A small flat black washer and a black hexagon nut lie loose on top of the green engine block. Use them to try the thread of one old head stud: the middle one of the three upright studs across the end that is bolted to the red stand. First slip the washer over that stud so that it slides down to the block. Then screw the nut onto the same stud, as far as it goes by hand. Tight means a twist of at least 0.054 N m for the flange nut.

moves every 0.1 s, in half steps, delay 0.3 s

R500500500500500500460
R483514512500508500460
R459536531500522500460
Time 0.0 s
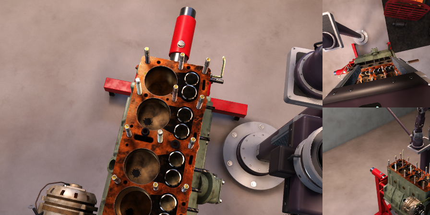C571 R548629267500600500480500402110e582578317

R440554545500534500500
R433562552500538500460
R428564555502540501460
R428564555500540503467
R429562554500540503500
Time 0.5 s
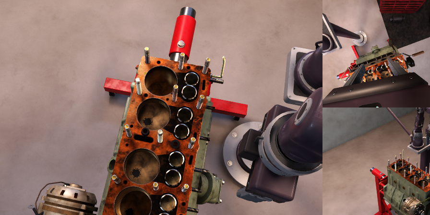C571 R539638274501600500464500407067e580578320

R429564554500540500500
R434560550500536500500
R442552543500532503500
R456538534500524503500
R470524523500516503500
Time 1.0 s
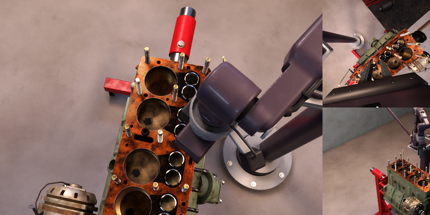C571 R520655288501600500433501426026e572580322

R484512511502508501500
hold
hold
R498504499
R497532500
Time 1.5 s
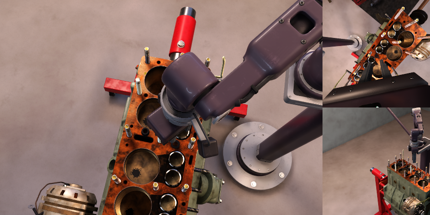C571 R512662295501600500422501438026e566583323

R496562499
R497582500
R500584500
R500570500
R500554500
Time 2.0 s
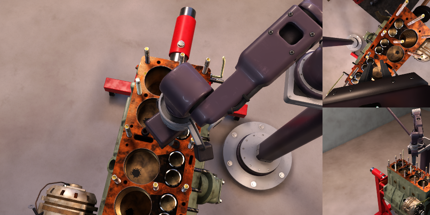C571 R511671295500600501422501437026e564584322

R500536500
R500522500
R500510500
hold
hold
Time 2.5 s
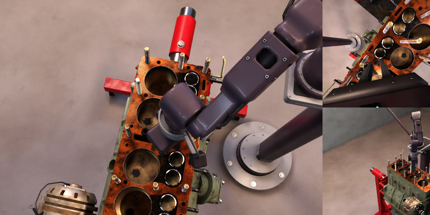C571 R511686295500600501422501437026e559588319

R500500500500500500496
hold
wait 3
R500500500500500500496
hold
R500500500500500500496
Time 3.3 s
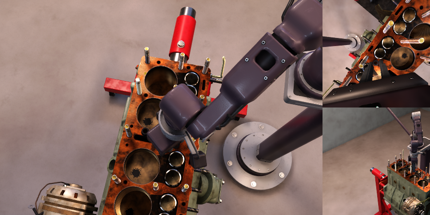C571 R511687295500600500422500437022e559588319

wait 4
R500480500
R500454500
R500426500
R502408501
R501402508500498500500
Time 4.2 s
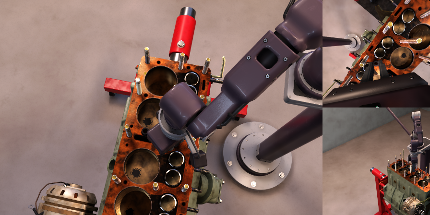C571 R511684295500600500422500437019e560588319

R502410524500494500500
R505438556501488498500
R506466585501484498500
R508486602501482498500
R508496604501482498500
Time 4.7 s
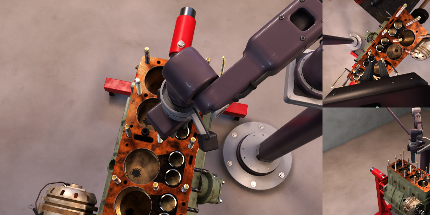C571 R511661298499600500424499435019e567583324

R510500606501482498500
R509502607501482498500
R509508607503482500500
R508516599503484500500
R507528573503488500500
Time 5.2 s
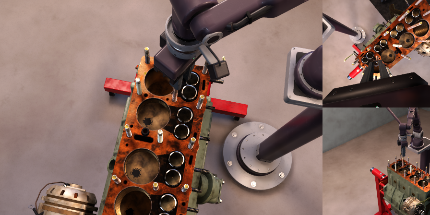C571 R514658324500600499436499423019e573578334

R504540544502490501500
R501536518
R501526506500498500500
R500512500
hold
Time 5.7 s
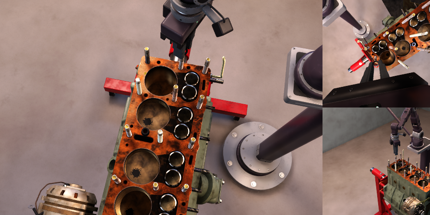C571 R515665343500600500445500416019e575578340

hold
R500500500
R500504500
R500508500
R500510500
R500510500
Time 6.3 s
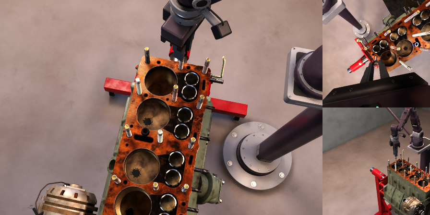C571 R515667343500600500446500416019e574578340

R500512500
R500510500
R500506500
hold
hold
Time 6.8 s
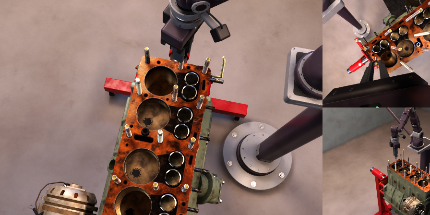C571 R515670343500600500445500416019e573578340

hold
R500520500
R500542500
R500556500e477510507
R500558500
R500550500
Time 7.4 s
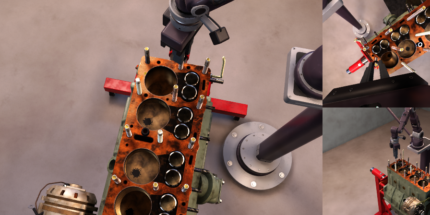C571 R515673343500600500445500416019e572579340

R500536500
R500518500
R500506500
hold
hold
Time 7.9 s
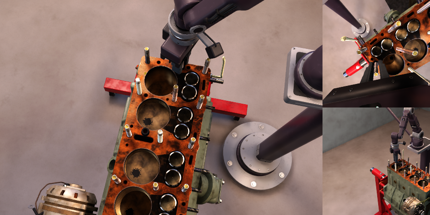C571 R515686343500600500446500416019e566582341

R500500500500500500510
R500500500500500500507
hold
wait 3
R500494500
R500460500
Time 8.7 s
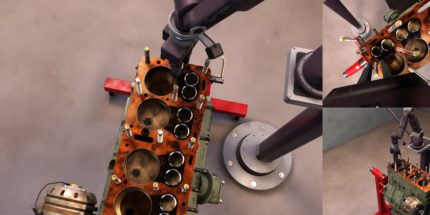C571 R515686343500600500445500416026e565582341

R500420500
R498396499
R496392492
R480420460
R463456424
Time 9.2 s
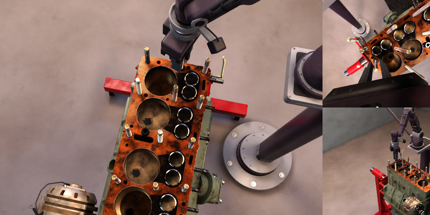C571 R515678343500600500445500416026e570580341

R452484401
R450500394
R447506392
R449506396
R456506406
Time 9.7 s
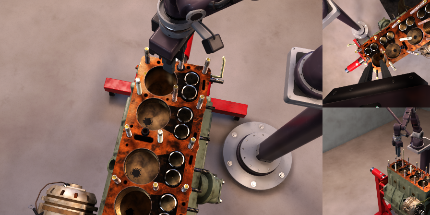C571 R509660330500600500445500416026e569580337

R464506422
R474504445
R482504464
R491502483
hold
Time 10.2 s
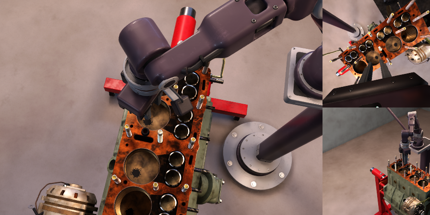C571 R497662306501600501445501416026e556589326

hold
hold
R500532500
R500564500
R500582500500498500500
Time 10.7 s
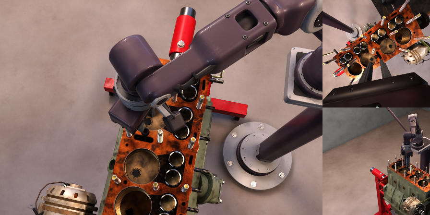C571 R495662301500600500446500416026e553592323

R500584500
R500570500
R500552500
R500534500
R500522500
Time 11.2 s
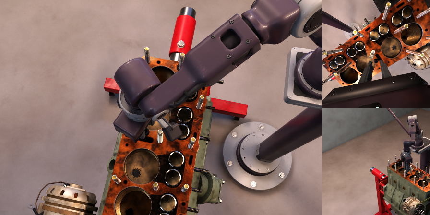C571 R495679301500600500446500416026e551594322

R500510500
R500504500
hold
hold
R500500500500500500496
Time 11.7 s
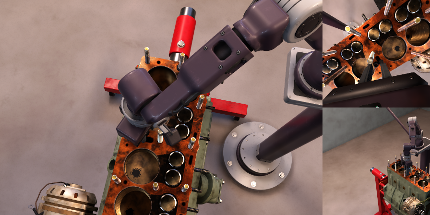C571 R495686301500600500446500416026e549596322

hold
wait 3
R500500500500500500496
hold
R500500500500500500496
hold
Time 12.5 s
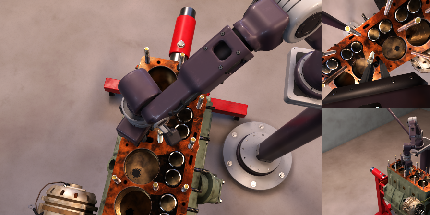C571 R495686301500600500446500416019e549596322

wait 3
R500478500
R500452500
R500424500
R500406503500498500500
R506404509501492498500
R511412521501484498500
R525442549501474498500e530470540
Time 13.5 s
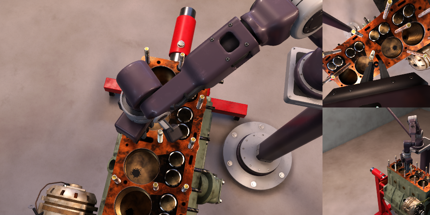C571 R495677301500600500446500416019e551593322

R536468575500468500500
R543488588500464500500
R544496587501464498500
R545500590501464498500
R546502591501464498500
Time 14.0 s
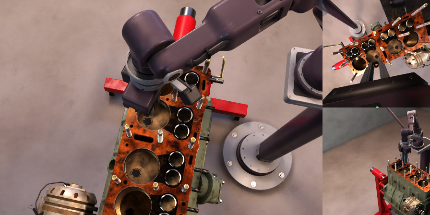C571 R499659311499600500462499408019e559586330

R546506591501462498500
R543514586502464497500
R531528564501470498500
R520540540503478500500
R510538520503488500500
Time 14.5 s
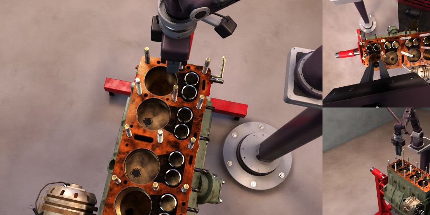C571 R511659333499600499493499400019e572579340

R504526508
R500512500
hold
hold
hold
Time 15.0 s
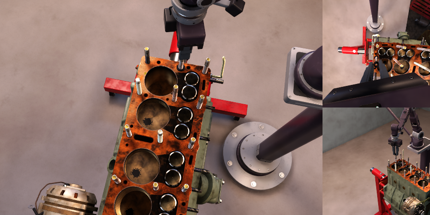C571 R516667343500600500510500401019e574578343

R500502500
R500508500
R500510500
R500512500
R500508500
R500500500
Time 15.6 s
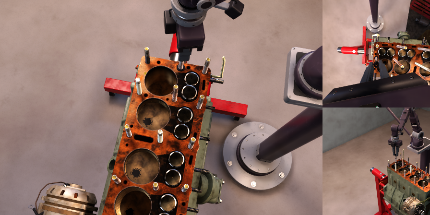C571 R516668343500600500510500400019e574578343

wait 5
R500500500500544500500
R500500500500588500500
R500500500500606500500
R500500500500608500500
R500500500500608500500
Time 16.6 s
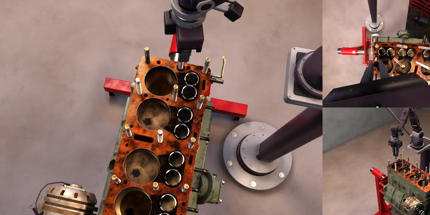C571 R516669343500600500498500400019e574578343

R500500500500608500500
R500500500500610500500
R500500500500610500500
R500500500500610500500
R500500500500608500500
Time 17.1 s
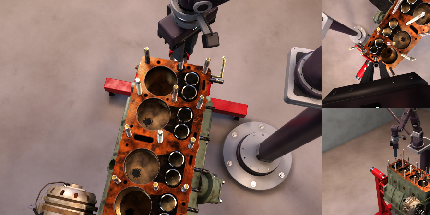C571 R516669343500600500416500446019e573578339

R500500500500608500500
R500500500500610500500
R500500500500608500500
R500502500500602500500
R500500500500566500500
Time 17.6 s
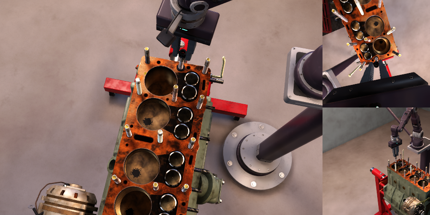C571 R516669343500600500409500541019e573578336

hold
hold
hold
R501500498500500500510
R501500498500500500505
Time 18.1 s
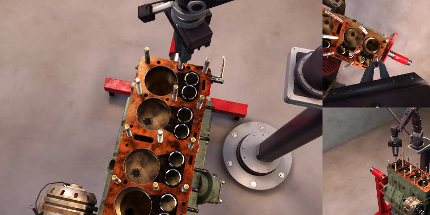C571 R516669343500600500456500590019e573579334

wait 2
R500500500
hold
R500500500500476500500
R500500500500432500500
R500500500500400500500
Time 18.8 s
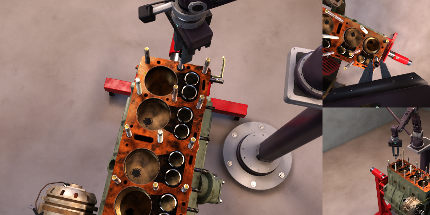C571 R516669343500600500456500590024e573579334

R499500502500390500500
R500500500500386500500
R500500500500388500500
R500500500500386500500
R500500500500386500500
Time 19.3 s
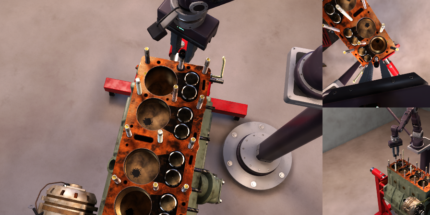C571 R516669343500600500412500547024e573578336

R500500500500388500500
R500502500500388500500
R500500500500386500500
R500500500500386500500e500500520
R500500500500386500500
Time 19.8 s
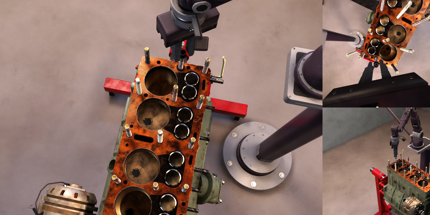C571 R516669343500600500414500449024e573578339

R502500501500386500500
R500500500500388500500
R500500500500388500500
R500500500500388500500
R500500500500386500500
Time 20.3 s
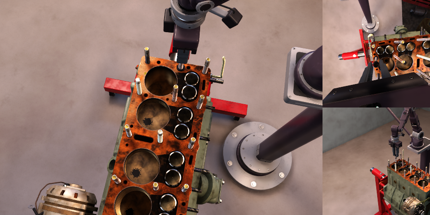C571 R516669343500600500500500400024e574578343

R500500500500386500500
R502500501502386501500
R502500501502388501500
R500500500500388500500
R500500500500388500500
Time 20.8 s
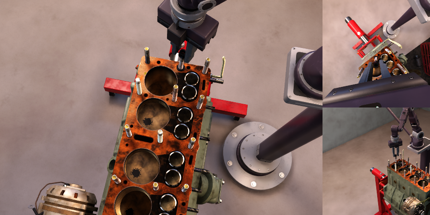C571 R516669343500600499586500448024e573578346

R500500500500386500500
R500500500500388500500
R500500500500386500500e497506528
R500500500500388500500
R499500502500386500500
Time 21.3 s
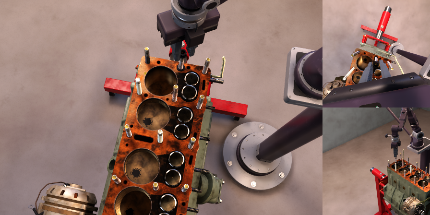C571 R516669343500600500589500546024e574579350

R500500500500410500500
R500500500499456502500
R500502500499488502500
R500502500500500500500
R500500500
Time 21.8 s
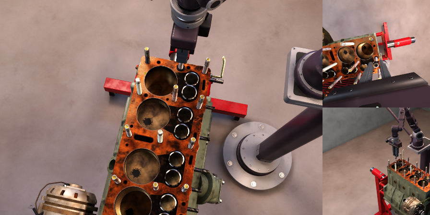C571 R516669343500600500512500599024e573580357

hold
R500500500500500500488
hold
hold
hold
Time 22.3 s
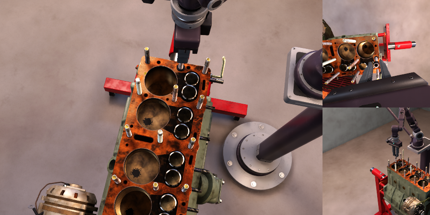C571 R516669343500600500506500600024e573580357

R500500500500526500500
R500500500500570500500
R500500500500602500500
R500500500500612500500
R500500500500612500500
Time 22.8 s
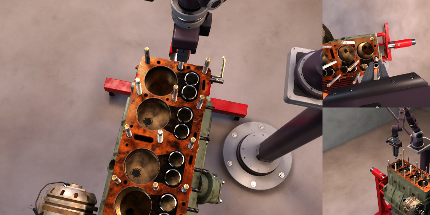C571 R516669343500600500519500598017e573580357

R500500500500612500500
R500500500500614500500
R500500500500614500500
R500500500500614500500
R500500500500612500500
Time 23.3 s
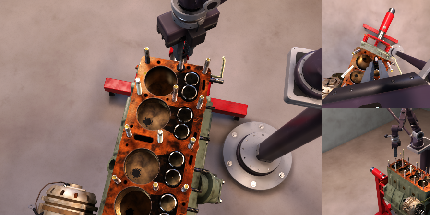C571 R516669343500600500593500536017e574579351

R500500500500612500500
R500500500500612500500
R500500500500614500500
R500500500500614500500
R500500500500614500500
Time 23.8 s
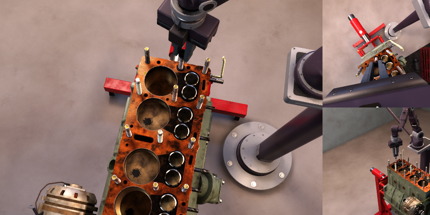C571 R516669343500600500579500439017e574578346

R500500500500612500500
R500500500500612500500
R500500500500614500500
R501500498500612500500
R501500498500614500500
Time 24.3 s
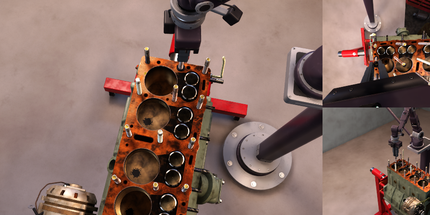C571 R516669343500600500488500401017e573578342

R501500498500614500500
R501500498500612500500
R501500498500612500500
R500500500500612500500
R500500500500612500500
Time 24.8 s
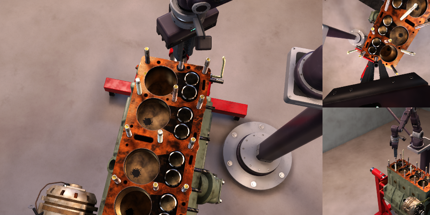C571 R516669343500600500409500460017e573578339

R501500498500612500500e501500496
R501500498500614500500
R500500500500612500500
R500500500500588500500
R500500500500546500500
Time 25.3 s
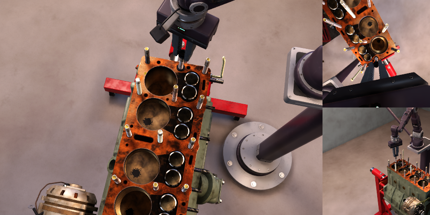C571 R516669343500600500418500557017e573578336

hold
R500500500500502500500
hold
hold
R500500500500500500510
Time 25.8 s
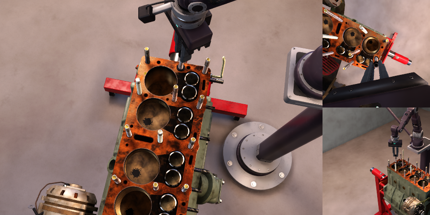C571 R516669343500600500456500590017e573579334

R500500500500500500508
hold
hold
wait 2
R500500500500474500500
R500500500500430500500
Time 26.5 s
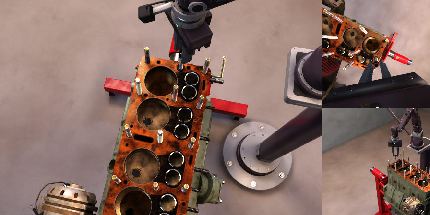C571 R516669343500600500456500590025e573579334

R500500500500398500500
R500500500500386500500
R500500500500384500500
R501500498500384500500
R500500500500384500500
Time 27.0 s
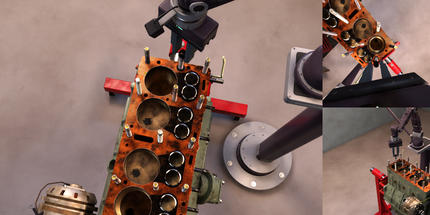C571 R516669343500600500417500556025e573578335

R500500500500384500500
R500500500500386500500
R500500500500386500500
R500500500500386500500
R500500500501386498500
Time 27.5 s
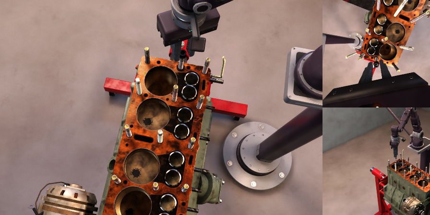C571 R516669343500600500411500455025e573578339

R500500500501384498500
R500500500500386500500
R500500500500384500500
R500500500500386500500
R500500500500386500500
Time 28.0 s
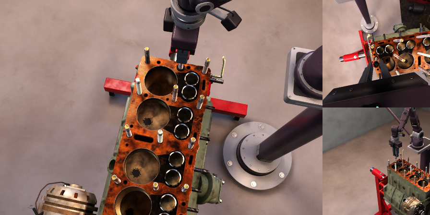C571 R516669343500600500494500400025e573578342

R500500500500384500500
R500500500501384498500
R500500500501384498500e499502522
R500500500500386500500
R502500501500386500500
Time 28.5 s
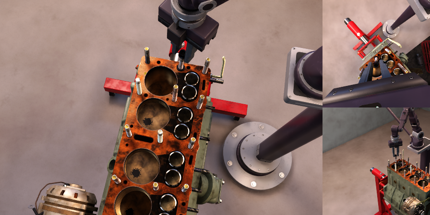C571 R516669343500600500584500445025e574578345

R500502500500384500500
R500500500500386500500
R500500500500384500500
R500500500500384500500
R500500500500384500500
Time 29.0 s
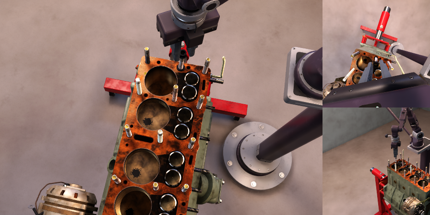C571 R516670343500600500589500545025e573579350

R500500500500386500500
R500500500498386499500
R500502500498386499500e491516551
R500500500500410500500e491520558
R499500502499454502500
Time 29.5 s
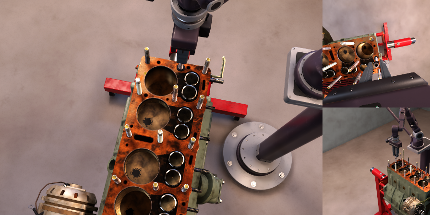C571 R516669343500600501506499600025e573580356

hold
hold
R501500498
hold
hold
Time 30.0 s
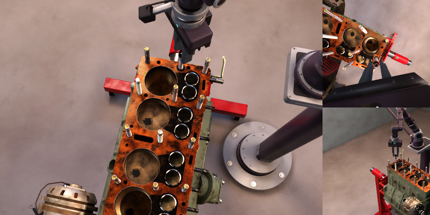C571 R516670343500600500456500590025e572583365

hold
hold
R501500498500500500488
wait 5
R500500497500524500495e498502503
R500500497500568500500e500498493
R500500497500602500500
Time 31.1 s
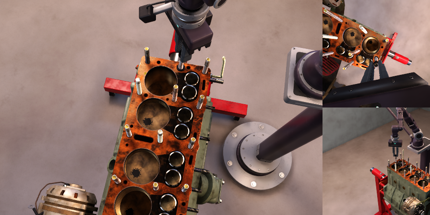C571 R516670343500600500456500590017e572583365

R501500498500616500500
R501500498500618500500
R501500498500616500500
R500500500500616500500
R500500500500616500500
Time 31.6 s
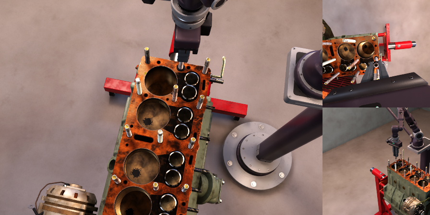C571 R516670343500600500517500598017e573582361

R500500500500618500500
R500500500500618500500
R500500500500616500500
R500500500500614500500
R503500500500614500500
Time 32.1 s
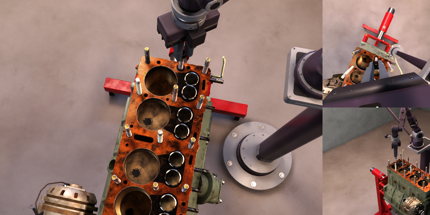C571 R516670343500600500594500534017e573579353

R503500500500616500500
R503500500498616499500
R503500500498614499500
R503500500498616499500
R503500500498616499500
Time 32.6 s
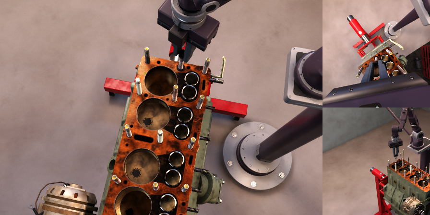C571 R516670343499600500576501435017e574578347

R503500500500614500500
R504500498500616500500
R504500498498616499500
R502500497498616499500
R502500497498614499500
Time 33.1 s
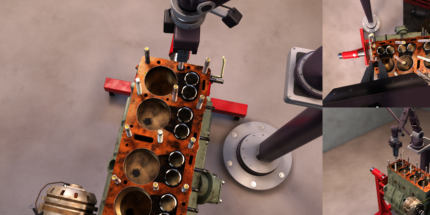C571 R516670343500600500482500402017e574578343

R502500497498614499500
R502500497500614500500
R502500497500614500500
R502500497498614499500
R502500497500616500500
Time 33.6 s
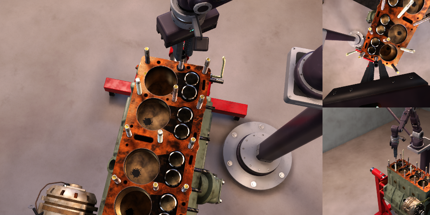C571 R516670343500600500406500466017e573578340

R501500496500614500500
R500500497499614502500e499500494
R500500497499592502500
R500500497500546500500
hold
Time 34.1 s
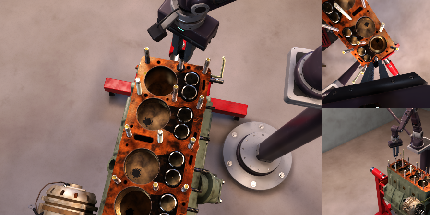C571 R516670343500600501423500564017e573578336

hold
hold
R500500500500500500500
hold
hold
hold
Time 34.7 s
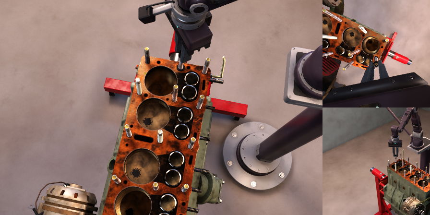C571 R516670343500600501457500590017e573579335

R500500500500498500510
R500500500500500500508
hold
hold
R500500500500480500500
R501500498500438500500
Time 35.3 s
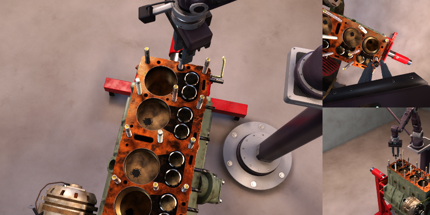C571 R516670343500600500457500590027e573579336

R501500498500402500500
R500500497500386500500
R500500500500386500500
R499500502500386500500
R500500500498384499500
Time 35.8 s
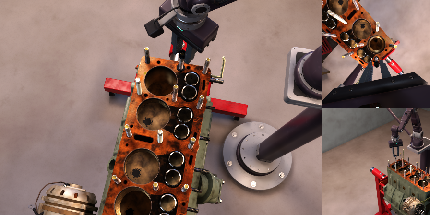C571 R516670343500600500419500558025e573578337

R500500500498384499500
R500500500500384500500
R500500500500386500500
R500500500500384500500
R500500500500386500500
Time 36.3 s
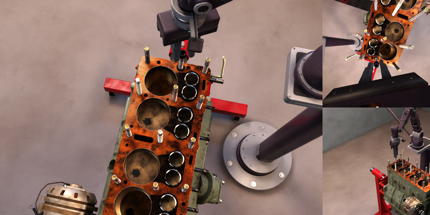C571 R516670343500600500409500459025e573578340

R500500500500386500500
R500500500500384500500
R500500500500384500500
R500500500500384500500
R500500500501386498500e499502522
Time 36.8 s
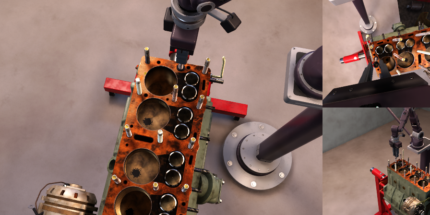C571 R516670343500600500490500401025e574578343

R500500500500384500500
R500500500500384500500
R500500500500384500500
R500500500500386500500
R500500500500386500500
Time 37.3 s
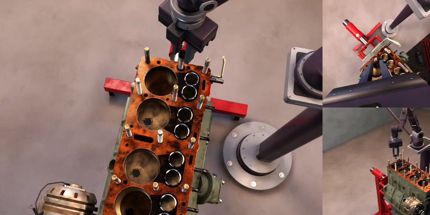C571 R516670343500600500581500442025e573579348

R500500500500384500500
R500500500500384500500
R500500500499386502500
R500500500499386502500
R500500500500386500500e499508532
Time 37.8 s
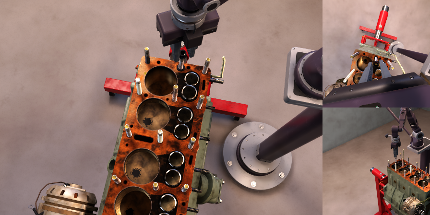C571 R516670343501600500591499541025e573579352

R500500500500386500500
R500502500500386500500
R500502500500384500500
R500500500500404500500e490522550
R502500501500444500500e491518541
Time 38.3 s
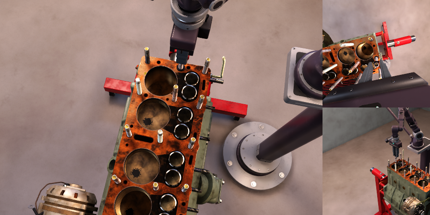C571 R516670343500600500510500600025e572581359

hold
R500500500
hold
hold
hold
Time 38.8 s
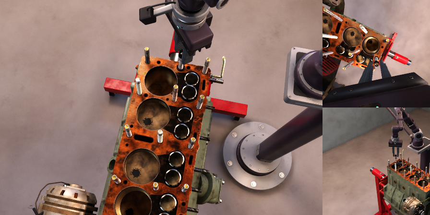C571 R516670343500600501456499590025e571585368

R499500502
hold
hold
hold
R500500500500500500488
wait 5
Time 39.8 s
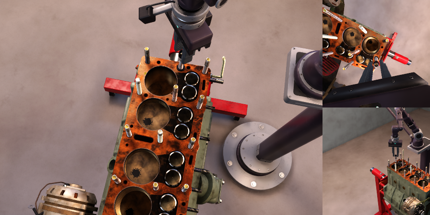C571 R516670343500600500456500590021e571585368

R500500500500516500495e498502503
R500500500500560500500e501498496
R500502500500598500500
R500502500500612500500
R500502500500614500500
R500502500500614500500
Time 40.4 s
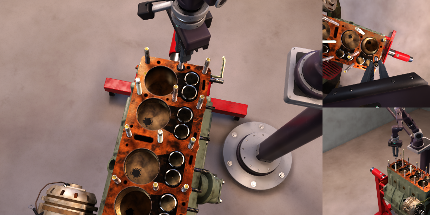C571 R516670343500600500473500596017e571585368

R500502500500614500500
R500500500500614500500
R500500500501616498500
R500500500501614498500
R500500500500616500500
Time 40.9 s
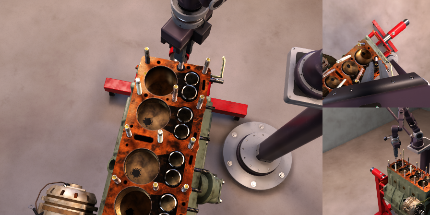C571 R516670343500600499569500572017e573581358

R500500500500616500500
R500500500501616498500
R502500501501616498500
R502500501500614500500
R502500501500616500500
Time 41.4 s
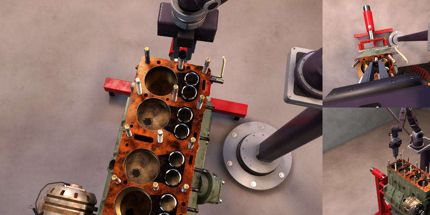C571 R516670343500600500597500476017e573579351

R502500501501616498500
R502500501501616498500
R503500500500614500500
R503500500500614500500
R501500498498616499500
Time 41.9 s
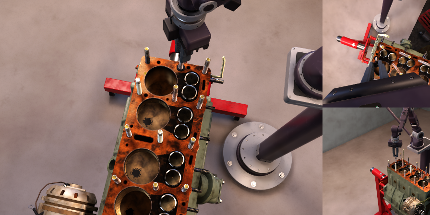C571 R516670343500600500528500404017e573578346

R501500498498614499500
R501500498500616500500
R501500498500614500500
R501500498500616500500
R501500498500616500500
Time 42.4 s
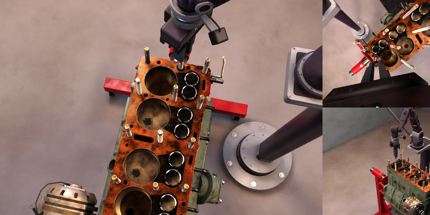C571 R516670343500600500430500428017e573578342

R501500498500614500500
R501500498500614500500e499500494
R501500498500614500500
R501500498500616500500
R500500500500598500500
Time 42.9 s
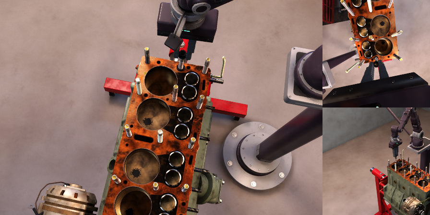C571 R516670343500600500403500524017e573578338

R498500499500554500500
R498500499500518500500
hold
hold
R500500500500498500510
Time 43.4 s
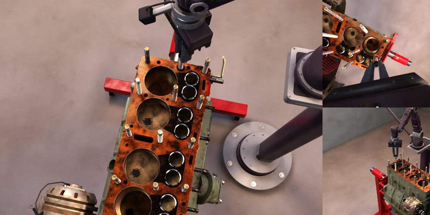C571 R516670343500600500455500589017e573579336

R500500500500498500508
hold
hold
R500500500500482500500
R500500500500440500500
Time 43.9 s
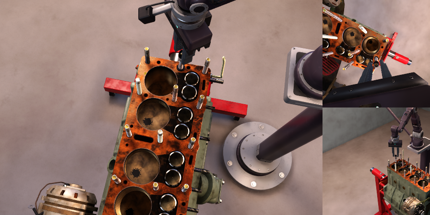C571 R516670343500600500456500590027e573579336

R500500500500402500500
R500500500500386500500
R500500500500384500500
R500500500500386500500
R500500500500384500500
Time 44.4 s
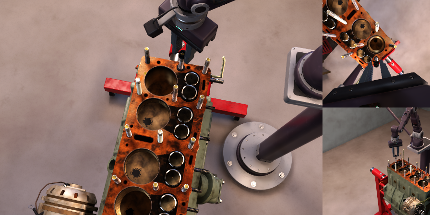C571 R516670343500600500419500558025e573578337

R500500500500386500500
R500500500500384500500
R500500500498386499500
R500500500498386499500
R500502500500384500500
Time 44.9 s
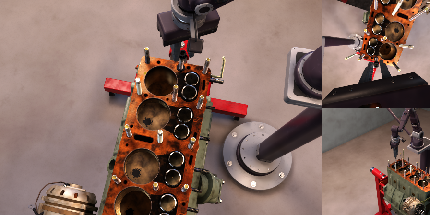C571 R516670343500600500409500459025e573578340

R500502500500384500500e500502520
R500500500501384498500e499502522
R500500500500384500500
R500500500500384500500
R500500500500386500500
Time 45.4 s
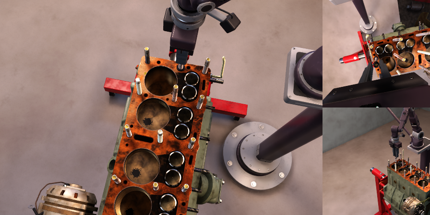C571 R516670343500600500490500401025e573578344

R500500500500386500500
R500500500500386500500
R500500500500384500500
R500500500500384500500
R500500500500384500500
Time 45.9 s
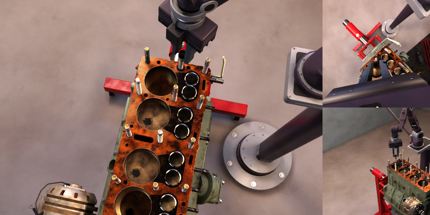C571 R516670343500600500581500441025e573579349

R500500500500384500500
R500500500500386500500e500506530
R500500500500386500500
R500500500499386502500
R500500500500384500500
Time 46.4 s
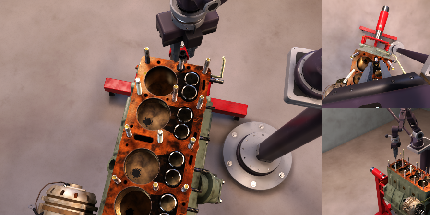C571 R516670343501600500591499542025e573580354

R500500500500386500500
R500500500500384500500
R500500500500386500500
R500502500500402500500e488524549
R500502500498444499500
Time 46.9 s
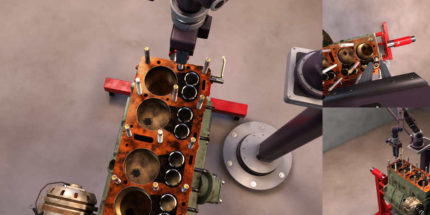C571 R516670343500600500510500599025e572582362

hold
hold
hold
R500500500500502500488
hold
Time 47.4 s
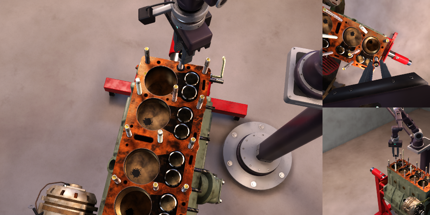C571 R516670343500600500455500590025e570586370

hold
hold
hold
hold
R500500500500516500500
R500500500500560500495
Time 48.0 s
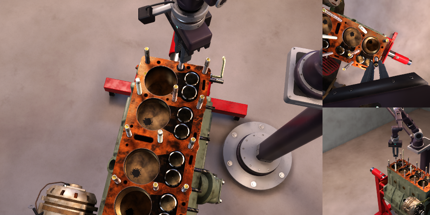C571 R516670343500600500456500590017e570586370

R500500500500598500500
R500500500502614501500
R500500500502614501500
R500500500500614500500
R500500500500614500500
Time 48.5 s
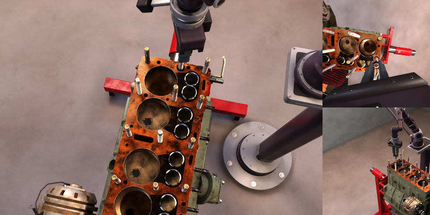C571 R516670343500600499494501600017e571584366

R500500500501614498500
R500500500501616498500
R500500500501614498500
R500500500500616500500
R500500500500616500500
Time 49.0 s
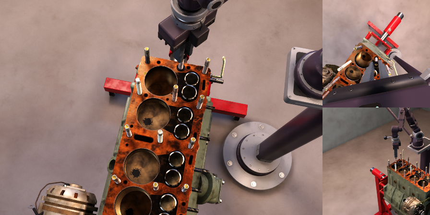C571 R516670343500600500583500556017e573580356

R500500500501614498500
R500500500501614498500
R500500500500616500500
R500500500500616500500
R500500500500616500500
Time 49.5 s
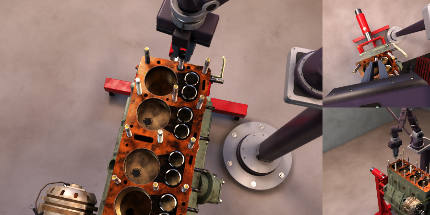C571 R516670343500600500590500457017e573579350

R500500500500616500500e502500491
R500500500500614500500
R500500500500614500500
R501500498500614500500
R501500498500616500500
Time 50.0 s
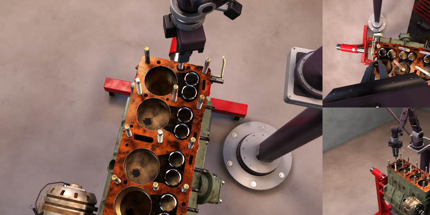C571 R516670343500600500507500400017e573579346

R501500498500614500500
R501500498500616500500
R501500498500616500500
R501500498500616500500
R501500498500616500500
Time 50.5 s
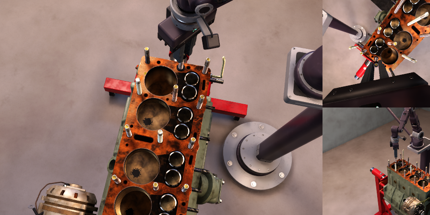C571 R516670343500600500417500444017e573578342

R501500498500614500500
R500500500500616500500
R500500500500616500500
R500500500500598500500
R500500500500554500500
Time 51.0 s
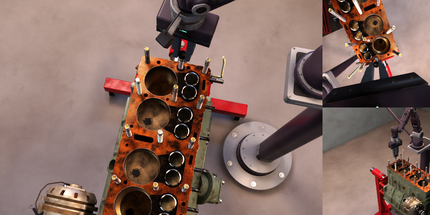C571 R516671343500600500410500544017e573578338

hold
hold
R500500500500500500510
R500500500500500500508
hold
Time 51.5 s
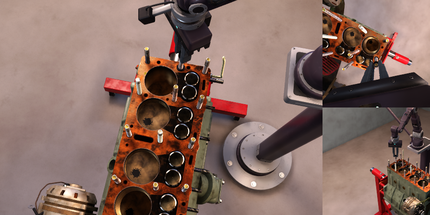C571 R516671343500600500456500590017e572579336

hold
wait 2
R500500500500496500500
R500500500500462500500
R500500500500418500500
R500500500500392500500e504498521
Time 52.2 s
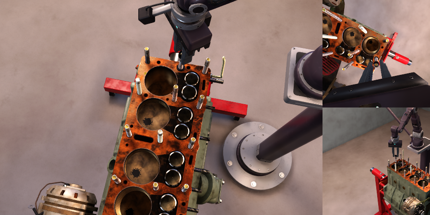C571 R516671343500600500456500590025e572579336

R500500500500386500500
R500500500500386500500
R501500498500384500500
R500500500500384500500
R500500500500384500500
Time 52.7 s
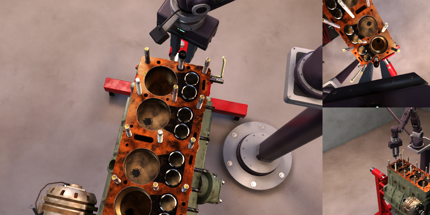C571 R516671343500600500409500541025e573578339

R500500500498384499500
R500500500498386499500
R500500500500384500500
R500500500500384500500
R500500500500384500500
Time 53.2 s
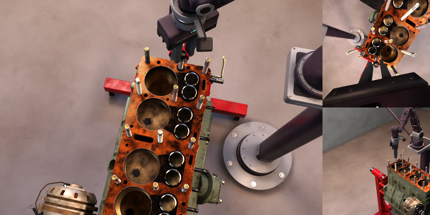C571 R516670343500600500419500441025e573578342

R500500500500384500500
R500500500500384500500
R500500500502386501500
R500500500502384501500e500502523
R500500500500384500500
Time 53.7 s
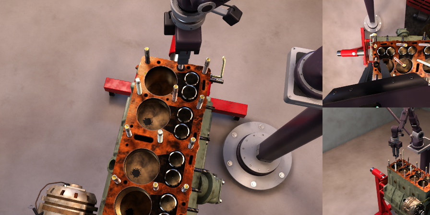C571 R516671343500600500511500401025e573579346

R500500500501384498500
R500500500500386500500
R500500500500384500500
R500500500500386500500
R500500500500386500500
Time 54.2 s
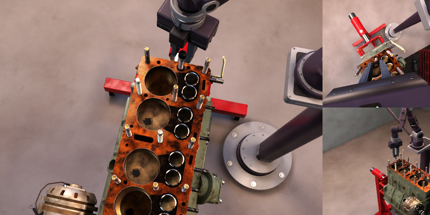C571 R516670343500600500591500460025e573579351

R500500500500386500500
R500500500500386500500
R500500500500384500500e495510536
R500500500500386500500
R500500500500386500500
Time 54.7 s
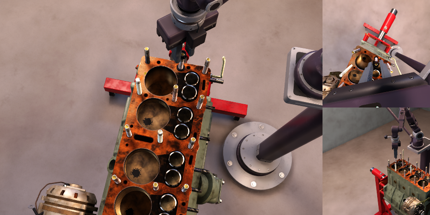C571 R516670343500600500581500559025e572580356

R500502500500386500500
R500502500498388499500e488524549
R500500500498422499500e490522543
R499500502499466502500e496512522
hold
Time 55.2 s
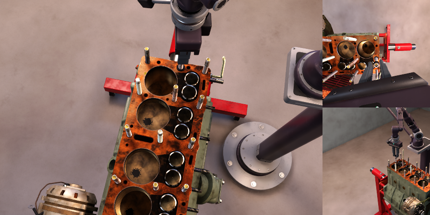C571 R516670343500600501489499599025e571584366

R500500500
R501500498500502500488
hold
R500500500
hold
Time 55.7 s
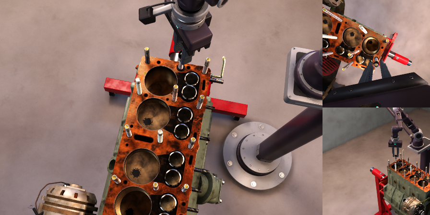C571 R516670343500600500456500590025e570587371

R500500500500502500500
R500500500500538500500
R500500500500582500495
R500500500500608500500
R500500500501614498500
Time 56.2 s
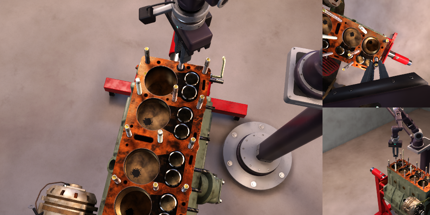C571 R516670343500600500456500590017e570587371

R500500500500614500500
R500500500500614500500
R500500500500614500500
R500500500500616500500
R500500500500616500500
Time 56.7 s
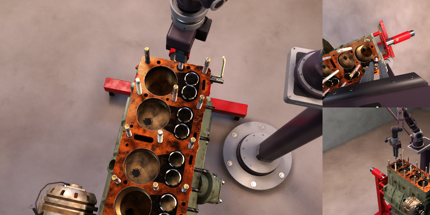C571 R516671343500600500544500590017e572582361

R500500500500614500500
R500500500500614500500
R500500500500614500500
R500500500500614500500
R500500500500614500500
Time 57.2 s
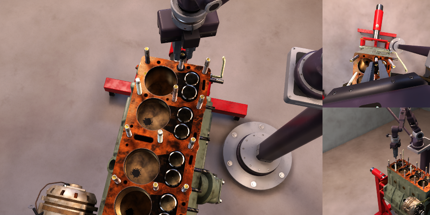C571 R516671343500600500600500507017e573580353

R500500500500614500500
R500500500500614500500
R500500500500614500500
R500500500500614500500e499500492
R500500500500614500500
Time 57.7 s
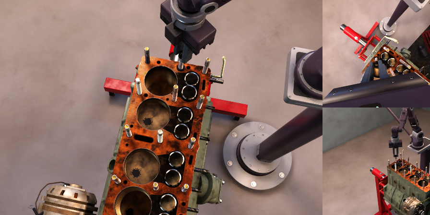C571 R516671343500600500556500417017e573579348

R500500500500616500500
R500500500500616500500
R500500500500616500500
R500500500500614500500
R500500500500614500500
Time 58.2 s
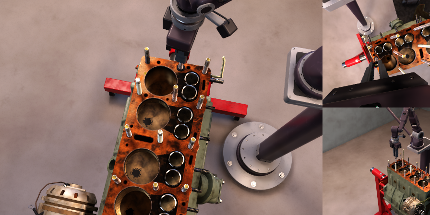C571 R516671343500600500457500410017e573579344

R500500500500616500500
R500500500500614500500
R500500500500614500500
R500500500502614501500
R500500500502614501500
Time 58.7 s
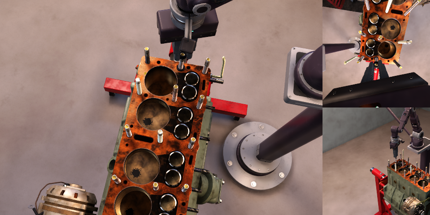C571 R516671343500600500400500493017e573579340

R500500500500614500500
R500500500500578500500
R500500500500532500500
hold
hold
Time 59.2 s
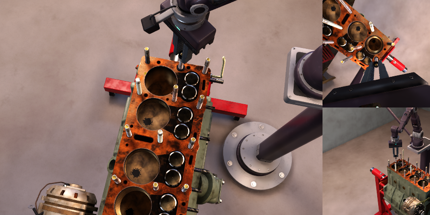C571 R516671343500600500444500583017e572579336

R500500500500500500510
R500500500500500500508
hold
hold
hold
hold
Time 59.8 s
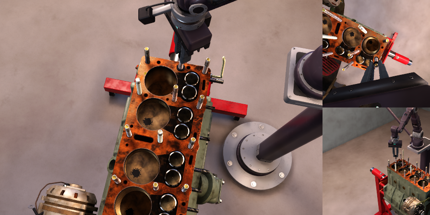C571 R516671343500600500456500590020e572579336

R500500500500482500500
R500500500500440500500
R500500500500402500500e504498518
R500500500500388500500
R500500500500386500500
R500500500500384500500
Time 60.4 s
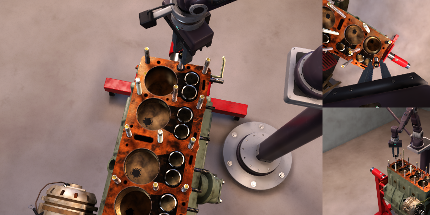C571 R516671343500600500440500580025e572579337

R500500500500384500500
R500500500500386500500
R500500500500386500500
R500500500500386500500
R500500500500386500500
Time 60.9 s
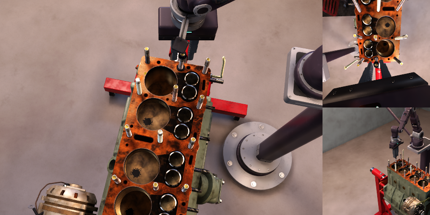C571 R516671343500600500401500489025e573578341

R500500500500384500500
R500500500501384498500
R500500500501386498500
R500500500500384500500e500502523
R502500501500384500500
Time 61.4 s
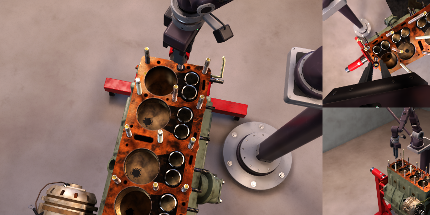C571 R516671343500600500460500408025e573578344

R500500500500384500500
R500500500500384500500
R500500500500386500500
R500500500500386500500
R500500500500386500500
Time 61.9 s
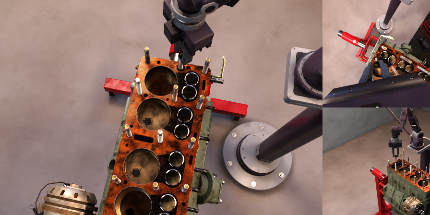C571 R516671343500600500559500419025e573579349

R500500500500384500500
R500500500500386500500e497506528
R500502500500386500500e496508532
R500500500500384500500e496508532
R500500500500384500500e496510532
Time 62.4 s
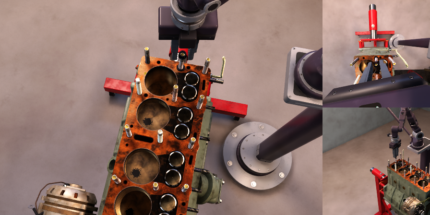C571 R516671343500600500599500511025e573580354

R500500500500386500500e496512532
R500502500500386500500e495514536
R500500500500386500500e492516540
R500500500500386500500e492520544
R500500500500402500500e488526546
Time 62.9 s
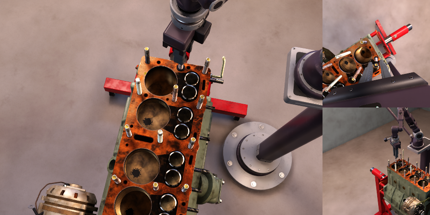C571 R516671343500600500540500592025e572582362

R500500500500446500500
R500500500498482499500
hold
hold
R500500500500502500488
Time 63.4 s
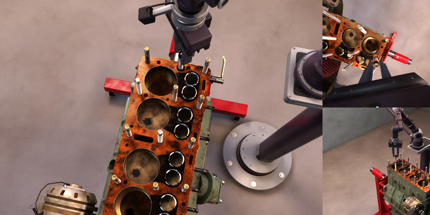C571 R516671343500600501457499590025e569587372

hold
hold
hold
R500500500500518500500
R500502500500560500495
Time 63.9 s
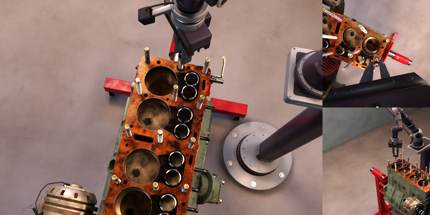C571 R516671343500600500456500590017e569588372

R500502500500596500500
R500502500502614501500
R500502500502616501500
R500502500500616500500
R500502500500614500500
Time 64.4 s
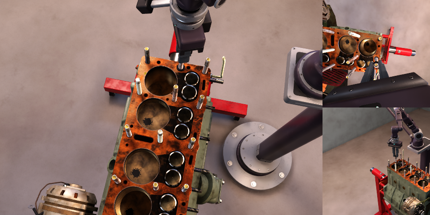C571 R516671343500600500492501600017e570585368

R501502498501614498500
R500502500501616498500
R500502500500614500500
R500502500500614500500
R501502498500614500500
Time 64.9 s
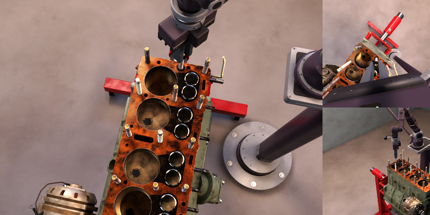C571 R516671343500600500583500556017e572581358

R500502500500616500500
R500502500500616500500
R500502500500616500500
R500502500500614500500
R500502500500616500500e497500490
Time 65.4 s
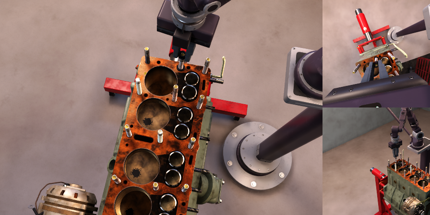C571 R516671343500600500590500457017e573579351

R500502500500614500500
R500502500498614499500
R500502500500614500500
R500500500500616500500
R500500500500614500500
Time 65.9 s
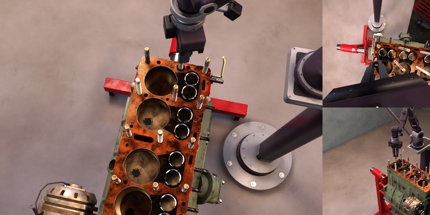C571 R516671343500600500507500400017e573579347

R500502500500616500500
R500502500500614500500
R500502500500616500500
R500502500500616500500
R500502500500614500500
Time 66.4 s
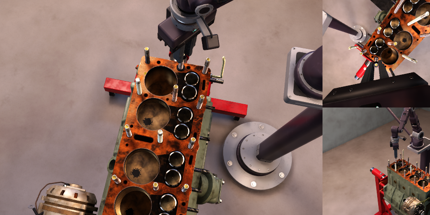C571 R516671343500600500417500444017e573579342

R500502500500614500500
R500502500500616500500
R500502500500616500500
R500502500500598500500
R500500500500556500500e500500500
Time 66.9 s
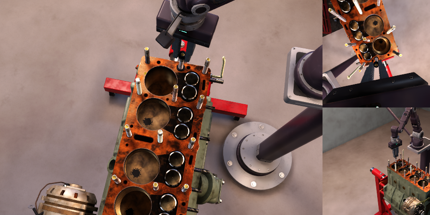C571 R516671343500600500410500543017e572579339

hold
hold
hold
R500500500500500500510
R500500500500500500508
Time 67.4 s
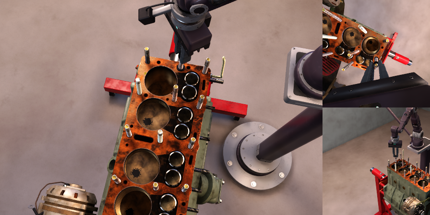C571 R516671343500600500456500590017e572579337

hold
hold
R500500500500482500500
R500500500500440500500
R500500500500402500500
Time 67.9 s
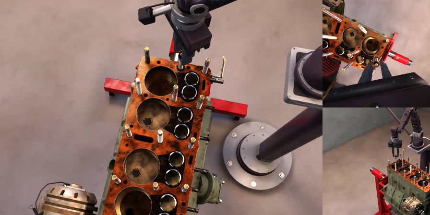C571 R516671343500600500456500590026e572579337

R500500500500386500500
R500500500500386500500
R500500500500384500500
R500500500500384500500
R500500500500384500500
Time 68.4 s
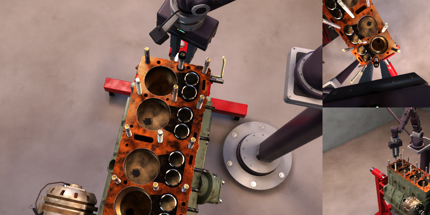C571 R516671343500600500409500541025e572579339

R500500500500384500500
R501502498500386500500
R500502500500384500500
R500500500500386500500
R500500500500386500500e499502522
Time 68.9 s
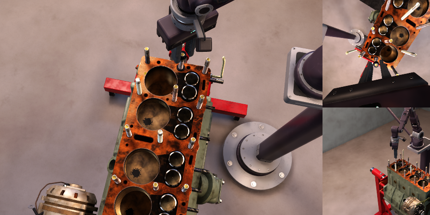C571 R516671343500600500420500441025e573578342

R500500500501384498500
R500500500501384498500
R500500500500386500500
R500500500500384500500
R500500500500386500500
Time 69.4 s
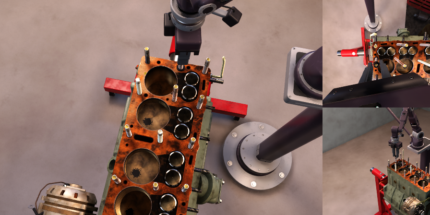C571 R516671343500600500511500401025e573579346

R502500501500386500500
R502500501500386500500
R500500500500384500500e497506528
R498500499500384500500
R500500500500386500500
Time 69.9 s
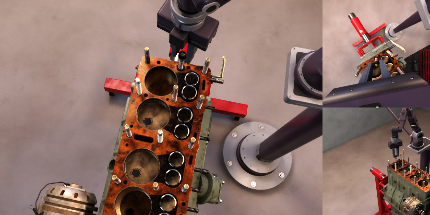C571 R516671343500600500591500459025e573579351

R500500500500386500500
R500500500500386500500
R500500500500386500500
R500500500500386500500
R500502500500384500500e493518542
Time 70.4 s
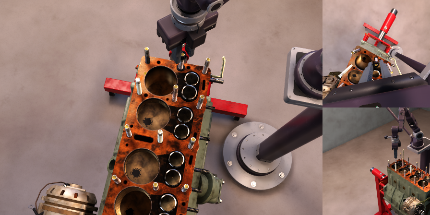C571 R516671343500600500580500559025e572581357

R500502500500384500500
R500500500500386500500
R500500500498404499500
R500500500498444499500
hold
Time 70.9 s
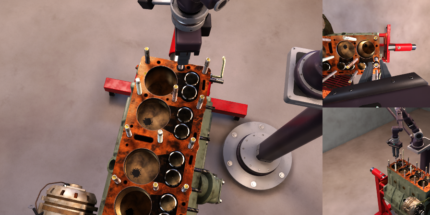C571 R516671343500600501489499599025e570585367

hold
R500500500500502500488
hold
hold
hold
hold
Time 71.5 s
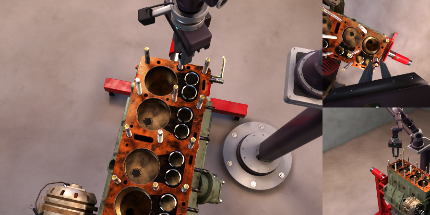C571 R516671343500600500456500590025e569587372

hold
R500500500500502500500
R500500500500538500495
R500500500500582500500
R500500500502608501500
R500500500502616501500
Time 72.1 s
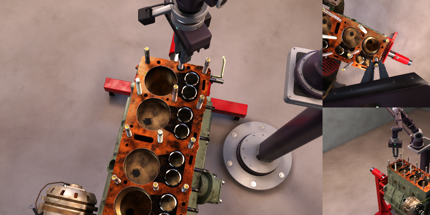C571 R516671343500600500456500590017e569587372

R500500500500614500500
R500500500500614500500
R500500500500616500500
R500500500501614498500
R500500500501614498500
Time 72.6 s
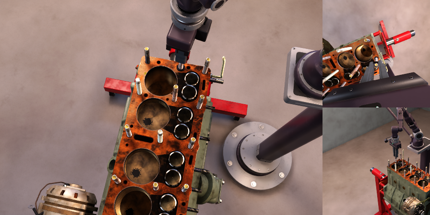C571 R516671343500600500544500590017e572582362

R500500500500614500500
R500500500500616500500
R500500500501616498500
R500500500501614498500
R500500500500616500500
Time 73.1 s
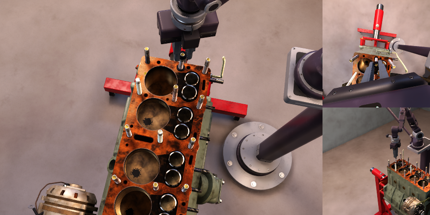C571 R516671343500600500600500507017e573580354

R500500500500616500500
R500500500500616500500e500498490
R500500500500616500500
R500500500500614500500
R500500500500616500500
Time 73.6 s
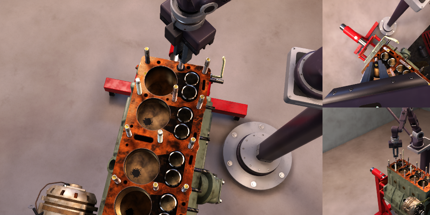C571 R516671343500600500556500417017e573579348

R500500500500614500500
R500500500500614500500
R501500498500614500500
R501500498500616500500
R500500500500616500500
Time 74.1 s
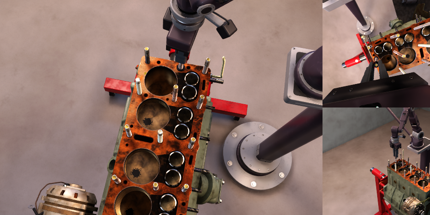C571 R516671343500600500456500410017e573579344

R500500500500614500500
R500500500500614500500
R501500498500614500500
R500500500500614500500
R500500500500616500500
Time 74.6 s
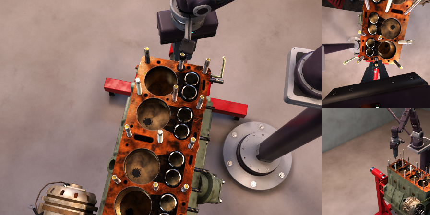C571 R516671343500600500400500493017e572579340

R500500500500614500500
R500500500500580500500
R500500500500534500500
hold
hold
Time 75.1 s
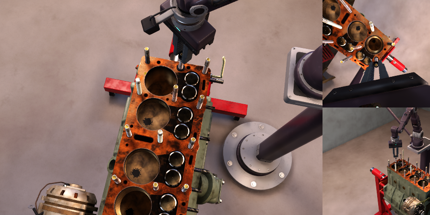C571 R516671343500600500443500582017e572579336

R500500500500500500510
R500500500500500500508
hold
hold
R500500500500496500500e501498508
R500500500500462500500
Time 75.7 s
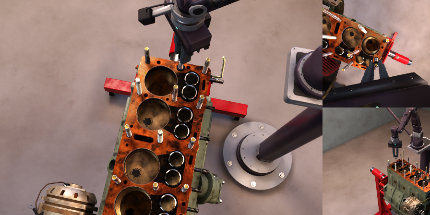C571 R516671343500600500456500590025e572579336

R500500500500418500500
R500500500500392500500
R500500500500386500500
R500500500500386500500
R500500500500384500500
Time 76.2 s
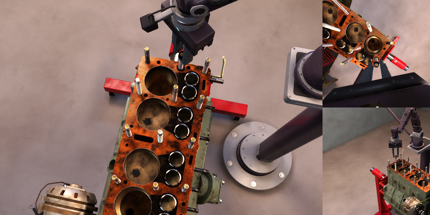C571 R516671343500600500433500574025e572579338

R500500500500384500500
R500500500500384500500
R500500500498384499500
R500500500498384499500
R500502500500386500500
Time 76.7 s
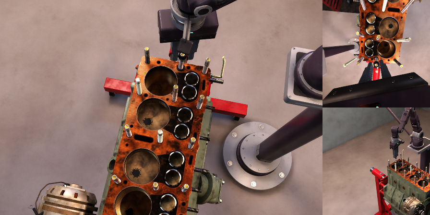C571 R516671343500600500402500479025e573578341

R500502500500386500500
R500500500500386500500e500502520
R500498500500386500500e500502523
R500500500500384500500
R500500500500384500500
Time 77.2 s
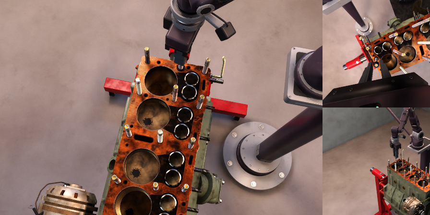C571 R516672343500600500470500405025e573579344

R502500501500384500500
R502500501500384500500
R500500500502386501500
R500500500502386501500
R500500500500386500500
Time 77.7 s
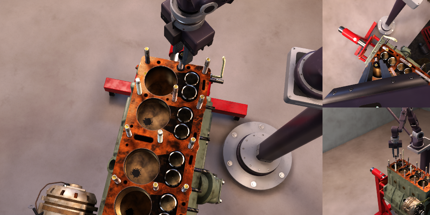C571 R516671343500600500567500426025e573579349

R500500500500386500500e495508529
R498500499500386500500
R500500500500386500500
R500502500500384500500
R500502500500384500500
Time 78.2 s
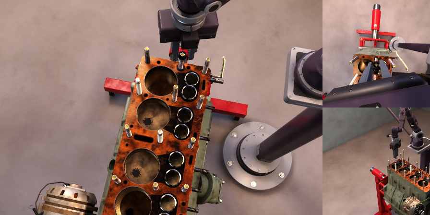C571 R516671343500600500598500521025e572580355

R500500500500384500500
R500500500500386500500
R500500500500384500500e489522547
R500500500500388500500e486530555
R500500500498424499500e487524543
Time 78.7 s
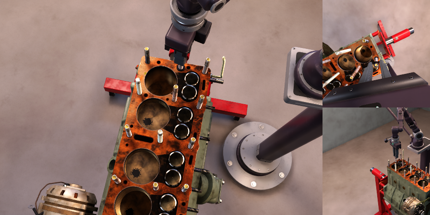C571 R516671343500600500531500595025e571583363

R500500500498468499500e494512521
R500500500500494500500
hold
R500500500500500500488
hold
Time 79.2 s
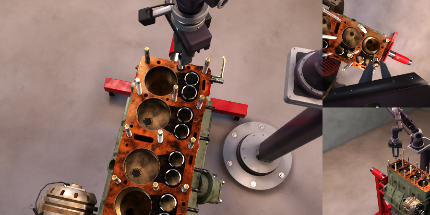C571 R516671343500600500456500590025e569588373

hold
hold
hold
hold
R500502500500504500495
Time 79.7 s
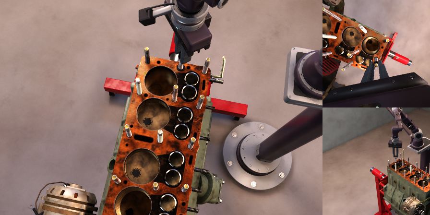C571 R516671343500600500456500590017e569588373

R500502500500538500500
R500502500500582500500
R500502500500610500500
R500502500500616500500
R500502500502616501500
R500502500502616501500
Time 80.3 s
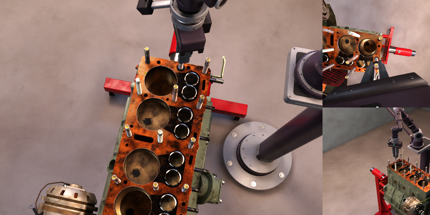C571 R516671343500600500492500600017e570586370

R500502500500616500500
R500502500501614498500
R500502500501614498500
R500502500500616500500
R500502500500614500500
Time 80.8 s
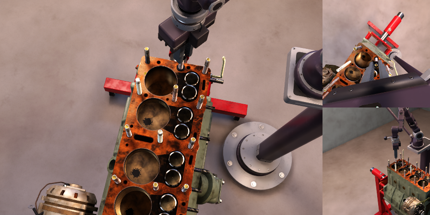C571 R516671343500600500583500556017e572581359

R500502500501616498500
R500502500500614500500
R502502501500616500500
R500502500500614500500
R500502500500614500500e498500489
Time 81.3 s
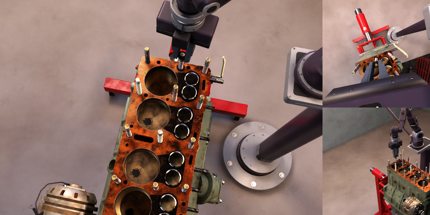C571 R516671343500600500590500456017e573579352

R502502501500614500500
R502502501500616500500
R501502498500616500500
R501502498500614500500
R501502498500614500500
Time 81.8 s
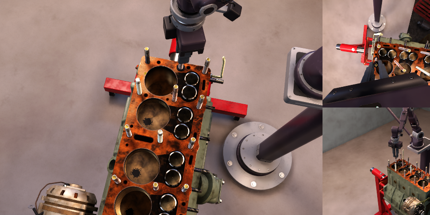C571 R516671343500600500507500400017e573579347

R501502498500614500500
R501502498500614500500
R501502498499614502500
R501502498499616502500
R501502498500616500500
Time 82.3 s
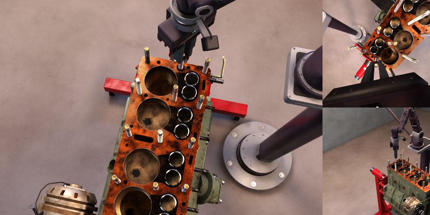C571 R516672343500600501417500444017e573579343

R501502498500614500500
R501502498500614500500
R501502498500616500500
R500502500500614500500e499500494
R500502500500578500500
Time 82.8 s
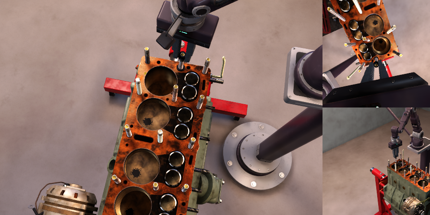C571 R516672343500600500410500543017e572579339

R500502500500532500500
hold
hold
R500500500500498500510
R500500500500498500508
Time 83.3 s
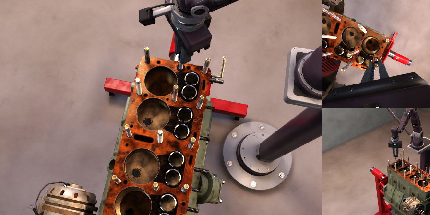C571 R516672343500600500456500590017e572579337

hold
R500500500500500500500
R500500500500498500500
R500500500500462500500
R500500500500418500500
R500500500500392500500
R500500500500386500500
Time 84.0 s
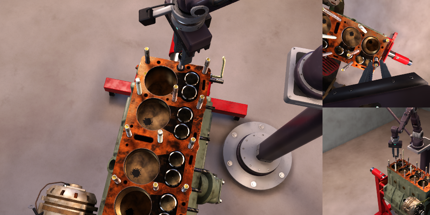C571 R516672343500600500456500590025e572579337

R500500500500382500500
R500500500500382500500
R500500500500384500500
R500500500500384500500
R500502500500386500500
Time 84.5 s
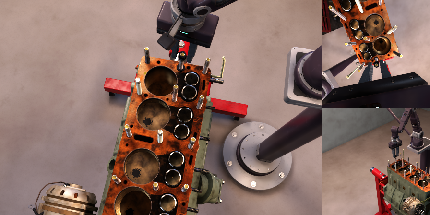C571 R516672343500600500402500521025e573578340

R500502500500384500500
R500500500501384498500
R500500500501386498500
R500500500500386500500e499502522
R500500500500386500500
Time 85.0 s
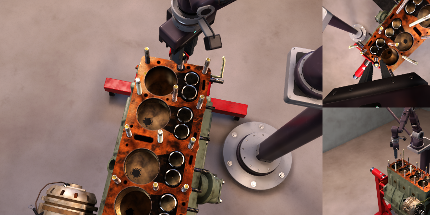C571 R516672343499600500434500425025e573578343

R500500500500386500500
R500500500501386498500
R500500500501384498500
R500500500500384500500
R500500500500386500500
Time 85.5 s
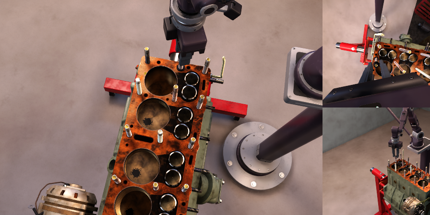C571 R516672343500600500531500405025e573579348

R500500500500384500500
R500500500500386500500e498506529
R500500500500386500500
R500500500500386500500
R500500500500386500500
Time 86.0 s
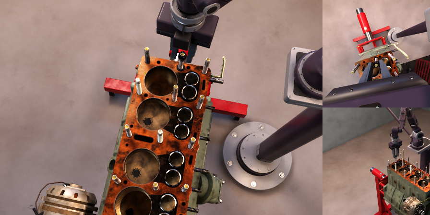C571 R516672343500600500598500480025e572580352

R500500500500386500500
R500500500500384500500
R500500500500386500500
R500500500500384500500e490520546
R500500500500386500500
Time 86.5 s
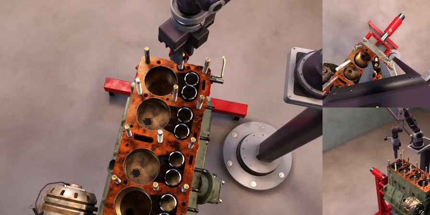C571 R516672343500600500566500575025e572582360

R502502501498390499500
R499502502498424499500
R499500502500468500500
hold
hold
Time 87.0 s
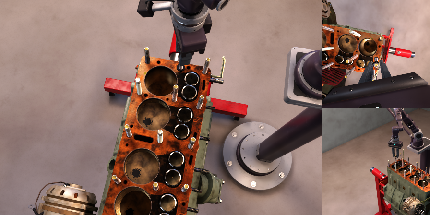C571 R516672343500600500469500595025e569587371

R500500500500500500488
hold
hold
hold
hold
hold
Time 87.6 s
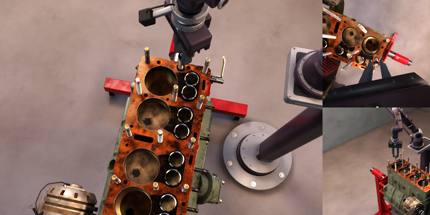C571 R516672343500600500455500590025e569588373

R500500500500504500500
R500500500500538500495
R500500500500582500500
R500500500500608500500
R500500500500614500500
R500500500500616500500
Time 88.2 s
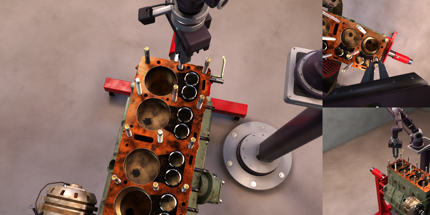C571 R516672343500600500465500594017e569587372

R500500500502614501500
R500500500502616501500
R500500500500614500500
R500500500501616498500
R500500500501616498500
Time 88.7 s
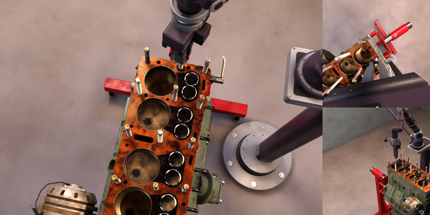C571 R516672343500600500561500579017e572582361

R500500500500614500500
R500500500500616500500
R500500500500616500500
R502500501500616500500
R502500501500614500500
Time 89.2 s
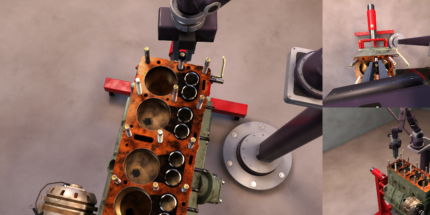C571 R516672343500600500599500486017e573580353

R502500501500614500500
R502500501500614500500e497500490
R502500501500616500500
R503500500500614500500
R501500498500614500500
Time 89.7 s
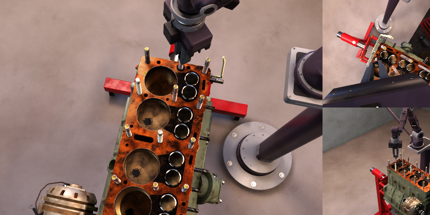C571 R516672343500600500538500407017e573579347

R501500498498616499500
R501500498498616499500
R501500498500616500500
R501500498500614500500
R501500498500614500500
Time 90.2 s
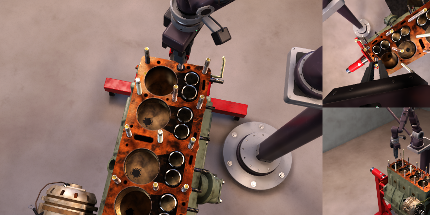C571 R516672343500600500439500421017e572579344

R501500498500614500500
R501500498500614500500
R501500498500614500500
R501500498500614500500
R500500500500612500500
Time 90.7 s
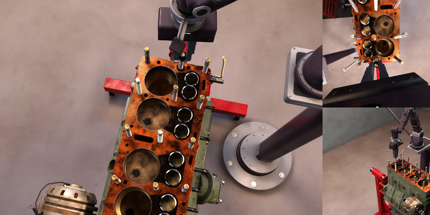C571 R516672343500600500401500514017e572579340

R500500500500578500500
R500500500500534500500
hold
hold
R500500500500500500510
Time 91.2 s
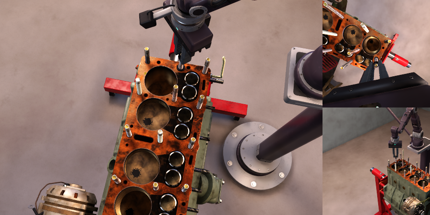C571 R516672343500600500453500588017e572579336

R500500500500500500508
hold
hold
R500500500500496500500
R500500500500462500500
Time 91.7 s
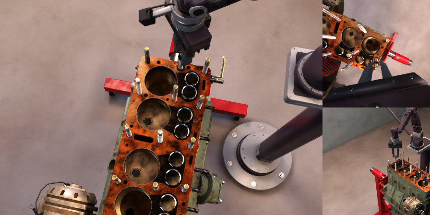C571 R516672343500600500456500590027e572579336

R500500500500418500500e502498517
R500500500500392500500
R500500500500386500500
R500500500500386500500
R500500500500386500500
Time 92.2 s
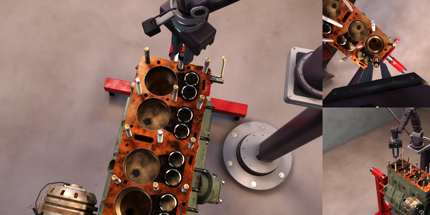C571 R516672343500600500425500566025e572579337

R500500500500386500500
R500500500500384500500
R500500500500384500500
R500500500500384500500
R500502500501384498500
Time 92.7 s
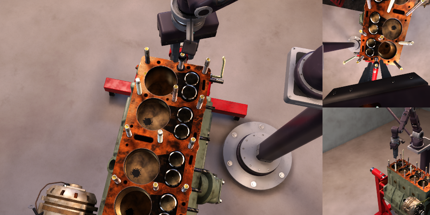C571 R516672343500600500405500469025e573579341

R500502500501384498500
R500500500500386500500e499502522
R500500500498386499500e499502524
R500500500500386500500e499502522
R500500500500384500500
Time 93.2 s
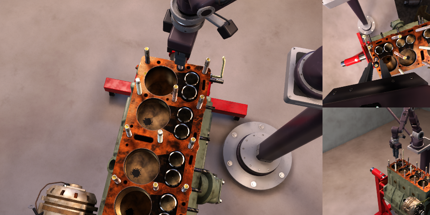C571 R516672343500600500480500402025e572579344

R500500500500384500500
R500500500500384500500
R500500500500386500500
R500500500500386500500
R500500500500384500500
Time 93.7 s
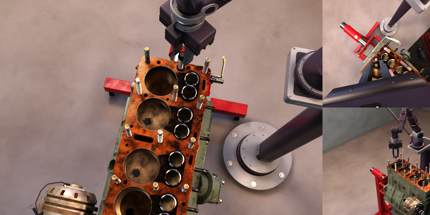C571 R516672343500600500575500434025e572579350

R500500500500384500500
R500500500502384501500
R500500500500384500500e497508533
R502500501500384500500e495512539
R500500500500386500500
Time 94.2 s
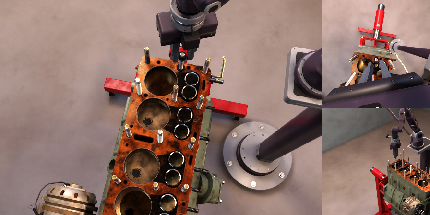C571 R516672343500600500595500531025e572580355

R500500500500386500500
R500502500500384500500
R500502500498386499500
R500500500498390499500
R500500500500424500500
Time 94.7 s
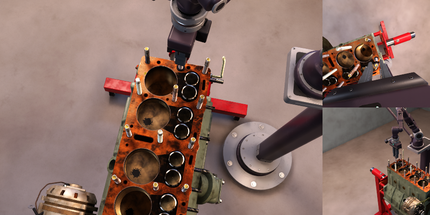C571 R516672343500600501520499598025e571583364

R500500500500468500500
hold
hold
R500500500499500502488
hold
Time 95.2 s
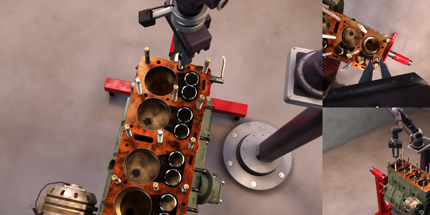C571 R516672343500600500456500590025e569588372

hold
hold
hold
hold
R500500500500504500495
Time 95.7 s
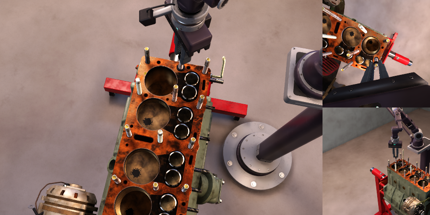C571 R516672343500600500455500590017e569588373

R500500500501538498500
R500500500501582498500
R500500500500608500500
R500500500502614501500
R500500500502616501500
R500500500500614500500
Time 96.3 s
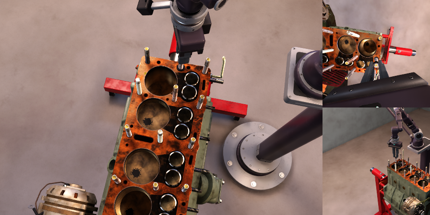C571 R516672343500600500493500600017e570586369

R500500500500614500500
R500500500501616498500
R500500500501614498500
R500500500500614500500
R500500500500616500500
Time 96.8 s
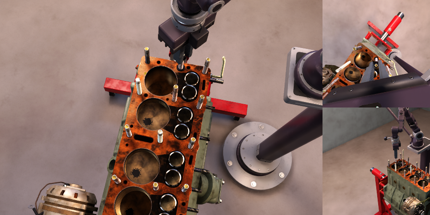C571 R516672343500600500583500556017e572581359

R500500500501616498500
R500500500500614500500
R500500500500614500500
R500500500500614500500e498498489
R500500500500614500500
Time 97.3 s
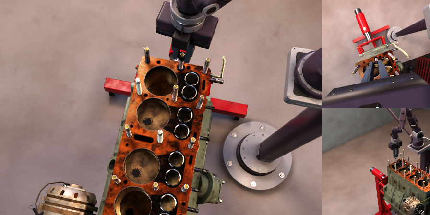C571 R516672343500600500590500456017e572580351

R502500501500616500500
R500500500500616500500
R501500498500616500500
R501500498500614500500
R501500498500614500500
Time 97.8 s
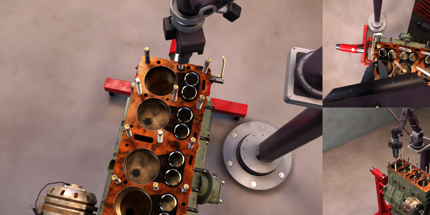C571 R516672343500600500507500400017e573579347

R501500498500614500500
R501500498500616500500
R501500498500616500500
R501500498500616500500
R501500498500614500500
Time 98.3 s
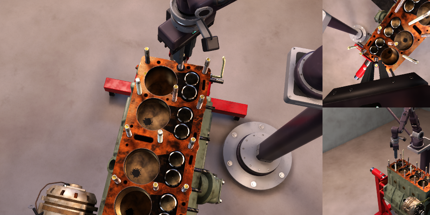C571 R516672343500600500418500443017e572579342

R501500498500616500500
R501500498500616500500
R501500498500616500500
R500500500500612500500e500500493
R500500500500578500500
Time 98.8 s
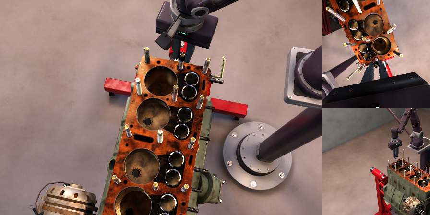C571 R516672343500600500410500544017e572579338

R500500500500532500500
hold
hold
R500500500500500500510
R500500500500500500508
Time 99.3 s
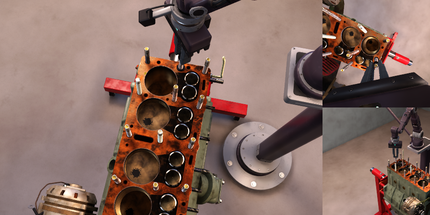C571 R516672343500600500456500590017e572579337

hold
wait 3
R500500500500482500500
R500500500500440500500
R500500500500402500500
R500500500500388500500
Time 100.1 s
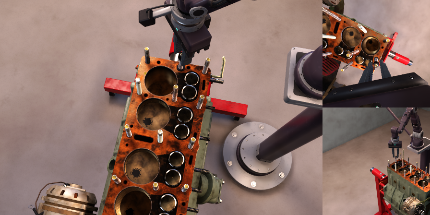C571 R516672343500600500456500590025e572579337

R500500500500386500500
R500500500500384500500
R500500500500386500500
R500500500500386500500
R500500500500384500500
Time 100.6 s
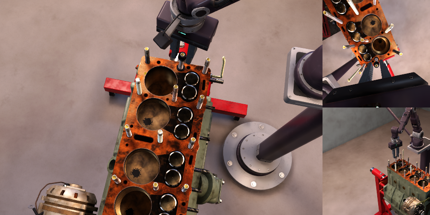C571 R516672343500600500405500530025e572579339

R500500500500384500500
R500500500500384500500
R500500500501386498500
R500500500501384498500e497502523
R500500500500386500500
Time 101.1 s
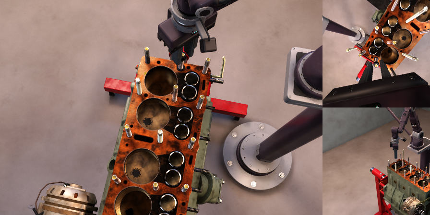C571 R516672343500600500426500433025e573579342

R502500501498384499500
R500502500500384500500
R500502500500384500500
R500500500500386500500
R500498500500386500500
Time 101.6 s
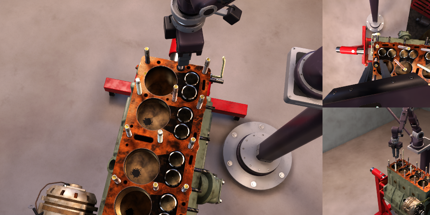C571 R516672343500600500521500402025e573579347

R500500500500386500500
R500500500500384500500
R500500500500384500500
R500500500500386500500e497508530
R500500500500386500500e497508533
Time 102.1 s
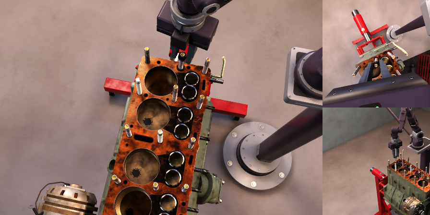C571 R516672343500600500595500469025e572580352

R500502500500384500500e497510533
R500502500500386500500e496510532
R500500500500386500500e495512536
R500500500499384502500
R500500500500384500500
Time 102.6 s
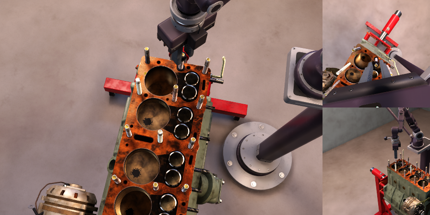C571 R516672343500600500574500567025e571582359

R500500500500386500500
R500500500500402500500
R500500500500444500500
hold
hold
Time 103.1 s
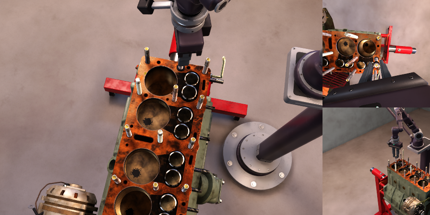C571 R516672343500600501479500598025e570586369

R500500500498502499488
hold
hold
hold
R500500500500504500500
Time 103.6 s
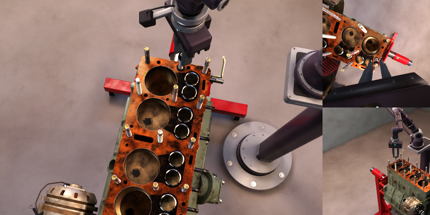C571 R516672343500600500456500590025e569588372

R500500500500538500495
R500502500500582500500
R500502500502608501500
R500502500502614501500
R500502500500616500500
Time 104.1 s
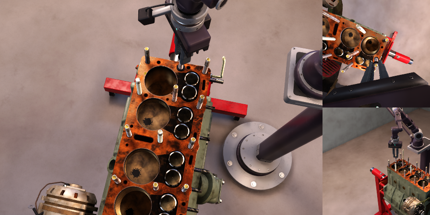C571 R516672343500600500465500594017e569587371

R500502500500616500500
R500502500503614500500
R500500500501614498500
R500500500500616500500
R500500500500614500500
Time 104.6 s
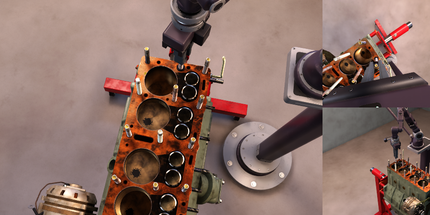C571 R516672343500600499562501579017e572582360

R500500500500614500500
R500500500500614500500
R500500500500614500500
R500500500500614500500
R500500500500616500500
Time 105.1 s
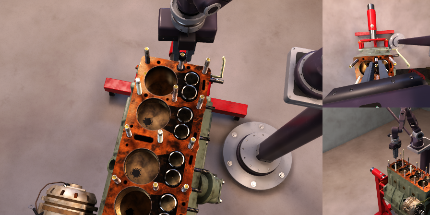C571 R516672343500600500599500486017e572580352

R500502500500614500500e500500490
R500502500500614500500
R502500501500616500500
R501500498500616500500
R501500498500616500500
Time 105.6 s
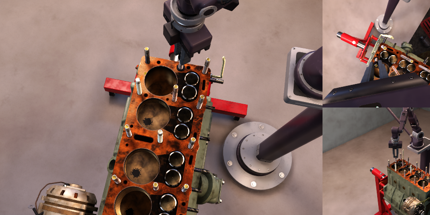C571 R516672343500600500538500407017e572579347

R501500498500616500500
R501500498500614500500
R501500498500616500500
R501500498499614502500
R501500498500616500500
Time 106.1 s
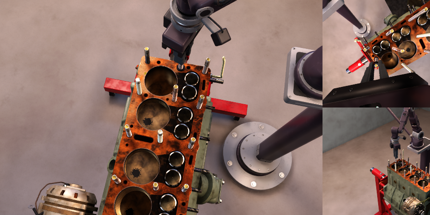C571 R516673343500600500439500421017e572579343

R501500498500616500500
R501500498500614500500
R501500498500616500500
R501500498500616500500
R500500500500614500500
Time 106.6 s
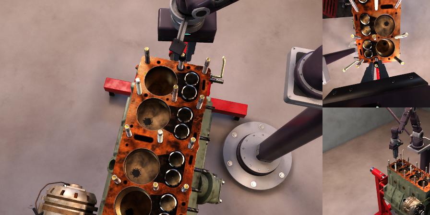C571 R516673343500600500401500514017e572579339

R500500500500576500500
R500500500500532500500
hold
hold
R500500500500500500510
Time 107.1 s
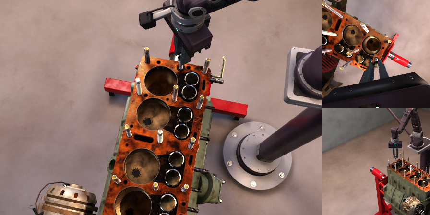C571 R516673343500600500453500588017e572579336

R500500500500500500508
hold
hold
R500500500500496500500
R500500500500462500500e503498512
R500500500500418500500
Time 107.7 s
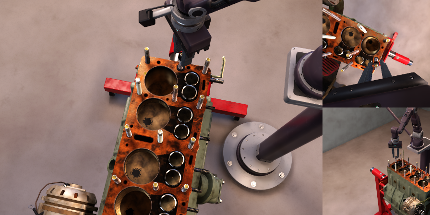C571 R516673343500600500456500590025e572579335

R500500500500390500500
R500500500500384500500
R500500500500384500500
R500500500500384500500
R500500500500386500500
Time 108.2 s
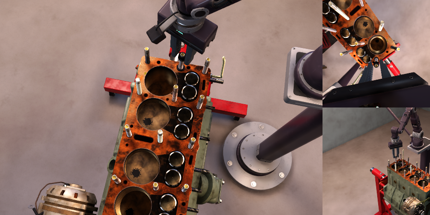C571 R516673343500600500413500550025e572579338

R500500500500384500500
R500500500498386499500
R500500500498384499500
R500500500500386500500
R500500500500384500500
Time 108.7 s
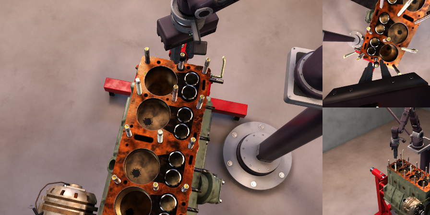C571 R516673343500600500414500450025e572579341

R500500500500384500500
R500502500500384500500e500502523
R500502500500384500500e500502523
R500500500500386500500e500502520
R500500500500386500500e499502517
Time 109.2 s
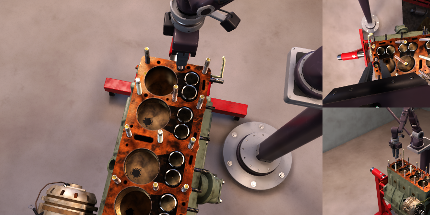C571 R516673343500600500501500400025e572579345

R500500500500386500500e500502520
R500500500502386501500e499504522
R500500500502384501500
R500500500500384500500
R500500500500384500500
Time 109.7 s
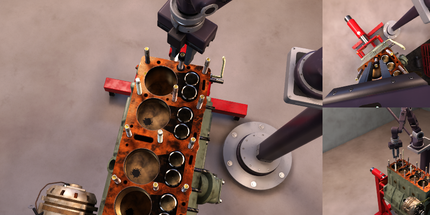C571 R516673343500600500587500450025e572580351

R500500500500386500500
R500500500500386500500
R500500500500386500500
R500500500500384500500
R500500500500384500500
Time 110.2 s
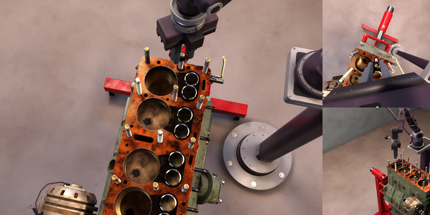C571 R516673343500600500586500550025e572581357

R500500500500384500500e492520544
R500502500500384500500
R500502500500388500500
R500500500500422500500
R500500500498468499500
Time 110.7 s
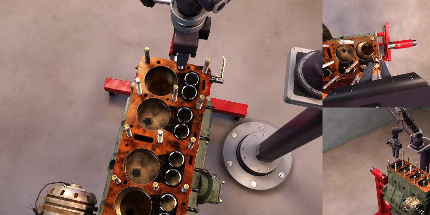C571 R516673343500600500500500600025e570584366

R500500500498494499500
hold
R500500500500500500488
hold
hold
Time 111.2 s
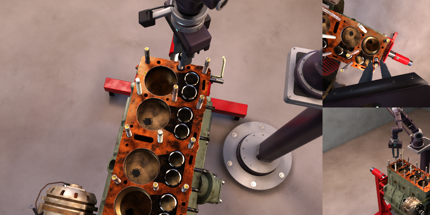C571 R516673343500600500456500590025e569588372

hold
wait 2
R500500500500504500495
R500500500500538500500
R500500500502582501500
R500500500502608501500
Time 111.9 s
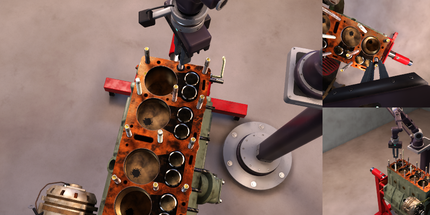C571 R516673343500600500456500590017e569588372

R500500500500614500500
R500500500500614500500
R500500500503616500500
R500500500503614500500
R500500500500616500500
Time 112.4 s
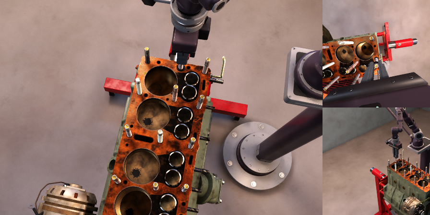C571 R516673343500600499524501597017e571584365

R500500500500614500500
R500500500501614498500
R500500500500616500500
R500500500500616500500
R500500500500614500500
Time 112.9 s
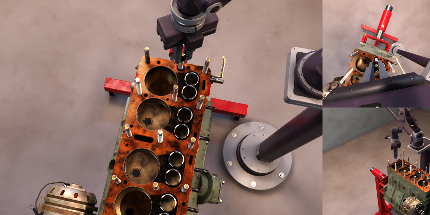C571 R516673343500600500596500528017e572580355

R500500500500614500500
R500500500500614500500
R500500500500616500500
R500500500500614500500e500500490
R500500500500614500500
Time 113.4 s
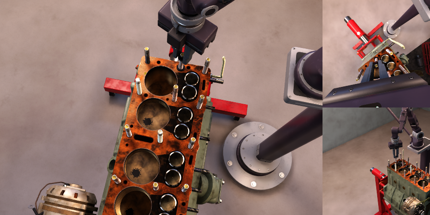C571 R516673343500600500572500431017e572579349

R500500500500616500500
R501500498500616500500
R501500498500616500500
R501500498500614500500
R501500498500614500500
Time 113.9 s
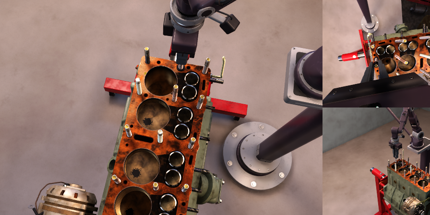C571 R516673343500600500476500403017e572579345

R501500498500616500500
R501500498500616500500
R501500498499614502500
R501500498500616500500
R501500498500616500500
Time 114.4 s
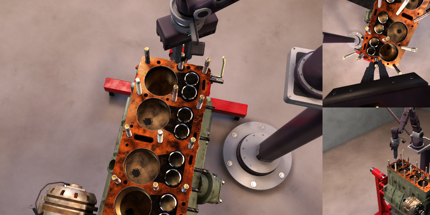C571 R516673343500600501404500472017e572579341

R501500498500614500500
R500500500500612500500
R500500500500576500500
R500500500500532500500
hold
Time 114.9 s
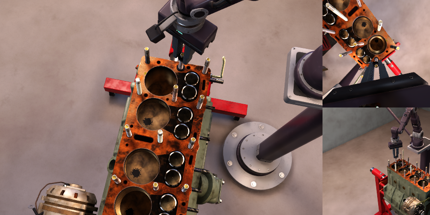C571 R516673343500600500428500569017e572579337

hold
R500500500500500500510
R500500500500500500508
hold
hold
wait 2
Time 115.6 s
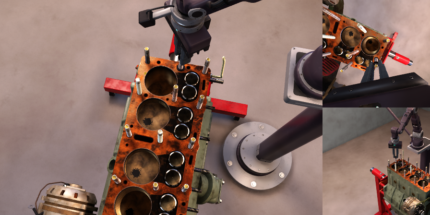C571 R516673343500600500456500590017e571579335

R500500500500496500500
R500500500500462500500
R500500500500418500500e504498518
R500500500500392500500
R500500500500384500500
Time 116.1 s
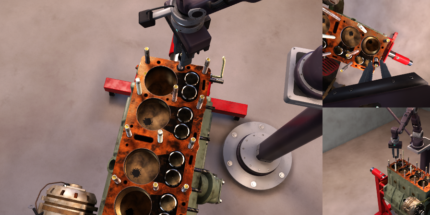C571 R516673343500600500455500589025e571579335

R500500500500386500500
R500500500500386500500
R500500500498386499500
R500500500500386500500
R500500500500384500500
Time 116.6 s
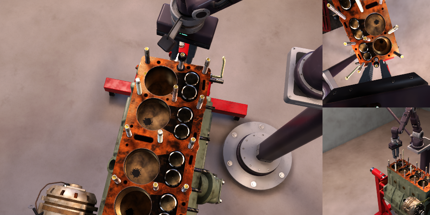C571 R516673343500600501402500520025e572579339

R500500500500384500500
R500500500498384499500
R500500500500384500500
R500500500500384500500
R500500500500384500500
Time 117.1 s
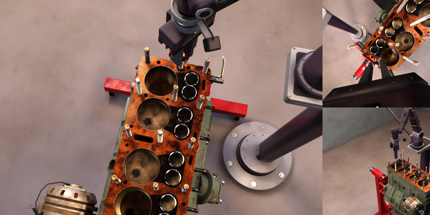C571 R516673343500600500433500425025e572579343

R500500500500384500500e497502523
R500500500501384498500e499504524
R500500500501386498500
R500500500500386500500
R500500500499386502500
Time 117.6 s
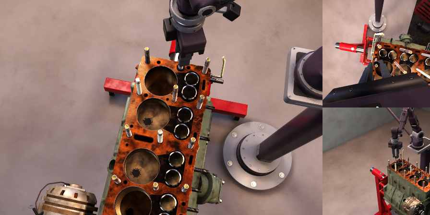C571 R516673343500600500531500405025e572579347

R500500500500384500500
R500500500500386500500
R500500500500384500500
R500500500500384500500
R500502500500384500500e496510535
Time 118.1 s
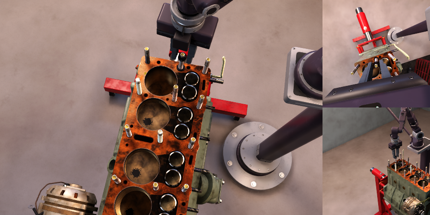C571 R516673343500600500598500479025e572580352

R500502500500386500500
R500500500500388500500
R500500500500386500500
R500500500500384500500
R500500500498384499500
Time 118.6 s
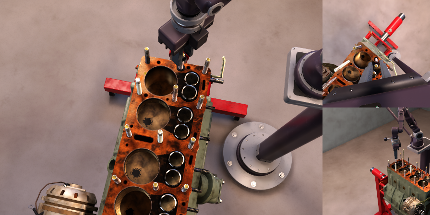C571 R516673343500600500566500575025e571582360

R500500500498390499500
R500500500500424500500
R500500500499466502500
hold
hold
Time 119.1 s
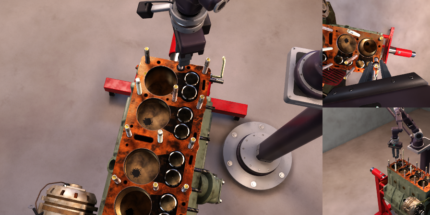C571 R516673343500600500470500595025e569586370

R501502498500502500488
hold
R500500500
hold
hold
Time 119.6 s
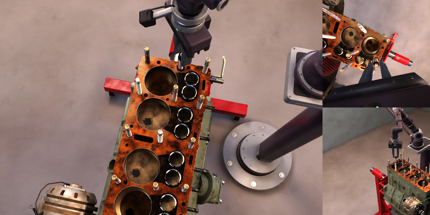C571 R516673343500600500456500590025e569587371

hold
R500500500500502500495
R500500500500536500500
R500500500501582498500
R500500500501608498500
R500500500500614500500
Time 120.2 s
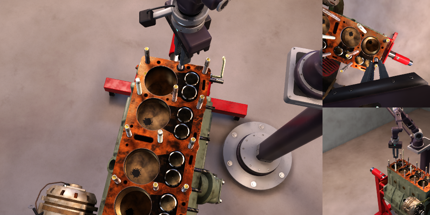C571 R516673343500600500459500591017e569587371

R500500500500616500500
R500500500500614500500
R500500500500614500500
R500500500501614498500
R500500500501616498500
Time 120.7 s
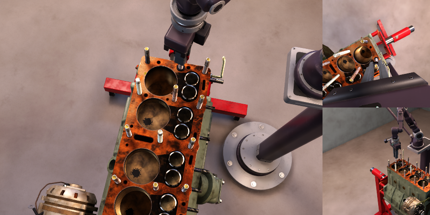C571 R516673343500600500553500585017e571582362

R500500500500616500500e503494480
R500500500500614500500e502496481
R500500500500616500500e500496480
R500500500500614500500
R500500500500614500500
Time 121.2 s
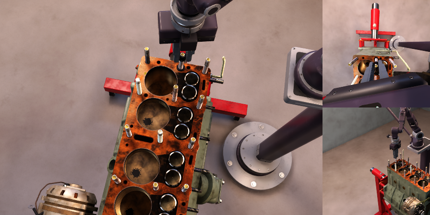C571 R516673343500600500600500496017e572580354

R500500500500614500500
R500500500500614500500
R500500500500614500500
R500500500500616500500
R500500500500616500500
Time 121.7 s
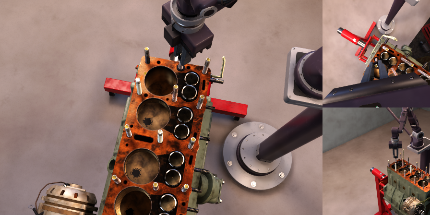C571 R516673343500600500547500412017e572579348

R501500498500616500500
R501500498500614500500
R501500498500616500500
R501500498500614500500
R501500498500614500500
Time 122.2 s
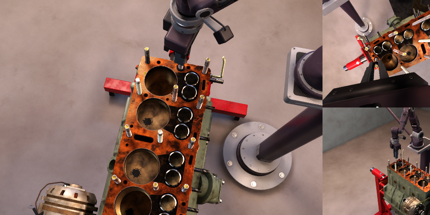C571 R516673343500600500447500415017e572579344

R501500498500616500500
R501500498500616500500
R501500498500614500500e500500493
R501500498500616500500
R500500500500614500500
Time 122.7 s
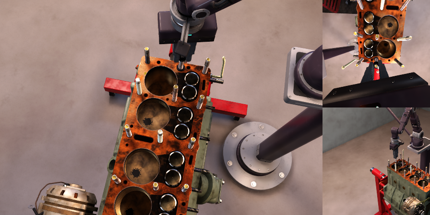C571 R516673343500600500400500503017e572579339

R500500500500612500500
R500500500500578500500
R500500500500534500500
hold
hold
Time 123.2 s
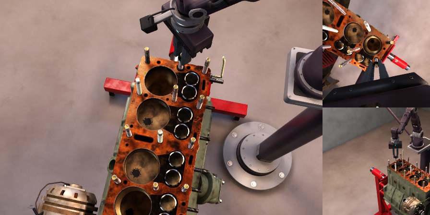C571 R516673343500600500450500586017e571579336

R500500500500498500510
R500500500500498500508
hold
hold
R500500500500498500500
R500500500500464500500
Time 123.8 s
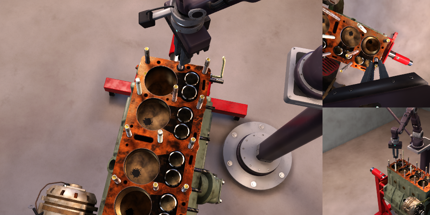C571 R516673343500600500456500590025e571579336

R500500500500418500500
R500500500500390500500
R500500500500384500500
R500500500500384500500
R500500500500386500500
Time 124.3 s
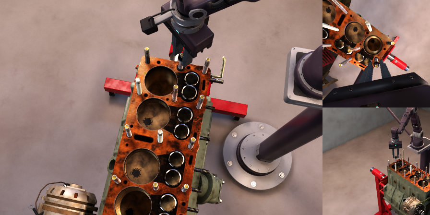C571 R516673343500600500433500574025e571579337

R500500500500386500500
R500500500500384500500
R500498500498386499500
R500500500498386499500
R500500500500384500500
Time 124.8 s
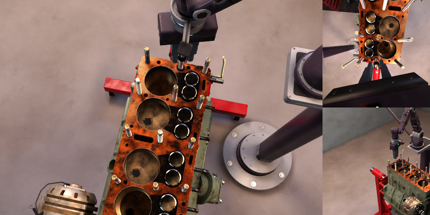C571 R516674343500600500402500479025e572579340

R500500500500384500500e501500521
R500500500500384500500e500502523
R500500500500386500500e500502520
R500500500500386500500
R500500500500386500500
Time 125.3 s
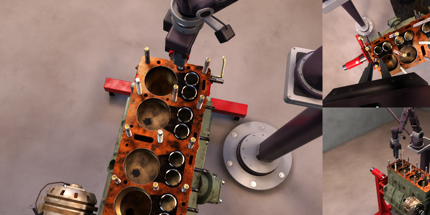C571 R516673343500600500469500405025e572579344

R500500500500384500500
R500500500500386500500
R500500500500386500500
R500500500500384500500
R500502500500384500500
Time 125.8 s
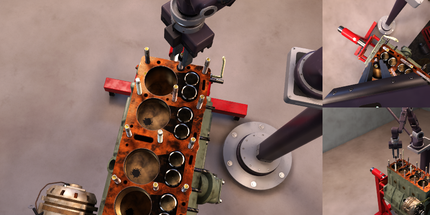C571 R516673343500600500567500426025e572579349

R500502500502386501500e498506529
R500500500502386501500
R500500500500386500500
R500500500500386500500
R500500500500386500500
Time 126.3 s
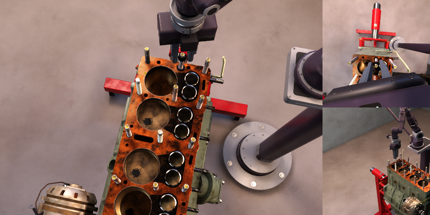C571 R516674343500600500598500522025e572581355

R500500500500386500500
R500500500498384499500
R500500500498384499500
R500500500500390500500
R500502500500422500500
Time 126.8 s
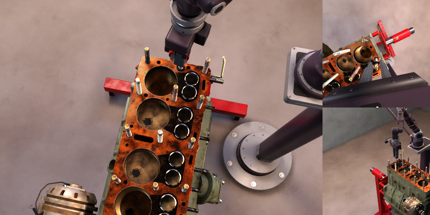C571 R516673343500600501531500595025e571583363

hold
R500500500500494500500
hold
R500500500500500500488
hold
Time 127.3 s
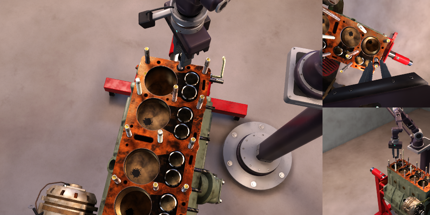C571 R516673343500600500456500590025e569587371

hold
hold
R500500500500504500500
R500500500500538500495
R500500500500582500500
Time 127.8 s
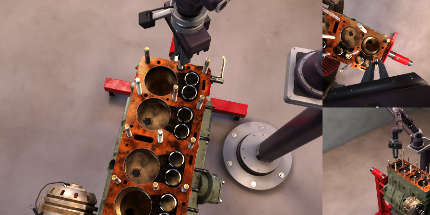C571 R516673343500600500455500590017e569587371

R501500498500608500500
R501500498500614500500
R501500498500616500500
R501500498500616500500
R501500498500616500500
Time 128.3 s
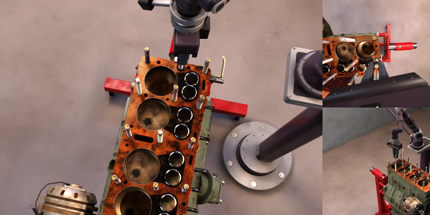C571 R516673343500600500513500599017e570584366

R501500498500616500500e504492475
R501500498500616500500
R501500498500614500500
R501500498500614500500
R501500498500616500500
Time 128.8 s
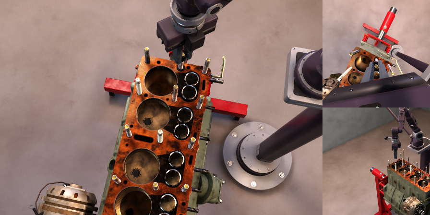C571 R516673343500600500593500537017e572581357

R501500498500614500500
R500500500500614500500
R500500500500616500500
R500500500500616500500
R500500500500614500500
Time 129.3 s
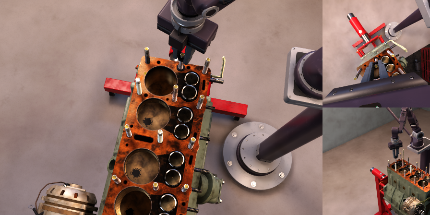C571 R516674343500600500579500439017e572579350

R500500500500614500500
R500500500500616500500
R500500500500616500500
R500500500500616500500
R500500500500614500500
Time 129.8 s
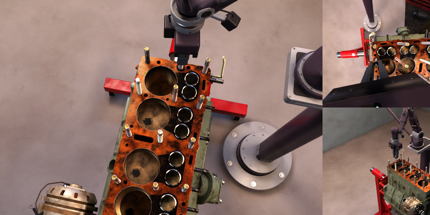C571 R516674343500600500487500401017e572579345

R500500500500614500500
R500500500500614500500e500500493
R500500500500616500500
R500500500500616500500
R500500500500616500500
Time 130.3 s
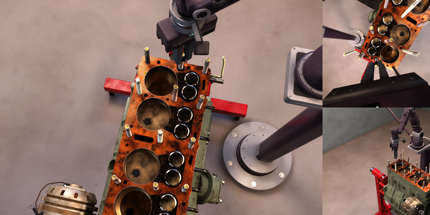C571 R516674343500600500408500462017e572579341

R500500500500616500500
R500500500500616500500
R500500500500614500500
R500500500500576500500
R500500500500532500500
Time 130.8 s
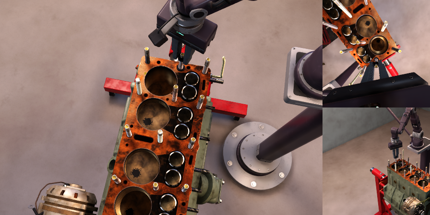C571 R516674343500600500421500562017e571579338

hold
hold
R500500500500500500510
R500500500500500500508
hold
hold
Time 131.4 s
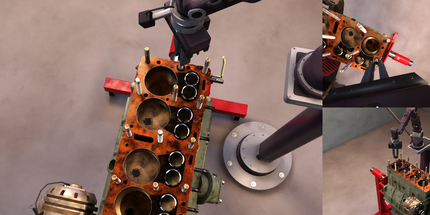C571 R516674343500600500456500590017e571579335

R500500500500498500500
R500500500500462500500
R502500501500418500500
R502500501500392500500
R500500500500386500500
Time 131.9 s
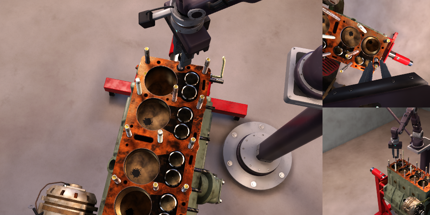C571 R516674343500600500455500589025e571579335

R500500500500384500500
R500500500500386500500
R500500500500384500500
R498500499500386500500
R500500500500384500500
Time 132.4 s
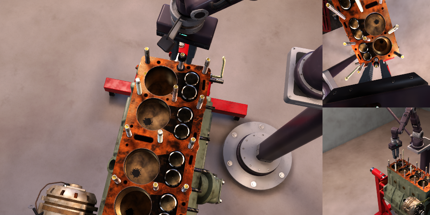C571 R516674343500600500402500521025e571579338

R500500500500384500500e500500523
R500500500500386500500
R500500500498384499500
R500500500500384500500
R500500500500384500500
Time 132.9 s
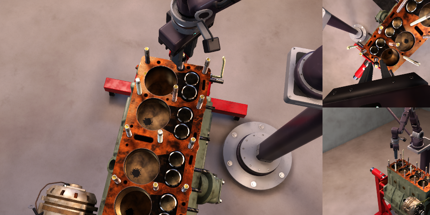C571 R516674343500600500433500426025e572579342

R500500500500384500500
R500500500500384500500
R500500500500384500500
R500500500501384498500
R500500500500386500500
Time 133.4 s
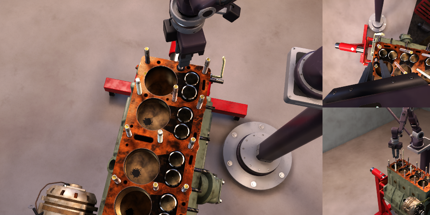C571 R516674343500600500531500405025e572579347

R500500500500386500500e501504526
R500500500500384500500e498506529
R500500500500384500500e499506527
R500500500500384500500e499506527
R502502501500386500500
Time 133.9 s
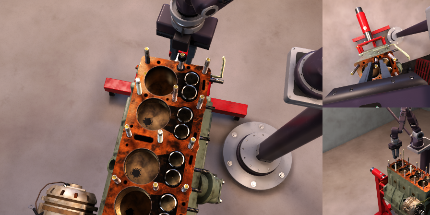C571 R516674343500600500598500479025e572580352

R500500500500384500500
R500500500500384500500
R500500500500386500500
R500502500500386500500
R500500500499386502500
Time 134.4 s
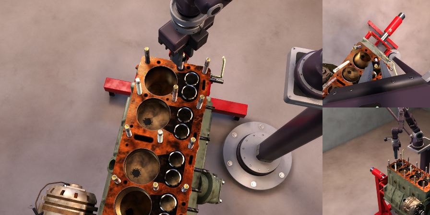C571 R516674343500600500566499575025e571582360

R500500500498388499500
R500500500498424499500e489520537
R500500500500466500500
hold
hold
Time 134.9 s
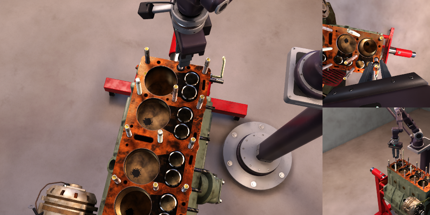C571 R516674343500600500470500595025e569586369

R500500500500502500488
hold
hold
hold
R500502500498502499500
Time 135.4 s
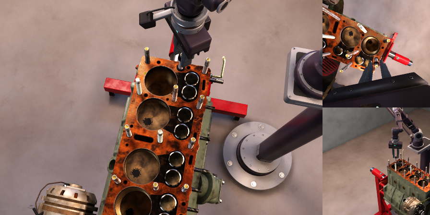C571 R516674343500600500456500590025e569587371

R500502500500538500495
R500502500500582500500
R500502500500608500500
R500502500500616500500
R500502500500616500500
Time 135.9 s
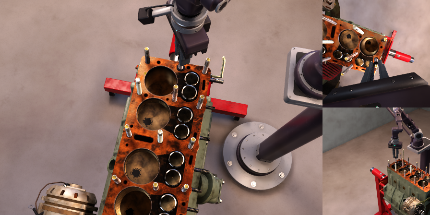C571 R516674343500600500473500596017e569587370

R500502500500616500500
R500502500500614500500
R500502500500616500500
R500502500501614498500
R500502500501616498500
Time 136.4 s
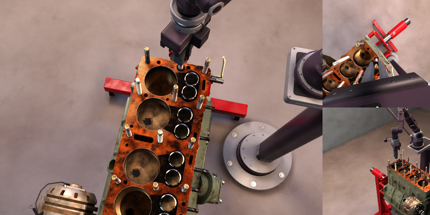C571 R516674343500600500570500572017e571582360

R500502500500616500500
R500502500500616500500
R500502500500616500500
R500502500500616500500
R500502500500614500500
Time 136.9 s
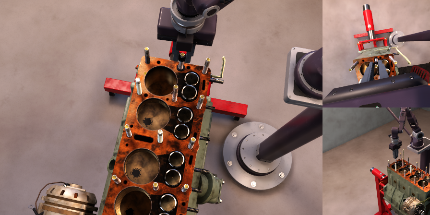C571 R516674343500600500597500476017e572580352

R500502500500614500500
R500502500500614500500
R500502500500614500500e499500492
R500502500500616500500
R500502500500614500500
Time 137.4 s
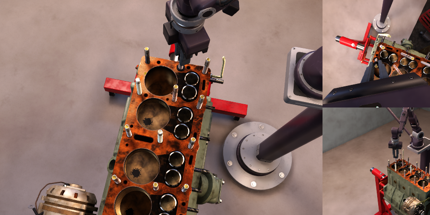C571 R516674343500600500528500404017e572579346

R500502500500616500500
R500502500500614500500
R500502500500616500500
R500502500500616500500
R500502500500616500500
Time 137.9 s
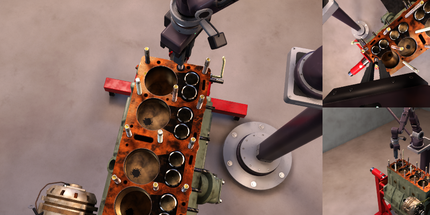C571 R516674343500600500431500428017e572579343

R500502500500616500500
R500502500500616500500
R500502500500616500500
R500502500500616500500
R500502500500612500500
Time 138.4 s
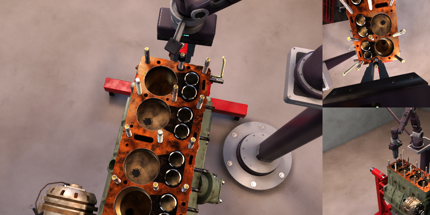C571 R516674343500600500403500524017e571579339

R500502500500578500500
R500502500500532500500
hold
hold
R500502500500498500510
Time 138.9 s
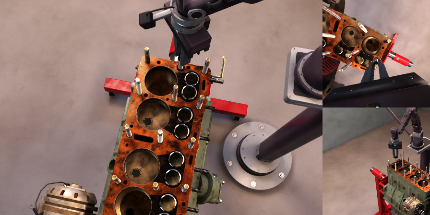C571 R516674343500600500455500590017e571579335

R500502500500498500508
hold
hold
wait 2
R500498500500482500500
R500498500500440500500
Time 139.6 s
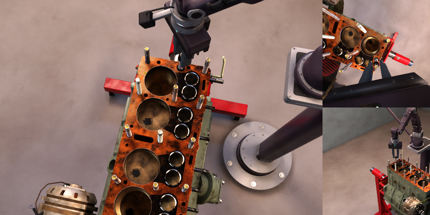C571 R516674343500600500456500590025e571579335

R500500500500404500500
R500500500500388500500
R500500500500384500500e503498522
R500500500500382500500
R500500500500384500500
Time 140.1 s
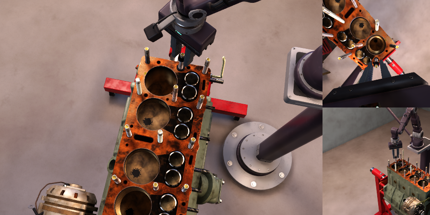C571 R516674343500600500419500559025e571579336

R500500500500386500500
R500500500500386500500
R500500500500384500500
R500500500500386500500
R500500500500386500500
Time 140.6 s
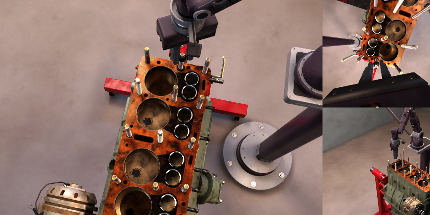C571 R516674343500600500409500459025e572579341

R500500500500384500500
R500500500501384498500
R500500500501386498500
R500500500500384500500
R500500500500384500500e499502524
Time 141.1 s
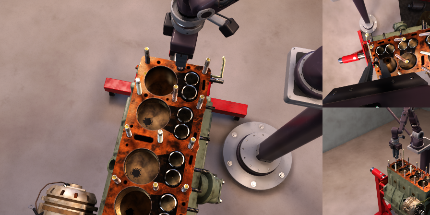C571 R516674343500600500490500401025e572579344

R500500500500384500500
R500500500500386500500
R500500500500384500500
R500500500500386500500
R502502501500386500500
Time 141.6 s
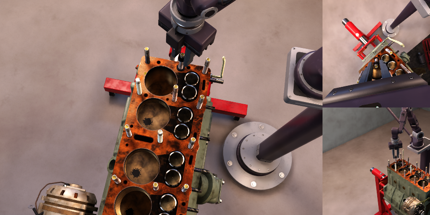C571 R516674343500600500581500442025e572580350

R502500501500388500500
R500500500500386500500
R498500499500386500500e495510534
R500500500500386500500e495512536
R500500500500384500500e496512538
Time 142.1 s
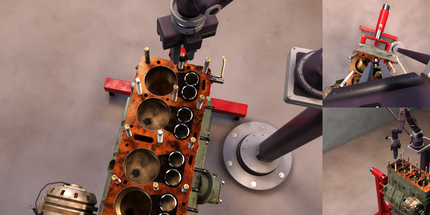C571 R516674343500600500591500541025e572581355

R500500500500384500500e494514538
R500502500500386500500e492518540
R500502500500384500500e492522544
R500500500500402500500
R500500500500446500500
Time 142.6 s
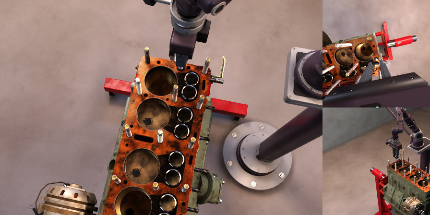C571 R516674343500600500510500600025e570584364

hold
R500500500498498499500
hold
hold
R500500500500502500488
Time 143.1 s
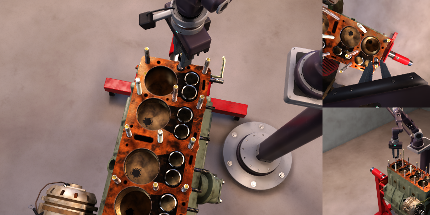C571 R516674343500600501456499590025e568587371

hold
hold
hold
hold
hold
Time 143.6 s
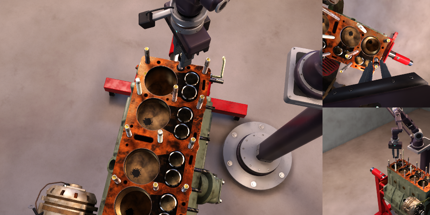C571 R516674343500600500456500590025e568588372

R500500500500516500500
R500500500500560500495
R500500500500598500500
R500500500502612501500
R500500500502614501500
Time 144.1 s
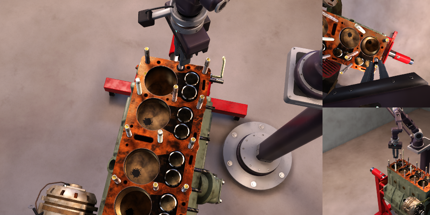C571 R516674343500600500465500594017e568587371

R500500500500614500500
R500500500500616500500
R500500500501614498500
R500500500501614498500
R500500500500614500500
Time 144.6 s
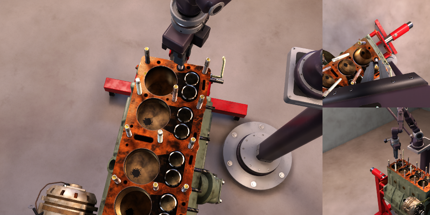C571 R516674343500600499562501579017e571582361

R500500500500614500500
R500500500501616498500
R500500500501614498500
R500500500500614500500
R500500500500616500500
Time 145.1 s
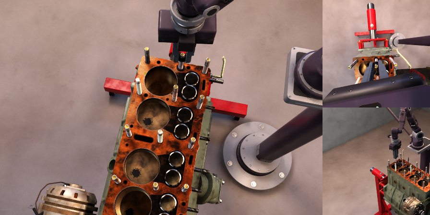C571 R516674343500600500599500486017e572580353

R500500500500616500500
R500500500500614500500
R500500500500616500500
R500500500500614500500
R500500500500614500500e499500492
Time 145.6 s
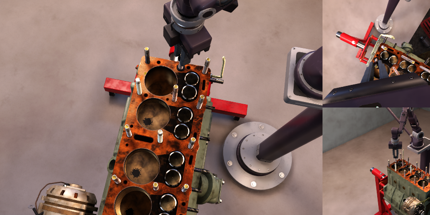C571 R516674343500600500537500407017e572579347

R500500500500616500500
R500500500500614500500
R500500500500614500500
R500500500500614500500
R500500500500616500500
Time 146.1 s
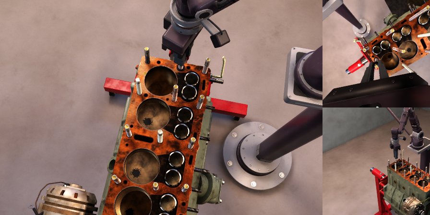C571 R516674343500600500438500421017e572579343

R500500500500616500500
R500500500500614500500
R500500500500614500500
R500500500500614500500
R500500500500614500500
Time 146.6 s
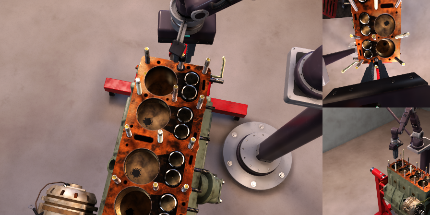C571 R516674343500600500401500514017e571579339

R500500500500598500500
R500500500500556500500
hold
hold
R500500500500500500510
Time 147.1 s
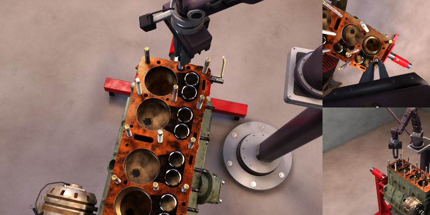C571 R516674343500600500453500588017e571579335

R500500500500500500508
hold
hold
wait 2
R500500500500496500500
R500500500500462500500
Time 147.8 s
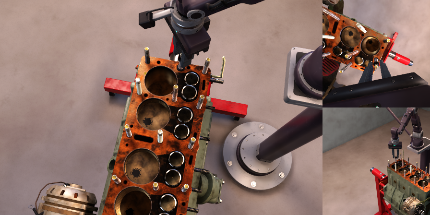C571 R516674343500600500456500590025e571579335

R500500500500418500500
R500500500500392500500
R500500500500386500500
R500500500500386500500
R500500500500384500500e503498522
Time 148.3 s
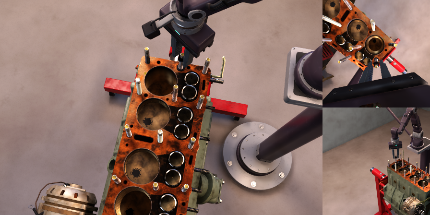C571 R516674343500600500425500566025e571579336

R500500500500384500500
R500500500500384500500
R500500500500384500500
R500500500500384500500
R500500500500386500500
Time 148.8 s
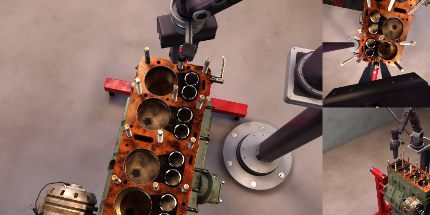C571 R516674343500600500405500469025e571579340

R500500500500386500500
R502500501501384498500
R502500501501384498500
R500500500500386500500
R500500500498384499500
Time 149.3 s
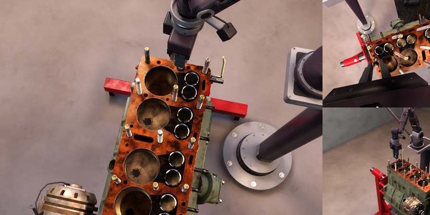C571 R516674343499600500480500402025e572579344

R500500500500386500500
R500500500500384500500e498504526
R500500500500386500500
R500500500500384500500
R500502500500386500500
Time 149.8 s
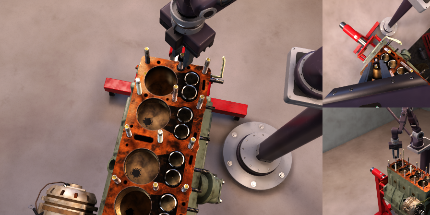C571 R516674343500600500574500433025e572579348

R500500500500386500500
R500500500500386500500
R500500500500384500500
R500500500500384500500
R500500500500386500500e496512538
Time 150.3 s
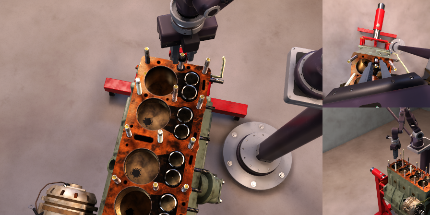C571 R516674343500600500595500531025e571581355

R500502500500386500500
R500500500500384500500
R500500500499386502500
R500500500497390500500
R500500500498422499500
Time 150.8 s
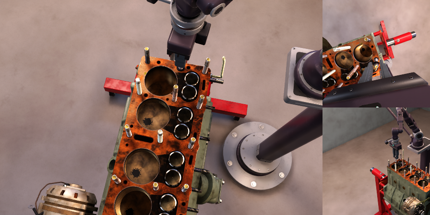C571 R516674343500600501520499598025e570583363

R500500500500468500500
hold
R500502500500500500500
hold
R500500500500500500488
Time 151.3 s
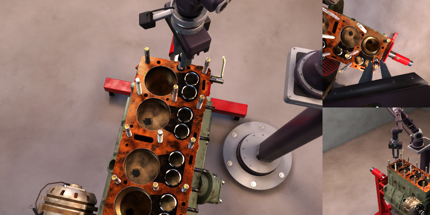C571 R516674343500600500456500590025e569587371

hold
hold
hold
R500500500500504500500
R500500500500538500500
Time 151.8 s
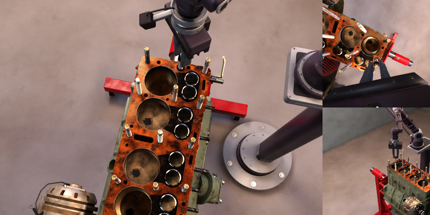C571 R516674343500600500455500590017e569587371

R500500500500582500495
R500500500500610500500
R500500500500614500500
R500500500500616500500
R500500500500614500500
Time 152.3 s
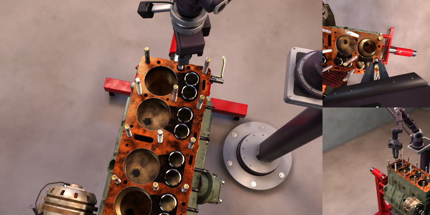C571 R516674343500600500492500600017e569585368

R500500500500616500500
R500500500501614498500
R500500500501614498500
R500500500500614500500
R500500500500614500500
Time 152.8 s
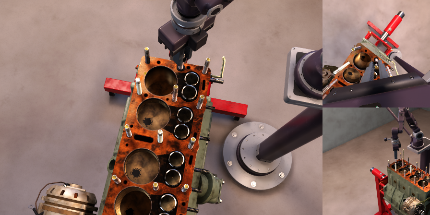C571 R516674343500600500583500555017e571581358

R500500500500614500500
R500500500500616500500
R500500500500616500500
R500500500500614500500
R500500500500616500500e498500489
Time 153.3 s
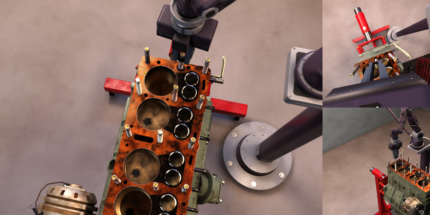C571 R516674343500600500590500456017e572580351

R500500500500614500500
R500500500500614500500
R500500500500614500500
R501500498500614500500
R501500498500616500500
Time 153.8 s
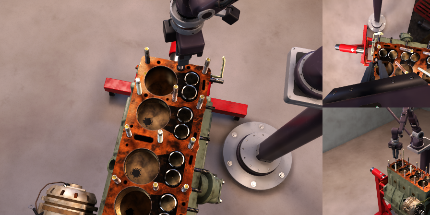C571 R516675343500600500507500400017e571579346

R501500498500616500500
R501500498500616500500
R501500498500614500500
R501500498500614500500
R501500498500614500500
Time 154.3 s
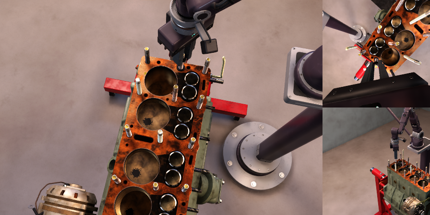C571 R516675343500600500417500444017e571579342

R501500498500616500500
R500500500500616500500
R500500500500616500500
R500500500500612500500
R500500500502576501500
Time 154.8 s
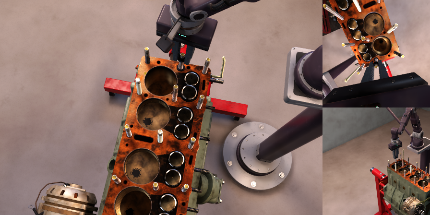C571 R516675343500600500410500544017e571579337

R500500500500532500500
hold
hold
R500500500500500500510
R500500500500500500508
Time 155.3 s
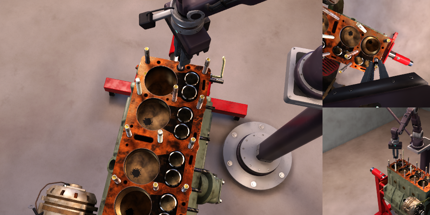C571 R516675343500600500456500590017e571579334

hold
hold
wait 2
R500500500500482500500e503498510
R500500500500440500500
R500500500500404500500
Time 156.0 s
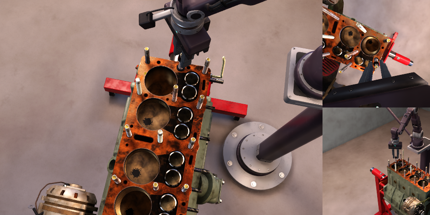C571 R516675343500600500456500590025e571580334

R500500500500386500500
R500500500500384500500
R500500500500384500500
R500500500500384500500
R500500500500384500500
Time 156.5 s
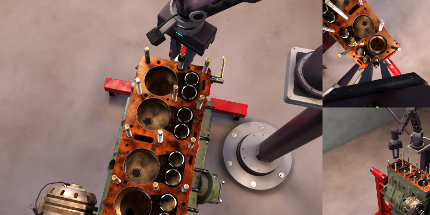C571 R516675343500600500413500550025e571579337

R500500500500386500500
R500500500500386500500
R500500500500386500500
R500500500500386500500
R500500500501384498500
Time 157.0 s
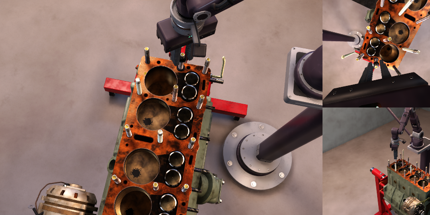C571 R516675343500600500414500449025e571579341

R500500500501384498500e497502523
R500500500500384500500
R502500501500384500500
R500500500500386500500
R500500500501384498500
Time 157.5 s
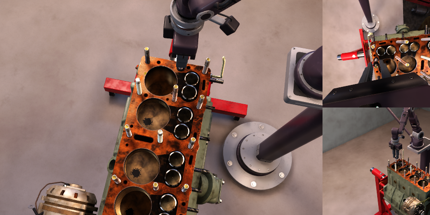C571 R516675343500600500500500400025e571579345

R500500500500386500500
R500500500500386500500
R500500500500386500500
R500500500500384500500
R500500500500386500500e497508530
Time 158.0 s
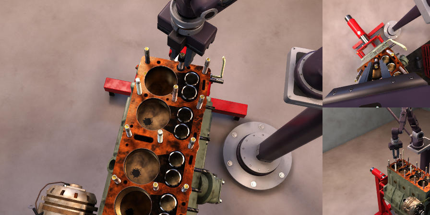C571 R516675343500600500587500451025e572580350

R500500500500384500500
R500502500500386500500
R500502500500386500500
R500500500500384500500
R500500500500384500500
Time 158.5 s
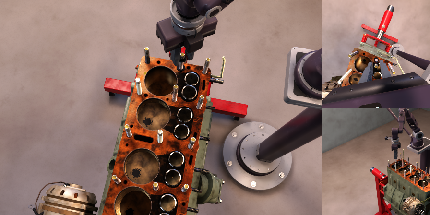C571 R516675343500600500586500551025e571581357

R500500500500386500500
R500500500500386500500
R499500502500402500500
R499500502500446500500
hold
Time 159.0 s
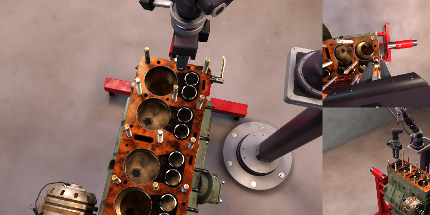C571 R516675343500600500500500600025e570584365

hold
R501500498498500499488
hold
hold
hold
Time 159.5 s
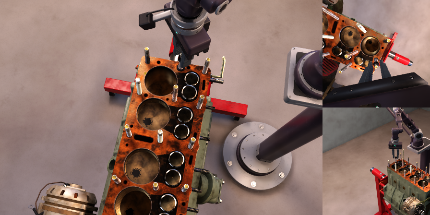C571 R516675343500600501456499590025e568587370

hold
hold
R500502500500504500500
R500502500500538500495
R500502500500582500500
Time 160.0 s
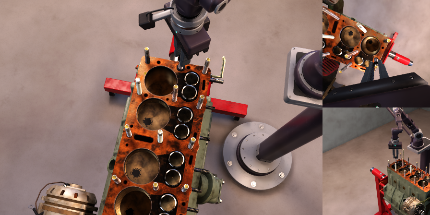C571 R516675343500600500456500590017e568587370

R500502500502610501500
R500502500502614501500
R500502500500616500500
R500502500500618500500
R500502500500616500500
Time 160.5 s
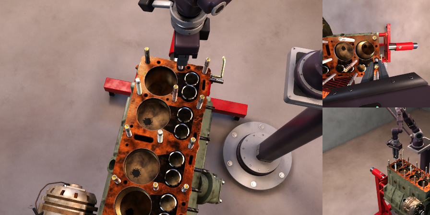C571 R516675343500600500513500599017e570584365

R500502500500616500500
R500502500500614500500
R500502500500616500500e500496480
R500502500500616500500
R500502500500614500500
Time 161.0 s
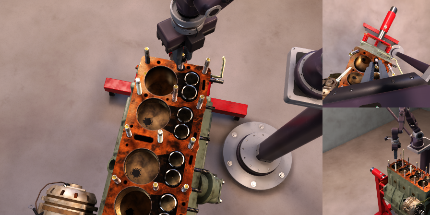C571 R516675343500600500593500538017e571581356

R500502500500616500500
R500502500500616500500
R500502500500616500500
R500502500500616500500
R500502500500616500500
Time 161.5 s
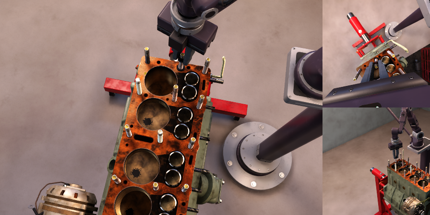C571 R516675343500600500579500439017e572580350

R500502500500616500500
R500502500500616500500
R500502500500616500500
R500502500500614500500
R500502500500614500500
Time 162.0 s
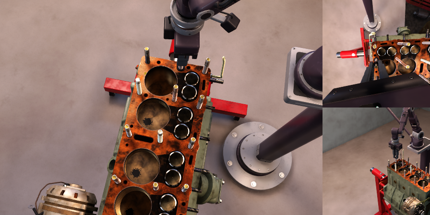C571 R516675343500600500486500401017e571579345

R500502500500616500500
R500502500500614500500
R500502500500614500500e500500493
R500502500500616500500
R500502500500614500500
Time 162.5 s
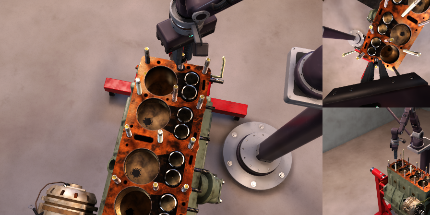C571 R516675343500600500407500462017e571579340

R500502500500614500500
R500502500500616500500
R500502500502612501500
R500502500502576501500
R500502500500532500500
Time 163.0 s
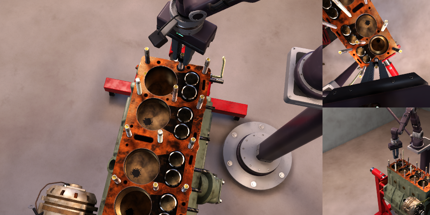C571 R516675343500600500421500562017e571579337

hold
R500502500500500500500
R500502500500500500510
R500502500500500500508
hold
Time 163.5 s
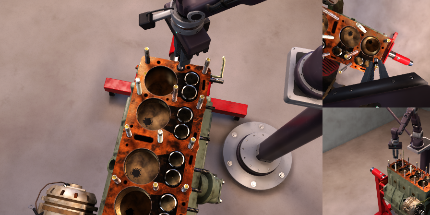C571 R516675343500600500456500590017e571579335

R500502500500498500500
R500500500500494500500
R500500500500462500500
R500500500500418500500
R500500500500392500500
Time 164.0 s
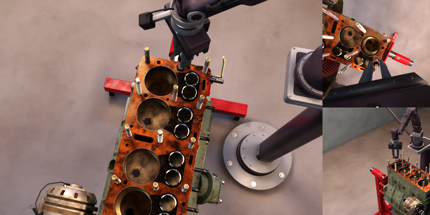C571 R516675343500600500456500590025e570580335

R500498500500384500500
R500498500500386500500
R502500501500384500500
R500500500500386500500
R500500500500386500500
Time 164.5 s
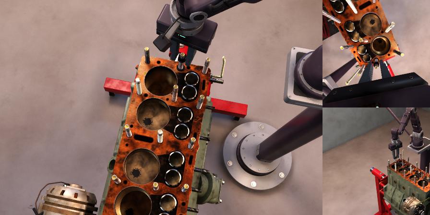C571 R516675343500600500405500530025e571579337

R500500500500384500500
R500500500500384500500
R500500500500384500500
R500500500501386498500e497502523
R500500500501386498500
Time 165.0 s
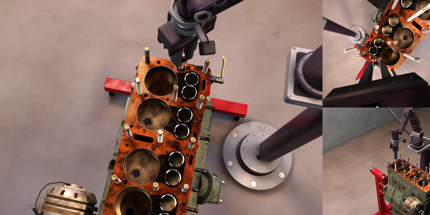C571 R516675343500600500426500433025e571579341

R500500500500386500500
R500502500500384500500
R500500500500384500500
R500500500500384500500
R502500501500386500500
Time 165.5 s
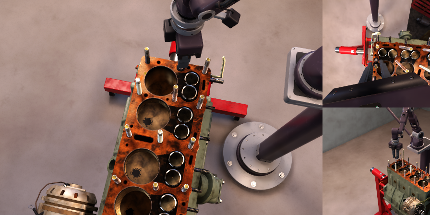C571 R516675343500600500521500402025e571579346

R502500501501384498500
R500500500500384500500
R498500499500386500500
R500500500500386500500e498506529
R500500500500386500500e497508533
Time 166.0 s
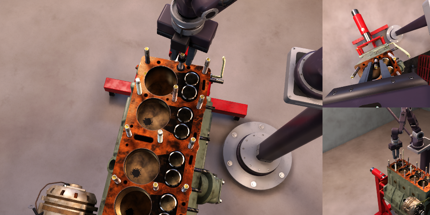C571 R516675343500600500595500470025e571580351

R500500500500386500500
R500500500500386500500
R500502500500386500500
R500502500500384500500
R500500500500386500500
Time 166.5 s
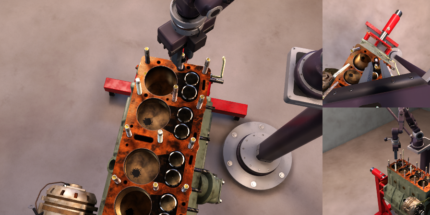C571 R516675343500600500574500567025e571582358

R500500500498386499500
R500500500498388499500
R500500500500422500500
hold
R500500500500494500500
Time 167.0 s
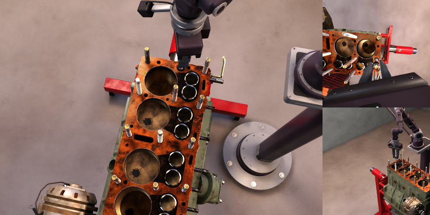C571 R516675343500600500479500598025e569585367

hold
hold
R500500500500502500488
hold
hold
hold
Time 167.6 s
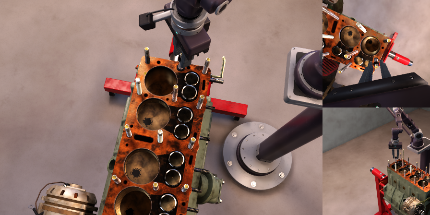C571 R516675343500600500456500590025e568587370

R500500500500502500500
R500500500500536500500
R500502500500582500495
R500502500500610500500
R500502500500616500500
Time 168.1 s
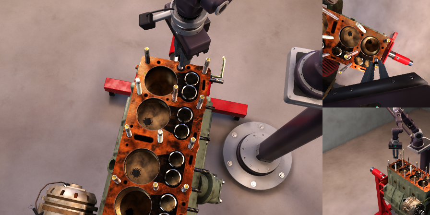C571 R516675343500600500459500591017e568587370

R500502500500614500500
R500502500500614500500
R500502500500614500500
R500500500500614500500
R500500500500614500500
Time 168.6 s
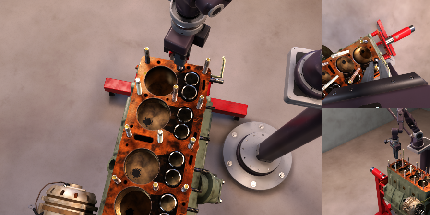C571 R516675343500600500553500585017e570583361

R500500500500616500500
R500500500500616500500
R500500500501614498500
R500500500501614498500
R500500500500614500500e501498486
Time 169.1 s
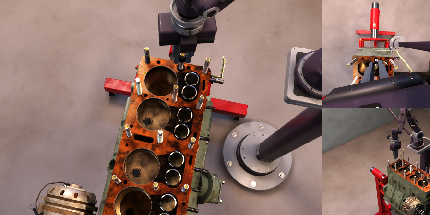C571 R516675343500600500600500496017e571580353

R500500500500616500500e501498488
R500500500500616500500
R500500500500614500500
R500500500500614500500
R500500500500614500500
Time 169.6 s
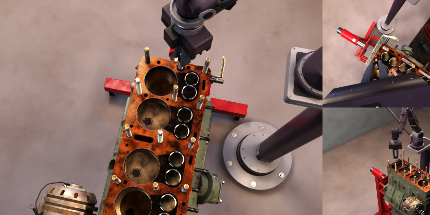C571 R516675343500600500547500412017e571580348

R500500500500614500500
R500500500500614500500
R501500498500616500500
R501500498500616500500
R501500498500614500500
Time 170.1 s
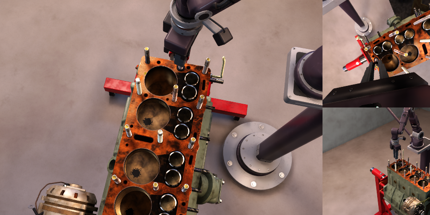C571 R516675343500600500447500415017e571579343

R501500498500614500500
R500500500500614500500
R500500500500614500500
R500500500500616500500
R500500500500616500500
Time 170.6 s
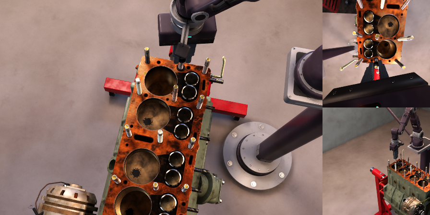C571 R516675343500600500400500503017e571579339

R500500500500612500500
R500500500500576500500e501500496
R500500500500532500500
hold
hold
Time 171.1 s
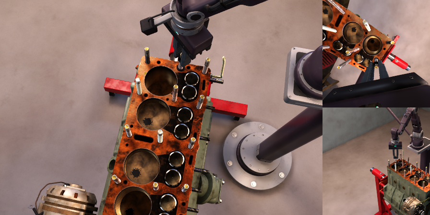C571 R516675343500600500450500587017e570580334

R500500500500500500510
R500500500500500500508
hold
hold
R500500500500496500500
R500500500500462500500
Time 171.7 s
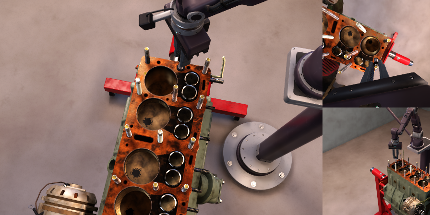C571 R516675343500600500456500590027e570580335

R500500500500418500500
R500500500500392500500
R500500500500386500500
R500500500500386500500
R500500500500384500500
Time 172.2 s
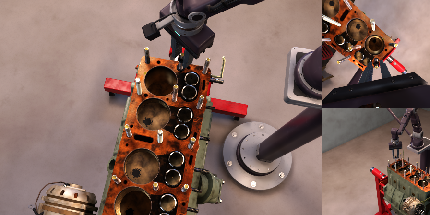C571 R516675343500600500425500566025e570579336

R500500500500386500500
R500500500500386500500
R500500500500384500500
R500500500500386500500
R500500500500386500500
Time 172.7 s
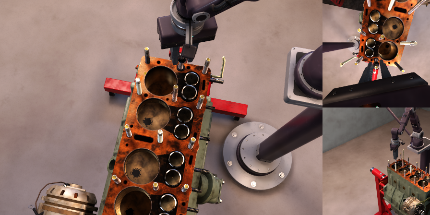C571 R516675343500600500405500469025e571579339

R500500500500384500500
R500500500501384498500e497502523
R500500500501384498500
R502502501500384500500
R502502501500386500500
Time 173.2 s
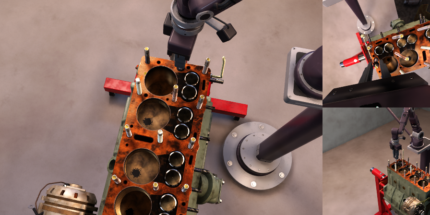C571 R516675343500600500479500402025e571579343

R500500500500386500500
R498500499500386500500
R500500500500384500500
R500500500500384500500
R500500500500386500500
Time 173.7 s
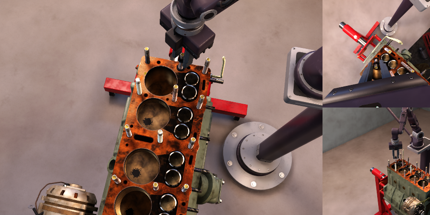C571 R516675343500600500574500433025e571580349

R500500500500386500500
R500500500500384500500e497508530
R500500500500384500500e497508533
R500500500500386500500e497510533
R500500500500386500500
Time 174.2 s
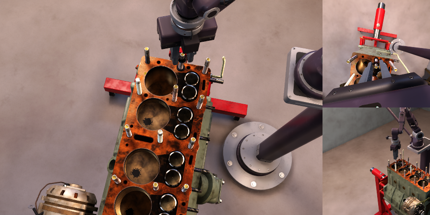C571 R516675343500600500595500531025e571581354

R500500500500386500500
R500500500500386500500
R500500500500386500500
R500502500500388500500
R500502500498424499500
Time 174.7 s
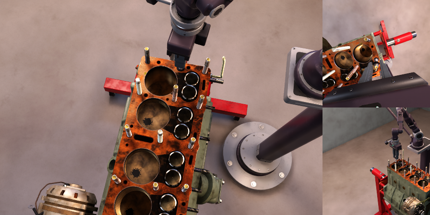C571 R516675343500600500520500598025e570583363

R500500500498468499500
hold
hold
R500500500500500500488
hold
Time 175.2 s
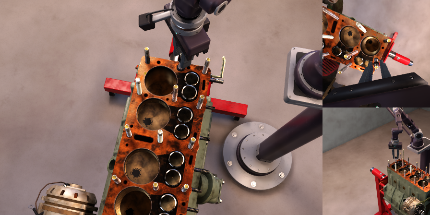C571 R516675343500600500456500590025e568587370

hold
hold
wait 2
R500500500500504500495
R500502500500538500500
R500502500500582500500
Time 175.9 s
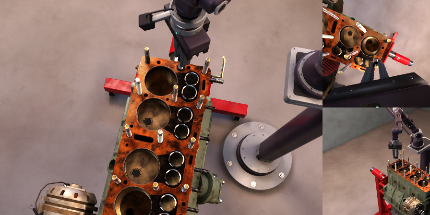C571 R516675343500600500456500590017e568587370

R500502500502608501500
R500502500502616501500
R500502500500616500500
R500502500500616500500
R500502500500616500500
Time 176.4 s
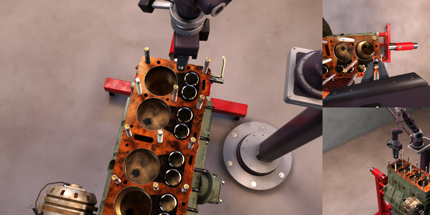C571 R516675343500600500513500599017e569584365

R500502500500616500500
R500502500500616500500
R500502500501616498500
R500502500501614498500
R500502500500616500500
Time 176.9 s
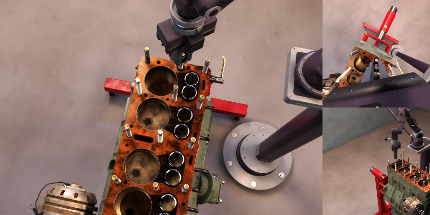C571 R516675343500600500593500537017e571581356

R500502500500616500500
R500502500500616500500e498498486
R500502500500616500500
R500502500500614500500
R500502500500614500500
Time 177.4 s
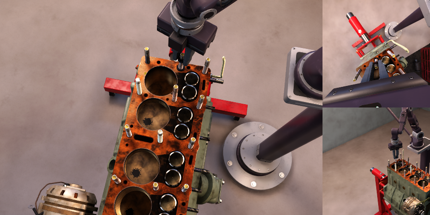C571 R516675343500600500579500439017e571580349

R500502500500616500500
R500502500500616500500
R500500500500614500500
R500500500500614500500
R500500500500614500500
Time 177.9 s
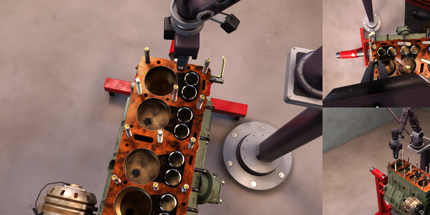C571 R516675343500600500486500401017e571579345

R500500500500616500500
R500502500500614500500
R500502500500616500500
R500502500500616500500
R500502500500614500500
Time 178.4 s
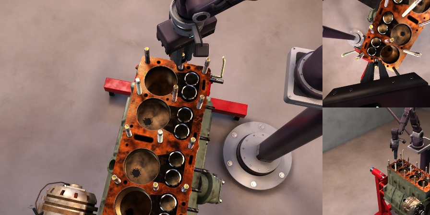C571 R516675343500600500407500462017e571579340

R500502500500616500500
R500502500500614500500e500500490
R500502500500612500500e499500492
R500500500500576500500
R500500500500534500500
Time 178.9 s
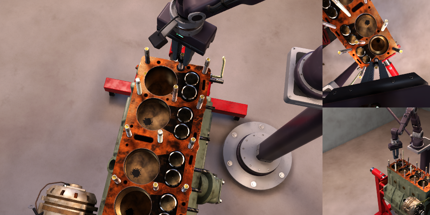C571 R516676343500600500421500562017e570580336

hold
hold
R500500500500500500510
R500500500500500500508
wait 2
R500500500500496500500
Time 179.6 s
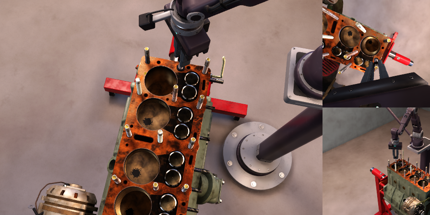C571 R516676343500600500456500590017e570580334

R500500500500462500500
R500500500500418500500
R500500500500392500500
R500500500500384500500
R500500500500384500500
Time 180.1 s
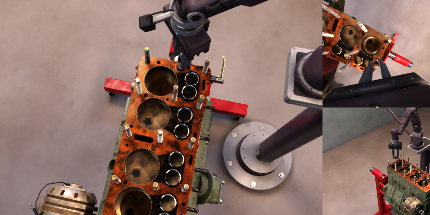C571 R516676343500600500447500585025e570580335

R500500500500384500500
R500502500500384500500
R500500500500386500500
R500500500498384499500
R500500500500386500500
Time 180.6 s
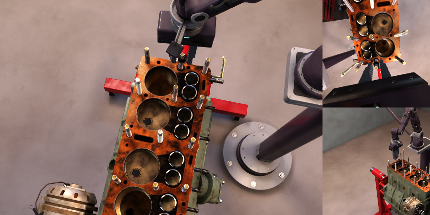C571 R516676343500600500400500500025e571579338

R500500500500386500500
R500500500500386500500
R500500500500384500500
R500500500500384500500e499502524
R500500500501384498500
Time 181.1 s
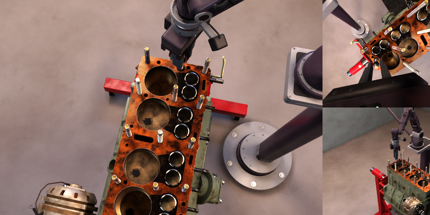C571 R516676343500600500450500414025e571579342

R502500501501384498500
R502500501500384500500
R500500500500386500500
R500500500500386500500
R500500500500386500500
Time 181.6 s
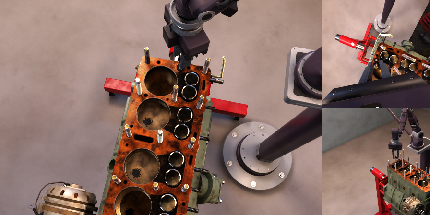C571 R516676343500600500551500414025e571580348

R500500500500384500500
R500500500500384500500
R500500500500384500500e499508532
R500502500500384500500
R500502500500386500500
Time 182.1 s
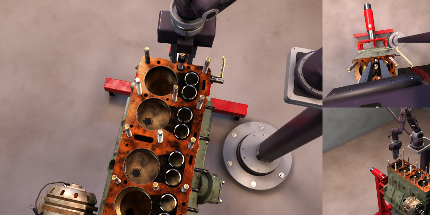C571 R516676343500600500600500500025e571580353

R500500500500388500500
R500500500500384500500
R500500500498384499500
R500500500498384499500
R500500500500388500500
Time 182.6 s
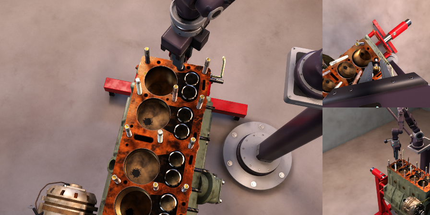C571 R516676343500600501550499586025e570583361

R500500500499422502500
R500500500500466500500
hold
hold
R500500500498502499488
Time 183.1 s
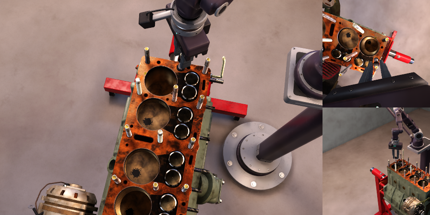C571 R516676343500600500458500591025e569587370

hold
R500500500500500500500
hold
hold
hold
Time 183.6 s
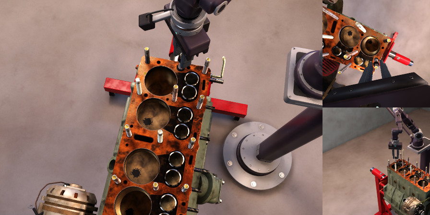C571 R516676343500600500456500590025e568587370

R500500500500504500500
R500500500500538500495
R500502500500582500500
R500502500500608500500
R500502500502614501500
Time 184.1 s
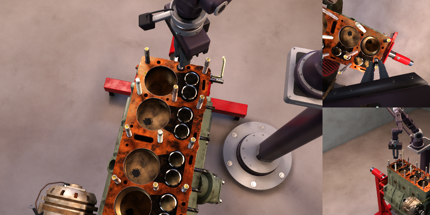C571 R516676343500600500459500591017e568587370

R500502500502614501500
R500502500500614500500
R500502500500616500500
R500500500500616500500
R500500500500614500500
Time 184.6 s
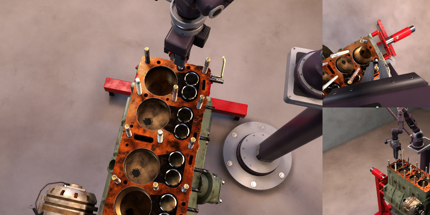C571 R516676343500600500553500585017e570583361

R500500500501614498500
R500500500501614498500
R500500500500614500500
R500500500500614500500
R500502500500614500500e500498487
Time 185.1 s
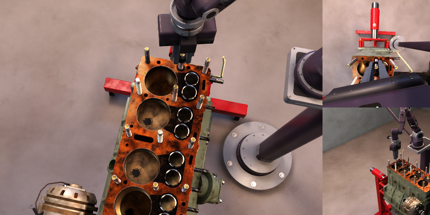C571 R516676343500600500600500496017e571580353

R500502500500616500500
R500500500500616500500
R500502500500614500500
R500502500500614500500
R500500500500616500500
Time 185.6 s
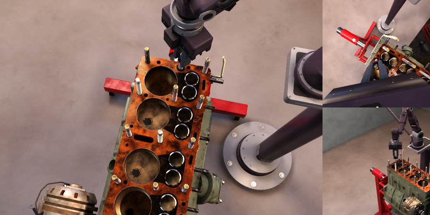C571 R516676343500600500547500412017e571580348

R500500500500616500500
R500500500500616500500
R501500498500616500500
R501500498500614500500
R501500498500614500500
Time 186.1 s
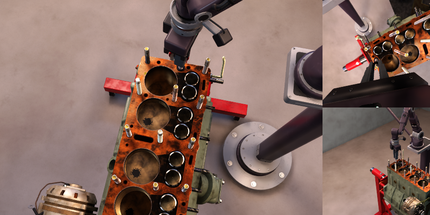C571 R516676343500600500447500415017e571579343

R500500500500616500500
R500500500500616500500
R500500500500614500500
R500502500500616500500
R500502500500616500500
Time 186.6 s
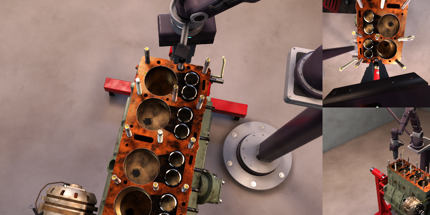C571 R516676343500600500400500503017e570579338

R500500500500612500500e500500490
R500500500500578500500
R500500500500532500500
hold
hold
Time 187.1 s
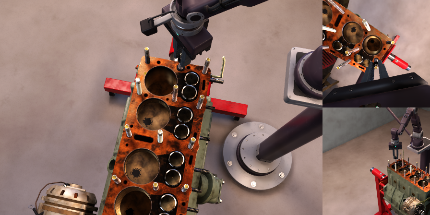C571 R516676343500600500450500587017e570580334

R500500500500500500510
R500500500500500500508
hold
hold
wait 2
R500500500500496500500
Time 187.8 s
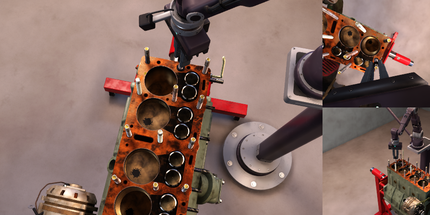C571 R516676343500600500456500590025e570580334

R500500500500462500500
R500500500500418500500
R500500500500392500500
R500500500500386500500
R500500500500384500500
R500500500500384500500
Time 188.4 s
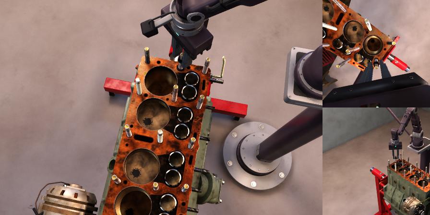C571 R516676343500600500433500574025e570580335

R501502498500386500500
R500502500500386500500
R500500500500384500500
R500500500500384500500
R500500500498386499500
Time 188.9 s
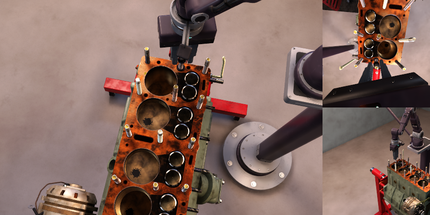C571 R516676343500600500402500479025e571579339

R500500500501386498500
R500500500500384500500e500502523
R500500500500384500500e501502526
R500500500500386500500
R500500500500386500500
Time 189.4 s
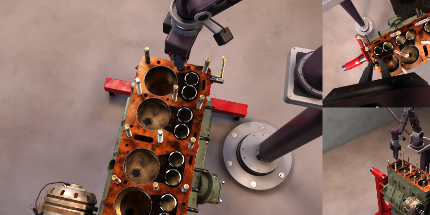C571 R516676343500600500469500405025e571579343

R500500500500386500500
R500500500500384500500
R500500500500384500500
R500500500500384500500
R500500500500386500500
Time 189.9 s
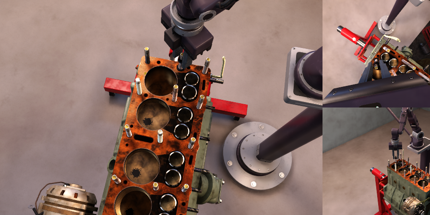C571 R516676343500600500567500426025e571580349

R500500500500384500500
R500500500500386500500
R500500500500386500500
R500500500500384500500e499510534
R500500500500386500500e496512538
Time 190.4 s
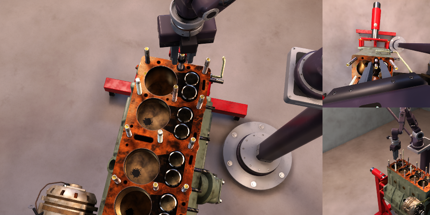C571 R516676343500600500598500522025e571581354

R500500500500384500500e495514539
R500502500500384500500
R500502500499384502500
R500500500500388500500
R500500500500422500500
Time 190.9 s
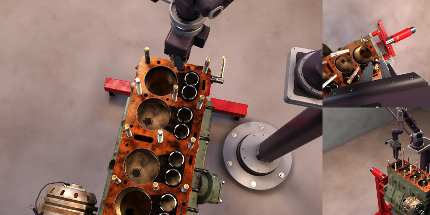C571 R516676343501600500531499595025e569583363

R500500500498466499500
hold
hold
R500500500500502500488
hold
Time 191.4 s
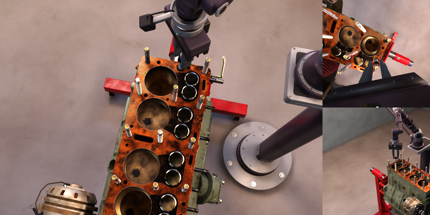C571 R516676343500600500455500589025e568587370

hold
hold
hold
hold
R500500500500502500500
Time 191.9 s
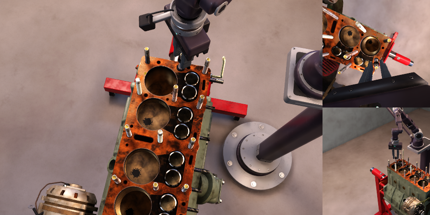C571 R516676343500600500456500590025e568587371

R500500500500536500495
R500500500500582500500
R500500500502606501500
R500502500502614501500
R500502500500614500500
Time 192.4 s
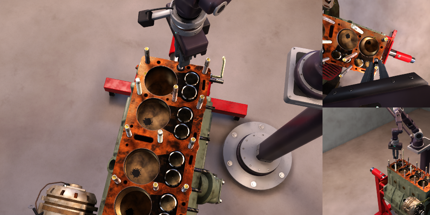C571 R516676343500600500472500596017e568587370

R500500500500614500500
R500500500501614498500
R500500500501614498500
R500500500500614500500
R500500500500614500500
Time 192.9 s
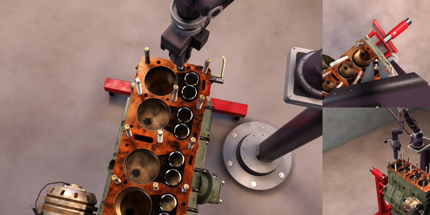C571 R516676343500600500568500573017e570582359

R500500500501614498500
R500500500501612498500
R500500500500612500500
R500500500500612500500
R500500500500614500500
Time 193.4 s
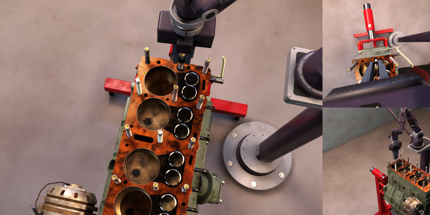C571 R516676343500600500598500478017e571580352

R500500500500614500500
R500500500500614500500
R500500500500610500500
R500500500500590500500
R500500500500562500500
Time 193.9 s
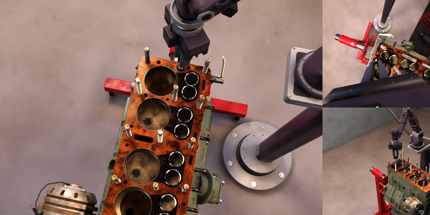C571 R516676343500600500532500405017e571579346

R500500500500546500500e499500502
R500500500500540500500
R500500500500532500500
R500500500500522500500
R500500500500516500500
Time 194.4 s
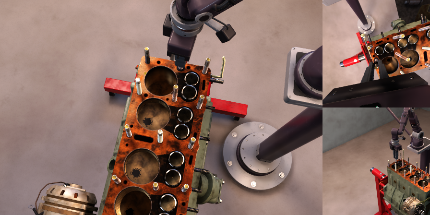C571 R516676343500600500467500406017e571579343

R500500500500498500500
hold
hold
hold
hold
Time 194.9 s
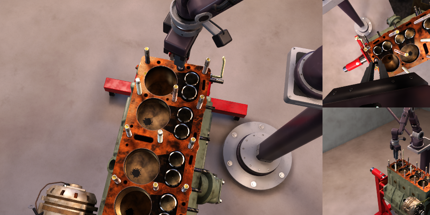C571 R516676343500600500457500410017e571579343

R500500500500512500500
R500500500500524500500
R500500500500530500500
R500500500500530500500
R500500500500520500500
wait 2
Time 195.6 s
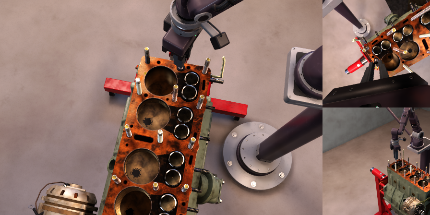C571 R516676343500600500446500416018e571579343

R500500500500502500522
hold
hold
hold
hold
hold
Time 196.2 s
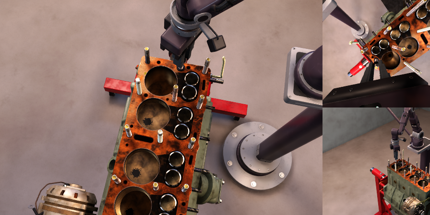C571 R516676343500600500439500421018e571579342

R500496500
R500470500
R500442500
R500422500
R500418500
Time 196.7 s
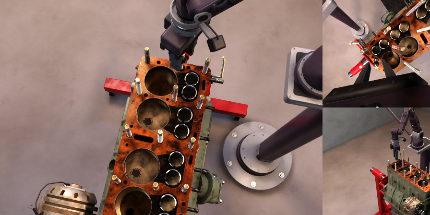C571 R516675343500600500438500421040e571579342

R500426500
R500440500
R500464500
hold
hold
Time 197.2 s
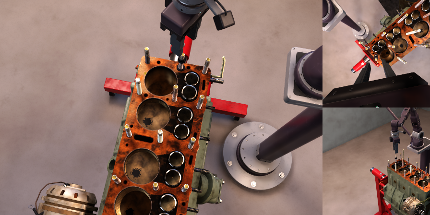C571 R516656343500600500438500421040e577577341

hold
hold
hold
hold
hold
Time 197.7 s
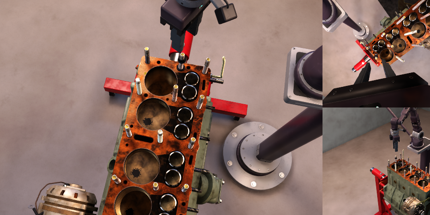C571 R516653343500600500438500421040e577577341

hold
hold
hold
hold
hold
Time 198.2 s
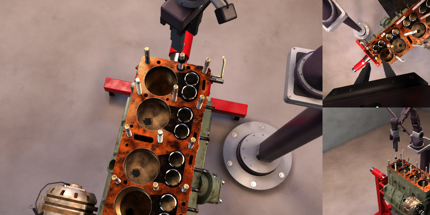C571 R516653343500600500438500421040e577577341

done
